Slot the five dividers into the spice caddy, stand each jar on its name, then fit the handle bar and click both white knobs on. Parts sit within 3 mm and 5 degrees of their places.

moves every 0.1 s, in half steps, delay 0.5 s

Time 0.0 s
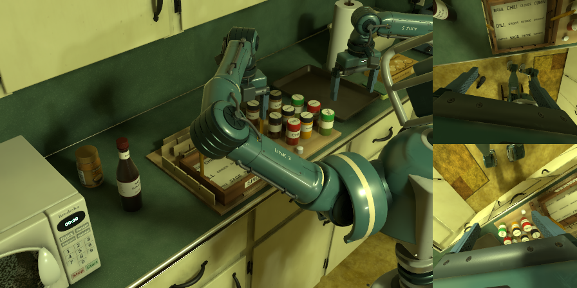C537 R593672537500600500407500464110e668627535 L513666495501600499593500537110e500619421

hold
R500494500 L500494500
R500482500e500482500 L500480500e500482500
R500464500e500464500 L500464500e500464500
R500452500e500454500 L500452500e502454501
R500450500e498456499 L500452500e502454501
R500454500e500456500 L500452500e502456501
R500458500e500458500 L500458500e500458500
R500468500e502462501 L500468500e498462499
Re501476503 L500486500e496476498
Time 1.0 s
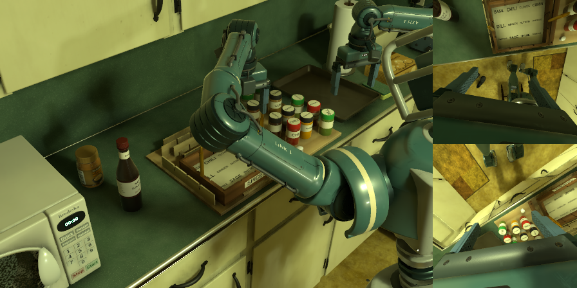C537 R593666537500600500407500464110e668623535 L513660495501600500593499537110e500615421

R500498500 L500498500
hold
hold
hold
hold
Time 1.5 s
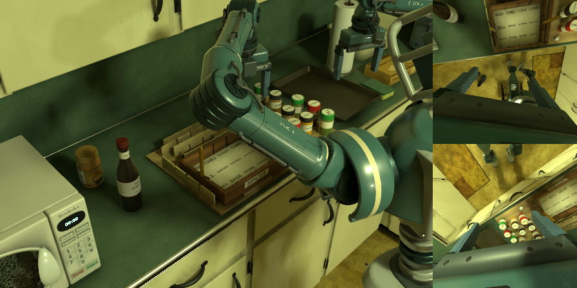C537 R593655537500600500407500464110e668612535 L513649495501600500593500536110e500603422

B501501505
B502504514
B504507525
B505509535
B507512545
B508514554
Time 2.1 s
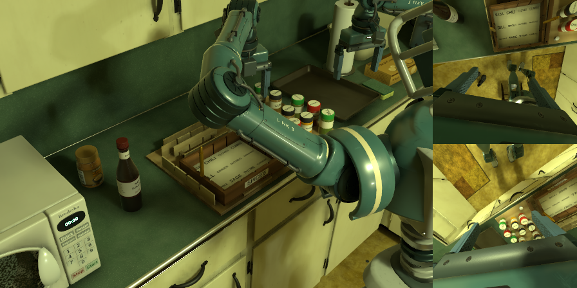C537 R593655537500600500407500464110e668611535 L513649495501600499593500536110e500602421

B509516561
B510518568
B511520573
B511521577
B511521579
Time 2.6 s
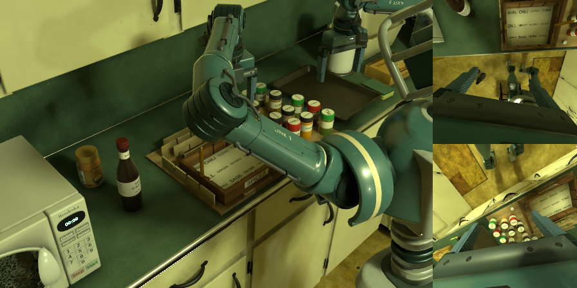C537 R579655534500600500411500454110e653611541 L503649484501600500589500546110e498602410

B511521580
B511521579
B511521577
B511519573
B510518568
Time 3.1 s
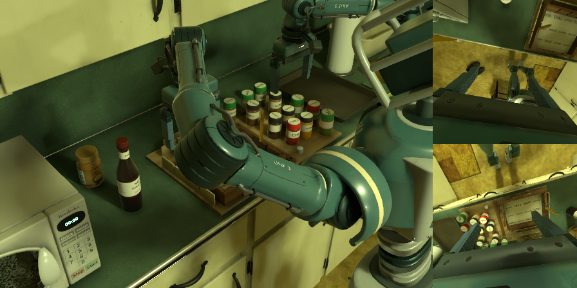C537 R543655522500600500426500433110e614611547 L483649454501600500574500567110e497602380

B509516561
B508514553
B506512545
B505509536
B504507525
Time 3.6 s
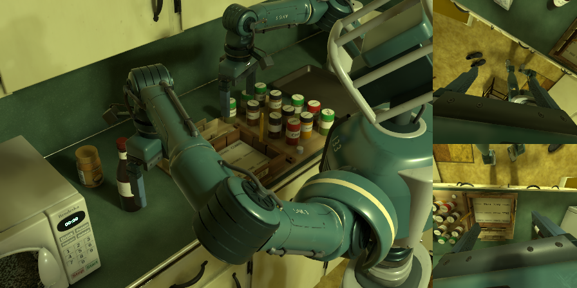C537 R509655496500600501448501414110e569611541 L471649414501600500551499586110e506602348

B503504514
hold
hold
hold
hold
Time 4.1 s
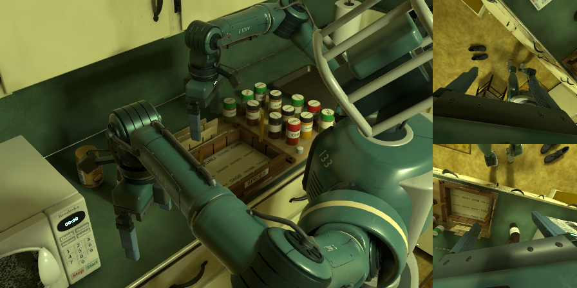C537 R491655475500600501466501406110e542611530 L470649387501600500534499594110e517602329

hold
hold
hold
R503514521500506500460
R509528544500516500460
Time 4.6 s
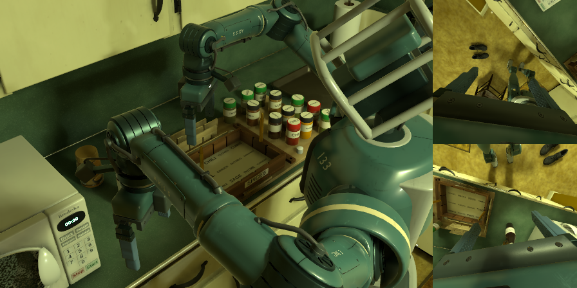C537 R489655473500600500468500405110e538611529 L470649384501600500532500595110e518602327

R511544571500530500460
R512554589500542500460
R510562597500554500460e550528558
R508564598500562500460
R504560597500568500460
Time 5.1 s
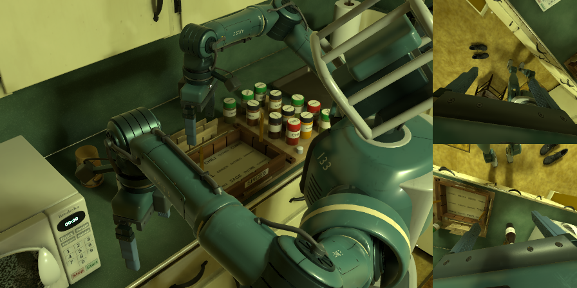C537 R489656474500600501467500406107e539611530 L470649384501600500532500595110e518602327

R502560597500572500460
R496558595500574500460
R492558593500574500500e529524524
R487556591500574500500
R485556590503574499500
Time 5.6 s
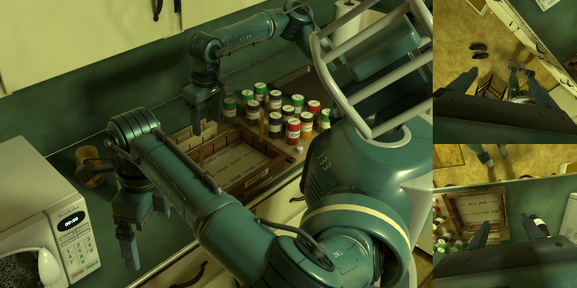C537 R492671497500600500431500428062e551619545 L470649384501600500532499595110e518602327

R484558592503574499500
R479560594500574500500
R474562596500570500500
R470562594500566500500
R465562592502556501500
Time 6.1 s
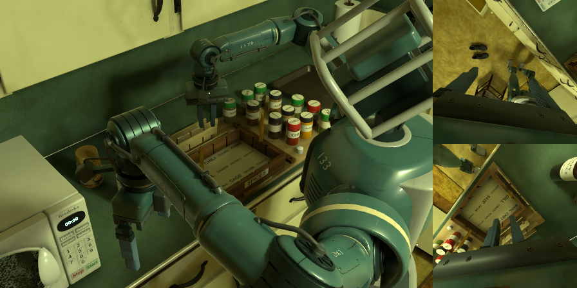C537 R491687522500600500401500488017e560627553 L470649384501600500532500595110e518602327

R462560588501546503500e460528486
R464558578501532503500
R468550565502520501500
R477536540500508500500
R485520518
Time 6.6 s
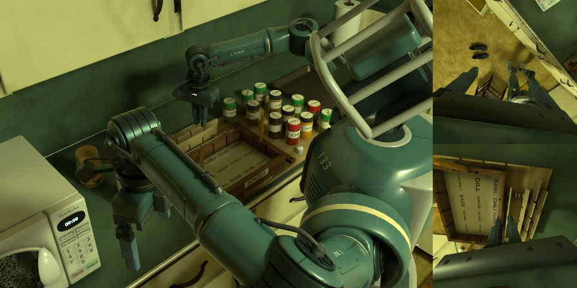C537 R485703548501600500415501553013e558635555 L470649384501600500532500595110e518602326

R494508504
hold
hold
hold
hold
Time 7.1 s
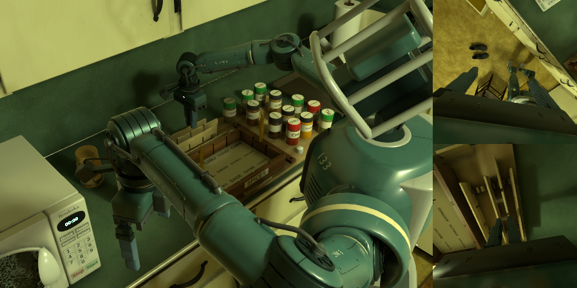C537 R477718567501600500433501574013e548644550 L470649384501600500532500595110e518602327

R498516499501498503500
R497534501
R497542501
R498538499
R498526499
R500514500
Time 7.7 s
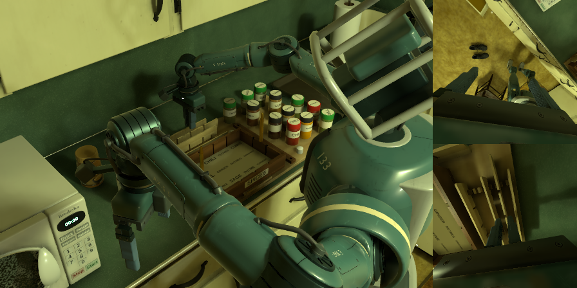C537 R476719568501600500433500574013e547645550 L470649384501600500532500595110e518602327

hold
R500502500
hold
hold
R500500500500500500487
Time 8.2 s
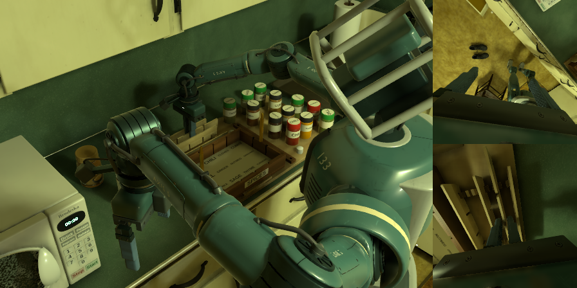C537 R476728568500600500432500573013e545650549 L470649384501600500532500595110e518602327

hold
hold
hold
hold
hold
R500492500
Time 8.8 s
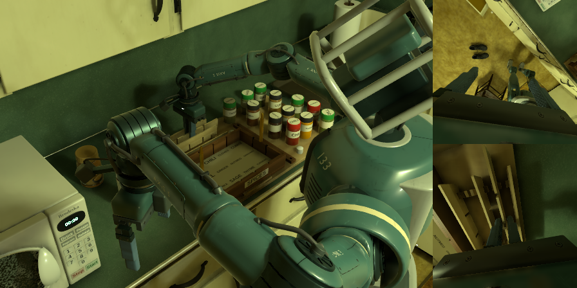C537 R476728568500600500432499573009e545650549 L470649384501600500532500595110e518602327

R500476500
R503454497
R508434493
R521430479
R539440458
R556462440
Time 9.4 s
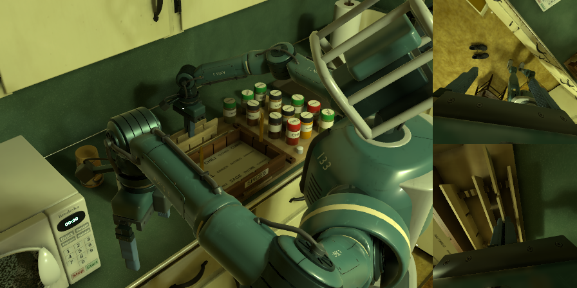C537 R476727568500600500432500573003e545650549 L470649384501600500532500595110e518602327

R568484428e567474526
R574498420497500501500e571482524
R576504416495500502500
R572508421495500502500
R562510432
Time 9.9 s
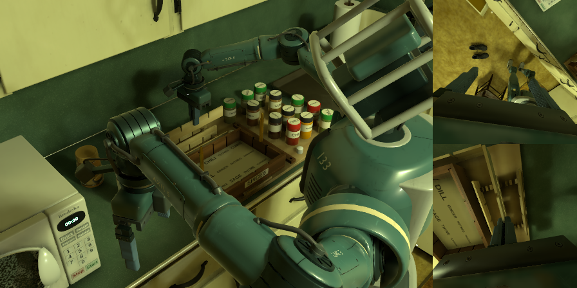C537 R482711561499600501432499573003e554641554 L470649384501600500532500595110e518602327

R542510451497500503500
R521510474495500502500
R506508492495500502500
hold
R500502500
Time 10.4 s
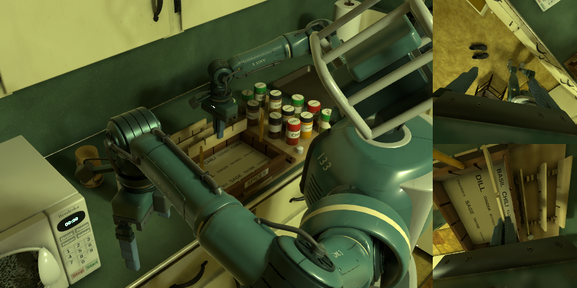C537 R501711540497600498432499573003e572637560 L470649384501600500532499595110e518602327

hold
hold
hold
R500502500
R500506500
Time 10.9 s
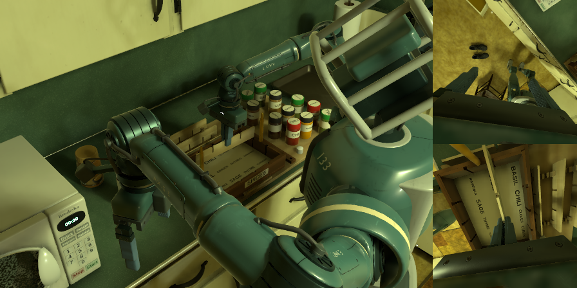C537 R505713535495600495432500573003e577639561 L470649384501600500532500595110e518602327

R500510500
R499510502
R501510503
R502512501502500501500
R502512501503500499500
R500510500504500495500
R500510500
R498512499503500497500
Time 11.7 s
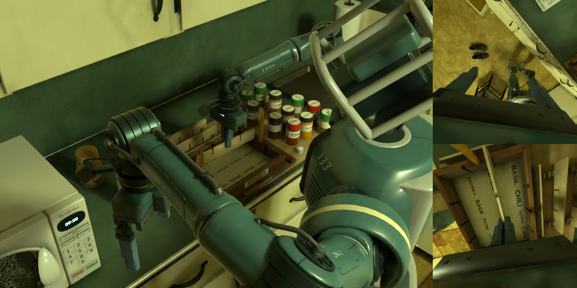C537 R505715535495600496432500573003e577640561 L470649384501600500532500595110e518602327

R498512499503500497500
R498510499502500496500
R500510500502500496500
R501512498
R501512498e496494498
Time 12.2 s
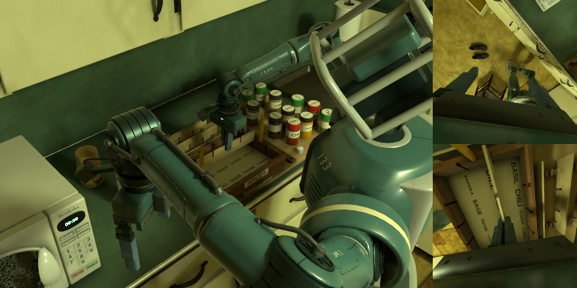C537 R505718536497600498432499573003e575640561 L470649384501600500532500595110e518602327

R500510500
R498508499
R500510500
R500512500
R500512500
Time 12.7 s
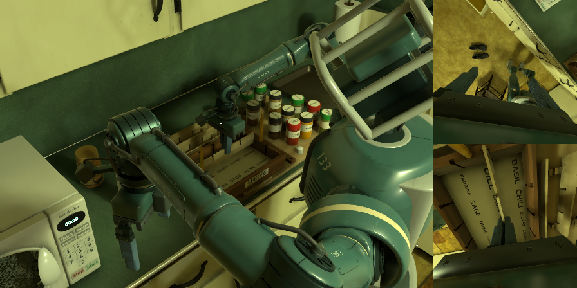C537 R505721535500600500432500573003e572640560 L470649384501600500532500595110e518602327

R500510500
R500510500
R500510500e499514502
Re501510503
hold
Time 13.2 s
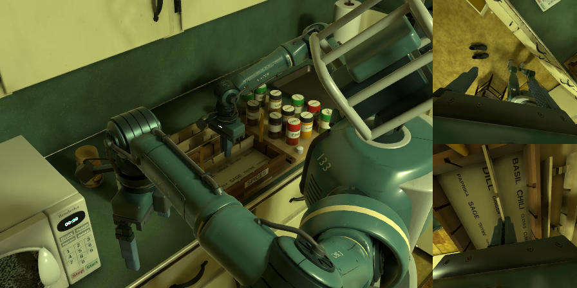C537 R505724535500600500432500573003e571640560 L470649384501600500532500595110e518602327

hold
hold
R500500500
hold
hold
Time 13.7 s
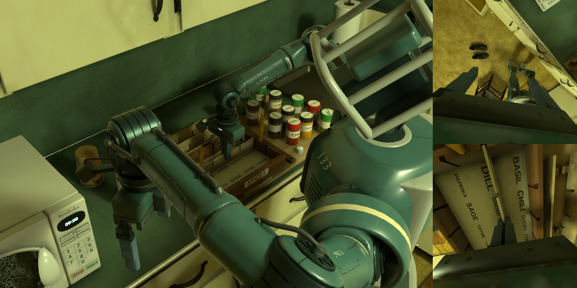C537 R505726535499600500432499573003e571642560 L470649384501600500532500595110e518602326

hold
R500500500500500500510
R500500500500500500507
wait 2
R500494500
R498472499
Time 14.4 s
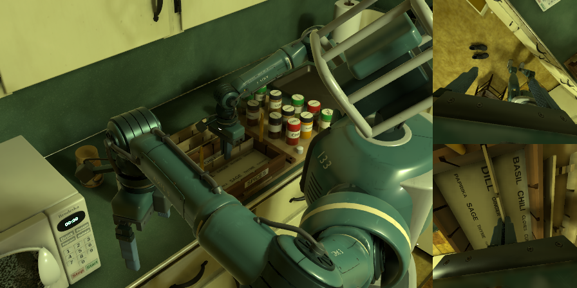C537 R505726535499600500432500573003e571642560 L470649384501600500532500595110e518602326

R495448496500494500500
R482438485500480500500
R468444474500462500500
R458468467500444500500
R456490467500430500500e449486481
R457504469500424500500
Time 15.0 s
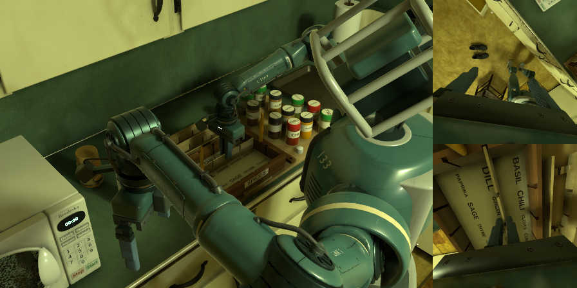C537 R505723535500600500432500573010e571641560 L470649384501600500532500595110e518602326

R460506473502422501500
R462508472500420500500
R462510472500420500500
R459510470500422500500
R457510469500424500500e453504474
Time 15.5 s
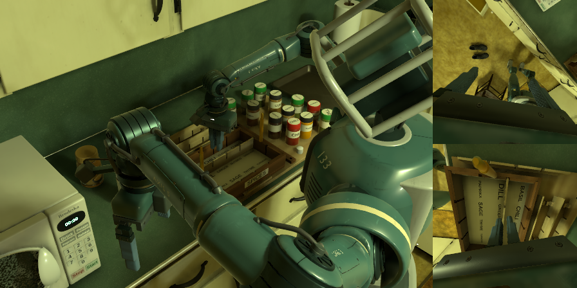C537 R497712528500600500408500540010e564637558 L470649384501600500532500595110e518602326

R452512465500430500500
R454516466500442500500
R468518474500466500500
R482514487
hold
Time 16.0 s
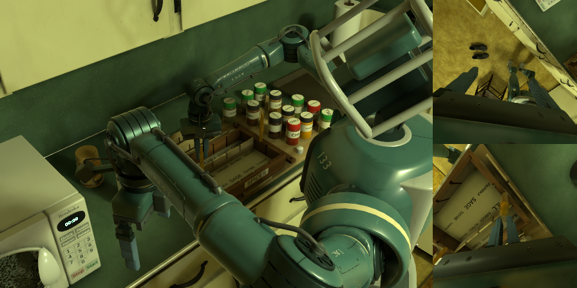C537 R486715521500600500405500468010e551639552 L470649384501600500532500595110e518602326

hold
R500500500
hold
R500500500500498500500
hold
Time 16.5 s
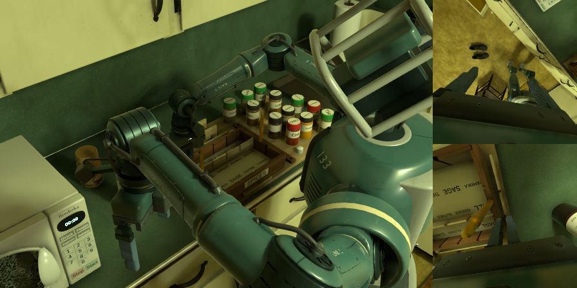C537 R476719513501600500426501432010e541641545 L470649384501600500532500595110e518601326

hold
R500516500
R500534500
R500542500
R499540502
R500526500
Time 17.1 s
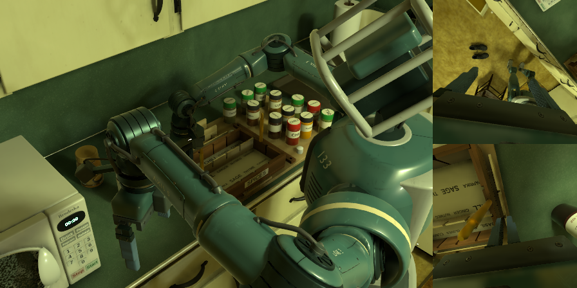C537 R476719513500600500427500432010e541641545 L470649384501600500532500595110e518602326

R502514501
R500504500
R500502500
hold
hold
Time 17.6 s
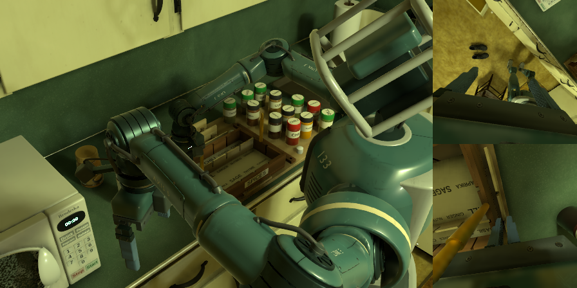C537 R476727513500600500427500432010e539645545 L470649384501600500532500595110e518602326

R500500500500498500490
hold
hold
hold
R500490500
R500472500500502500500
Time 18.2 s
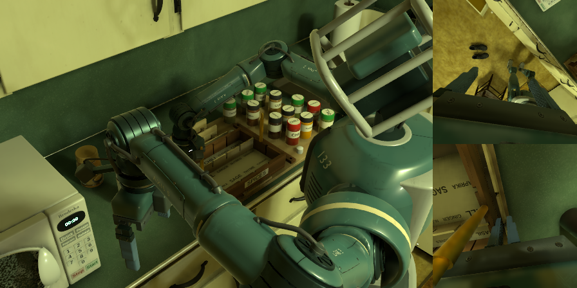C537 R476728513500600500427500432010e539646544 L470649384501600500532500595110e518602326

R500446500
R500418500e515458507
R500394500e517448506
R503382499500500500500e515442500
R506382496500510500500
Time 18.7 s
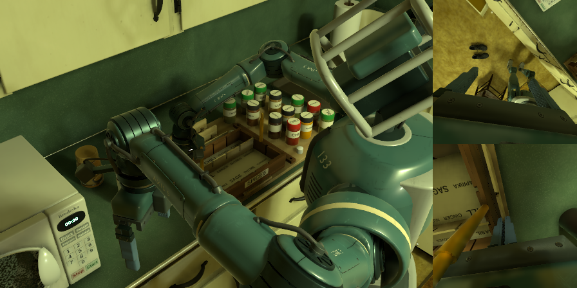C537 R476727513500600500427500431003e539646545 L470649384501600500532500595110e518602326

R511386496500530500500
R519406493498550499500
R529436489498566499500
R539466487501576498500
R545490488501578498500e530478512
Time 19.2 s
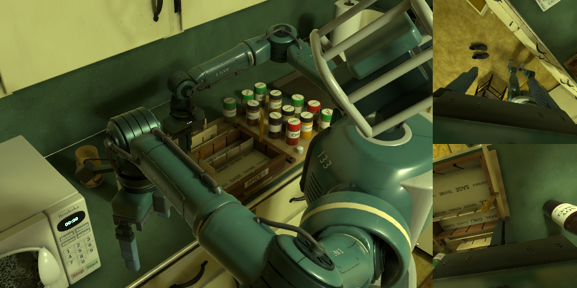C537 R476702513500600500426500433003e543635546 L470649384501600500532500595110e518602326

R552508491498578499500e536486517
R560522494498578499500
R568538505498578499500
R576554517497578501500
R578568531497572501500
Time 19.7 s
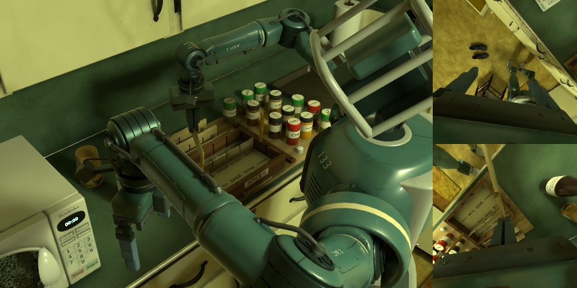C537 R484683511500600500402500482003e549625547 L470649384501600500532500595110e518602326

R574580545497558501500
R563584551497542501500e573540529
R549578551497526501500e564544523
R532558541497512503500e552546517
R516536523498504504500e533536511
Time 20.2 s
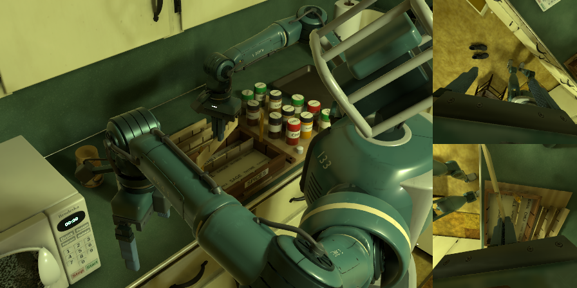C537 R502693512499600499414499551003e562625554 L470649384501600500532499595110e518602326

R505516509498500504500e516516503
hold
R500500500500500500500
hold
hold
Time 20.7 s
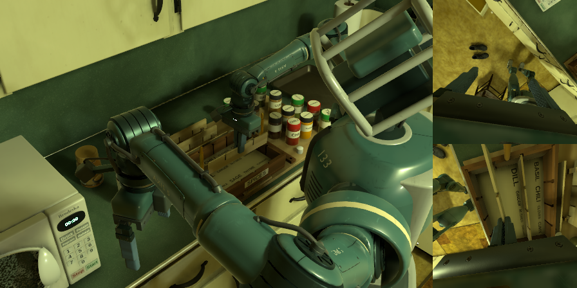C537 R515712524496600496432500573003e580637562 L470649384501600500532500595110e518601326

hold
R500502500
R500506500
R500510500
R500512500502500501500
R502512501
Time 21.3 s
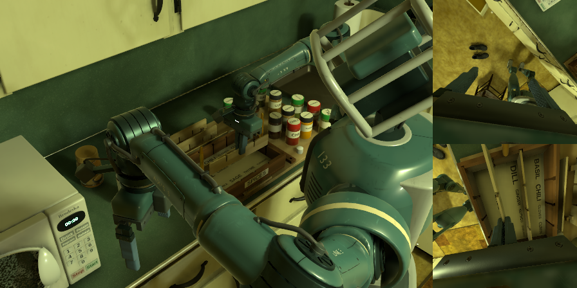C537 R515713525495600496432500573003e583639562 L470649384501600500532500595110e518602326

R502512501501500498500
R502510501502500496500
R500510500503500497500
R500510500503500497500
R498512499503500497500
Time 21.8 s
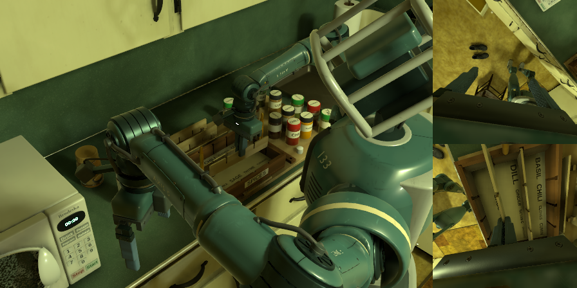C537 R515715525495600496432499573003e582640562 L470649384501600500532500595110e518602326

R498512499504500495500
R498510499
R498510499501500498500
R500510500
R500510500
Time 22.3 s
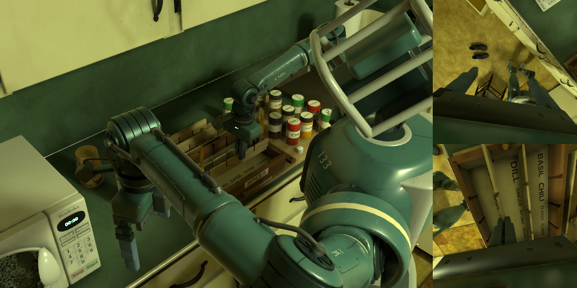C537 R516718525497600499432499573003e580640562 L470649384501600500532500595110e518602326

R500512500
R500512500
R500510500
R500510500
R500512500
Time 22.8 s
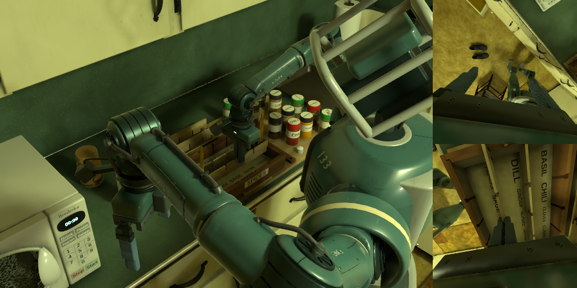C537 R515721525499600500432499573003e577640561 L470649384501600500532500595110e518602326

R500512500
R500510500
R500508500
hold
hold
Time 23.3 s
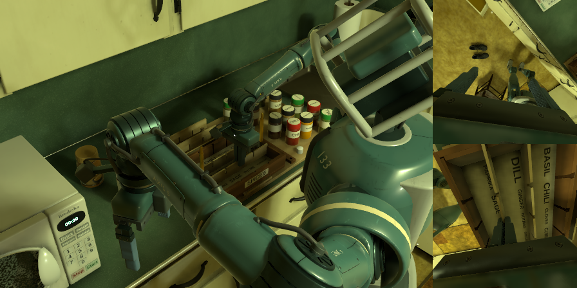C537 R515724525499600500432499573003e576641561 L470649384501600500532500595110e518602326

R500500500
hold
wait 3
R500500500500500500510
hold
hold
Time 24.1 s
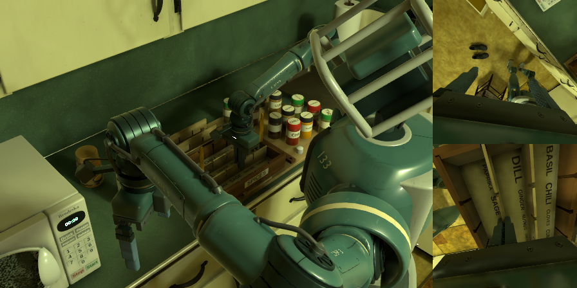C537 R515726525499600500432499573003e575642561 L470649384501600500532500595110e518602326

hold
R500488500
R499466502
R491446509
R479436521
R462450540
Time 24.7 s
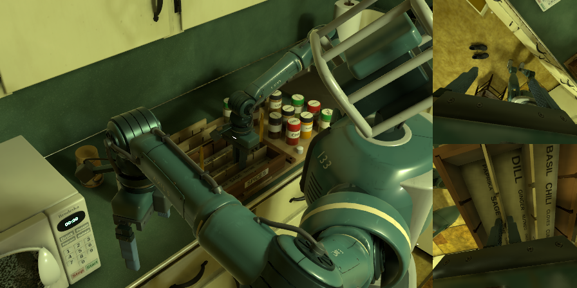C537 R515726525499600500432499573013e575642561 L470649384501600500532500595110e518602326

R443476562
R430498576e462492491
R425508582e450496488
R421512585e445504486
R423514586e438512482
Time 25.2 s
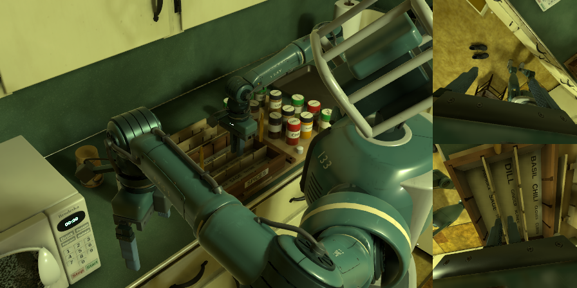C537 R512714528499600500432499573013e577639561 L470649384501600500532500595110e518602326

R428514579e439512479
R439516567
R456518548
R476516529
R490510513
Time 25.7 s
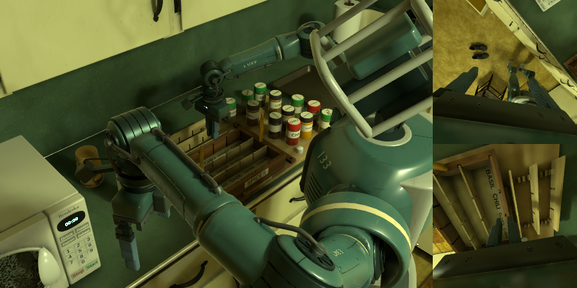C537 R493714549500600500432500573013e567638559 L470649384501600500532500595110e518602326

hold
hold
hold
hold
hold
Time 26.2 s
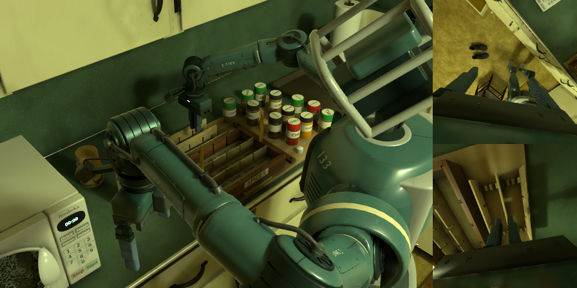C537 R481718563500600501432499573013e553643554 L470649384501600500532500595110e518602326

R500518500
R500534500
R500542500
R500540500
R500528500
R500514500
hold
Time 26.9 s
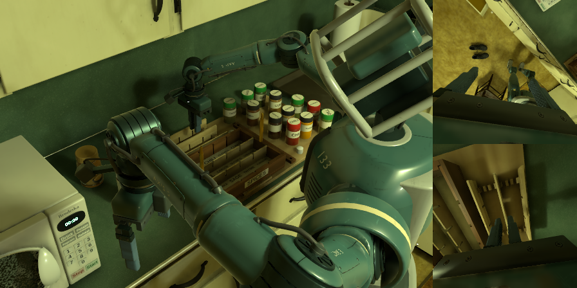C537 R481720563499600501432499573013e553644554 L470649384501600500532500595110e518602326

hold
hold
R500500500500500500487
hold
hold
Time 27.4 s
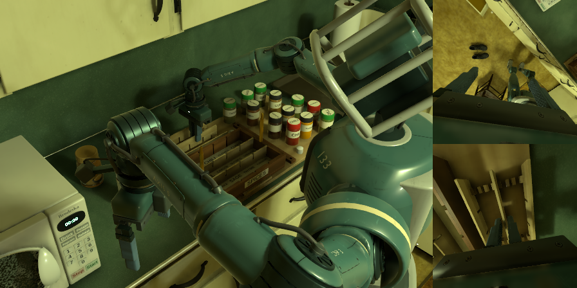C537 R481728563500600501432499573013e551648553 L470649384501600500532500595110e518602326

hold
R500492500
R500474500
R504452495500502500500
R509430489500506500500
R521428479500520500500
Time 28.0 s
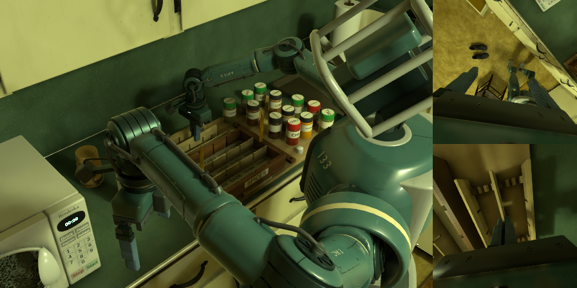C537 R481728563499600501432499573003e551648553 L470649384501600500532500595110e518602326

R535444463498540499500
R543466454498558499500e542472515
R544486452498568499500e541476512
R541498455500574500500
R537502458500576500500
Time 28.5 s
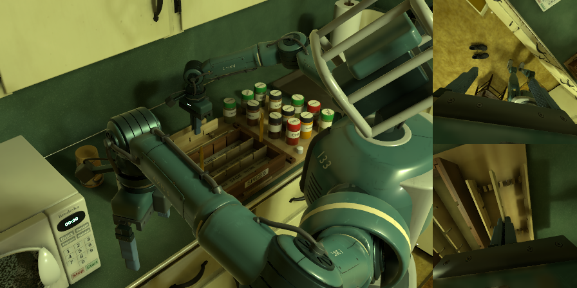C537 R481719562499600501434499575003e554643554 L470649384501600500532500595110e518602326

R537502458499576502500
R536500459499576502500
R539500458499578502500
R541502455501578503500
R545504450501570503500e523496504
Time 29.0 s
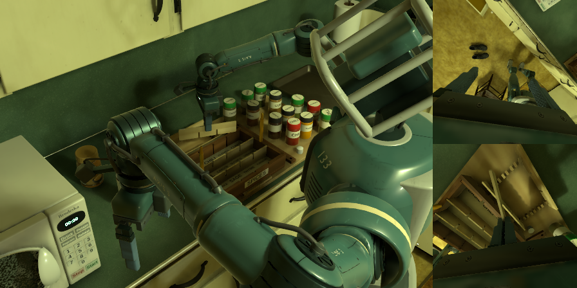C537 R492710550499600501480499598003e565636558 L470649384501600500532500595110e518601326

R548508447501558503500e526502505
R540510457503540503500e519516507
R522510477505520504500
R506506492503506503500
R501504498
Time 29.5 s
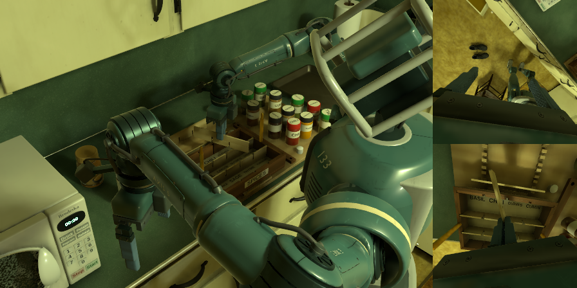C537 R502711539497600503549499587003e573636560 L470649384501600500532500595110e518601326

hold
hold
hold
hold
R500502500502500501500
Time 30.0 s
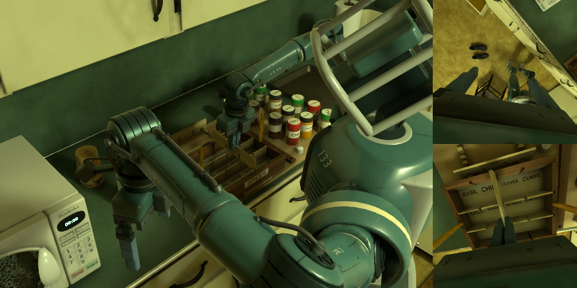C537 R510713530495600506573500568003e577638561 L470649384501600500532500595110e518601326

R499506502
R499512502
R500512500
R500512500
R501510498
R501510498496500498500
R500510500495500496500
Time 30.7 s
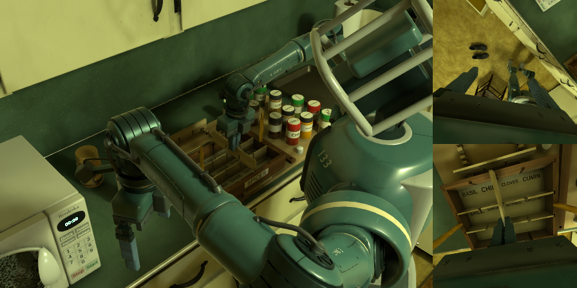C537 R510713530494600507573500568003e577638561 L470649384501600500532500595110e518601326

R499510502494500495500
R499510502495500496500
R499510502497500497500
R499512502497500497500
R499512502496500498500
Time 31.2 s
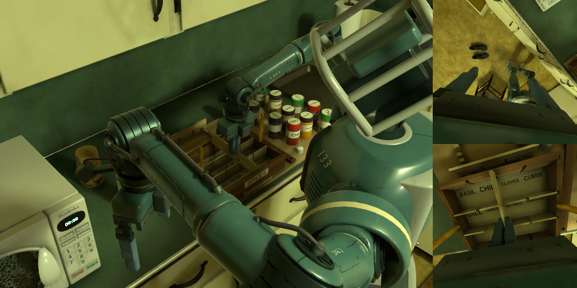C537 R511717530495600506573500568003e577639561 L470649384501600500532500595110e518601326

R500512500
R500510500
R500510500
R500510500
R500512500
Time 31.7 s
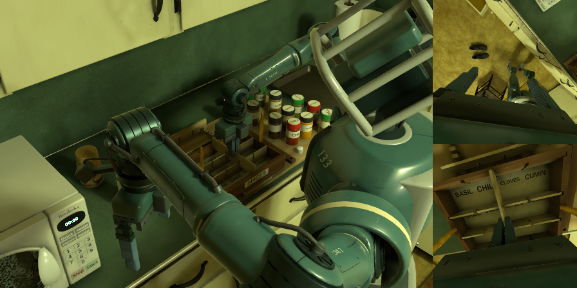C537 R510720530499600502573499568003e575640561 L470649384501600500532500595110e518601326

R500512500
R500510500
R500510500
R500510500
R500510500
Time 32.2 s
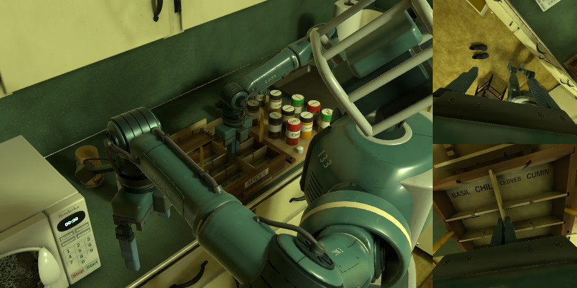C537 R510722530499600501573500568003e574641561 L470649384501600500532500595110e518601326

R500506500
hold
hold
R500500500500500500500
hold
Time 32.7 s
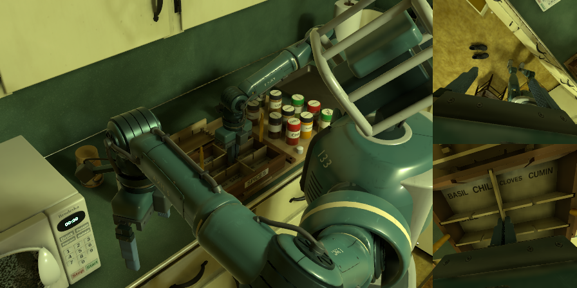C537 R510725530499600501573500568003e574642561 L470649384501600500532500595110e518601326

hold
hold
R500500500500500500510
R500500500500500500507
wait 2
R500496500
R499474502
R498448504500496500500
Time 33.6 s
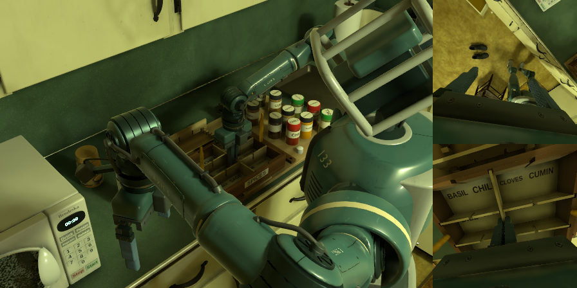C537 R510726530499600501573500568004e573642561 L470649384501600500532500595110e518601326

R493438516500480500500
R488444532500464500500
R484466543500446500500
R484490545500432500500
R484504543501424498500e492500498
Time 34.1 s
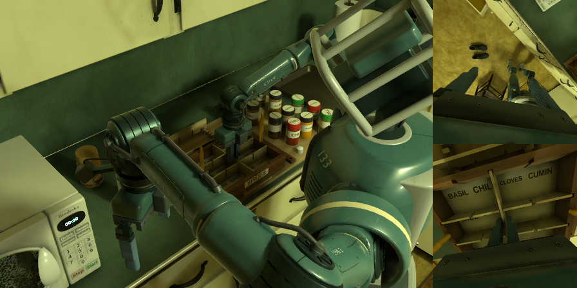C537 R510723530499600501573500568009e574642561 L470649384501600500532500595110e518601326

R484508541501420498500e492498498
R484508541500420500500e492500498
R485508542500420500500
R485508542500420500500
R484510543500422500500
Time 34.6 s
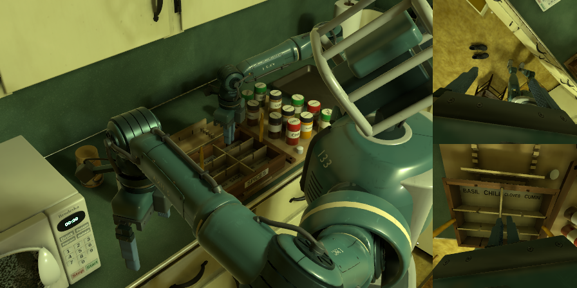C537 R507712539499600501542500591009e577640561 L470649384501600500532500595110e518601326

R480512548502428501500
R480516548502438501500
R488516536500462500500
R493514521500486500500
R496508509
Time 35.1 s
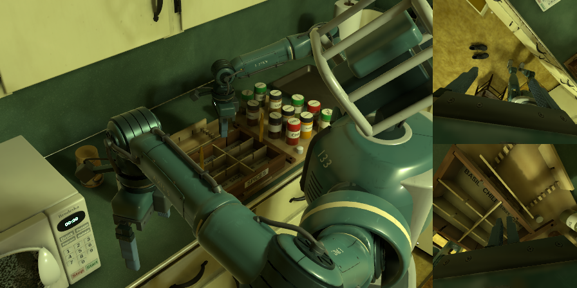C537 R503714550500600500470500595009e575640561 L470649384501600500532500595110e518601326

hold
hold
hold
hold
R500516500
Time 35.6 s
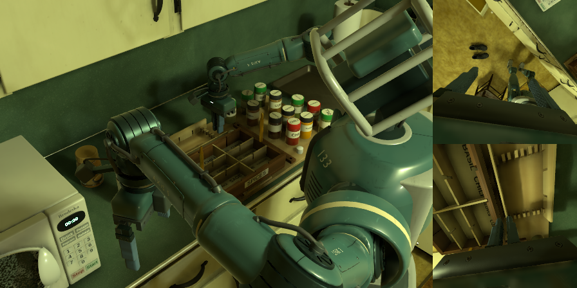C537 R499718560500600500432500573009e571643561 L470649384501600500532500595110e518601326

R500534500e492506498
R500544500e490508498
R498540499e490510498
R500528500
R500512500
R500504500
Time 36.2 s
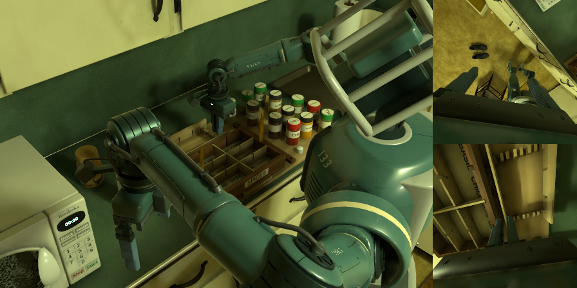C537 R499721561500600501432500573009e571643561 L470649384501600500532500595110e518601326

hold
hold
R500500500500500500491
hold
hold
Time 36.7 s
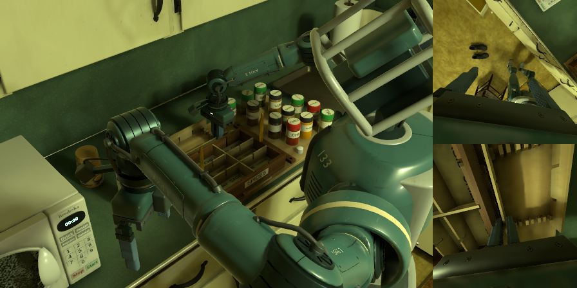C537 R499728561500600500432500573009e569645560 L470649384501600500532500595110e518601326

hold
R500498500
R500482500
R500458500
R501428498
R507410494500504500500
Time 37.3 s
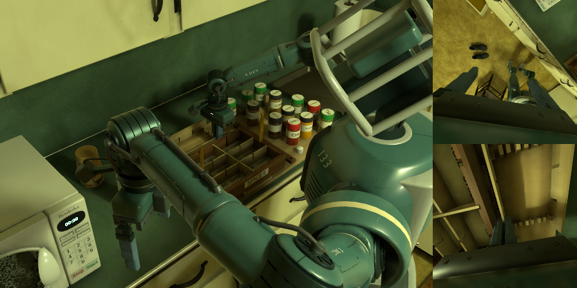C537 R498729561500600501432500573003e569645560 L470649384501600500532500595110e518601326

R522416481500520500500
R536436466500540500500
R543466458498558499500e540488505
R544492456498572499500e538494504
R543506458499578497500
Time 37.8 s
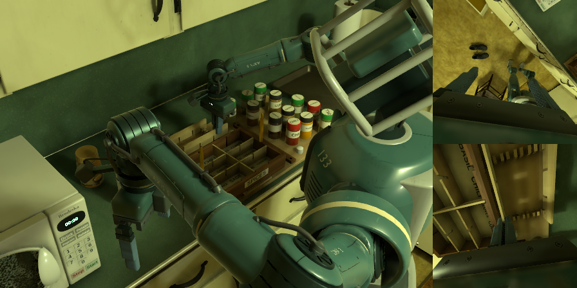C537 R499717561500600501432499574003e571643560 L470649384501600500532500595110e518601326

R541508459499580497500
R540508461499580497500
R540508461499580497500
R542508460499580497500
R544510456497580497500
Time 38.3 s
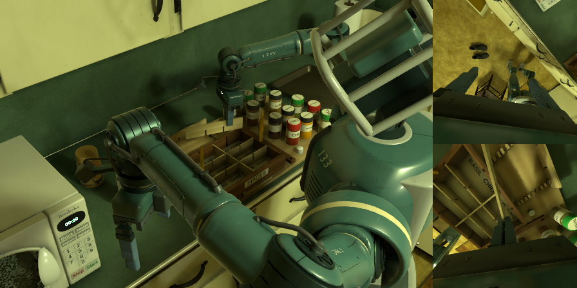C537 R509706551500600501475499597003e582639562 L470649384501600500532500595110e518601326

R548514452497570497500
R548518452498556495500
R534516465496532494500
R516512483494512495500
R504506495
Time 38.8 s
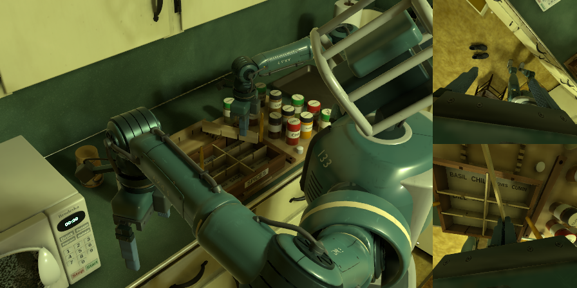C537 R520708540501600499547500588003e590641563 L470649384501600500532500595110e518601326

hold
hold
hold
hold
R500502500
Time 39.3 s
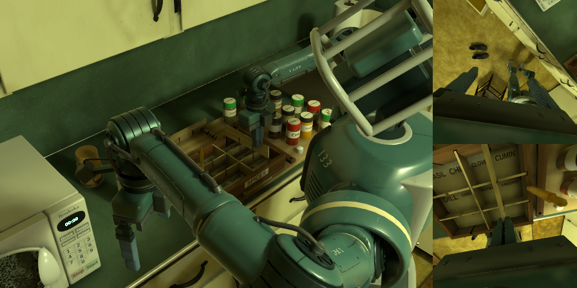C537 R529712531505600495574500568003e595644563 L470649384501600500532500595110e518601326

R500506500
R500510500
R499512502498500499500e494496499
R499512502e494496499
R499510502502500501500e500496500
R499510502505500504500
R500510500505500504500
R501512498505500504500
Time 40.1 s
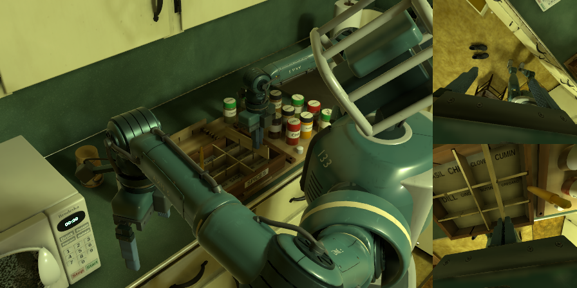C537 R529713531505600495574500568003e595644563 L470649384501600500532500595110e518601326

R501512498503500503500
R501510498503500503500
R501510498504500502500
R501512498504500502500
R500512500503500503500
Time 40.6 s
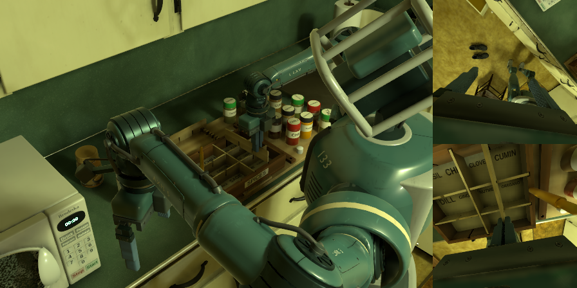C537 R529716532503600496574500568003e594644563 L470649384501600500532500595110e518601326

R500512500
R502512501
R500510500
R500510500
R500510500
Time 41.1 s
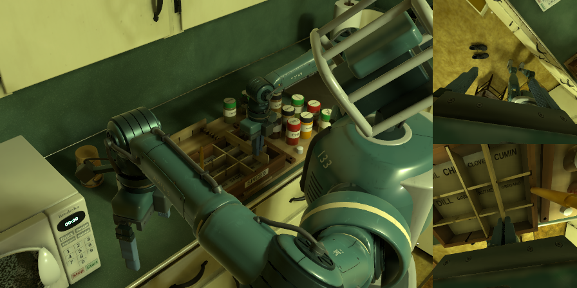C537 R529719531501600500574500568003e594644563 L470649384501600500532500595110e518601326

R500512500
R500512500
R500510500
R500510500e497510501
R500510500
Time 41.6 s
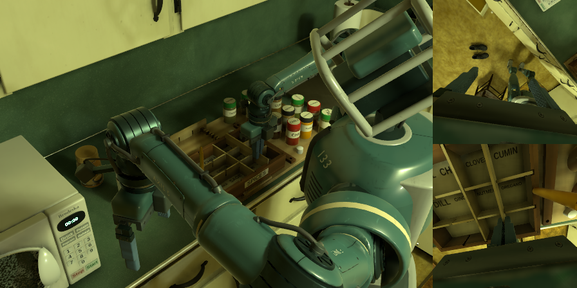C537 R529722531499600500574500568003e594645563 L470649384501600500532500595110e518601326

hold
hold
R499502502502500501510
hold
hold
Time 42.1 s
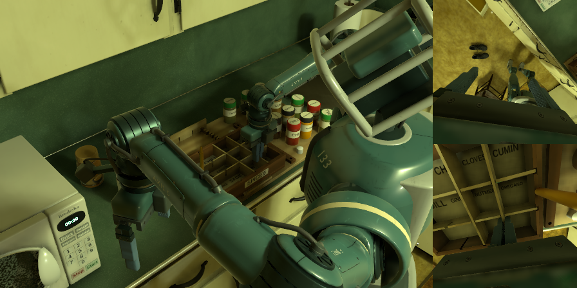C537 R529725531499600500574500568003e593646563 L470649384501600500532500595110e518601326

hold
R501488498
R499464497498498499500
R489442504498496499500
R475432517500488500500
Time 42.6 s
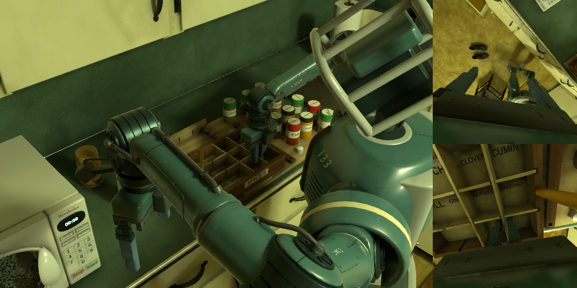C537 R529726531499600501574500568013e593647563 L470649384501600500532500595110e518601326

R457444537500474500500
R438470558500452500500
R429494569500436500500
R428506570501428498500e442488498
R434508567500424500500e441488495
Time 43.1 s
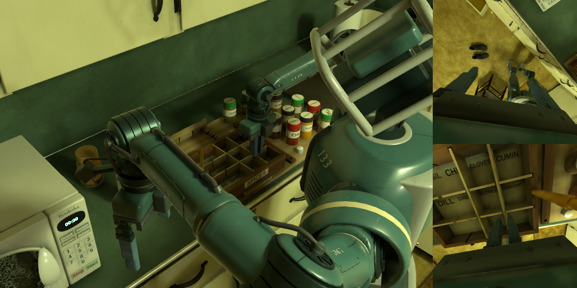C537 R527717532499600500572500570013e595646563 L470649384501600500532500595110e518601326

R440508565500424500500e448492494
R441508566502424501500e449496492
R440508565502424501500
R436510568502424501500
R431510574501424503500
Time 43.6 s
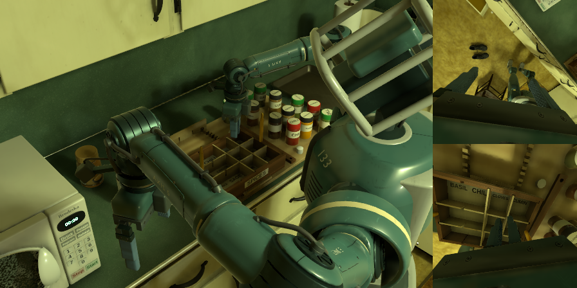C537 R510712548501600500528500596013e584642563 L470649384501600500532500595110e518601326

R430512576501432503500
R437514570502450501500
R450514556502470501500
R469514534502486501500
R485512518
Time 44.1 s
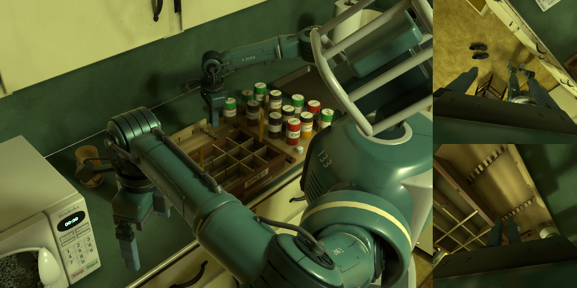C537 R493715566501600501459500591013e568642560 L470649384501600500532500595110e518601326

hold
hold
hold
hold
hold
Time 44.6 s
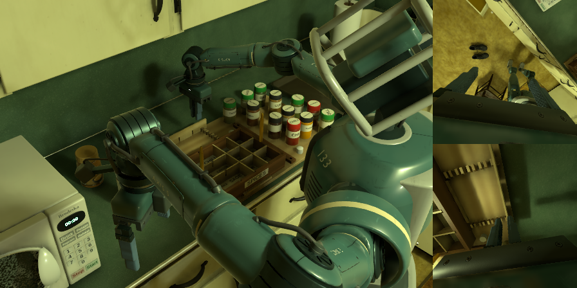C537 R480718580501600501432500573013e549648552 L470649384501600500532500595110e518601326

R499516502
R499534502
R500542500497502501500
R500540500
R500528500500500500500
R500514500
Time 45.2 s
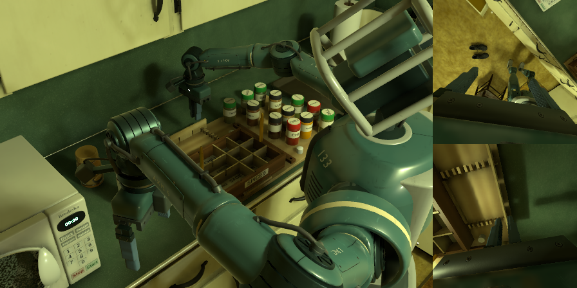C537 R480719581500600501432499573013e548649551 L470649384501600500532500595110e518601326

hold
R500502500
hold
hold
R500500500500500500487
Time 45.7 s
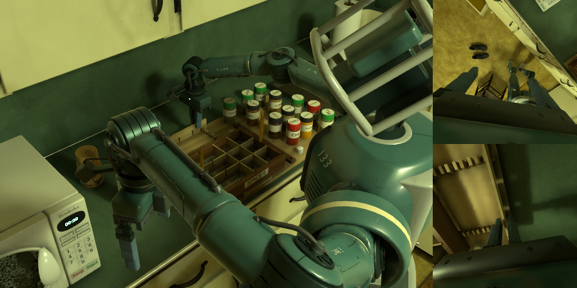C537 R480728581500600500432500574013e546654550 L470649384501600500532500595110e518601326

hold
hold
hold
R500496500
R500484500
R501466498
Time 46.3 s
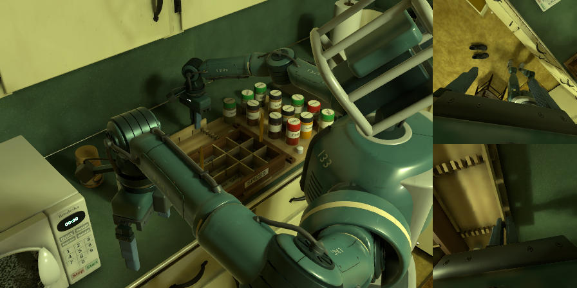C537 R480729581500600501432500574004e546654549 L470649384501600500532500595110e518601326

R505442494500502500500
R507426484500506500500
R516432459500518500500
R526450433498532499500e556458526
R535472413498550499500e557466524
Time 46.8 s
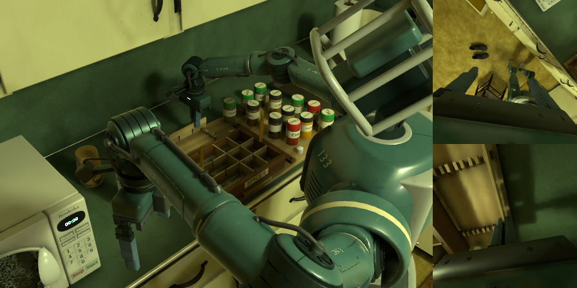C537 R480726581500600501432500574003e546653550 L470649384501600500532500595110e518601326

R537490405499566497500e547476517
R537500405499572497500e536484512
R535502410498574499500
R533502414498574499500
R532500416499574497500
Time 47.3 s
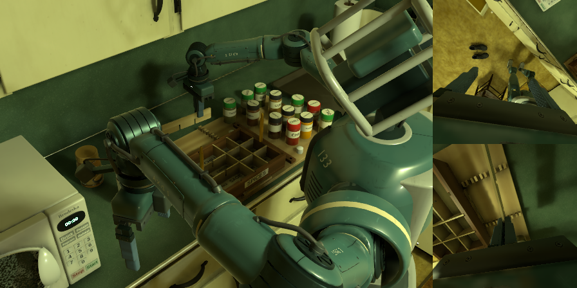C537 R484710570500600501447499584003e556643555 L470649384501600500532500595110e518601326

R532500416499574497500
R534502412499574497500
R535500404496570498500e497486497
R538500398496564498500
R535504408497548497500
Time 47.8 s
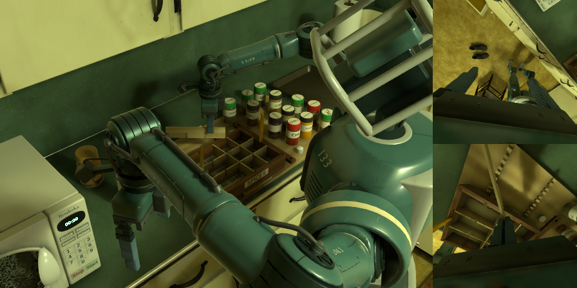C537 R494710545500600501510499599003e566639559 L470649384501600500532500595110e518601326

R530510426496530494500
R519510454494514493500
R507508479494504495500
hold
R500502500
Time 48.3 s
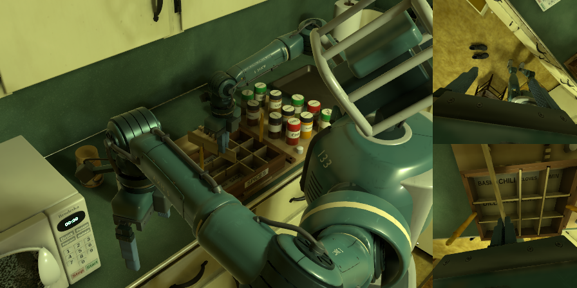C537 R504710520501600499567500575003e567636558 L470649384501600500532500595110e518601326

hold
R500500500
hold
hold
R500502500
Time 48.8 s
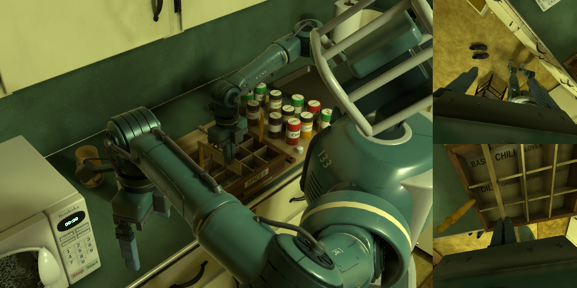C537 R507712512505600495573500568003e563636557 L470649384501600500532500595110e518601326

R499506502
R499512502500502500500
R499512502
R500512500
R500510500502500501500
R499510502503500503500
R499512502503500503500
R502512501505500504500
R501512498505498504500
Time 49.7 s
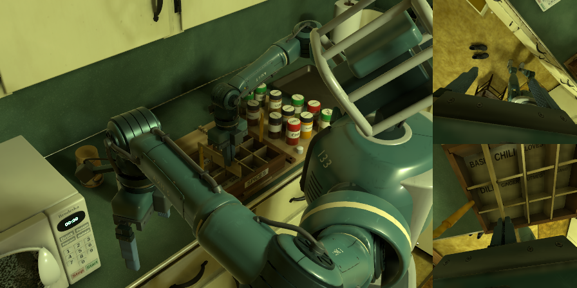C537 R507714512505600495574500568003e563637557 L470649384501600500532500595110e518601326

R501512498503500503500
R501510498504500502500
R503510499504500502500
R501512498503500503500
R500512500
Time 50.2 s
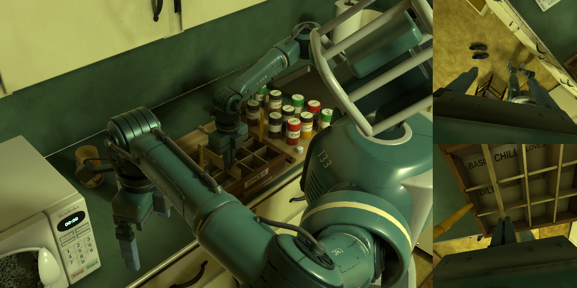C537 R507717512502600497574500568003e563638558 L470649384501600500532500595110e518601326

R500510500
R500510500
R500512500
R502512501
R500510500
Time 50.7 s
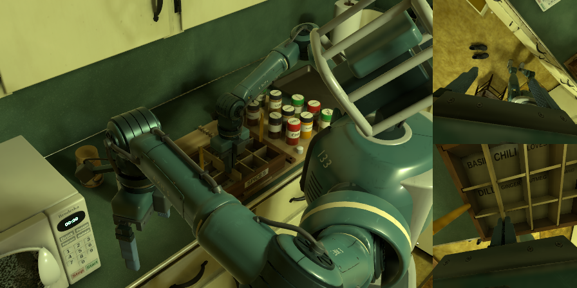C537 R508720511500600500573500568003e562639557 L470649384501600500532500595110e518601326

R500510500
R500510500
R500510500
R500512500
hold
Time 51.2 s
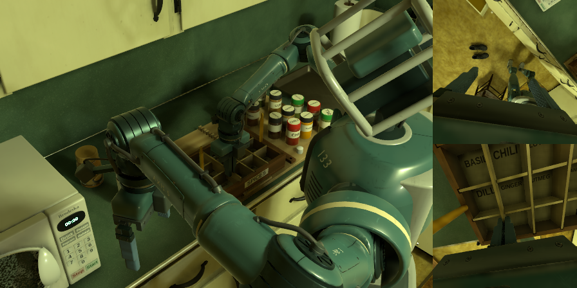C537 R508723511500600500573500568003e562641557 L470649384501600500532500595110e518601326

hold
R500500500
hold
hold
hold
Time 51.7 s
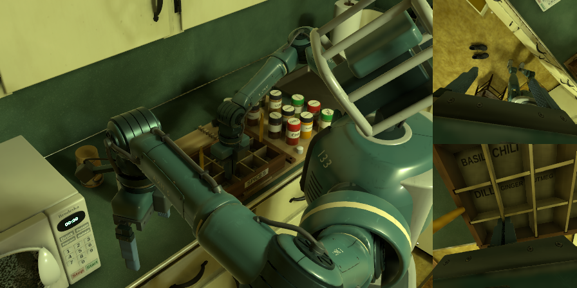C537 R508726511499600500573500568003e561642557 L470649384501600500532500595110e518601326

hold
R500500500500500500540
R500500500500500500540
R500500500500500500540
R500500500500500500540
R500500500500500500532
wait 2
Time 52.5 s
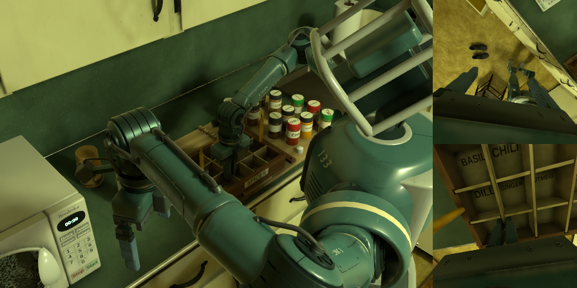C537 R508726511499600500573500568011e561642557 L470649384501600500532500595110e518601326

hold
R504488502
R511464505500498500500
R529444513500494500500
R558434527500488500500
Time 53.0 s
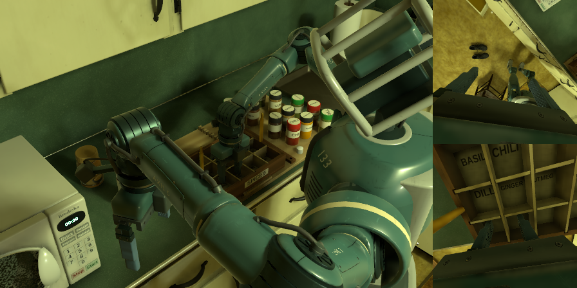C537 R508726511499600500573500568056e561642557 L470649384501600500532500595110e518601326

R585438541500480500500
R599454554500472500500
R601474564501464498500
R598486574501458498500
R594490583501456498500
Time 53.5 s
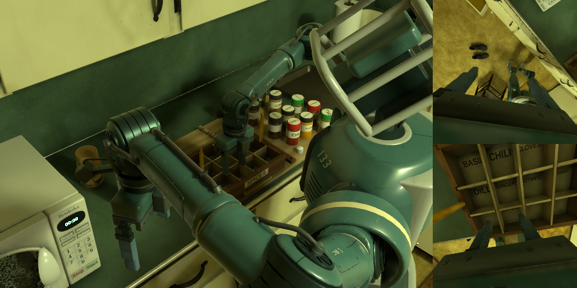C537 R512717514499600500571500570057e566640559 L470649384501600500532500595110e518601326

R586494590501456498500
R579498596501458498500e608560452
R573500604501462498500
R563502603501468498500
R553506601501476498500
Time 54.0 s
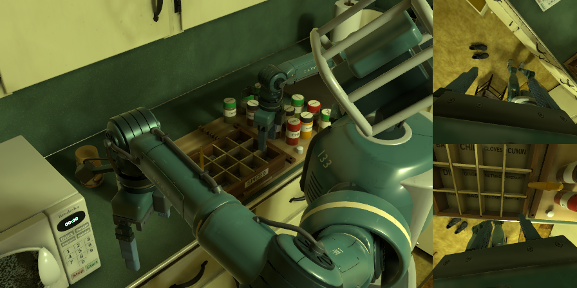C537 R538707530499600500547500588057e603646562 L470649384501600500532499595110e518601326

R538508581501486498500e523512484
R521510551503494499500e510510492
R509508524
R502504510
R501502503
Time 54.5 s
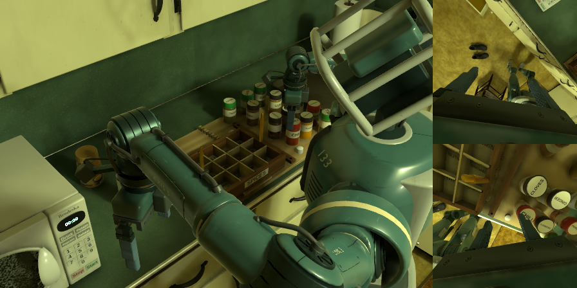C537 R556707557499600500515500599057e630660550 L470649384501600500532499595110e518601326

hold
hold
hold
R500516500
R500532500
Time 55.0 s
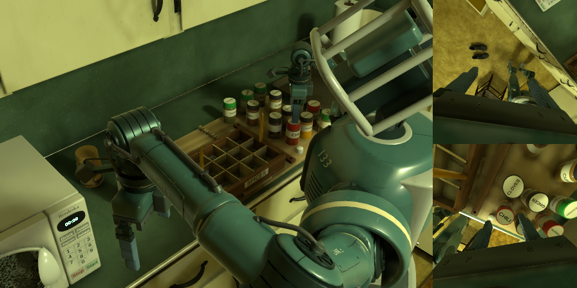C537 R561708566500600501510499599057e634662548 L470649384501600500532500595110e518601326

R499538502
R499534502
R500524500
R500512500
hold
hold
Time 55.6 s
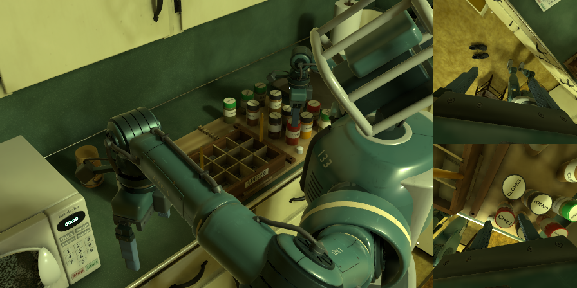C537 R561713566500600501510499599057e634661548 L470649384501600500532500595110e518601326

hold
R500500500499500502460
R500500500499500502460
R500500500500500500460
R500500500500500500460
R500500500500500500490
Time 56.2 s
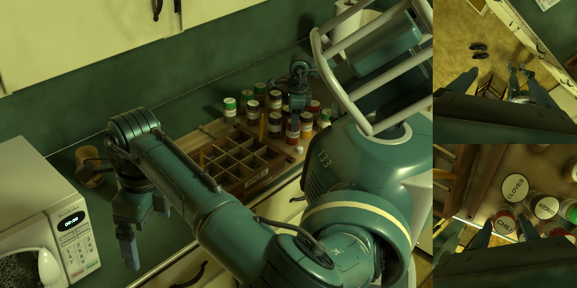C537 R560717566500600501510499599057e634661548 L470649384501600500532500595110e518601326

R500500500500500500490
R499492497500500500490
R498476495e500504500
R492456479e495506502
R481442454501498498500e487500509
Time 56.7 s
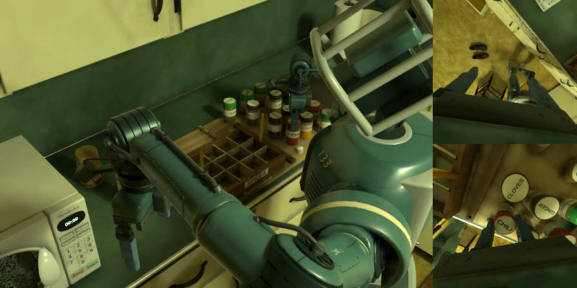C537 R561717566499600501510499599044e634661548 L470649384501600500532500595110e518601326

R467440432501496498500e476492520
R455450416500494500500
R440464409500492500500
R427480409500490500500
R413490421498490499500
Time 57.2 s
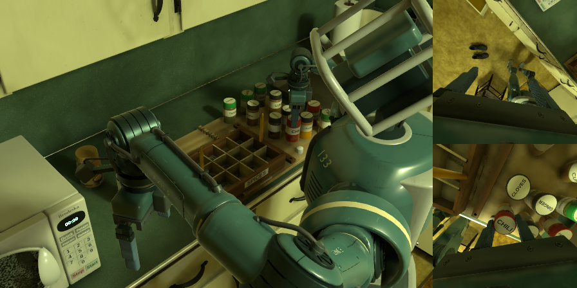C537 R559711563499600501510499599044e634662548 L470649384501600500532500595110e518601326

R401494433498490499500
R392496453500490500500
R385498472499490502500e372442512
R380498489499492502500e377450499
R378500506499492502500e386462490
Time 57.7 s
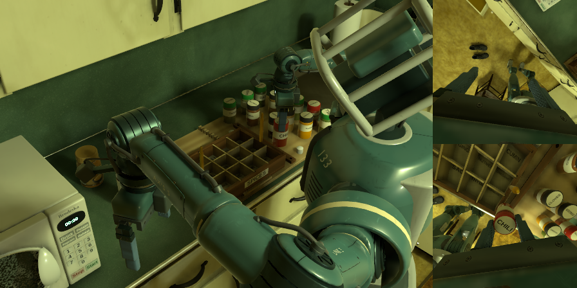C537 R544701540500600502503498600044e620654556 L470649384501600500532500595110e518601326

R387504516499494502500e404476485
R401506525499496502500
R427508526
R457510518501498503500
R480508511
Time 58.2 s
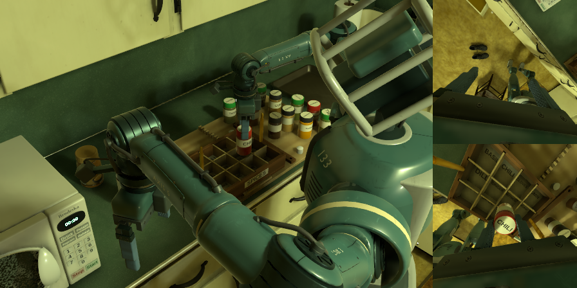C537 R515700531501600501494499600044e586638562 L470649384501600500532500595110e518601326

hold
hold
hold
hold
hold
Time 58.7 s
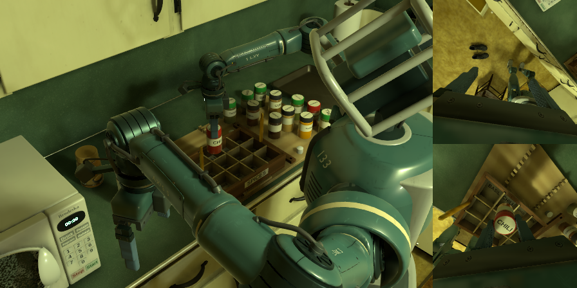C537 R495702536500600501491499600044e567635558 L470649384501600500532500595110e518601326

R498520499
R498540499499500502500
R500552500
R500550500
R500538500
R500520500
hold
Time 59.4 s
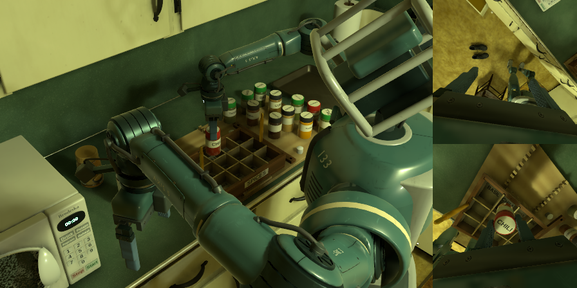C537 R495706536499600501491499600044e566636558 L470649384501600500532500595110e518601326

hold
R500502500500500500513
hold
hold
hold
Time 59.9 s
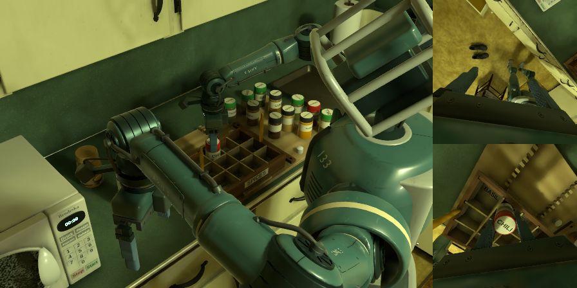C537 R495715536499600501491499600044e565640558 L470649384501600500532500595110e518601326

R500496500
R502474501
R505448502
R519422511e531472505
R539412520e555468510
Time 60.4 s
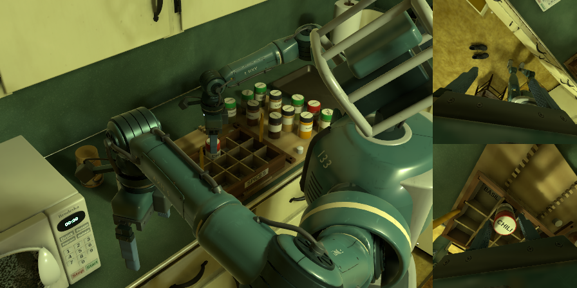C537 R495715536499600501491499600057e565640558 L470649384501600500532500595110e518601326

R566424533500502500500e579486514
R586448542500504500500
R598470549499506497500
R602486551499506497500
R604496552501506498500
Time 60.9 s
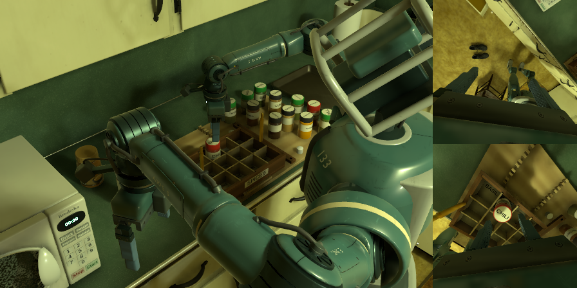C537 R498703538498600501491499600057e568637559 L470649384501600500532500595110e518601326

R606500553501506498500
R607504554500508500500
R606508553500508500500
R604514552501506498500
R602522551501506498500
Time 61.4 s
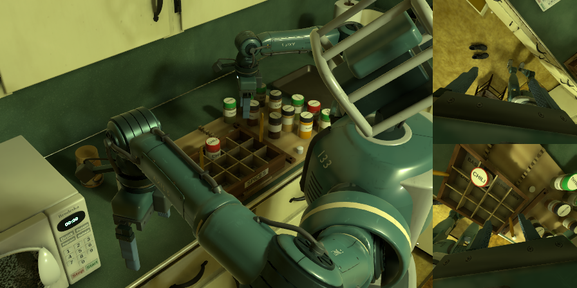C537 R522692550498600501495499600057e594640562 L470649384501600500532500595110e518601326

R598538549
R593552547499504497500e570516453
R578554540501504498500
R562550533
R539536520501500498500
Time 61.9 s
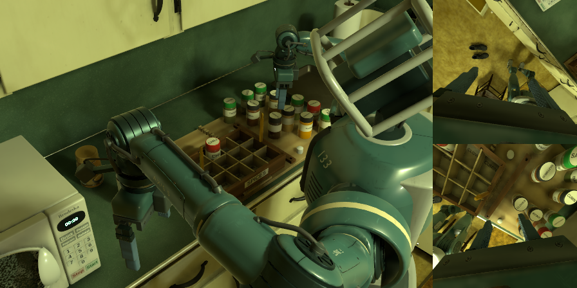C537 R550694564498600501502499600057e621655556 L470649384501600500532499595110e518601326

R520520509
R505510502
hold
R500500500
hold
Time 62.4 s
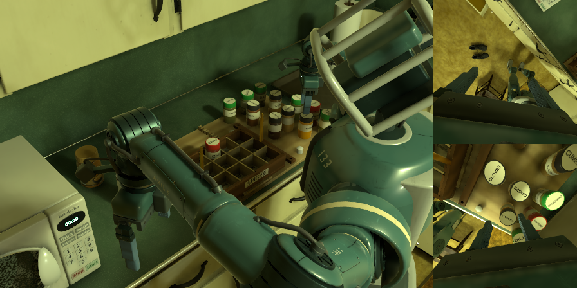C537 R571706575499600501505499600057e639661544 L470649384501600500532500595110e518601326

hold
R500516500
R500532500
R499538502
R499534502
R500524500
R500512500e501506498
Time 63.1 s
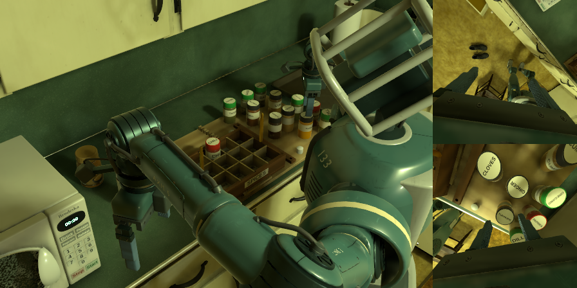C537 R572708576500600501504499600057e640662543 L470649384501600500532500595110e518601326

R500504500
hold
hold
R500500500500500500460
R500500500500500500460
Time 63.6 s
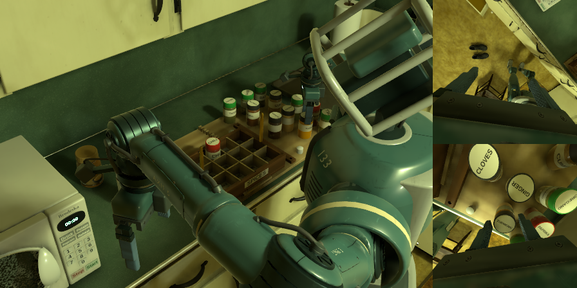C537 R572717576500600501504499600057e640661543 L470649384501600500532500595110e518601326

R500500500500500500460
R500500500500500500460
R498498499500500500490
R493490492500500500490
R484478482500500500490
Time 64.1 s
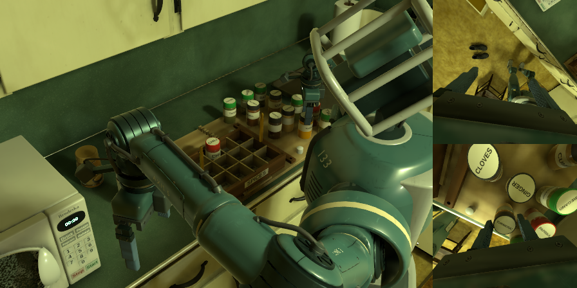C537 R572717576500600501504499600048e640662542 L470649384501600500532500595110e518601326

R469468466
R456458451e481496518
R445454437e469496525
R436452429
R432460423
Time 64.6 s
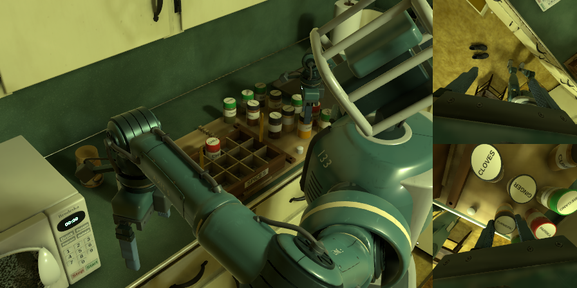C537 R571716575500600501504499600043e640662543 L470649384501600500532500595110e518601326

R431468420
R427480418
R427488420
R434496428
R448502441
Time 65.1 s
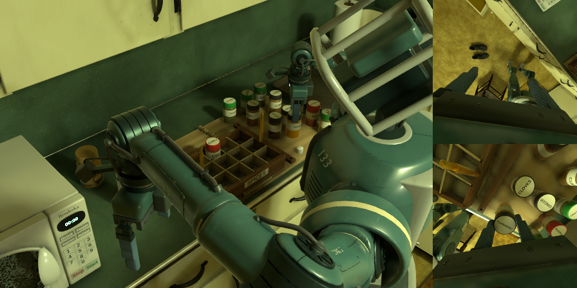C537 R557704559500600501504499600043e633659548 L470649384501600500532500595110e518601326

R466506463
R484508482
R494506495
hold
hold
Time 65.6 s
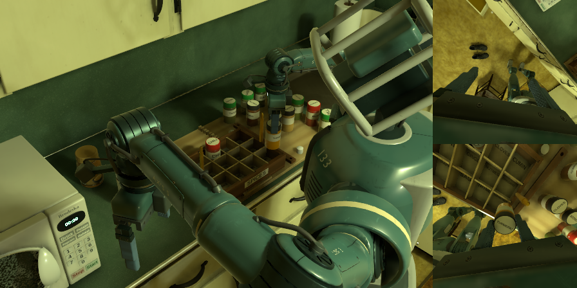C537 R539701538500600501504499600043e613650559 L470649384501600500532500595110e518601326

hold
hold
R500518500
R500540500
R500552500
R500550500
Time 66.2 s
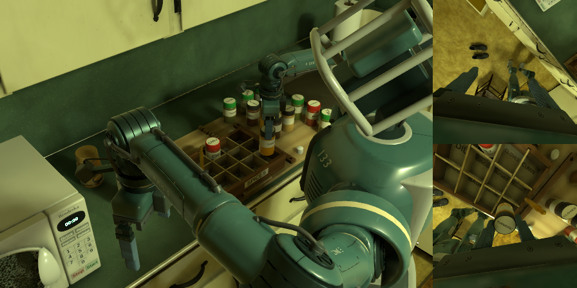C537 R536702534499600500504500600043e607647561 L470649384501600500532500595110e518601326

R500536500
R500518500
R500506500
hold
hold
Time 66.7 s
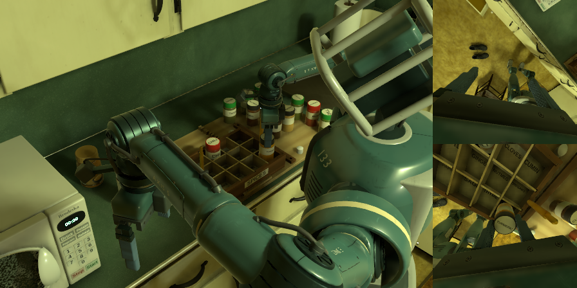C537 R536711534499600500504500600043e606648561 L470649384501600500532500595110e518601326

R500502500500500500514
hold
hold
hold
R500494500
R500472500
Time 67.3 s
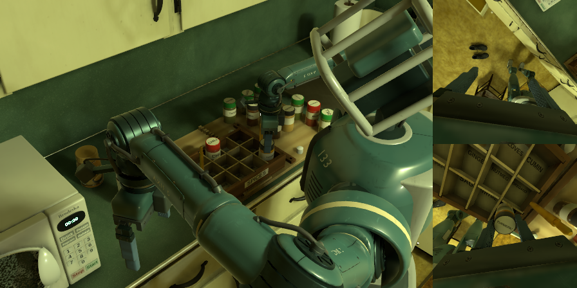C537 R536715534499600500504500600043e606648561 L470649384501600500532500595110e518601326

R505450504
R523448517500504500500
R543458535500508500500
R567478555498516499500e586536467
R585496570498524499500e600552454
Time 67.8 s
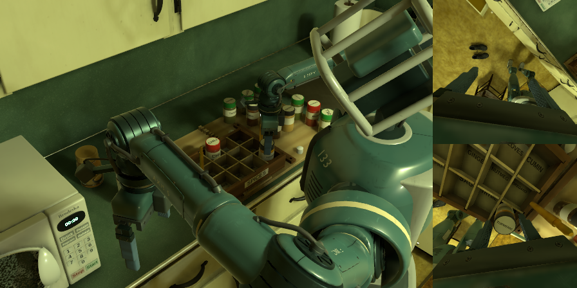C537 R536715534499600500504500600057e606648561 L470649384501600500532500595110e518601326

R593506576500530500500e596552443
R595506576501534498500e589542440
R595506576501536498500e576530440
R595508576501536498500e565508444
R596506579501534498500
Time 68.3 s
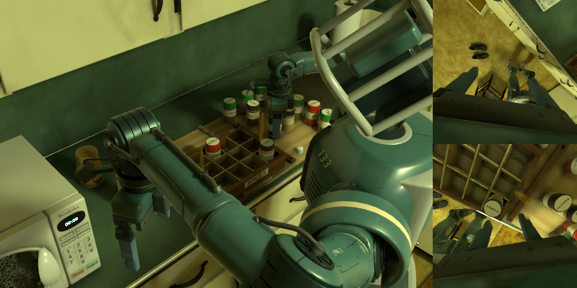C537 R544704542499600500511500599057e619652557 L470649384501600500532499595110e518601326

R592506577503530499500
R585508570503522499500
R572508559501514498500e520506476
R546510539500508500500
R520512518
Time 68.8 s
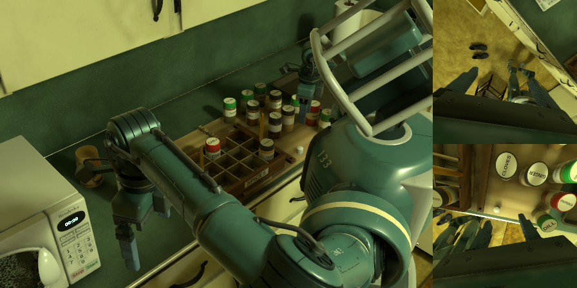C537 R570705562499600500541500591057e641662541 L470649384501600500532499595110e518601326

R506508507
hold
hold
hold
hold
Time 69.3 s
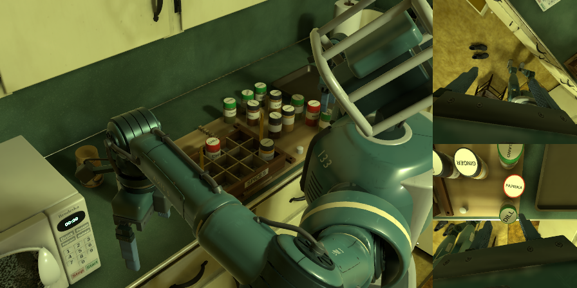C537 R590707579500600501557500582057e649662533 L470649384501600500532500595110e518601326

R500516500
R500532500
R502538501
R500536500e502508496
R500524500
R500512500
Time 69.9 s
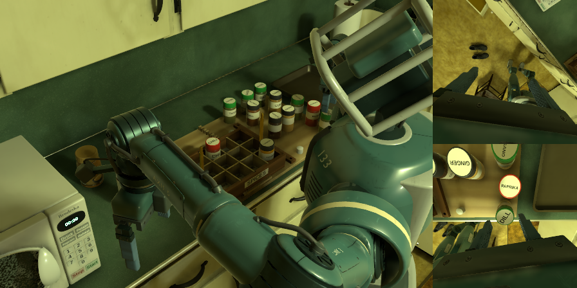C537 R591708580500600501557499582057e649662533 L470649384501600500532500595110e518601326

R500504500
hold
hold
R500500500501500498460
R500500500501500498460
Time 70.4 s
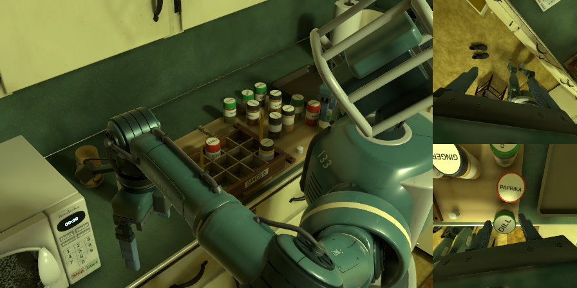C537 R591717580500600501557499582057e650663532 L470649384501600500532500595110e518601326

R500500500500500500460
R500500500500500500460
R500500500500500500490
R500500500500500500490
R497490497499500502490
R493476490499502502500
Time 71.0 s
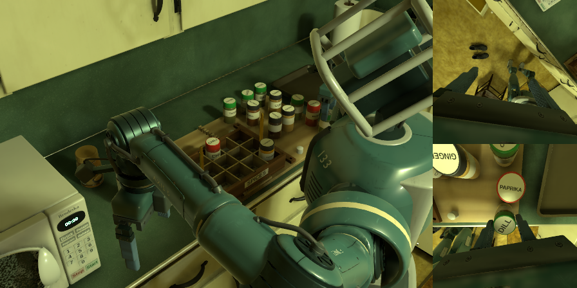C537 R591717580501600501557499582044e649663532 L470649384501600500532500595110e518601326

R482460476500504500500
R464446459500508500500
R445438442500512500500e490482517
R433440430500518500500e483466527
R425446424498524499500e474462538
R420452424498528499500
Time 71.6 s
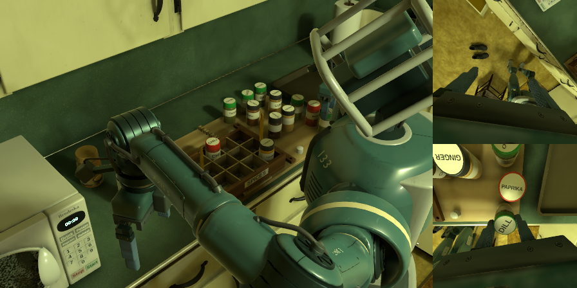C537 R590715579500600501557499582043e650663532 L470649384501600500532500595110e518601326

R415458426500532500500
R412462427499534502500
R410466428497536501500
R405472430498538499500
R400478435500540500500
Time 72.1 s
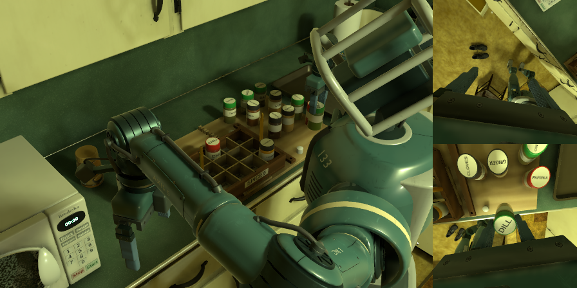C537 R575700563500600501568499573043e646656538 L470649384501600500532500595110e518601326

R399484438499540502500
R395490441499540502500
R394498443500538500500
R393504446502536501500e368478510
R392510448501532503500e375474495
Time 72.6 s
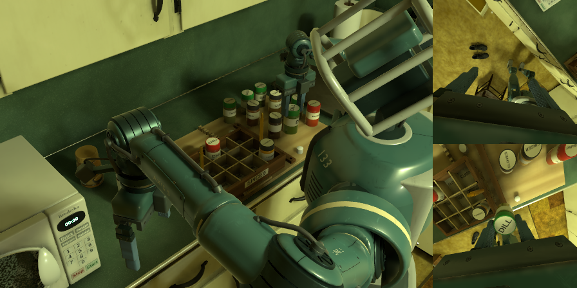C537 R552690543500600501588499548043e624650555 L470649384501600500532500595110e518601326

R391518455499528502500e381486487
R391526459499524502500e388498480
R403538467499516502500e401502472
R423552476502510501500
R449548486
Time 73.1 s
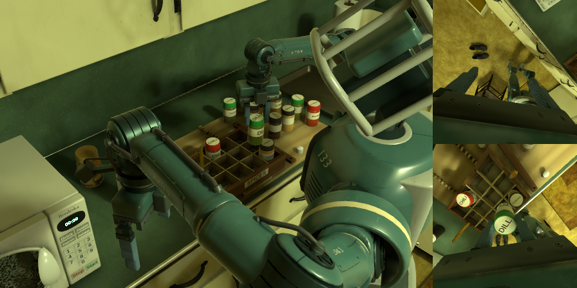C537 R523689527500600501599499515043e589644563 L470649384501600500532500595110e518601326

R476534495
R493518501
hold
hold
hold
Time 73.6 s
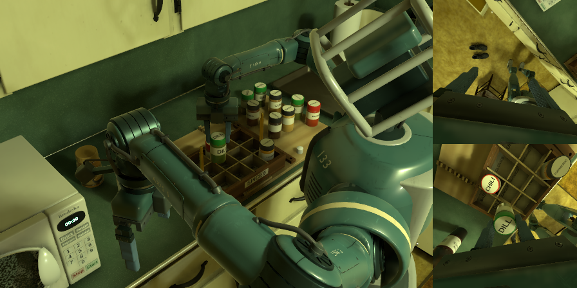C537 R497698516500600501600500496043e560643557 L470650384501600500532500595110e518601326

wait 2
R500520500
R500542500
R500552500
R500548500
R500536500
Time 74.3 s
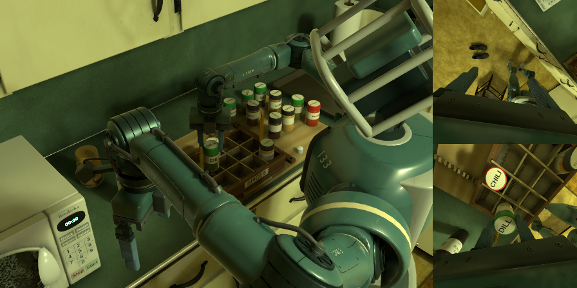C537 R494703515500600501600500496043e557645556 L470649384501600500532500595110e518601326

R500520500
R500508500
R500502500
hold
hold
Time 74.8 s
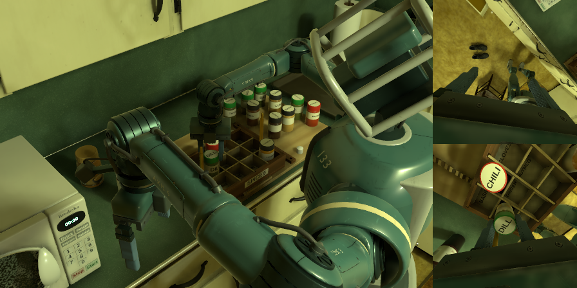C537 R494713515500600501600500496043e557649556 L470649384501600500532500595110e518601326

R500500500
hold
hold
hold
R500500500500500500514
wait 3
R500490500
R501468503
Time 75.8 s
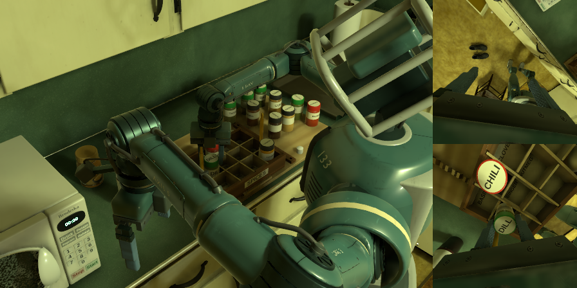C537 R494715515500600501600500496043e557650556 L470649384501600500532500595110e518601326

R510442511
R527420523
R545414541
R565428556
R578448569
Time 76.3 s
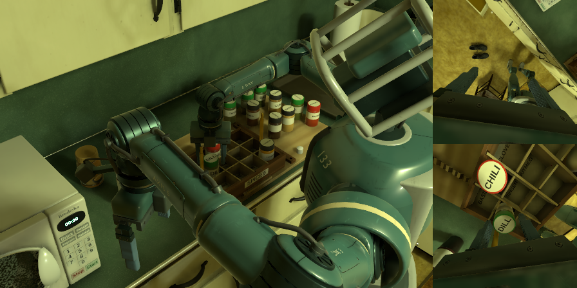C537 R494714515500600501600500496057e557650556 L470649384501600500532500595110e518601326

R585466574
R588480578
R590492578
R591500579
R590506578
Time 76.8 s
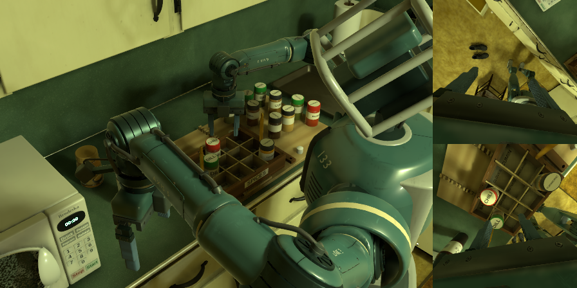C537 R505694526500600501600501496057e569644560 L470649384501600500532499595110e518601326

R588510578
R588516578
R590518578501502498500e588516466
R589520576e576518464
R588524578e569518464
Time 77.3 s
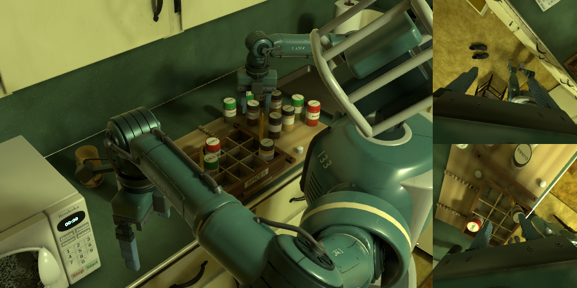C537 R529691547500600501600500496057e599647562 L470649384501600500532499595110e518601326

R586526577500500500500
R586528577
R586528577
R583532573e531506477
R571536561e524508480
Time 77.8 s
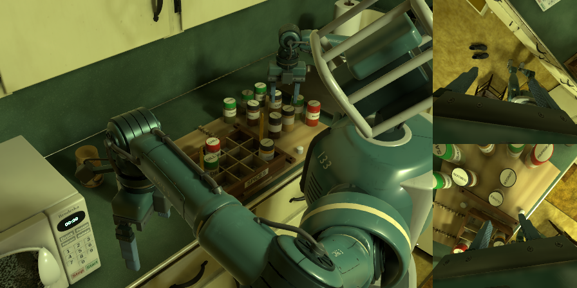C537 R553695568500600502600500495057e624651555 L470649384501600500532499595110e518602326

R554536546e514502489
R530528527e507500494
R508518510e500500500
Re500500500
hold
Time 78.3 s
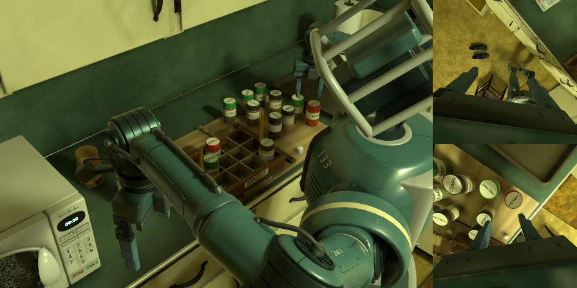C537 R576703589501600501600499495057e637653546 L470649384501600500532500595110e518601326

hold
hold
R500500500
hold
hold
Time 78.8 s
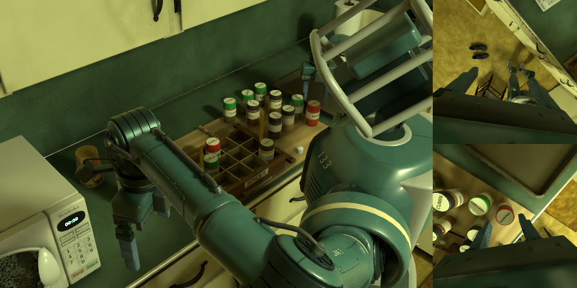C537 R581708594501600502600499495057e639653545 L470649384501600500532500595110e518602326

R500516500500502500500
R500532500
R500538500
R500534500
R500524500
R500512500
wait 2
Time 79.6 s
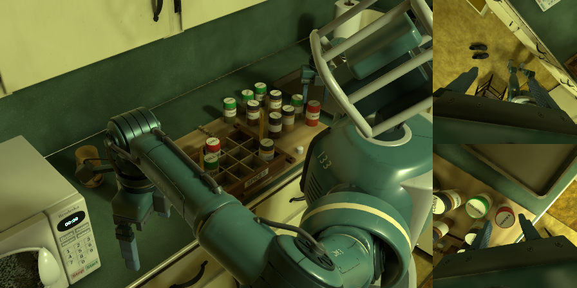C537 R581713594501600502600499494057e639653545 L470649384501600500532500595110e518602326

hold
R500500500500500500460
R500500500500500500460
R500500500500500500460
R500500500500500500460
R500500500500500500490
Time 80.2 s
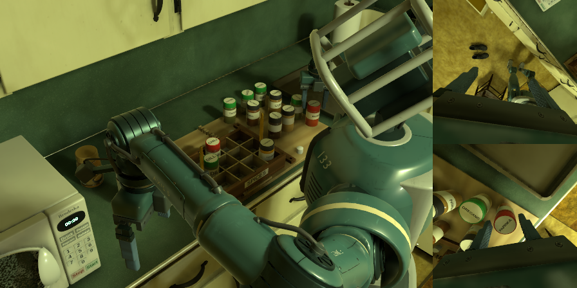C537 R581717594501600502600499494057e639653545 L470649384501600500532500595110e518602326

R500500500500500500490
R499492497500500500490
R496476489e504508495
R487460472
R475446449500498500500
R463442428
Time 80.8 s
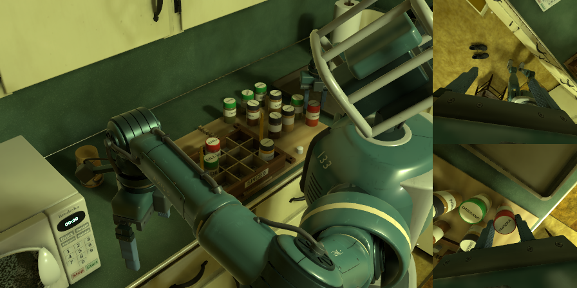C537 R581717594501600502600499494044e639653545 L470649384501600500532500595110e518602326

R454444413498498499500e500502500
R448448406498496499500e490504508
R442452405e482502516
R438458405499494502500e471496524
R433464406497494501500e454492534
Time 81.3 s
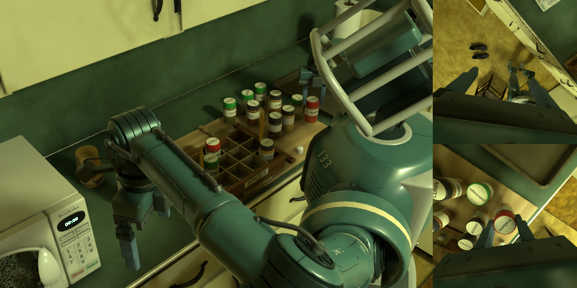C537 R577708586501600502600499495044e640653544 L470649384501600500532500595110e518601326

R429470406498494499500e441488543
R425474409500494500500e424482546
R422482407498494499500
R418484410497494501500
R415492413499494502500
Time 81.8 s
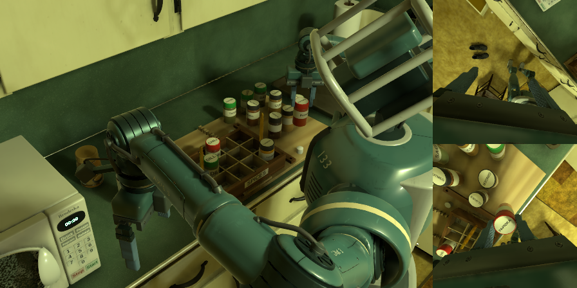C537 R563695561500600502600500498044e637653546 L470649384501600500532500595110e518601326

R413498416499496502500
R410504419500496500500
R408510423500496500500e365478506
R406518426499496502500
R406524431499496502500
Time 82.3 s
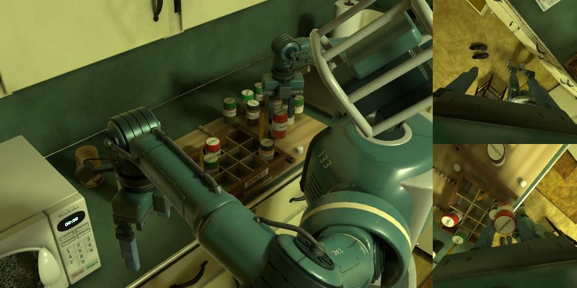C537 R542690536500600501600500504044e615649558 L470649384501600500532500595110e518601326

R414534439
R424542450
R445540466
R474530486
R492518498
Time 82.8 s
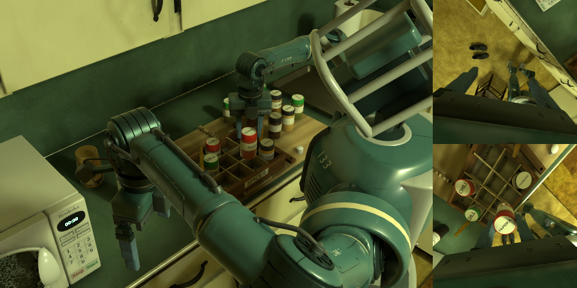C537 R518693515500600501600500507044e580644562 L470649384501600500532500595110e518601326

hold
hold
hold
hold
hold
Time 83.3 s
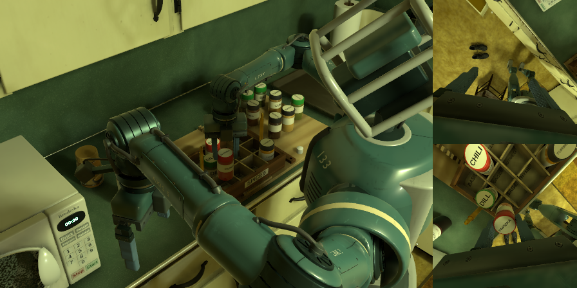C537 R504702505500600501600500508044e558646556 L470649384501600500532500595110e518601326

R500520500
R500540500
R500552500
R500548500e498514499
R500536500e498506499
R500518500
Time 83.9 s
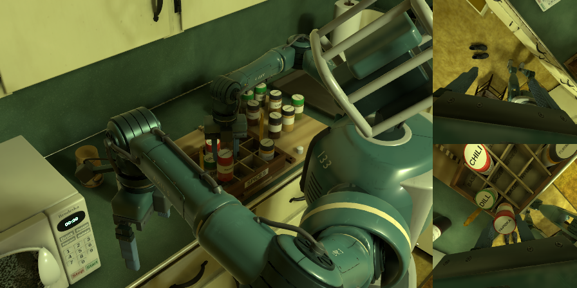C537 R504703505500600501600500508044e559646556 L470649384501600500532500595110e518601326

R500508500
hold
hold
hold
R500502500500498500513
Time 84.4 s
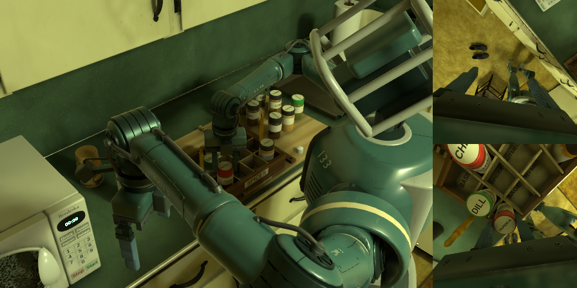C537 R504714505500600501600500508044e558650556 L470649384501600500532500595110e518601326

hold
hold
hold
R502484501
R501460503
R514446513500496500500
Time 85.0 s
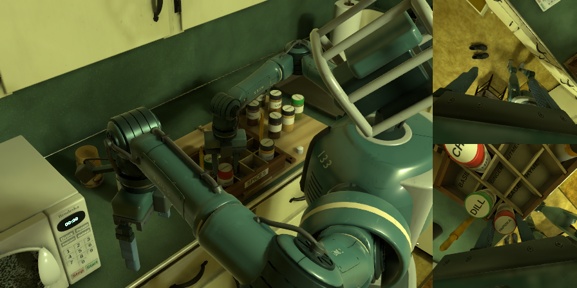C537 R504715505500600501600500509049e558651556 L470649384501600500532500595110e518601326

R539448529500488500500
R563460551500476500500
R578476569500460500500
R582488581500446500500
R581494588501438498500
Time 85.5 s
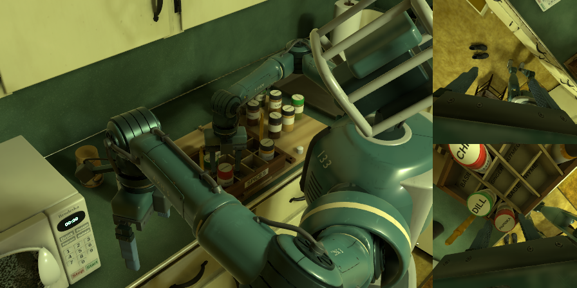C537 R504711505500600501600500509057e559649557 L470649384501600500532500595110e518601326

R577498592501432498500
R568502597500430500500
R561504603500428500500
R555506606501430498500
R549510610501436498500
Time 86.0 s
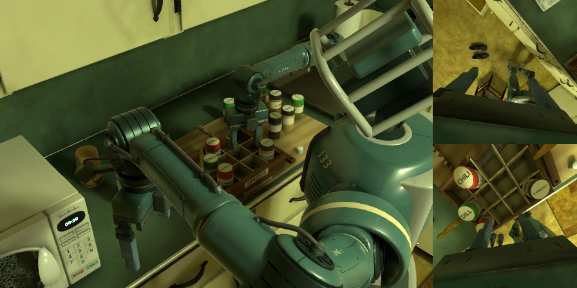C537 R520702520499600501593501537057e583647563 L470649384501600500532499595110e518601326

R541514613502442501500
R532516607502454501500e529506489
R524520597503468499500e511506496
R513520572500482500500e500502500
R506516540500492500500e497498501
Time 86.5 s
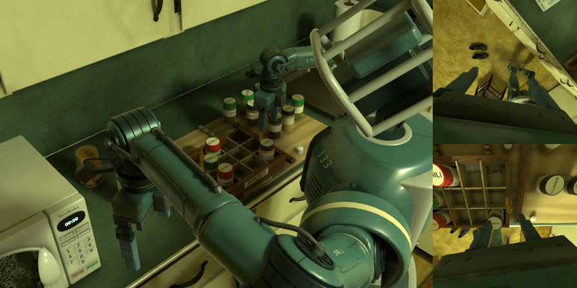C537 R538702547499600500553500585057e613649559 L470649384501600500532499595110e518601326

R502512514e497500501
Re500500500
hold
R500500500
hold
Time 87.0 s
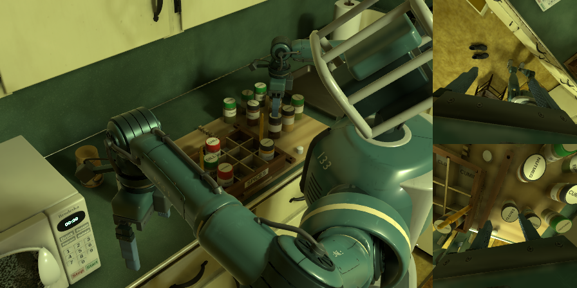C537 R546707573499600500519500598057e620649557 L470649384501600500532499595110e518602326

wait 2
R500516500
R500532500
R500538500
R500536500
R500524500
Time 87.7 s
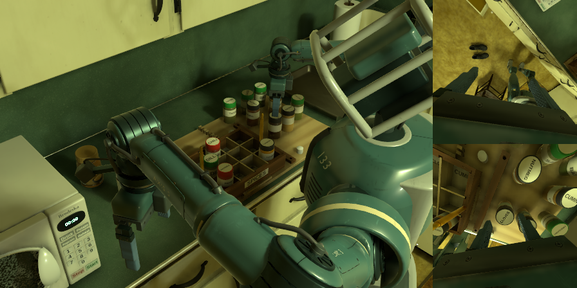C537 R546709575499600501518499598057e620649557 L470649384501600500532500595110e518602326

R500512500
hold
R500502500500498500500
hold
hold
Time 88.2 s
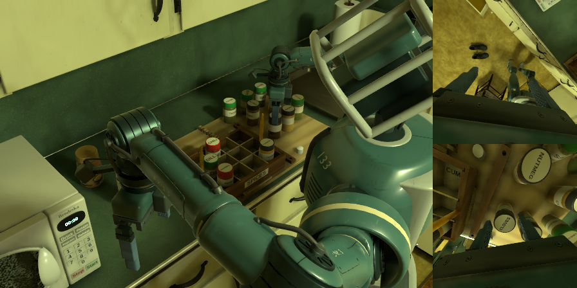C537 R546717575500600501518500598057e619649557 L470649384501600500532500595110e518602326

R500500500500500500460
R500500500500500500460
R500500500500500500460
R500500500500500500460
R498496499500500500490
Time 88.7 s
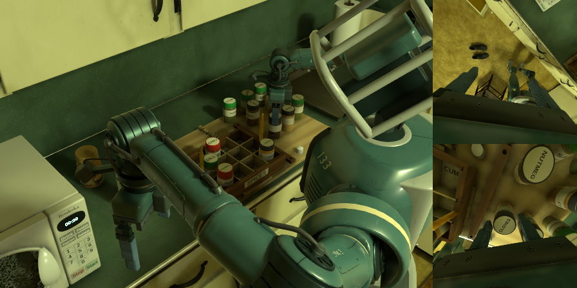C537 R546718575500600501517499599057e619649557 L470649384501600500532500595110e518602326

R496484498500502500490
R490466493500504500490
R473448481500518500500
R455438468500534500500
R444442459500552500500
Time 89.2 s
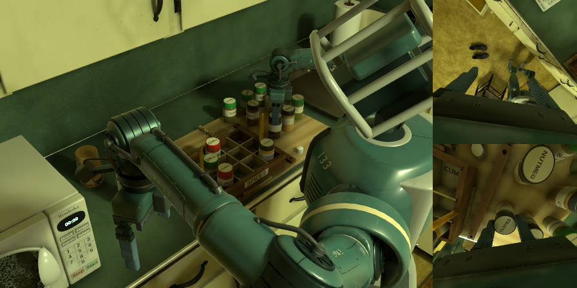C537 R547718575500600501517499599043e619649557 L470649384501600500532500595110e518602326

R438456454500566500500
R439468456498572499500e442494515
R441478460498574499500e443490514
R445486462500576500500e445490510 Le501496498
R446492460502576501500e445494505
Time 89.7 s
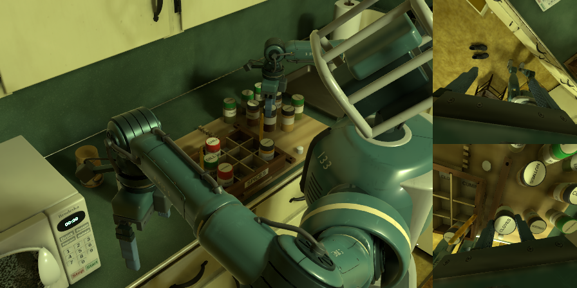C537 R539706570499600501535499594043e616649558 L470649384501600500532500595110e518602326

R440496457499576502500e438496505
R437504456499572502500e433492502
R433510454500562500500
R437512456500550500500
R457512469500528500500
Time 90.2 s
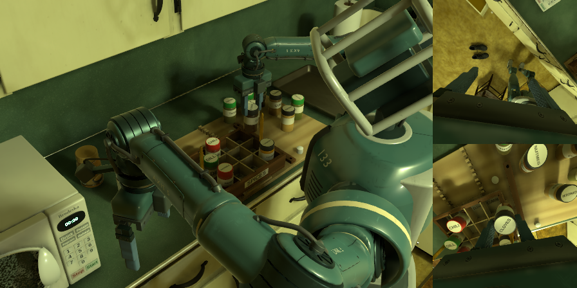C537 R524699559500600501586500551043e600648562 L470649384501600500532500595110e518601326

R478510486
R494506495
hold
hold
R500500500500502500500
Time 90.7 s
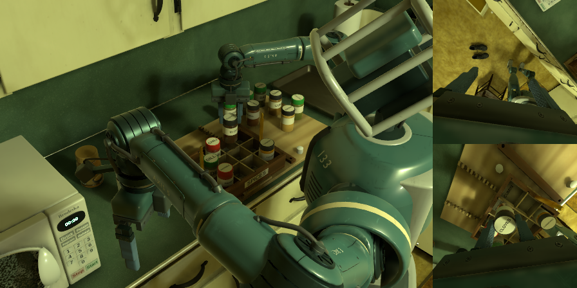C537 R507702547500600501600500498043e582646563 L470649384501600500532500595110e518601326

hold
R500498500500500500500
hold
hold
R502520501
R502542501
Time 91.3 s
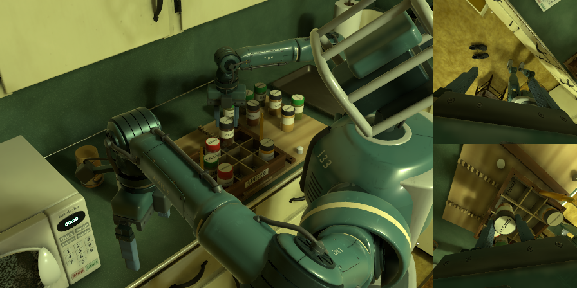C537 R505703546500600501600500496043e579647562 L470649384501600500532500595110e518601326

R502552501
R500550500
R498536499
R500520500
R500506500
hold
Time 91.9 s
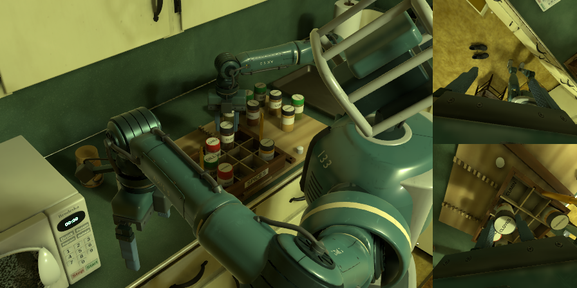C537 R506709546500600501600500496043e579648562 L470649384501600500532500595110e518601326

hold
R500500500500500500514
hold
hold
hold
R501488503
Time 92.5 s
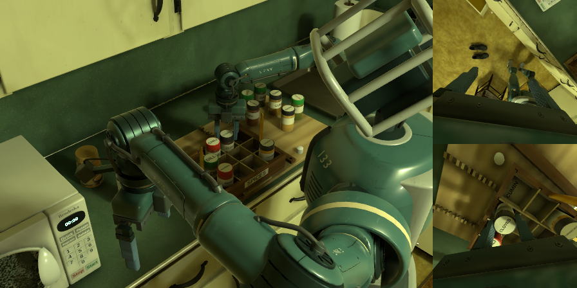C537 R506715546500600501600500496043e579650562 L470649384501600500532500595110e518601326

R500466509
R505446527
R517436554
R537446574
R557466583500502500500
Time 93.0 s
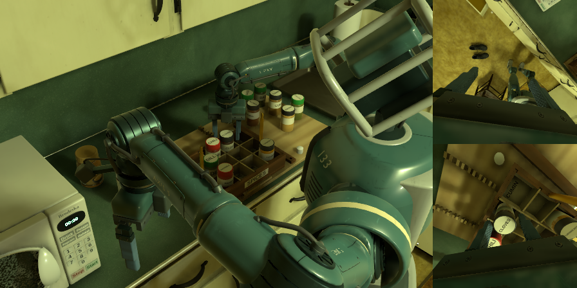C537 R506715546500600501600500496057e579650562 L470649384501600500532500595110e518601326

R577486581
R589496574500502500500
R597504562500502500500
R600508555501502498500
R602512551501504498500
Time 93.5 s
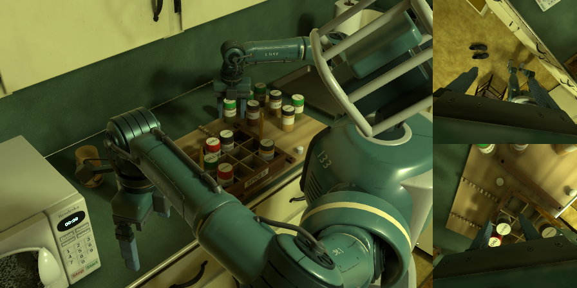C537 R511702559500600501600500496057e585648563 L470649384501600500532500595110e518601326

R604516546
R599520539e577510471 Le499500502
R584524532
R560524523
R532520512
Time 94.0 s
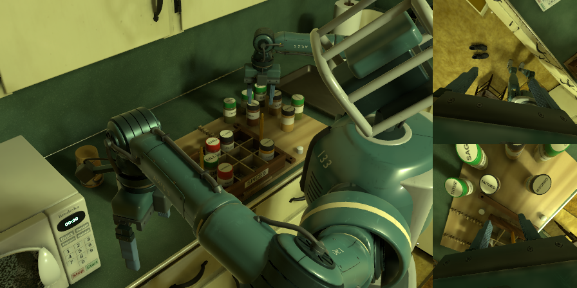C537 R536702577500600501600500493057e607648561 L470649384501600500532499595110e518601326

R512514503
hold
hold
hold
hold
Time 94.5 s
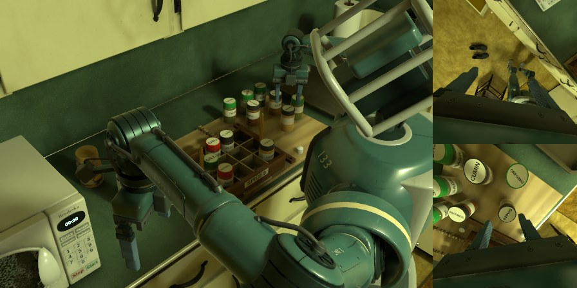C537 R558707586500600501600500492057e626650554 L470649384501600500532500595110e518601326

hold
R500516500
R499532502
R499538502
R500534500
R500524500
R500512500
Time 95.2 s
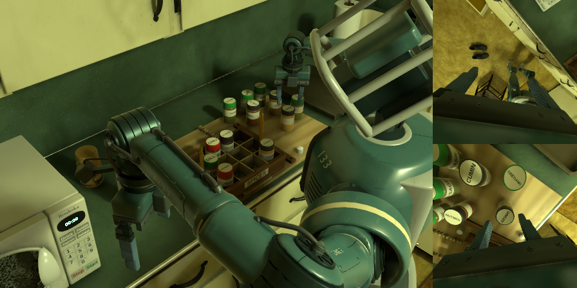C537 R558708586500600501600500492057e627650554 L470649384501600500532500595110e518601326

R500506500
hold
hold
hold
R500498500500502500460
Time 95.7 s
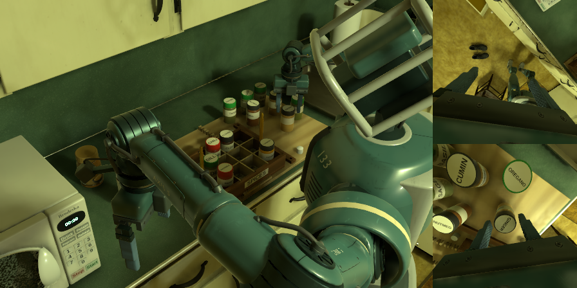C537 R558717586501600501600500492057e626650554 L470649384501600500532500595110e518601326

R500500500500502500460
R500500500500500500460
R500500500500500500460
R500500500500500500490
R500500500500500500490
R500492496500498500490
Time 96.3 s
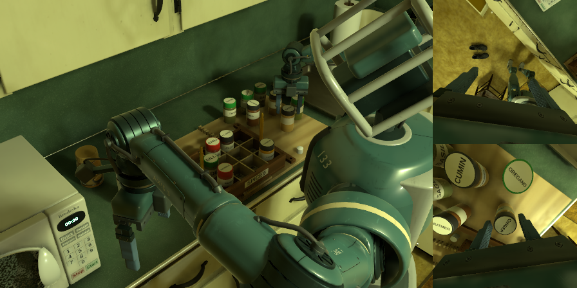C537 R558717586500600501600500492053e626650554 L470649384501600500532500595110e518601326

R498476490500494500500
R495456473500484500500
R488440448500468500500
R482436428500450500500e508508493
R479440420498434499500
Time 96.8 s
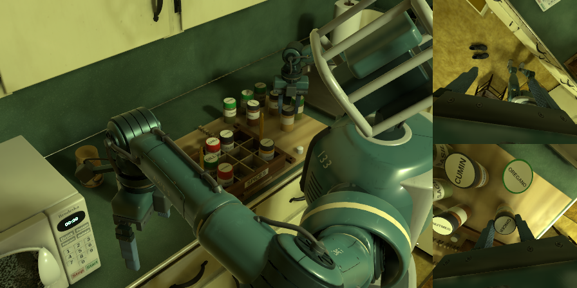C537 R558717586500600501600500492043e626650554 L470649384501600500532500595110e518601326

R479448422498426499500
R478458428500422500500
R475466434500422500500
R476470438498422499500
R478476442498424499500
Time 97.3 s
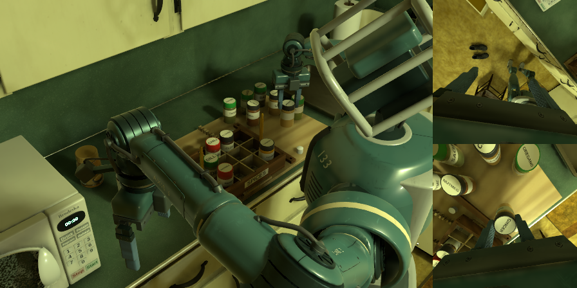C537 R555704574500600502598500521043e628650553 L470649384501600500532500595110e518601326

R477480445500424500500
R476482447500424500500
R473484448498424499500
R471488449498424499500
R470490451500424500500
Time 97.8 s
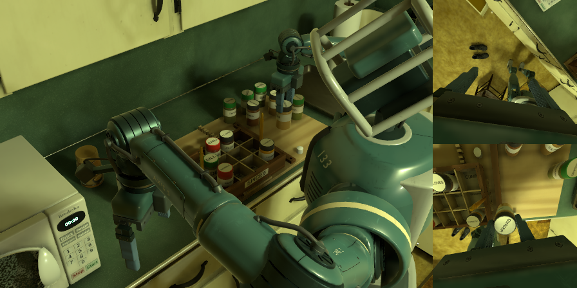C537 R549694555500600501559499581043e625650554 L470649384501600500532500595110e518601326

R467492452500424500500
R464494455500424500500
R459498455499424502500
R454502457497424501500e436488510 Le499500502
R448506461498424499500
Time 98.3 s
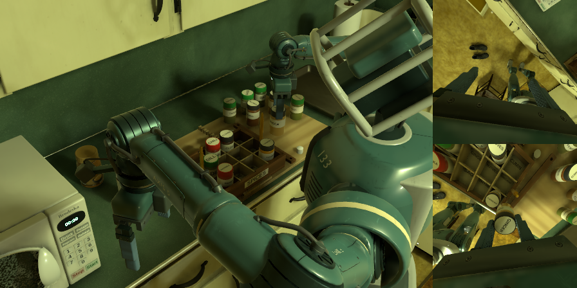C537 R542690541500600501491499600043e616648558 L470649384501600500532500595110e518601326

R439510465500424500500
R428518474500424500500
R413524482499424502500
R412534495499436502500
R420546507499456502500
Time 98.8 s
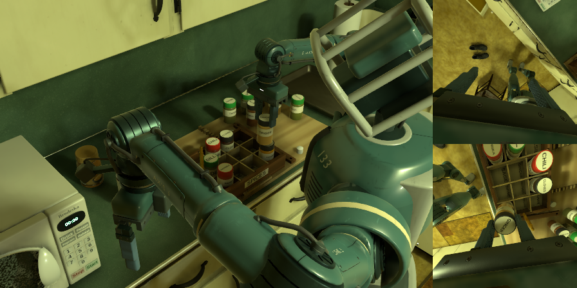C537 R531689529500600500428500569043e600646562 L470649384501600500532500595110e518601326

R442544511502476501500
R470532508
R489516504
R499506502
hold
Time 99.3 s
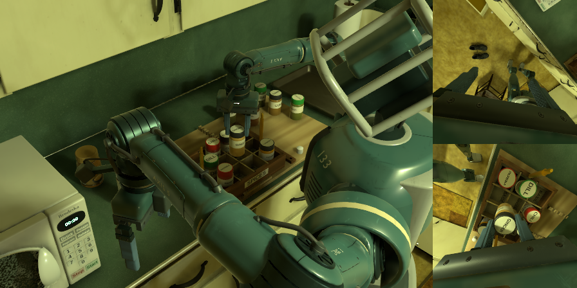C537 R511696524500600500401500511043e577646562 L470649384501600500532500595110e518601326

hold
hold
hold
R500518500498500499500e501502503
R500540500e502506501
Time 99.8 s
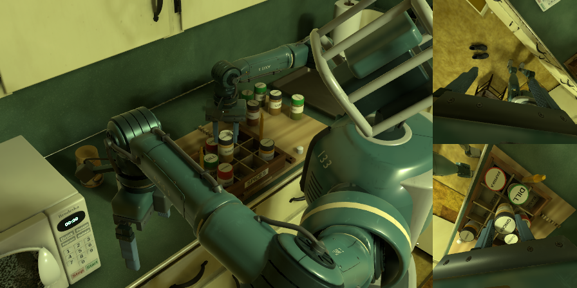C537 R505703525500600500400500504043e571648561 L470649384501600500532500595110e518601326

R501552503
R500550500
R500536500
R500520500
R500508500
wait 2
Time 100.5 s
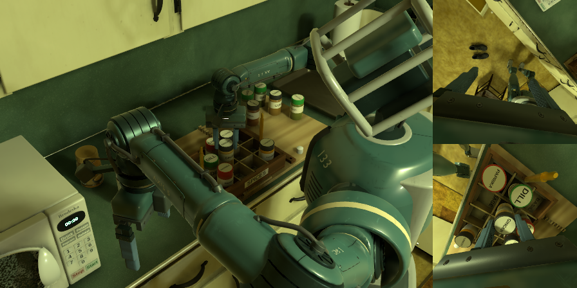C537 R505710525500600500400500504043e571650561 L470649384501600500532500595110e518601326

R500500500
hold
hold
hold
R500500500500500500514
hold
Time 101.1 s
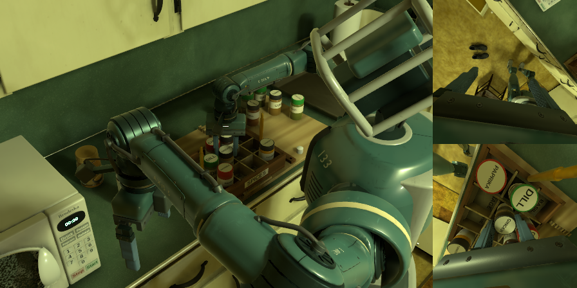C537 R505715525500600500400500504043e571652561 L470649384501600500532500595110e518601326

hold
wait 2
R500480500
R503456503
R518440513500506500500
R539436525500514500500
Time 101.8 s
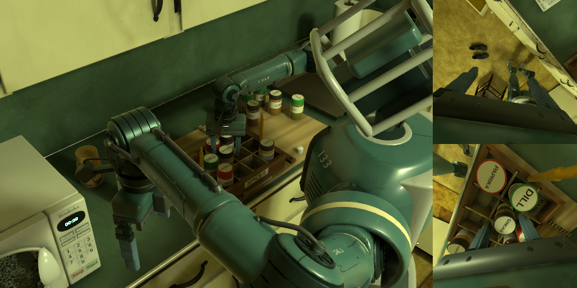C537 R505715525500600500400500504057e571652561 L470649384501600500532500595110e518601326

R562454542500526500500
R582482557500538500500
R590500568500552500500
R590506572501560498500
R585508574501566498500
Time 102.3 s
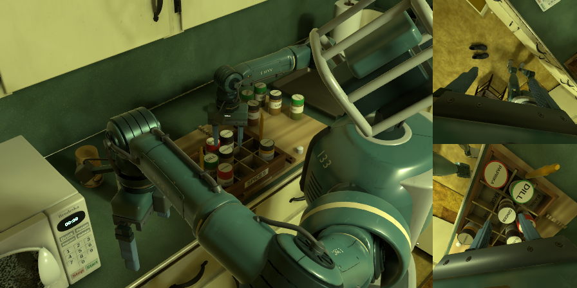C537 R507705527500600500400500507057e573649561 L470649384501600500532500595110e518601326

R581508579501570498500
R577508581500572500500
R574508582500574500500
R569508584500574500500e562502476
R565506589501572498500e548504478
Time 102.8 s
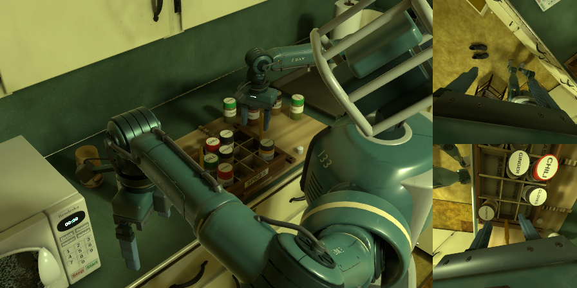C537 R529702544500600500413500549057e600648562 L470649384501600500532499595110e518601326

R562506595501568498500e536502484
R561508598500566500500e528500487
R557508601502558501500e517500492
R553508601502550501500e504500500
R543510592500536500500e491500505
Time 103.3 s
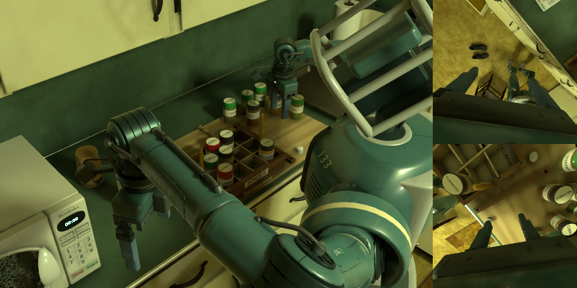C537 R549704567500600500465500593057e623648556 L470649384501600500532499595110e518601326

R535512582501524498500e485500509
R523512557503510499500e487500509
R509512528e491500505
R502508510e497500503
Re497500501
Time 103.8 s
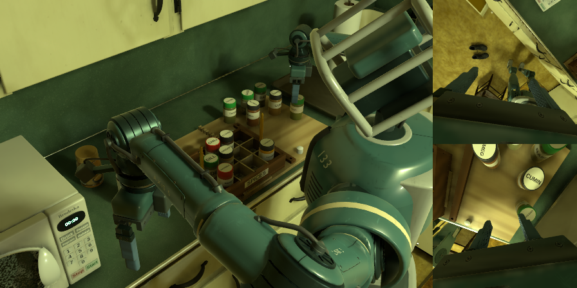C537 R565706594500600500519500598057e629649552 L470649384501600500532500595110e518601326

hold
R498500499500500500500
hold
hold
R500516500
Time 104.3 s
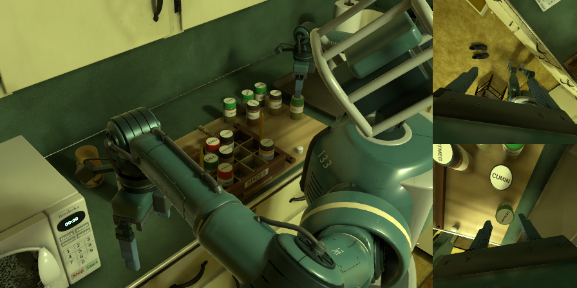C537 R569709604500600501526499597057e626649554 L470649384501600500532500595110e518601326

R498532499
R498538499
R499534502
R500524500
R500512500
R500504500
hold
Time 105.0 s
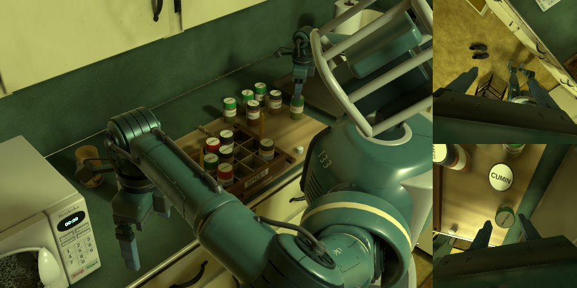C537 R569713604500600501526499597057e625649554 L470649384501600500532500595110e518601326

hold
R500500500500500500460
R500500500500500500460
R500500500500500500460
R500500500500500500460
R500500500500500500490
R500500500500500500490
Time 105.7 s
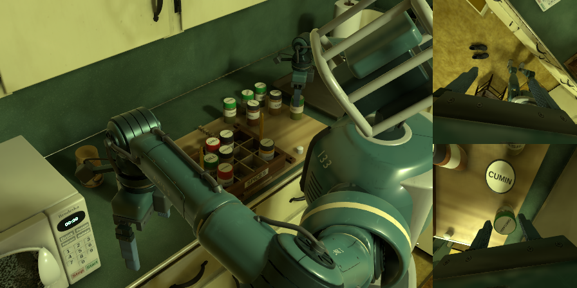C537 R569717604500600501526499597057e624649555 L470649384501600500532500595110e518601326

R498492495500498500490
R496482485500496500500
R490468465500488500500
R483458442500476500500e526502487
R475450420500460500500e526504486
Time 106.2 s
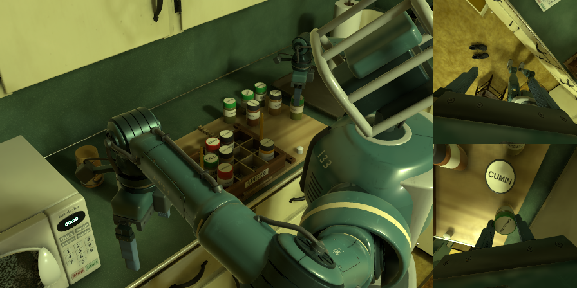C537 R569717604500600501526499597043e624649555 L470649384501600500532500595110e518601326

R469446409500446500500e521504488
R469446404498436499500e512502492
R468448406498430499500e505502498
R467452408498426499500e494502504
R464454411498424499500
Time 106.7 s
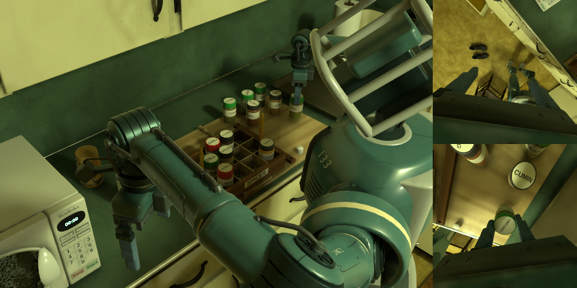C537 R566710594500600501512499599043e628648553 L470649384501600500532500595110e518601326

R462454414500424500500
R460456415500424500500
R452456417498426499500
R443456417498426499500
R433460425498432499500
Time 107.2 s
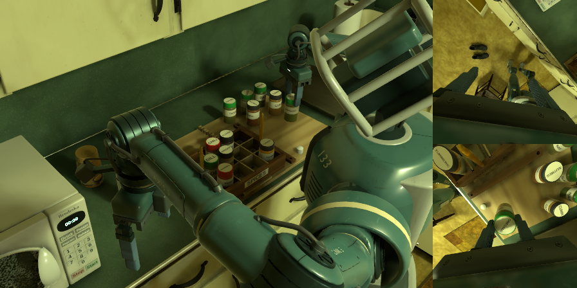C537 R557696569500600501452499588043e631649551 L470649384501600500532500595110e518601326

R421464442500440500500
R418474473499452502500
R426492508499468502500
R447524524500484500500
R471562520500494500500
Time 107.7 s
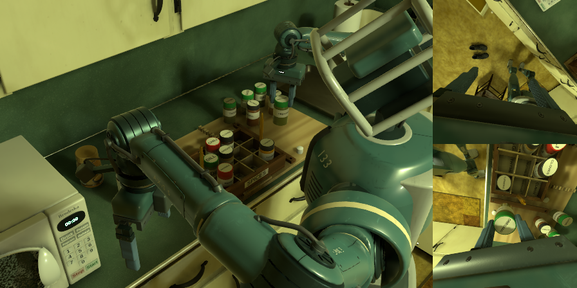C537 R545684547500600501407500536043e619648557 L470649384501600500532500595110e518601326

R490584508
R498590504
R502572501
R502544501
R500518500
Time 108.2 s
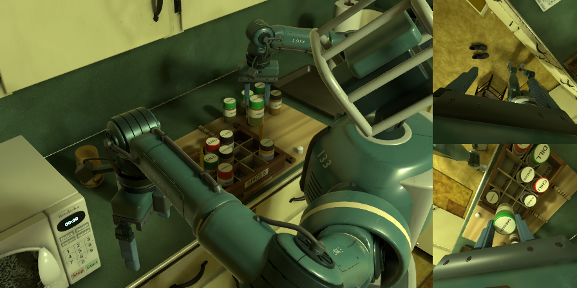C537 R526684544500600500400500504043e598646562 L470649384501600500532500595110e518601326

R500506500
hold
hold
hold
hold
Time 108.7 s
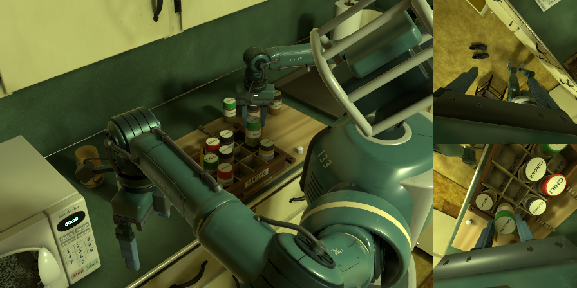C537 R526702545500600500400500504043e599650562 L470649384501600500532500595110e518601326

R500518500
R501540498
R501552498
R500550500
R500536500e495500502
R500518500e497496501
hold
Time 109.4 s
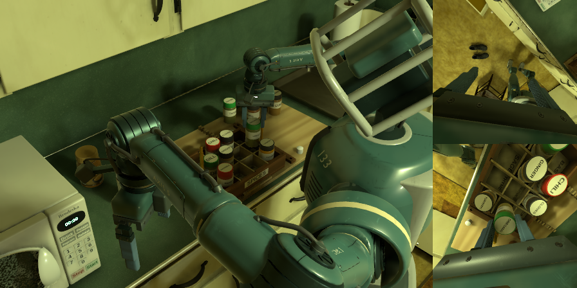C537 R526704545500600500400500504043e599650562 L470649384501600500532500595110e518601326

R500502500
hold
hold
R500500500
hold
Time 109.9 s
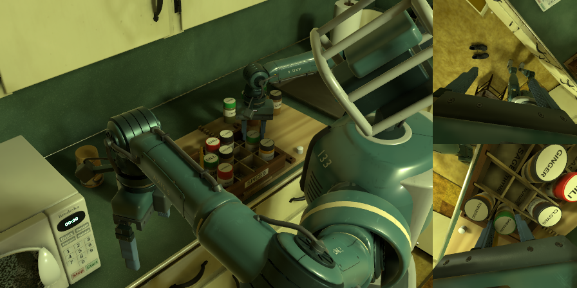C537 R526715544500600500400500504043e599651562 L470649384501600500532500595110e518601326

hold
hold
R500500500500500500514
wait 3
R500492500
R500470500
R504448506
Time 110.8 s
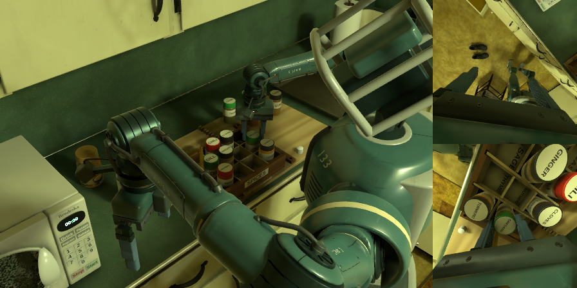C537 R526715544500600500400500504048e599651562 L470649384501600500532500595110e518601326

R517434516
R532438532
R548462553
R561488574
R564504586
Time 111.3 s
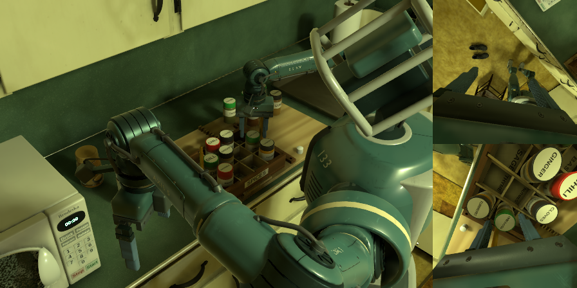C537 R526711545500600500400500504057e599650562 L470649384501600500532500595110e518601326

R558510595
R549512599
R543514603
R535514606
R525512608
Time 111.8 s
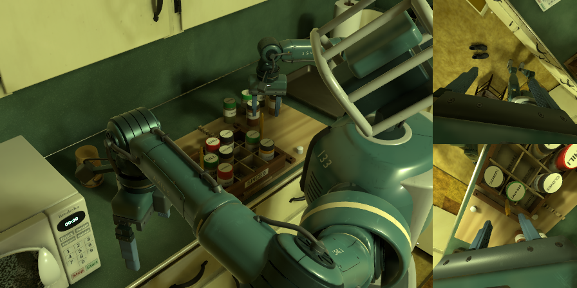C537 R537700559500600500400500504057e611648560 L470649384501600500532500595110e518601326

R515512610
R506512606
R499514594
R495516573
R496514542
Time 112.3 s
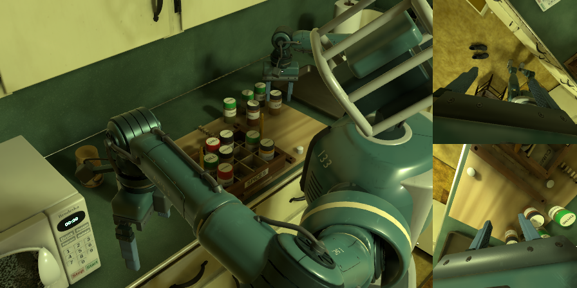C537 R549704586500600500400500504057e619647557 L470649384501600500532500595110e518601326

R496510518
hold
hold
hold
hold
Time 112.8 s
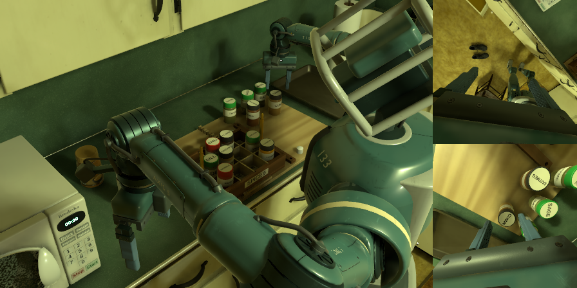C537 R551708611501600500400501504057e608649561 L470649384501600500532500595110e518601326

hold
R500516500
R500532500
R499540502
R498538499
R498526499
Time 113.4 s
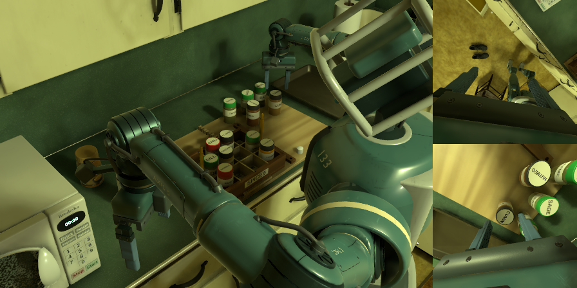C537 R550708612501600501400501504057e606649561 L470649384501600500532500595110e518601326

R500512500
hold
hold
R500500500
hold
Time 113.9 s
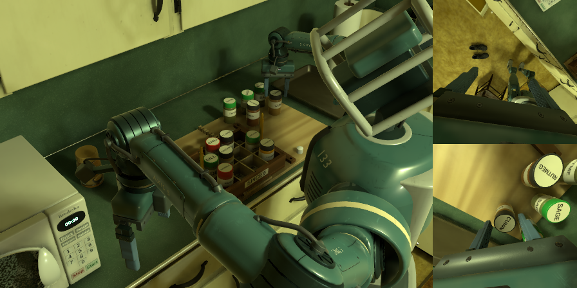C537 R550717612501600500400501504057e605650561 L470649384501600500532500595110e518601326

R500500500500500500460
R500500500500500500460
R500500500500500500460
R500500500500500500460
R500500500500500500490
R500500500500500500490
R499498497500500500490
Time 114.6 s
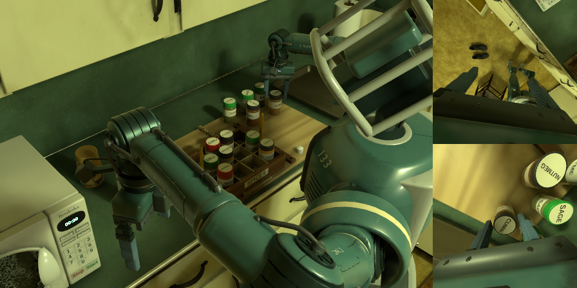C537 R550718612501600500400501504050e605651561 L470649384501600500532500595110e518601326

R499488488
R499476478
R496466456
R491458432
R482458415
R474462402
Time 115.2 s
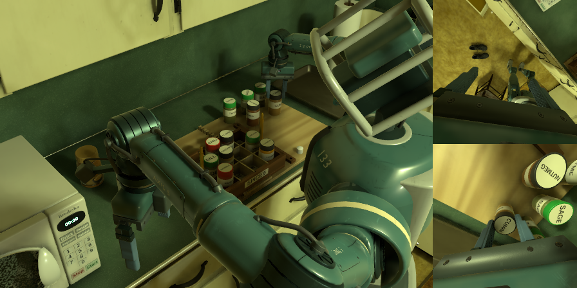C537 R550718611501600500400501504043e605651561 L470649384501600500532500595110e518601326

R463470399
R454476400
R441482403
R432486407
R426488418
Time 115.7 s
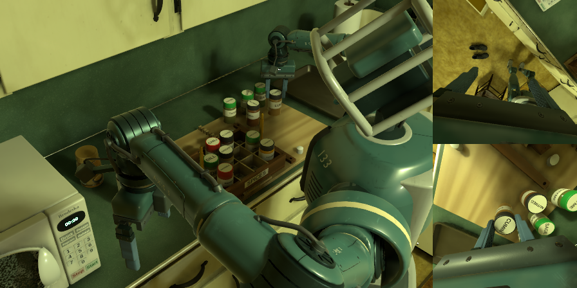C537 R547708595500600501400500504043e613648559 L470649384501600500532500595110e518601326

R421492427
R423494438
R434498452e434502509
R458502472e457500502
R478504486499500502500
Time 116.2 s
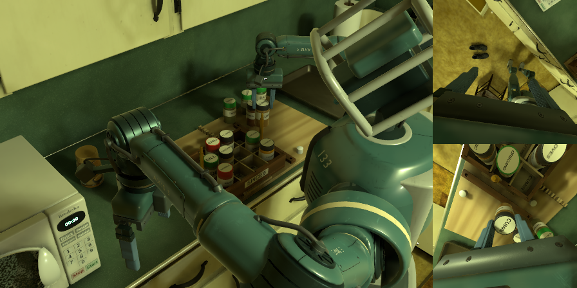C537 R533703569500600501400500504043e609649560 L470649384501600500532500595110e518601326

R494506495
hold
hold
hold
hold
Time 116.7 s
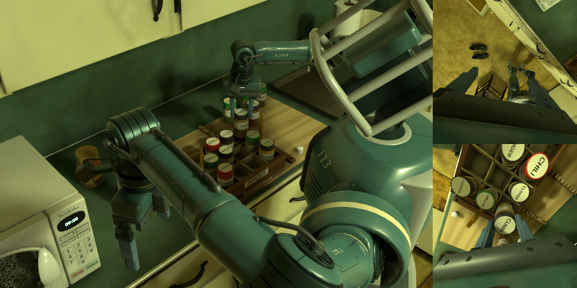C537 R517702556500600500400500504043e592651563 L470649384501600500532500595110e518601326

R500520500
R500540500
R500550500
R500550500
R500538500
R500520500
hold
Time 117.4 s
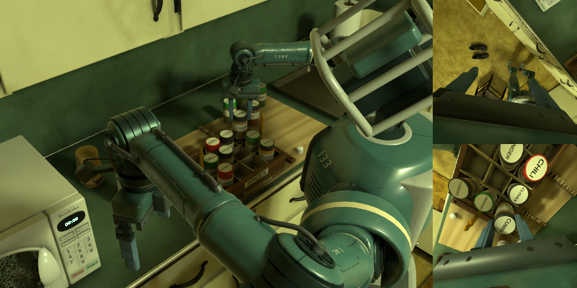C537 R516704556500600500400500504043e591652563 L470649384501600500532500595110e518601326

hold
hold
R500502500500500500514
hold
hold
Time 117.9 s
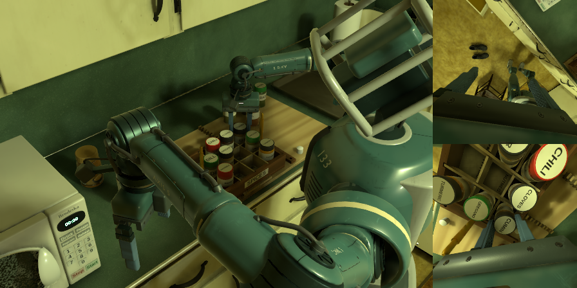C537 R516715555500600500400500504043e591654563 L470649384501600500532500595110e518601326

hold
R500484500
R499460502
R504446515500510500500
R512450532500526500500
R517468550500546500500
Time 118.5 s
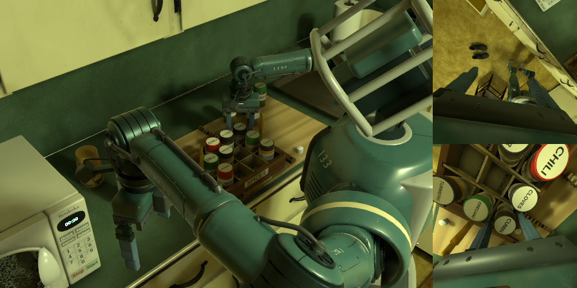C537 R516715555500600500400500504057e591654563 L470649384501600500532500595110e518601326

R520490557500562500500
R521500560500574500500
R520504557500578500500
R518504552500578500500
R519504550500576500500
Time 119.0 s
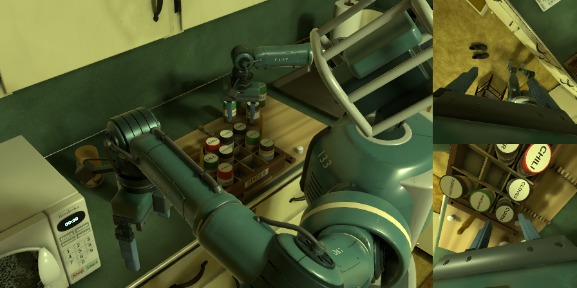C537 R517706559499600500401499513057e593652563 L470649384501600500532500595110e518601326

R518504552500576500500
R518506557500578500500
R518506561500574500500
R521508565500564500500
R519512555500544500500
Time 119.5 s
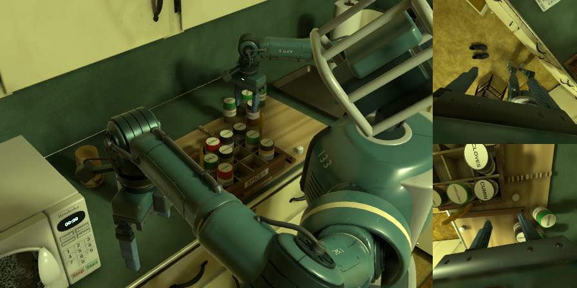C537 R522705574499600500430499572057e597651563 L470649384501600500532500595110e518601326

R513514534500520500500
R505510513
R501504503503500499500
R500502500
hold
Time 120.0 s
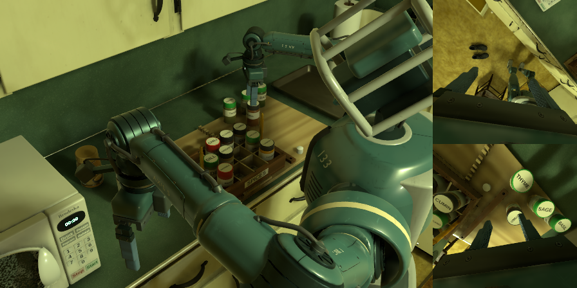C537 R527707590500600500491500600057e598652562 L470649384501600500532500595110e518601326

hold
hold
R500516500
R499532502
R499538502
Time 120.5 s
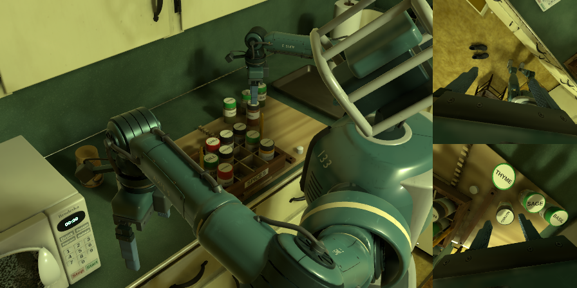C537 R529709595500600501501499600057e598652562 L470649384501600500532500595110e518601326

R500534500
R501524498e499496502
R500512500
R499504502
hold
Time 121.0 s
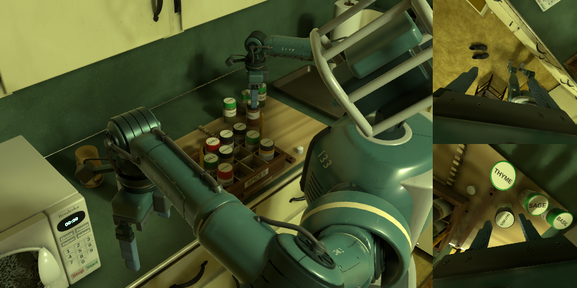C537 R529713595500600501500499600057e597653562 L470649384501600500532500595110e518601326

R500500500
hold
R500500500500500500460
R500500500500500500460
R500500500500500500460
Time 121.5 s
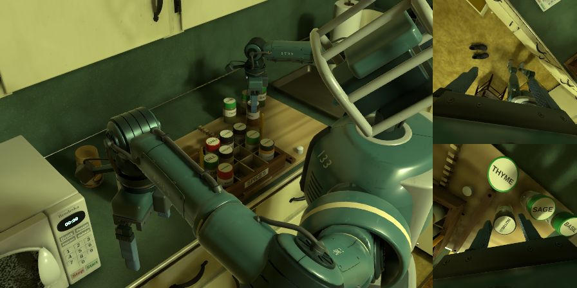C537 R529718595500600501500499600057e597653563 L470649384501600500532500595110e518601326

R500500500500500500460
R500500500500500500490
R500500500500500500490
R500496500500500500490
R499486493500498500500
R496470485500494500500
R492450465500484500500
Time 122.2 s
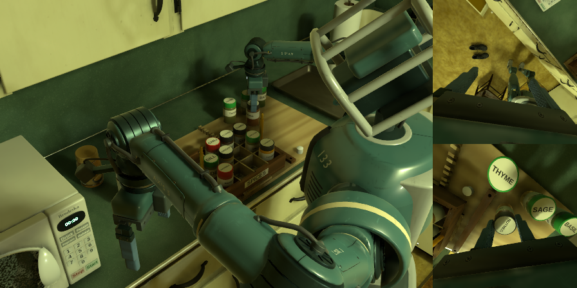C537 R529718595500600501500499600043e597653562 L470649384501600500532500595110e518601326

R488436448500472500500
R483426431500456500500
R483424422498442499500
R482430419498434499500
R481440421498430499500
R482450424500426500500
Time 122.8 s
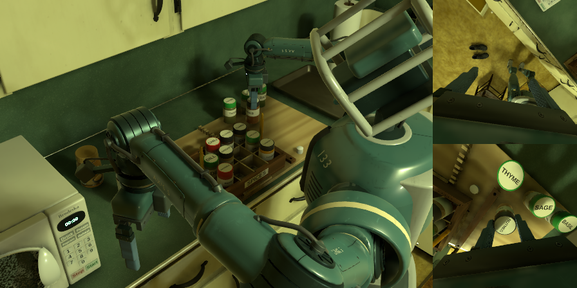C537 R528712591500600501495499600043e598652562 L470649384501600500532500595110e518601326

R481460425500426500500
R482468424498426499500
R481476421498428499500
R478488413500428500500
R477502406500434500500e459498503
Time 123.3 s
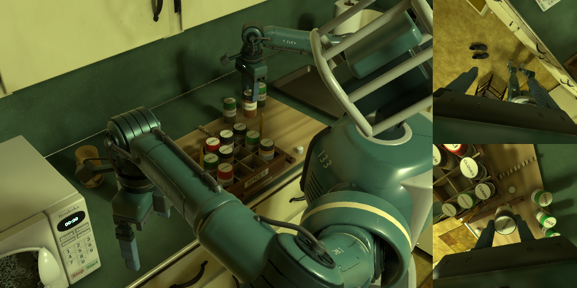C537 R524693571500600501445499583043e598649562 L470649384501600500532500595110e518601326

R479524416498452499500e464500501
R484546433498472499500
R491566463
R496572485
R499554497
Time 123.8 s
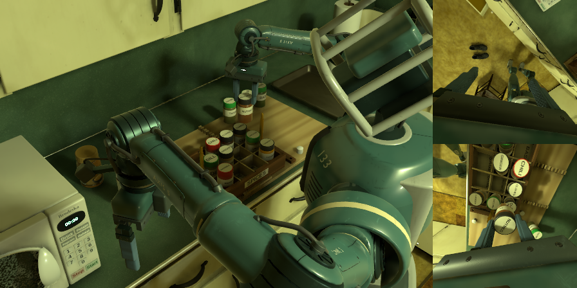C537 R519685550500600501404499529043e591649563 L470649384501600500532500595110e518601326

R501530503
R501510503
R500502500
hold
hold
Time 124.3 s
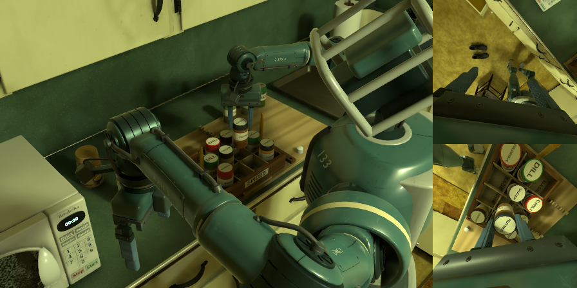C537 R515699535500600500400500504043e585652563 L470649384501600500532500595110e518601326

hold
R500520500
R500540500499500502500
R500550500
R500550500
R500536500
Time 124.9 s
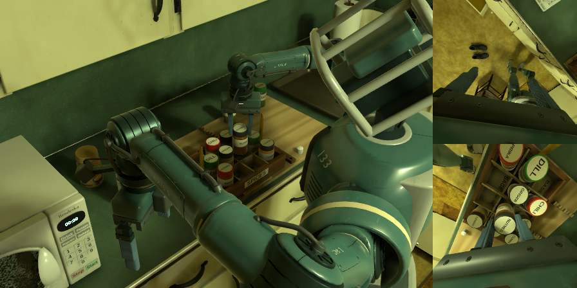C537 R515703535500600500400500505043e585653563 L470649384501600500532500595110e518601326

R500518500
R500506500
R500502500
hold
hold
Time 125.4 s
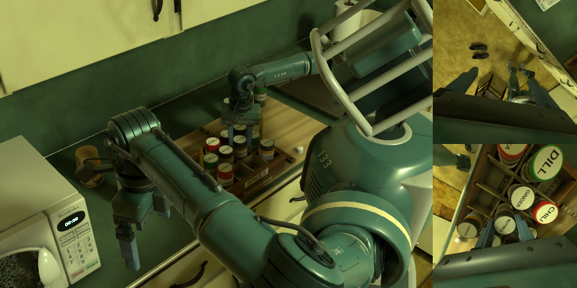C537 R515714535499600499400499505043e586655563 L470649384501600500532500595110e518601326

R500502500500500500514
hold
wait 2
R500486500
R499462502
R499444513
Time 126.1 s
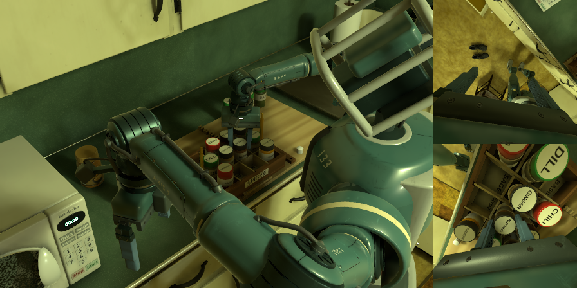C537 R515715535499600499400499505044e586656563 L470649384501600500532500595110e518601326

R497436531
R496450557
R492474584
R490496603
R489506611
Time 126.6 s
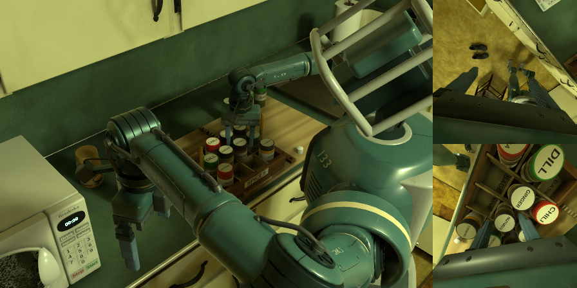C537 R515712535499600499400499505057e586655563 L470649384501600500532500595110e518601326

R490512614e491498500
R490512614e485498500
R488512613e474498499
R488514613
R488514607
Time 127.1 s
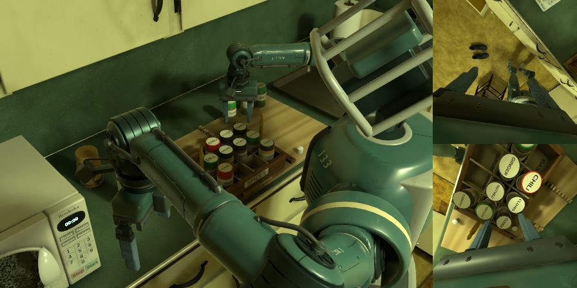C537 R513702553499600499400500505057e588653563 L470649384501600500532500595110e518601326

R491516593
R493516569
R495514540
R497510516
R498506504503500499500
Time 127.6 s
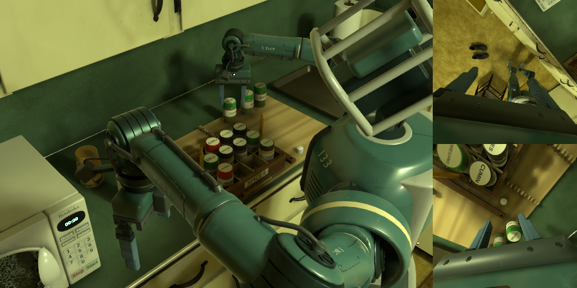C537 R510705584500600499400500505057e583652563 L470649384501600500532500595110e518601326

hold
hold
R500500500
hold
hold
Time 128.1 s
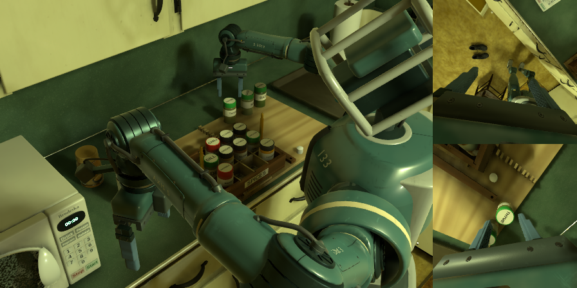C537 R509708599500600499400500505057e574654561 L470649384501600500532500595110e518601326

hold
R500516500
R500530500
R500538500
R500534500
R500524500
R500512500
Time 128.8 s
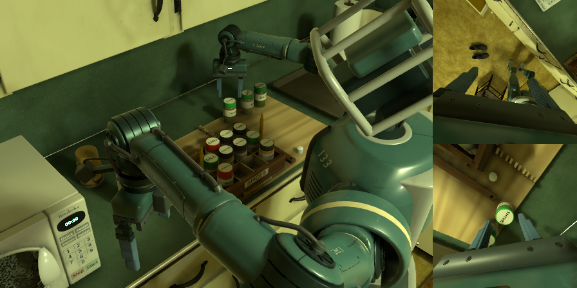C537 R509709599500600500400500505057e574654561 L470649384501600500532500595110e518601326

R500504500
hold
hold
R500500500502500501460
R500500500502500501460
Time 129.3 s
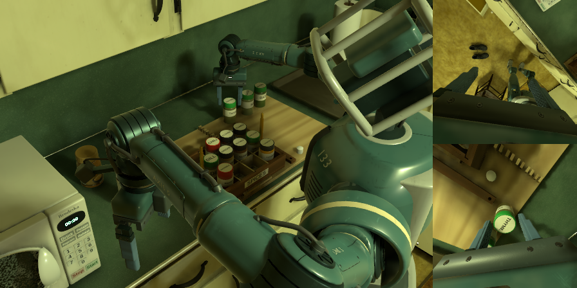C537 R509717599501600500400501505057e573656561 L470649384501600500532500595110e518601326

R500500500500500500460
R500500500498500499460
R500500500500500500490
R500500500500500500490
R501498498500500500490
R502484495
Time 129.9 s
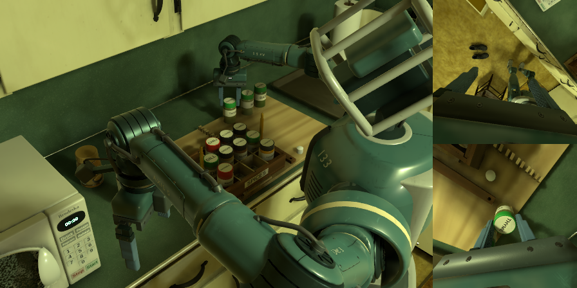C537 R509717599500600501400500504044e574657561 L470649384501600500532500595110e518601326

R502466486
R506448463
R513438442498500499500
R517430424
R519428414
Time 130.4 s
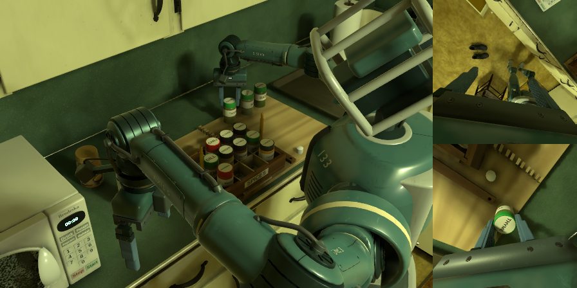C537 R509717599500600501400500504043e574657561 L470649384501600500532500595110e518601326

R520430408
R521432406
R520434404
R521436402
R522440400
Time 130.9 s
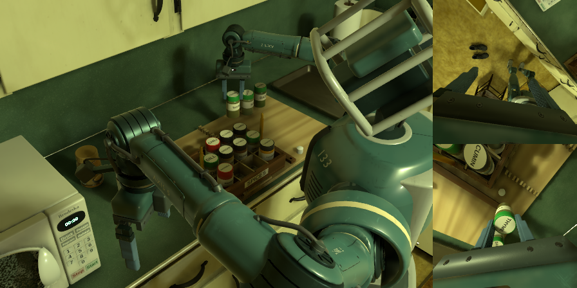C537 R512702585500600501400500504043e583652563 L470649384501600500532500595110e518601326

R521446397
R520458393498498499500
R521472391e487488499
R520498393e489488499
R520528404e491498500
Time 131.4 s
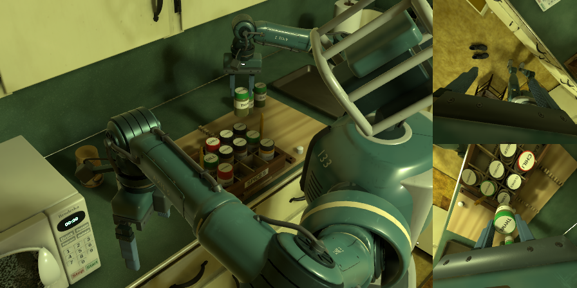C537 R518684560500600501400500505043e590649563 L470649384501600500532500595110e518601326

R514564432e497514501
R507590461
R503596484
R502584496
R500556500
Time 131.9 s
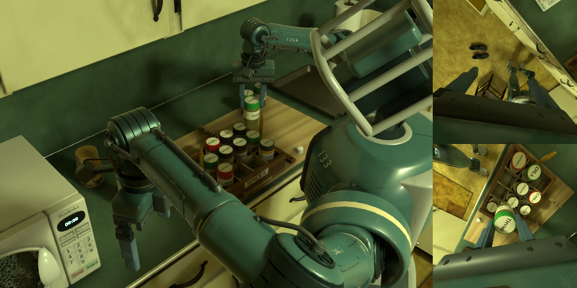C537 R523678532500600500400500504043e589646563 L470649384501600500532500595110e518601326

R500530500
hold
R500502500
hold
hold
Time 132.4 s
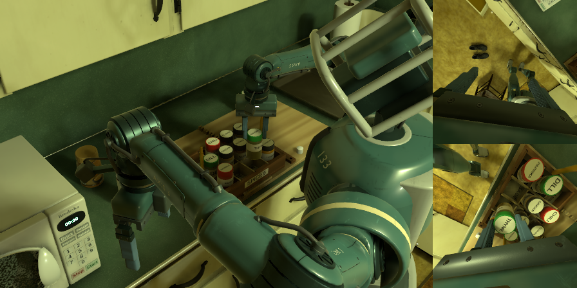C537 R525700524500600499400500504043e590651563 L470649384501600500532500595110e518601326

hold
R500520500
R499540502
R499550502
R500550500
R500536500
R500518500
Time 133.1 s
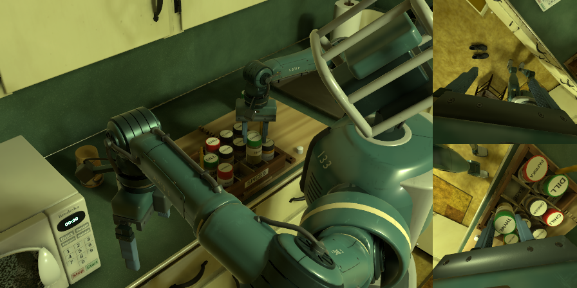C537 R525703524500600499400500504043e590652563 L470649384501600500532500595110e518601326

R500506500
hold
hold
R500500500
hold
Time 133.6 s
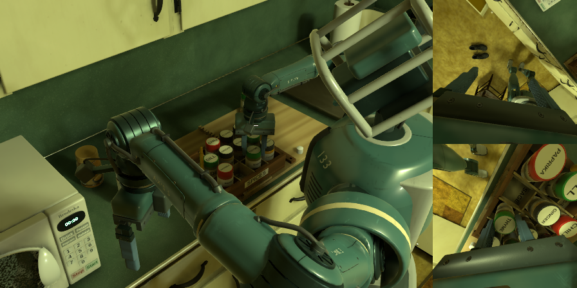C537 R525714524500600499400500504043e590655563 L470649384501600500532500595110e518601326

hold
hold
R500500500500500500514
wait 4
R500480500
R499456502
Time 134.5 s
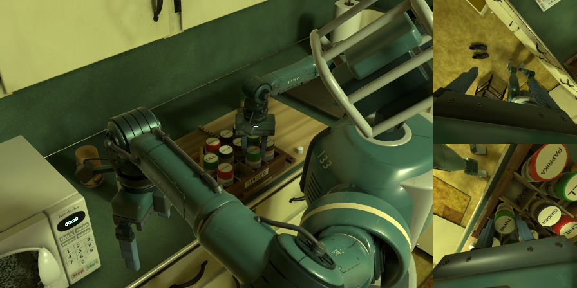C537 R525715524500600499400500504046e590655563 L470649384501600500532500595110e518601326

R504438515500502500500
R510430535500506500500
R516448567500516500500
R521476593500524500500
R523498607500532500500
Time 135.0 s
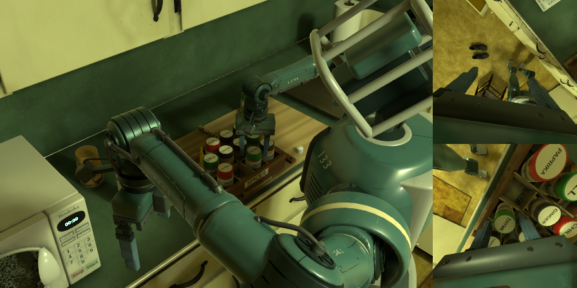C537 R525713524500600499400500504057e591654563 L470649384501600500532500595110e518601326

R524508612500538500500
R520512615501542498500
R517512616501544498500
R513512616502546501500
R511510615502548501500
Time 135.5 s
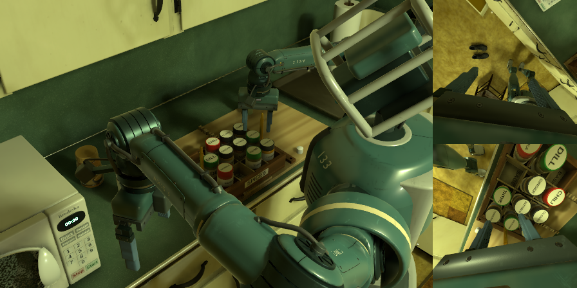C537 R528700538499600499401499514057e600650562 L470649384501600500532500595110e518601326

R506510617502546501500
R498512616503544499500
R488512613503538499500
R477512613502534501500e431508512
R468512600502524501500
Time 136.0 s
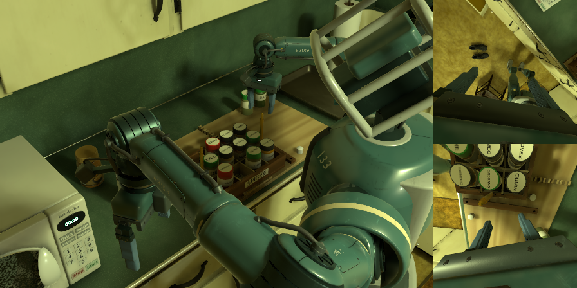C537 R533702569500600499414500551057e608649561 L470649384501600500532500595110e518601326

R460512583502516501500
R467516553
R478512525503502499500
R490508508
hold
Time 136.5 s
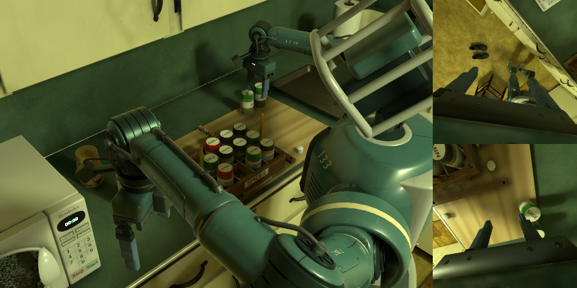C537 R532705600500600500440500580057e597651562 L470649384501600500532500595110e518601326

hold
hold
hold
R498516499
R498532499
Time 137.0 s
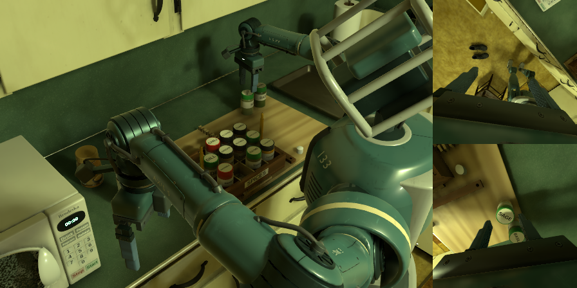C537 R525708613500600501446500584057e582653562 L470649384501600500532500595110e518601326

R498538499
R500536500
R500524500
R498512499
R498504499
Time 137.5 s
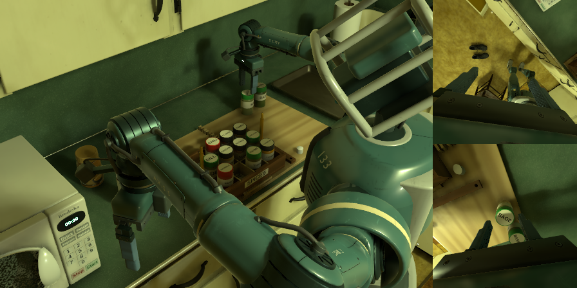C537 R525711613500600501446499584057e582654562 L470649384501600500532500595110e518601326

hold
hold
R500500500500500500460
R500500500500500500460
R500500500500500500460
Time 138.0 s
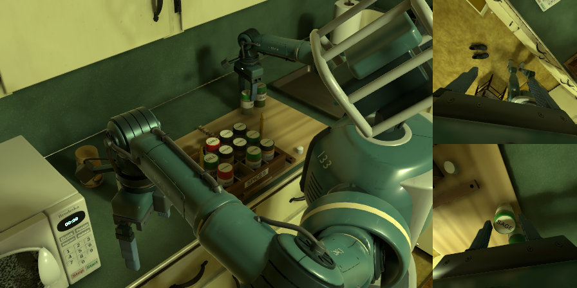C537 R525717613500600501446499584057e581656562 L470649384501600500532500595110e518601326

R500500500500500500460
R501498498500500500490
R508486493500500500490
R517470482500502500490
R534452460500506500500
R545440439500508500500
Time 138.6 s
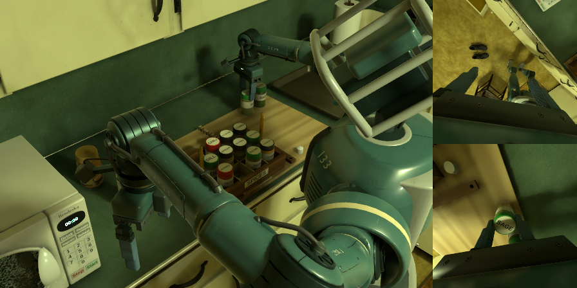C537 R525718613500600501446499584043e581656562 L470649384501600500532500595110e518601326

R552434425500510500500
R552432416497514501500
R547432407497516501500
R540432404498518499500
R531434400498520499500
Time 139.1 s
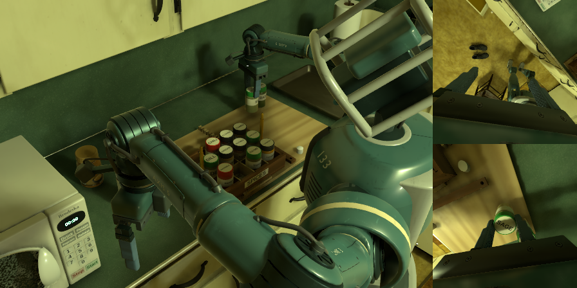C537 R530710607500600502448499586043e589654563 L470649384501600500532500595110e518601326

R521434397498520499500
R509436394498520499500
R496438393498522499500
R483440393498522499500
R471442394498522499500
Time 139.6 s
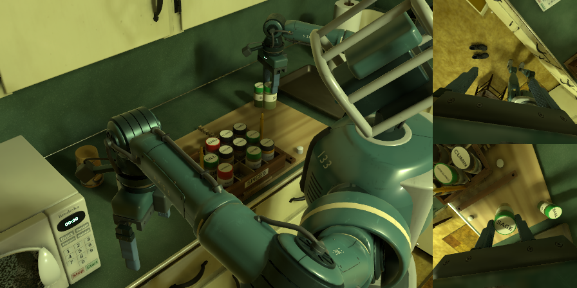C537 R542692583500600502461499592043e612648559 L470649384501600500532500595110e518601326

R459446398497522501500
R447450399497522501500e403492519 Le500500500
R438456401500520500500e388482515
R431466405500518500500e384470504
R424488406498516499500e392468497
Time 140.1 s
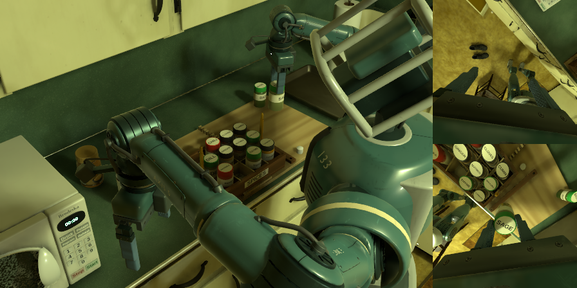C537 R542676554500600501480499598043e614647559 L470649384501600500532500595110e518601326

R424510412499514502500e405462487
R436548433499510502500e433478487
R453582454
R473606477
R490616493
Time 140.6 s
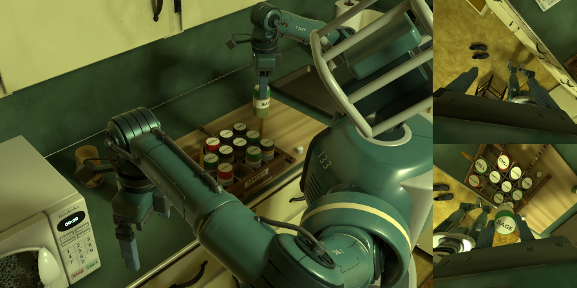C537 R527665528500600501499499600043e588643563 L470649384501600500532500595110e518601327

R499612502
R501596503
R502564501
R500534500
R500512500
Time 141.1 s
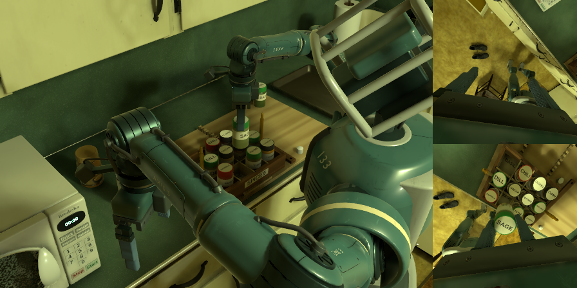C537 R514684514499600500504500600043e572642561 L470649384501600500532500595110e518601327

hold
hold
hold
hold
R502520501
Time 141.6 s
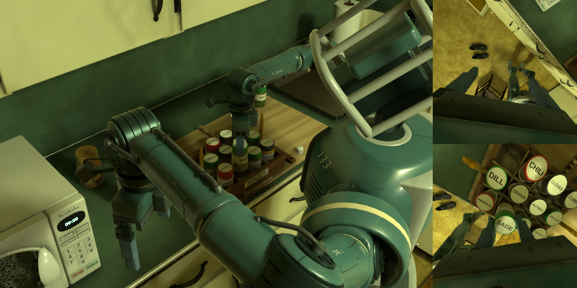C537 R514702514499600500504500600043e574650561 L470649384501600500532500595110e518601327

R502542501500502500500
R502552501
R500550500
R500536500
R500520500
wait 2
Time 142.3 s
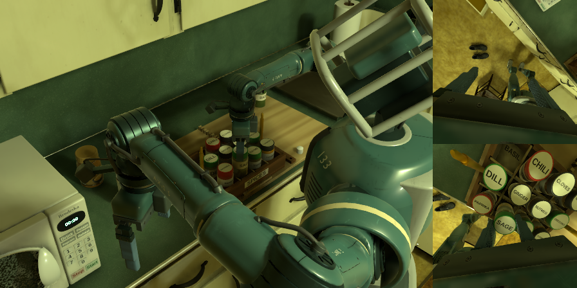C537 R515708514499600500505500600043e574652561 L470649384501600500532500595110e518601326

hold
R499502502500500500514
hold
hold
hold
R500484500
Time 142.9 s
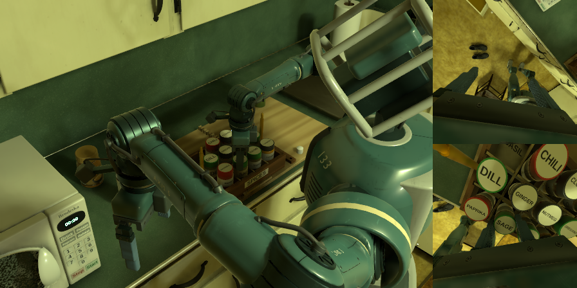C537 R515715514499600500505500600043e574654561 L470649384501600500532500595110e518601326

R502458501e500480500
R503440517e515472505
R510434544
R517450574
R522476600
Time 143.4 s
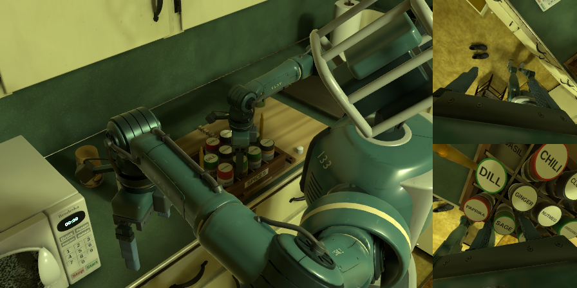C537 R515715514499600500505500600057e574655561 L470649384501600500532500595110e518601326

R526498617
R526506622
R526508620
R526508620
R526508620
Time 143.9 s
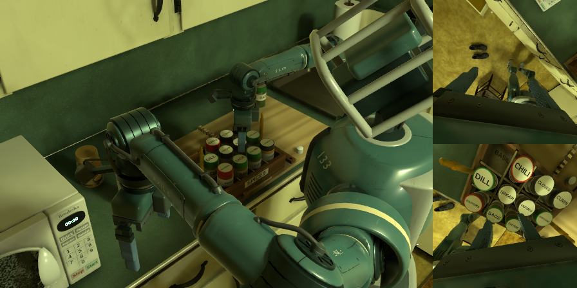C537 R516701523499600500505500600057e582649563 L470649384501600500532499595110e518601326

R525508619
R525506619
R525506619
R526508620
R524508621
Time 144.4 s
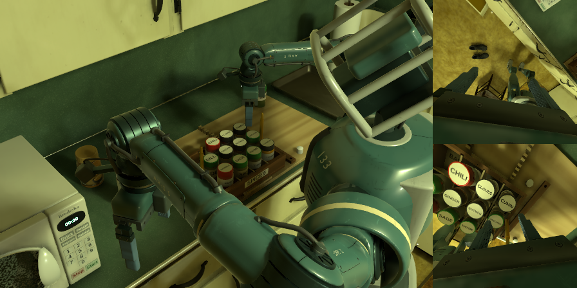C537 R523702556499600500505500600057e599650562 L470649384501600500532499595110e518601326

R524506621e465496504 Le501500498
R522506620
R520506610
R517512593
R512512576
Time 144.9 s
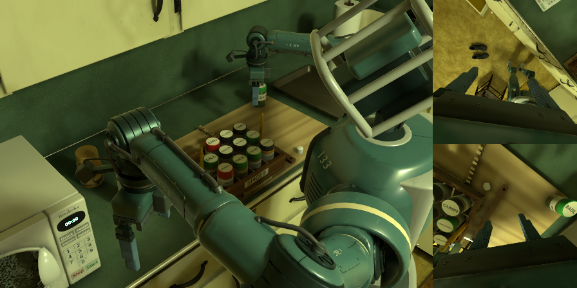C537 R530704589500600500505500600057e601650562 L470649384501600500532500595110e518601326

R506512549
R501510522
R498506508
hold
hold
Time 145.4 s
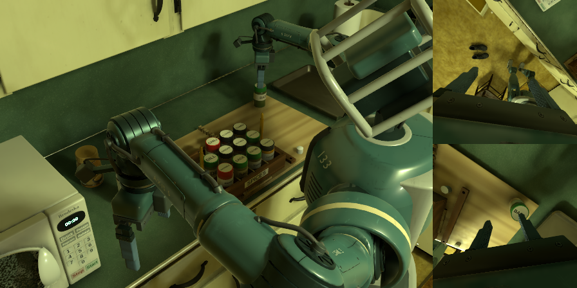C537 R537706619500600500505500600057e587650563 L470649384501600500532500595110e518601326

hold
hold
R498516499
R498532499
R498538499
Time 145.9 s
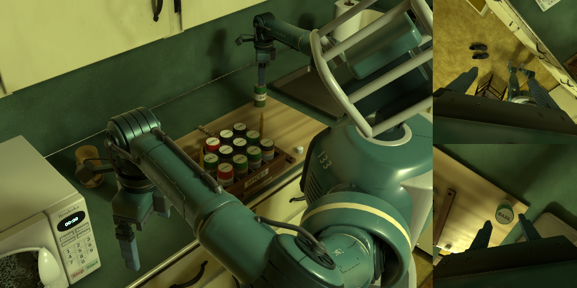C537 R538708626500600501505499600057e578651562 L470649384501600500532500595110e518601326

R497536501
R500524500
R500512500
hold
R500502500
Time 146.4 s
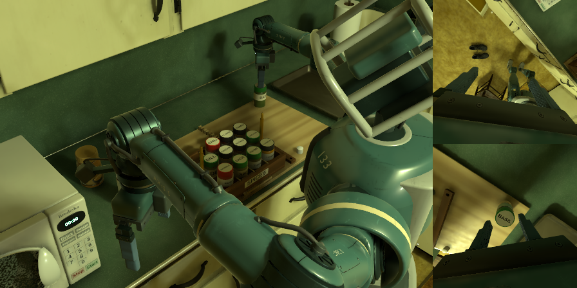C537 R538712626501600501505499600057e578652562 L470649384501600500532500595110e518601326

hold
hold
R500500500500498500460
R500500500500498500460
R500500500500500500460
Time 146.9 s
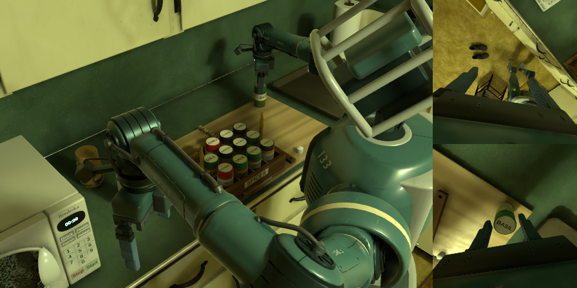C537 R537717626500600501505499600057e577655562 L470649384501600500532500595110e518601326

R500500500500500500460
R499498497500500500490
R501488487500502500490
R503476475500502500490
R505468452
R503464431
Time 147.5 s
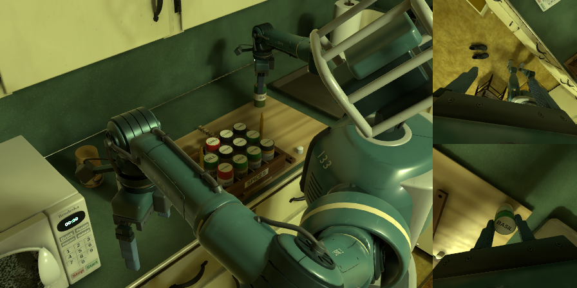C537 R537718626500600501504499600044e577655562 L470649384501600500532500595110e518601326

R501458412
R495454396
R490454388
R484454387
R476454388
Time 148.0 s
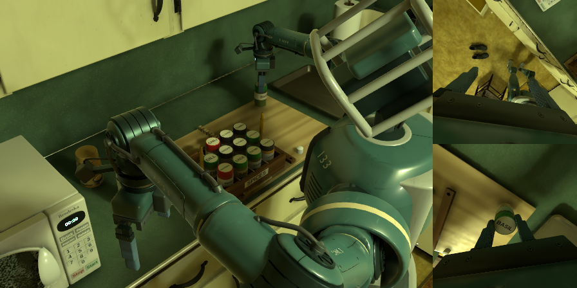C537 R538714620500600501505499600043e587653563 L470649384501600500532500595110e518601326

R469456389
R463458393
R453458395
R445460398e450492508
R438462401e437488508 Le501496498
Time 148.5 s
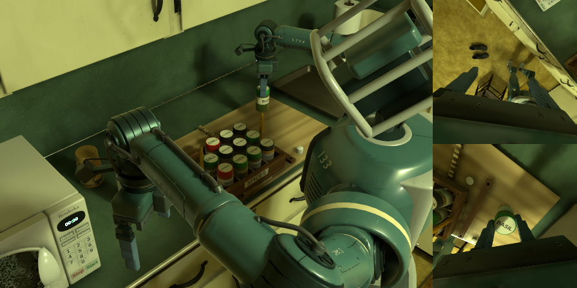C537 R536702593500600502505498600043e605649561 L470649384501600500532500595110e518601327

R431464405500498500500e423486504
R426466411500498500500
R419470417
R413476421
R409486425
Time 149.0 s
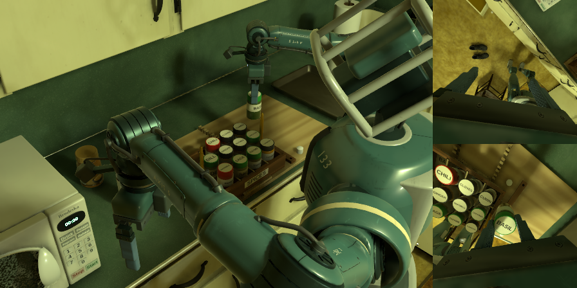C537 R526691564500600501505499600043e600648562 L470649384501600500532500595110e518601326

R405496430
R412524442
R428556456
R454578475
R480588491
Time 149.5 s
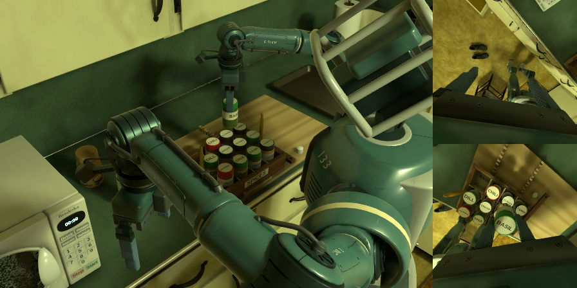C537 R505683540500600501504499600043e575645562 L470649384501600500532500595110e518601327

R497570501
R503542503
R502518501
hold
hold
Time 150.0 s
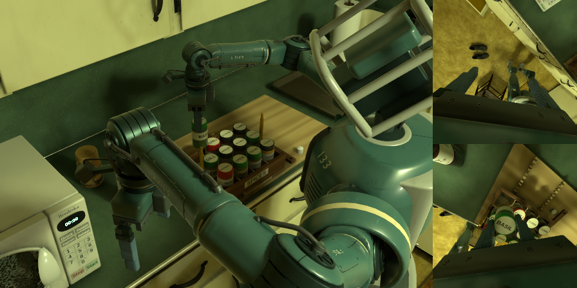C537 R485692526500600501504499600043e554647554 L470649384501600500532500595110e518601327

hold
hold
R499520502
R499542502e502508501
R499552502
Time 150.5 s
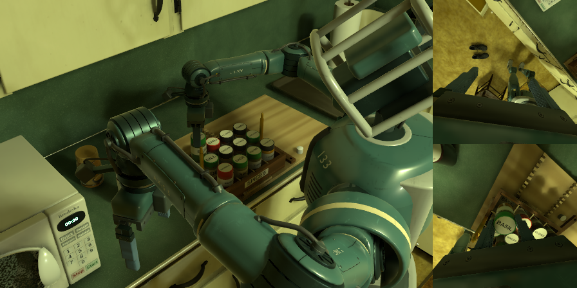C537 R484703526499600501504499600043e554652555 L470649384501600500532500595110e518601327

R499548502499500502500
R500536500
R501520498
hold
hold
R500502500
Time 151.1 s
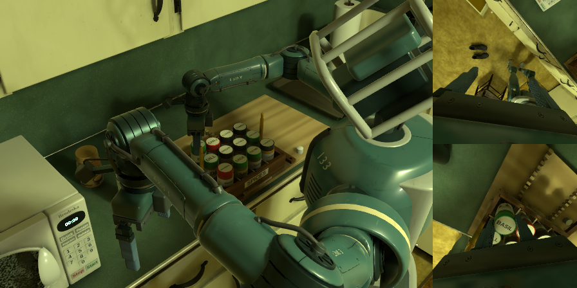C537 R484712526499600501504499600043e554654554 L470649384501600500532500595110e518602327

hold
R500502500500500500510
hold
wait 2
R500496500
R500476500
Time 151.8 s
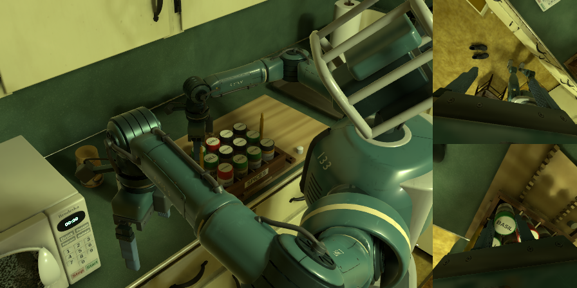C537 R484715526499600500504500600043e555656554 L470649384501600500532500595110e518602327

R500452504
R505444522500504500500
R511450543500510500500
R521472574500522500500
R534494595500532500500
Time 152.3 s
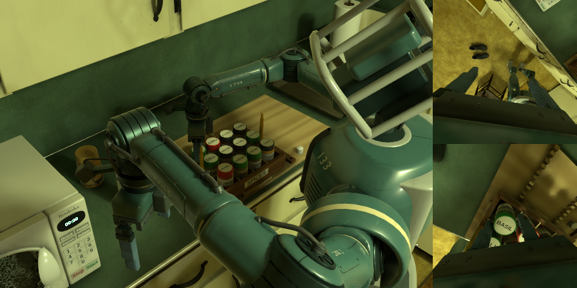C537 R484715526499600500504500600053e555656554 L470649384501600500532500595110e518602327

R545506604500542500500
R553510601500548500500
R564512595500550500500
R572516588501552498500
R580518580501550498500
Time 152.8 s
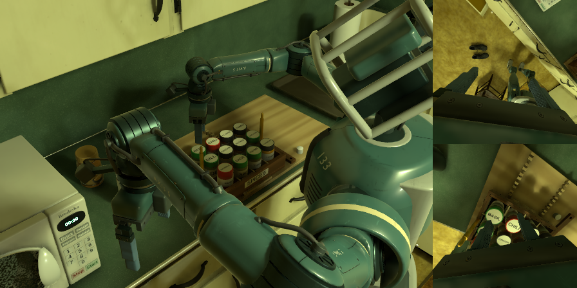C537 R486704535498600501512499599053e559651557 L470649384501600500532499595110e518602327

R584524571500544500500e583494507
R586534561500536500500
R582546551500526500500
R562560533500514500500
R536564518
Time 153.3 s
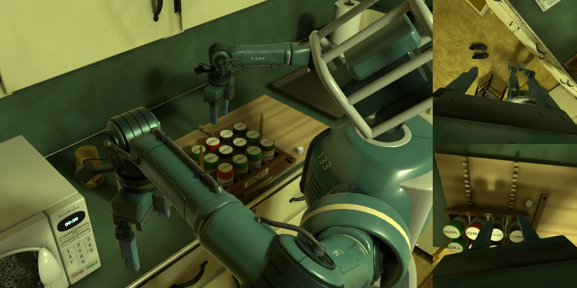C537 R502706562499600501553499584053e578652562 L470649384501600500532499595110e518602327

R514550508
R503528503
R500512500
hold
hold
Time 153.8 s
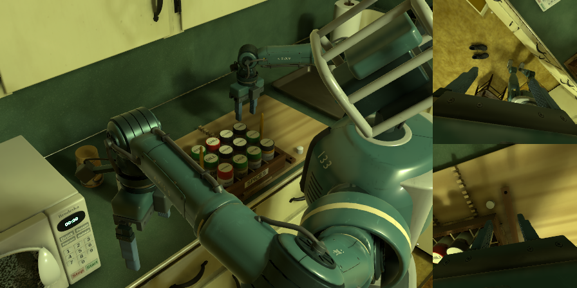C537 R523717577499600501576500565053e597652563 L470649384501600500532500595110e518601327

hold
hold
R501500498500500500481
hold
R500500500
hold
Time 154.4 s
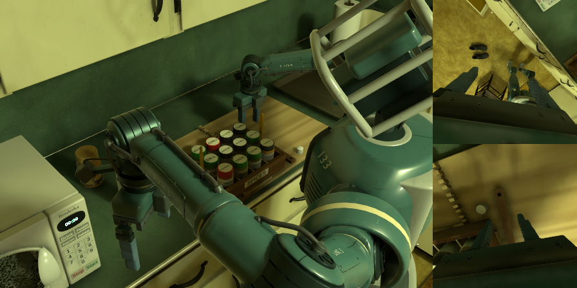C537 R525725578499600501576500565053e597653562 L470649384501600500532500595110e518601327

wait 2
R500508500
R500524500
R500536500
R500540500
R500532500
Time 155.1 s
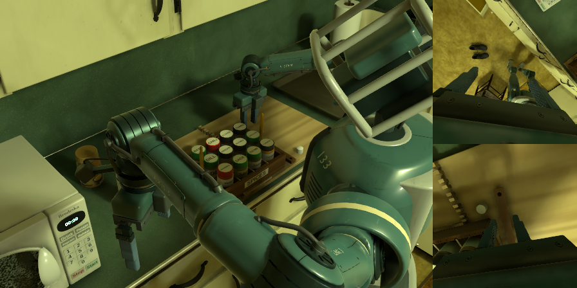C537 R525725578499600501576500565034e597653562 L470649384501600500532500595110e518601327

R500518500
R500508500
hold
hold
hold
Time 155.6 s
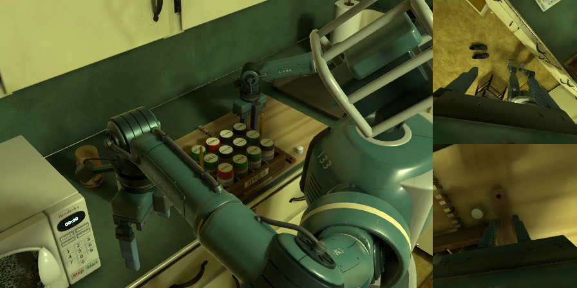C537 R525732578500600501576500565034e596655562 L470649384501600500532500595110e518601327

R500498500500500500466
hold
hold
hold
hold
hold
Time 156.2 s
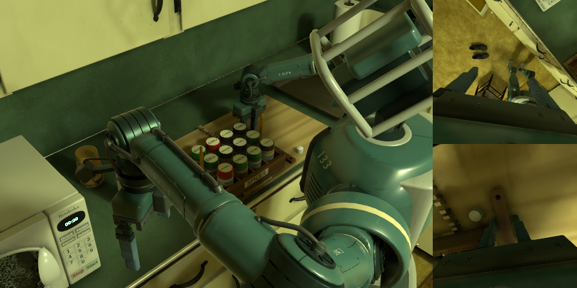C537 R525734578499600501576500565034e595655562 L470649384501600500532500595110e518601327

R500492500
R500476500
R499452497500494500500
R497426492500482500500
R495408482500466500500
R487400470498448499500
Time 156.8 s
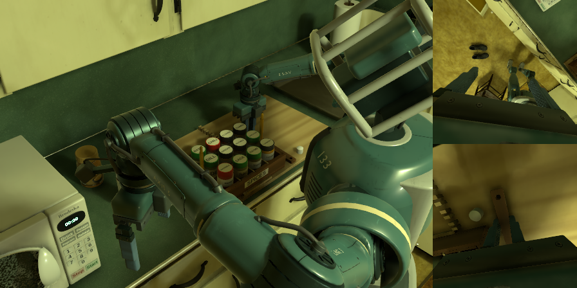C537 R525734578499600501576500565021e595655562 L470649384501600500532500595110e518601327

R480406458498434499500
R475420449500428500500
R472432441500426500500
R470442436500426500500e468486503 Le501500498
R465448427500426500500
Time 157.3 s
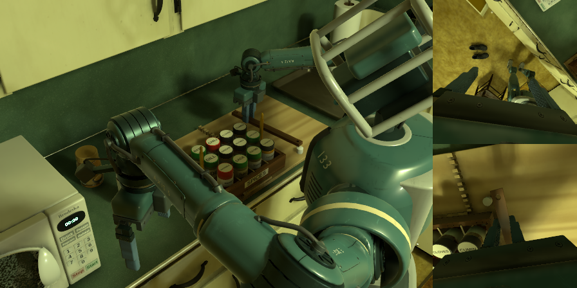C537 R524716575499600501562500578021e598652562 L470649384501600500532500595110e518601327

R460450418500428500500
R458458410501430498500
R455468402498434499500
R450484398498444499500
R448500397500454500500e419492485
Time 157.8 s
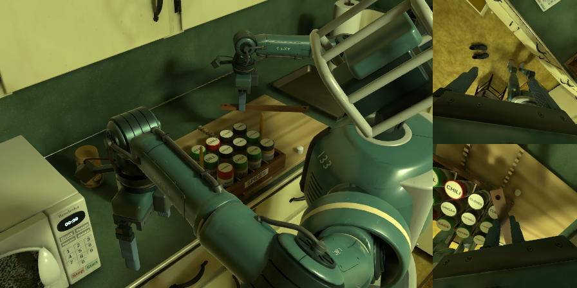C537 R517696560498600501500499600021e593650563 L470649384501600500532500595110e518601327

R452512403500466500500
R461520416500480500500
R473522439500492500500
R484518468499498502500
R493514490
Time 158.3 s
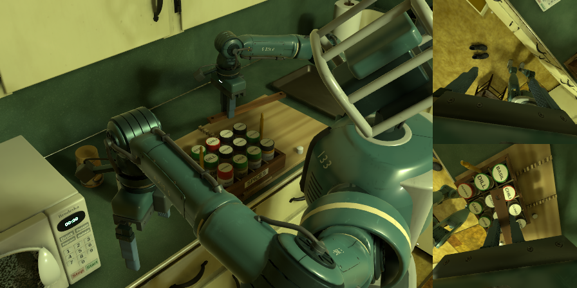C537 R504688534499600500443500582021e576648562 L470649384501600500532500595110e518601327

hold
hold
hold
hold
hold
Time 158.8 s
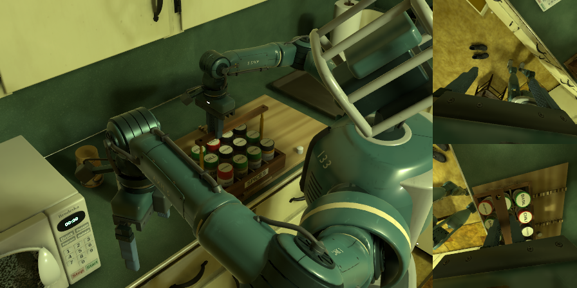C537 R497693518499600500432499574021e561648557 L470649384501600500532500595110e518601326

R500502500
R500506500
R499510502
R499512502
R502512501
R502512501
R500512500501500498500
R500512500
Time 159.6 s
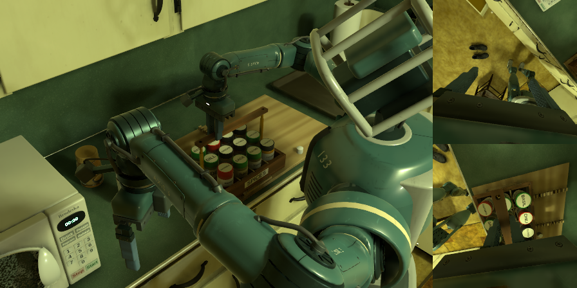C537 R497694518499600500433499574021e561649558 L470649384501600500532500595110e518601326

R500512500
R500510500
R500510500
R500510500
R500510500
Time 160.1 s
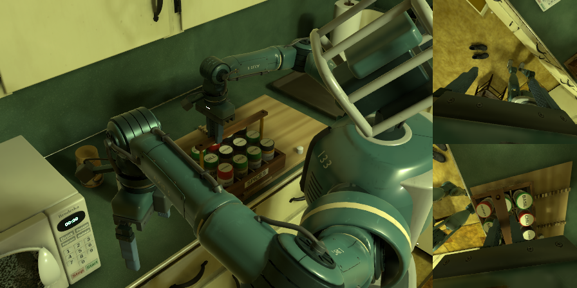C537 R497697518499600500432500574021e561650558 L470649384501600500532500595110e518601326

hold
hold
hold
R500500500
hold
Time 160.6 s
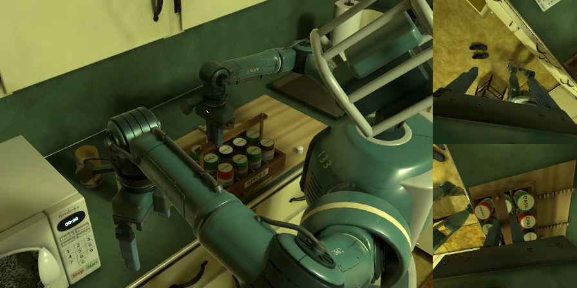C537 R497700518499600500432500574021e561651558 L470649384501600500532500595110e518601326

hold
hold
R500500500500500500513
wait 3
R502494501
R505472502
R518452508
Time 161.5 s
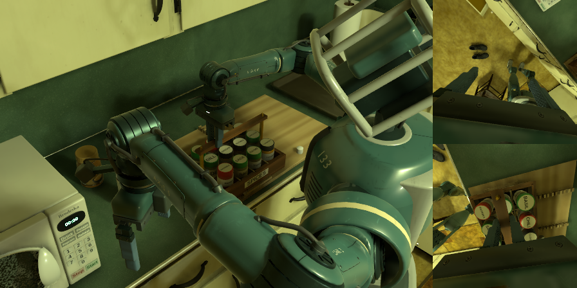C537 R497700518499600500432500574026e561651558 L470649384501600500532500595110e518601326

R545450521
R572460535
R593482547500498500500
R605506550
R608520552
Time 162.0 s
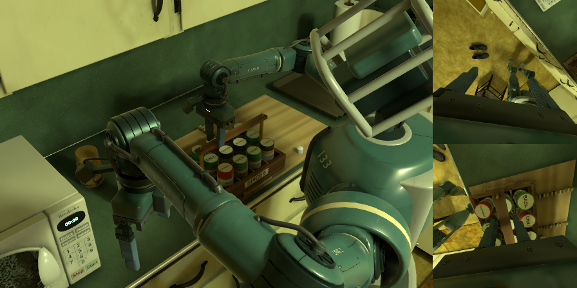C537 R497697518499600500432500574034e562650558 L470649384501600500532500595110e518601326

R606526551
R606532551
R604536552
R600544550501498498500
R596556546e612490452
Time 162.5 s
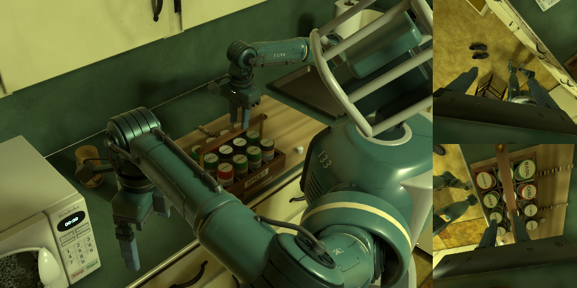C537 R517690528499600500432499573034e583648563 L470649384501600500532499595110e518601326

R586570542e598490450
R575580539e575488455
R560582532e543488469
R546574525e529490480
R526552514
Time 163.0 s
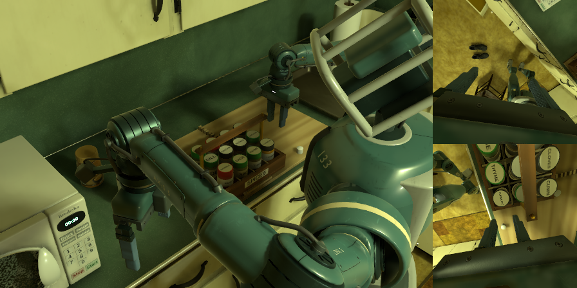C537 R545699542499600500431500573034e620647557 L470649384501600500532499595110e518601326

R511528505
R500512500
hold
hold
hold
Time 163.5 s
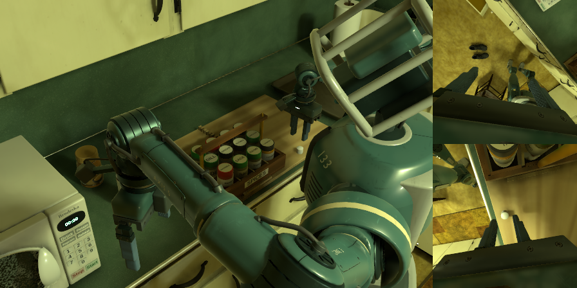C537 R564719551500600500431500572034e637644547 L470649384501600500532500595110e518601326

hold
R500516500
R500534500
R502540501
R500538500
R500526500
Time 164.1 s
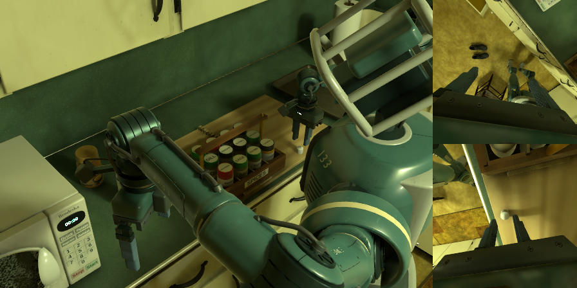C537 R565723552500600500431500572034e637644547 L470649384501600500532500595110e518601326

R500514500
hold
hold
hold
R500500500500500500466
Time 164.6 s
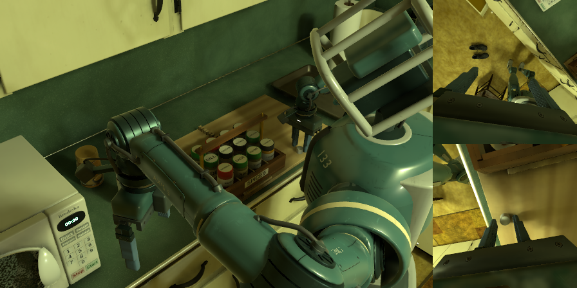C537 R565731552500600500431500572034e634644549 L470649384501600500532500595110e518601326

hold
hold
hold
hold
hold
R497492501
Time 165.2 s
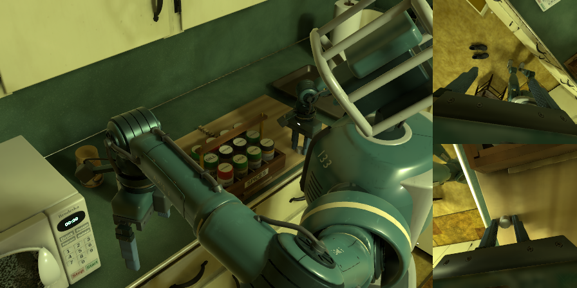C537 R565733552500600500431500572028e633644549 L470649384501600500532500595110e518601326

R491478500
R481456498
R470436497
R459420499e490514508
R449408496
R444402497500502500500
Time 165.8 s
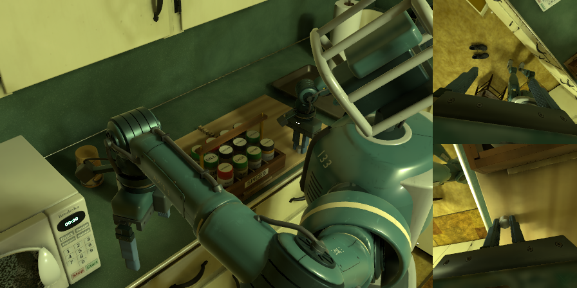C537 R565732552500600500431500572021e633644549 L470649384501600500532500595110e518601326

R442402498
R441406499
R439416499
R439440499500502500500
R439472499
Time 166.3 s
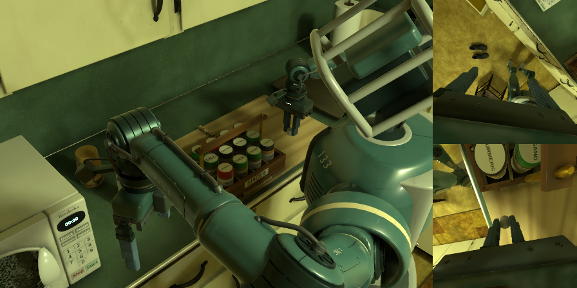C537 R554711551499600500431499572021e631646551 L470649384501600500532500595110e518601326

R452498500
R469510501
R487510500
hold
hold
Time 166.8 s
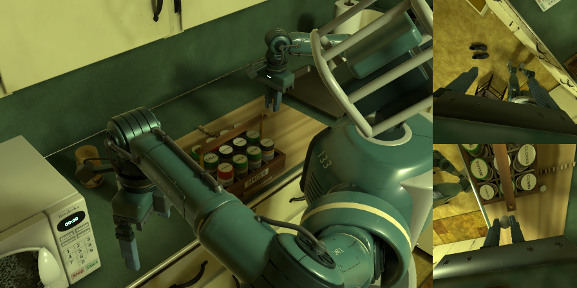C537 R538691551499600500432499574021e615648559 L470649384501600500532500595110e518601326

hold
hold
hold
R500502500
R500506500
R500510500
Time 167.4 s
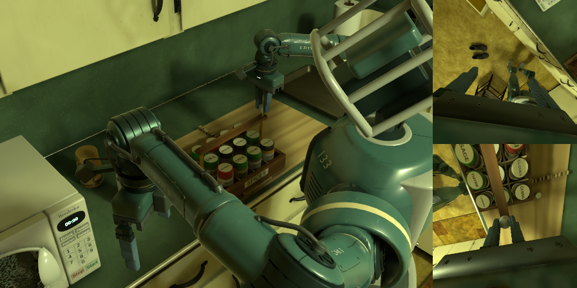C537 R533692551499600500432499574021e607648561 L470649384501600500532500595110e518601326

R500510500
R500510500
R500510500
R500512500
R500510500
R500510500
R500510500
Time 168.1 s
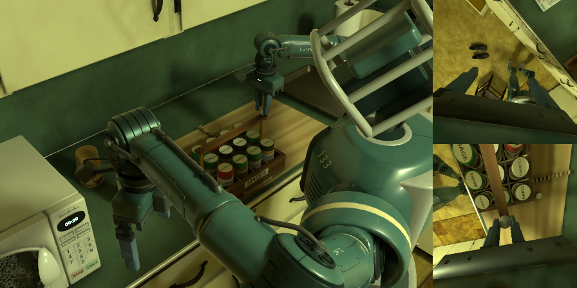C537 R533694551499600500432499574021e607648561 L470649384501600500532500595110e518601326

R500512500
R500516500
R502520501
R502526501
hold
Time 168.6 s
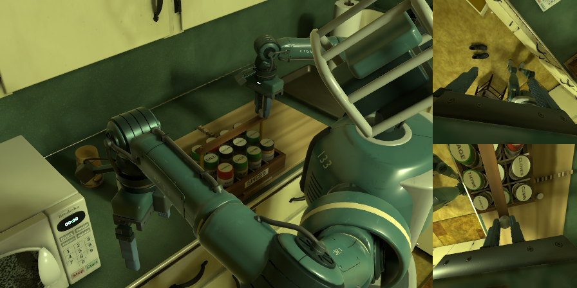C537 R533696551499600500432499574021e608649561 L470649384501600500532500595110e518601326

R500526500
R500524500
hold
hold
R500512500
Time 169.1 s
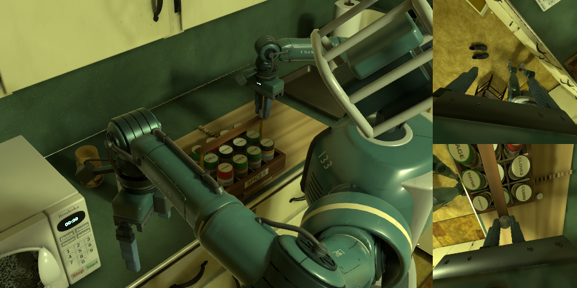C537 R533697551498600501432498574021e608649561 L471649383501600500532499595110e518601326

R502504501
R500500500
R500498500
R500496500
hold
hold
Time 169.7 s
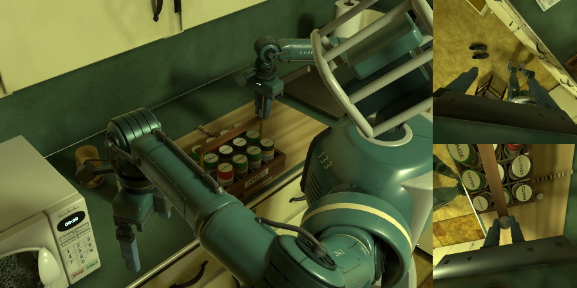C537 R533697551499600501432499574021e608649561 L470649384501600500532499595110e518601326

R500500500
hold
hold
hold
R500500500500500500513
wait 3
R500490500
R500466500
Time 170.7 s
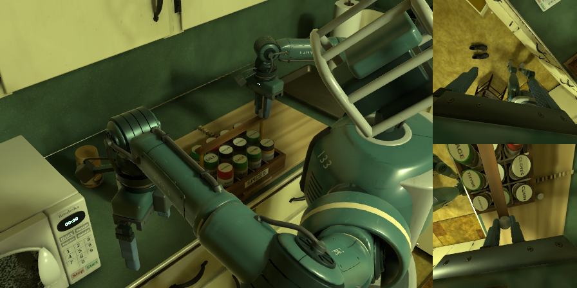C537 R533697551499600500432499574021e608649561 L470649384501600500532500595110e518601326

R495450506500494500500
R482450520500486500500
R468470536500470500500
R455506550500450500500
R447540559501436498500
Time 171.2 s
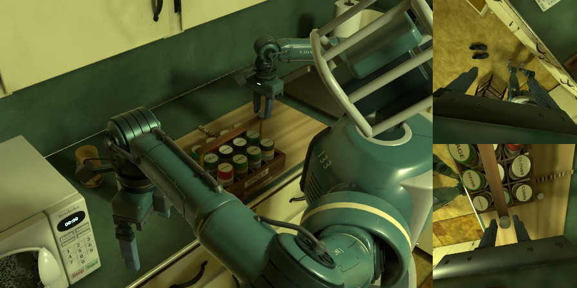C537 R533696551499600500432499574034e608649561 L470649384501600500532500595110e518601326

R445566563500430500500
R447582559502432501500
R454598552502446501500
R463604542502462501500
R472602533502478501500
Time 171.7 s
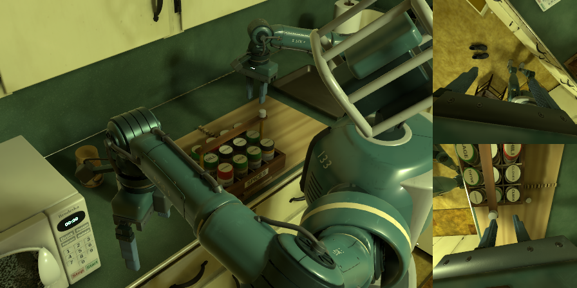C537 R526688558499600500418499557034e601649562 L470649384501600500532500595110e518601326

R481586522502490501500
R492556512
R498528505
R499510502500500500500
hold
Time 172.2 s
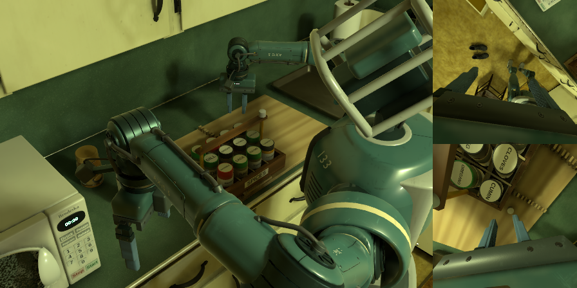C537 R513710573500600500400500507034e588654563 L470649384501600500532500595110e518601326

hold
hold
hold
R500516500e500496500
R500534500
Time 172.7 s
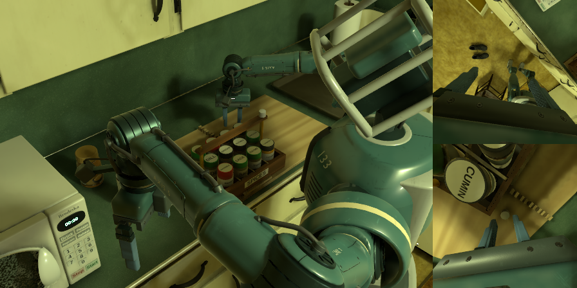C537 R511724576500600500400500502034e584658562 L470649384501600500532500595110e518601326

R500542500
R501540498
R500526500
R500514500
hold
hold
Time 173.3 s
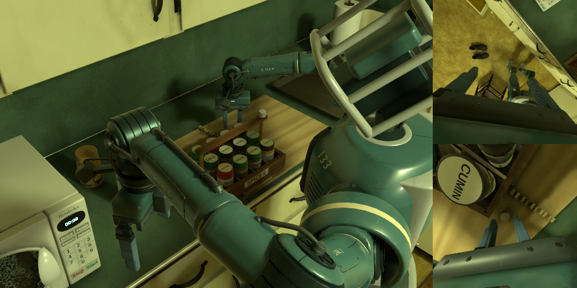C537 R511727576500600500400500502034e584658562 L470649384501600500532500595110e518601326

hold
R500500500499500502466
hold
hold
hold
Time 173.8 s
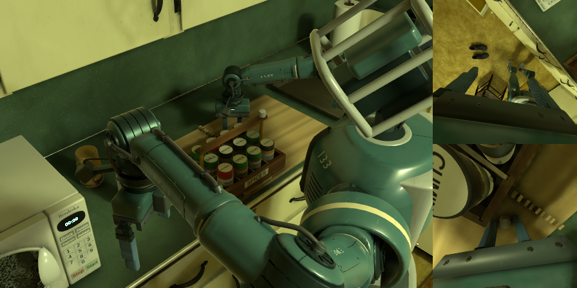C537 R511733576500600500400500502034e583660562 L470649384501600500532500595110e518601326

hold
hold
R496492498
R487480494501500498500
R474462486
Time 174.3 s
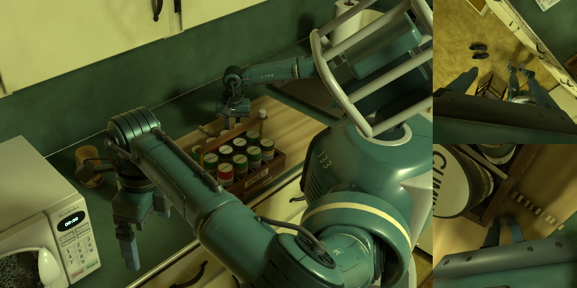C537 R511733576499600499400499502021e583660562 L470649384501600500532500595110e518601326

R460446473
R450432455
R449426439
R454424428
R460424420500502500500
R467428414
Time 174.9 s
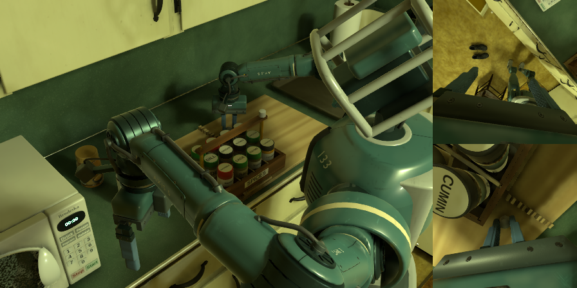C537 R507727573500600500400500502021e581659562 L470649384501600500532500595110e518601326

R471432410
R476440403
R479448398e454476485
R481456392500502500500e449478481
R485466390
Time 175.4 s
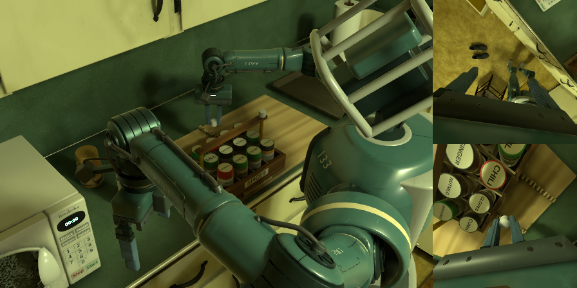C537 R494707555500600501400500503021e571655560 L470649384501600500532500595110e518601327

R489478394
R492490406
R495500429
R498508462
R500510487
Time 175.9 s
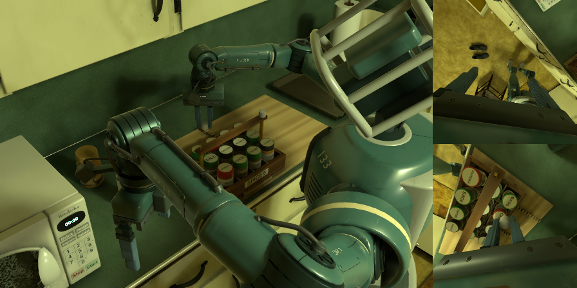C537 R489693528500600501400500504021e559650557 L470649384501600500532500595110e518601327

R499506497
hold
hold
hold
hold
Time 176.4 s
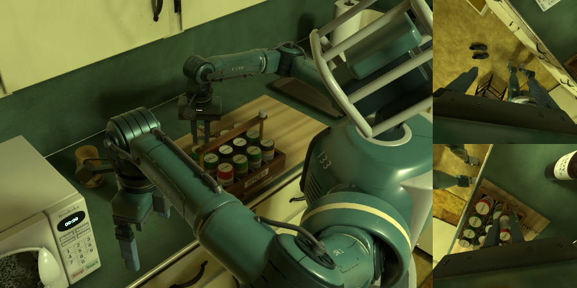C537 R487692509499600501400499504021e549650551 L470649384501600500532500595110e518601327

R500502500
R500506500
R500510500
R500512500
R500510500
R500510500
R500510500
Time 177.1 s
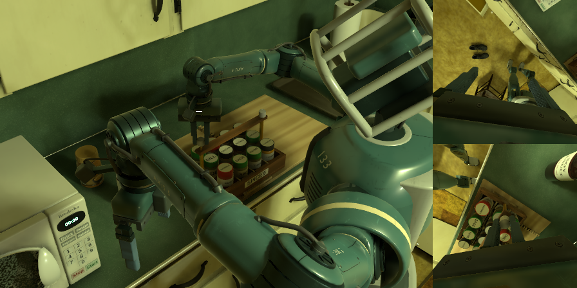C537 R487692509499600500400499504021e548650551 L470649384501600500532500595110e518601326

R500512500
R500510500
R500510500
R500512500
R500516500
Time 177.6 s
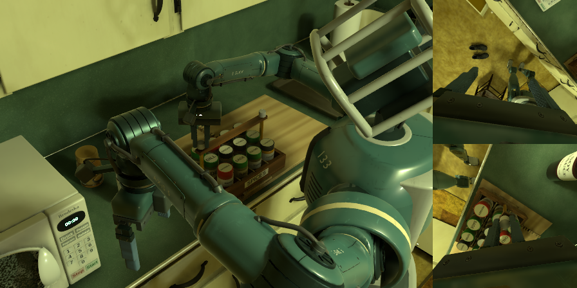C537 R487695509500600500400500504021e549652551 L470649384501600500532500595110e518601326

R500522500501500498500
R500526500
R500528500
hold
hold
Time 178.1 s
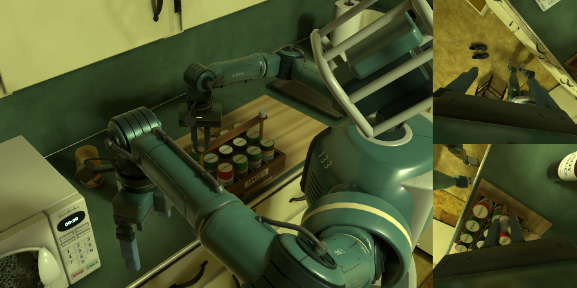C537 R487696509499600500400499504021e549652551 L471649384501600500532500595110e518601327

hold
R500516500
R500510500
R500506500
R500504500
hold
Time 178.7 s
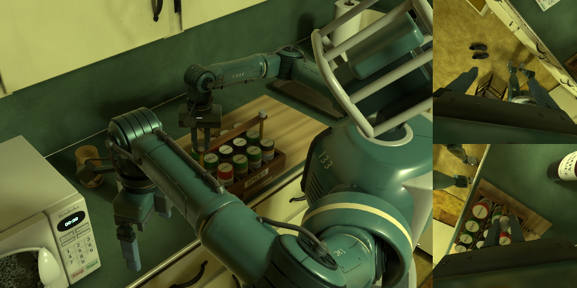C537 R487697509499600501400499504021e549653551 L471649383501600500532500595110e518601326

hold
R500500500
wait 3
R500500500500500500510
R500500500500500500508
hold
hold
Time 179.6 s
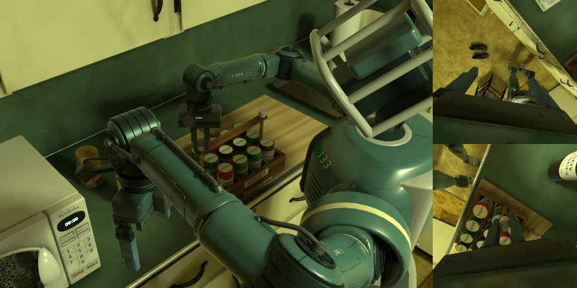C537 R487697509500600501400500504021e549652551 L470649384501600500532500595110e518601326

R500494500
R500480500
R500470500
R500474500
R500486500498500499500
R500494500
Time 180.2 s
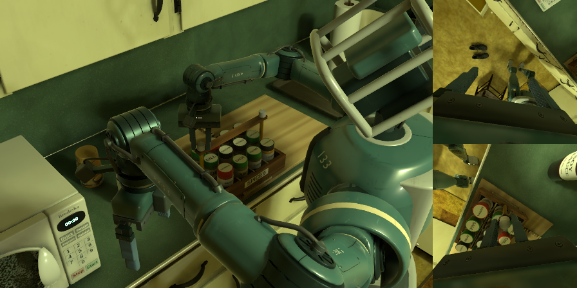C537 R487697509500600501400500504029e549652551 L470649384501600500532500595110e518601327

hold
hold
R500500500500500500471
hold
hold
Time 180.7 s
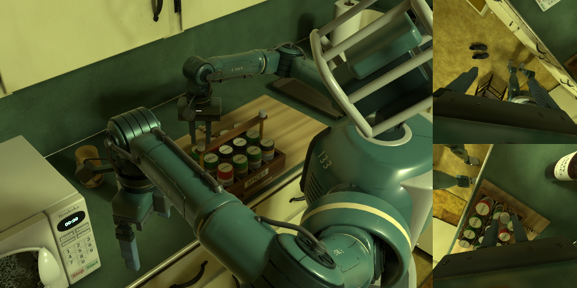C537 R487691509500600500400500504029e548650551 L470649384501600500532500595110e518601327

hold
hold
hold
hold
R500504500
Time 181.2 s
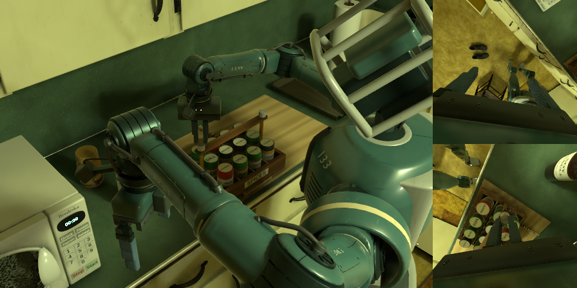C537 R487691509500600500400500504010e548650551 L470649384501600500532500595110e518601326

R500508500
R500510500
R500510500
R500510500
R500516500
R500520500500500500500
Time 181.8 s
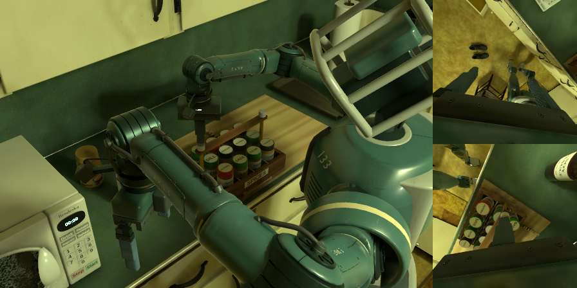C537 R487691509500600500400500504000e548650551 L470649384501600500532500595110e518601326

R500524500
R500528500
R500532500
hold
R500532500
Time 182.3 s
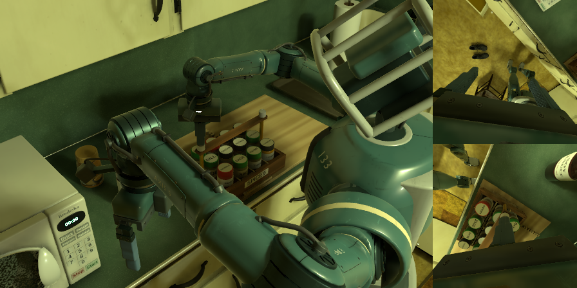C537 R487692509499600500400499504000e548651551 L471649384501600500532500595110e518601327

hold
hold
R500520500
R500510500
R500504500
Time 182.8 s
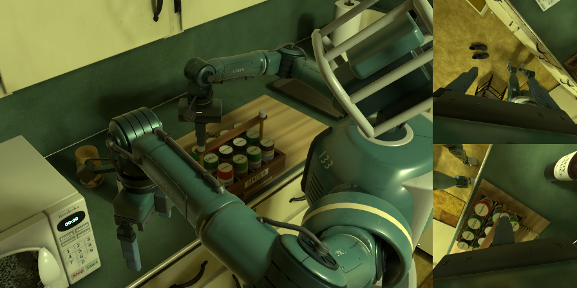C537 R487693509498600500400498504000e549651551 L471649384501600500532500595110e518601326

R500500500
R500498500
hold
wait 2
R500500500500500500531
hold
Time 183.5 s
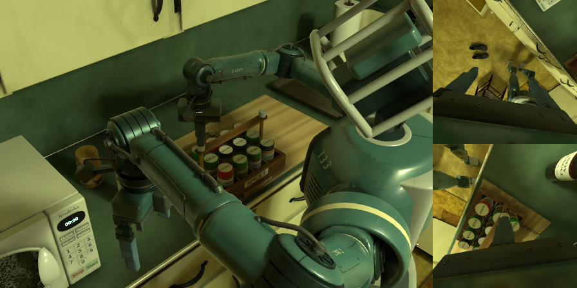C537 R487693509500600500400500504000e548651551 L470649384501600500532500595110e518601326

hold
hold
hold
hold
R500508500
R500520500
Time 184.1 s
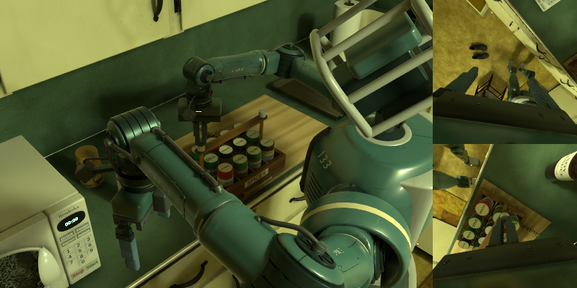C537 R487692509499600500400499504012e548651551 L470649384501600500532500595110e518601327

R500524500
R500518500
R500510500
hold
hold
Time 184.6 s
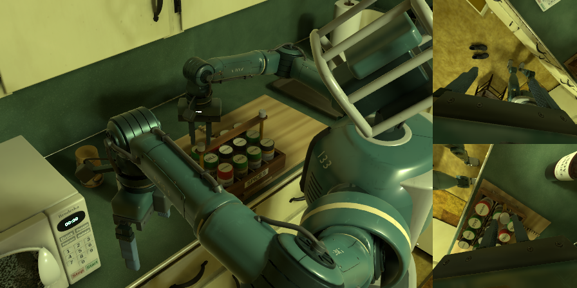C537 R487693509499600500400499504031e548651551 L470649384501600500532500595110e518601327

hold
R500500500500500500469
hold
hold
hold
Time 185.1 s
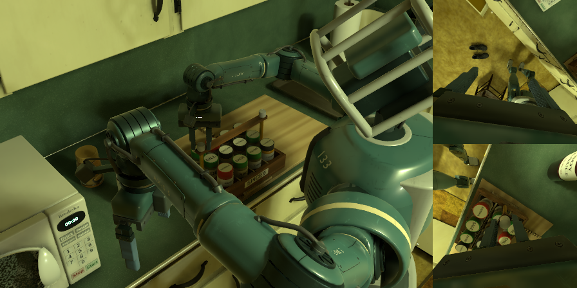C537 R487697509499600500400499504031e549653551 L470649384501600500532500595110e518601326

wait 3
R500498500
hold
R500496500
hold
hold
R500500500
hold
hold
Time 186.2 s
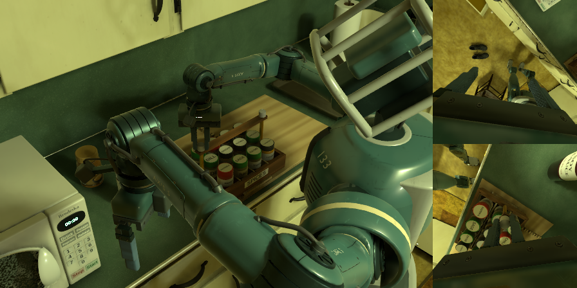C537 R487697509500600500400500504021e549653551 L470649384501600500532500595110e518601326

hold
R500500500500500500523
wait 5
R501490498
R503466497
R508442488
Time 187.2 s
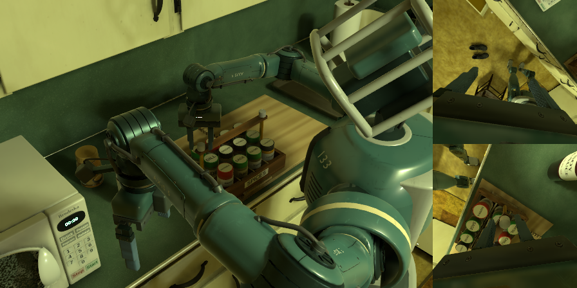C537 R487697509500600500400500504044e549653551 L470649384501600500532500595110e518601327

R518424471e494450495
R528422449e493434492
R543438425e489436486
R551456413e481456480
R550468415e477470478
R541474431
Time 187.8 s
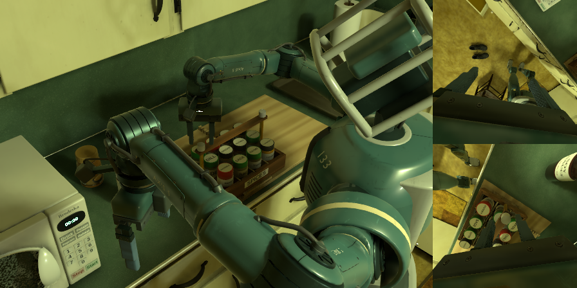C537 R488690508500600500400500504044e548650551 L470649384501600500532500595110e518601327

R525484454
R513492477
hold
hold
hold
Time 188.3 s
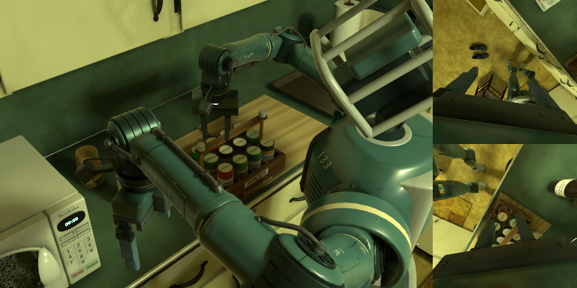C537 R499675489499600500400499504044e544636547 L470649384501600500532500595110e518601327

hold
hold
hold
hold
hold
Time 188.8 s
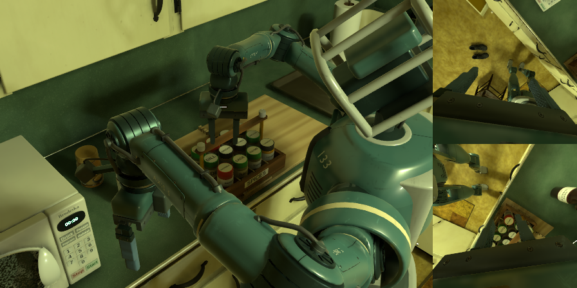C537 R503672483500600500400500504044e542634545 L470649384501600500532500595110e518601327

hold
hold
hold
hold
hold
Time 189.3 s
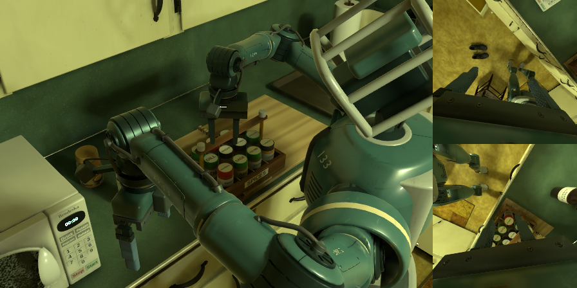C537 R503672483500600500400500504044e542634545 L470649384501600500532500595110e518601326

hold
hold
hold
hold
hold
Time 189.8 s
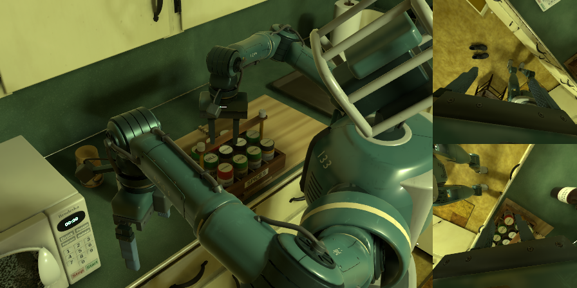C537 R503672483500600500400500504044e542634545 L470649384501600500532500595110e518601326

done
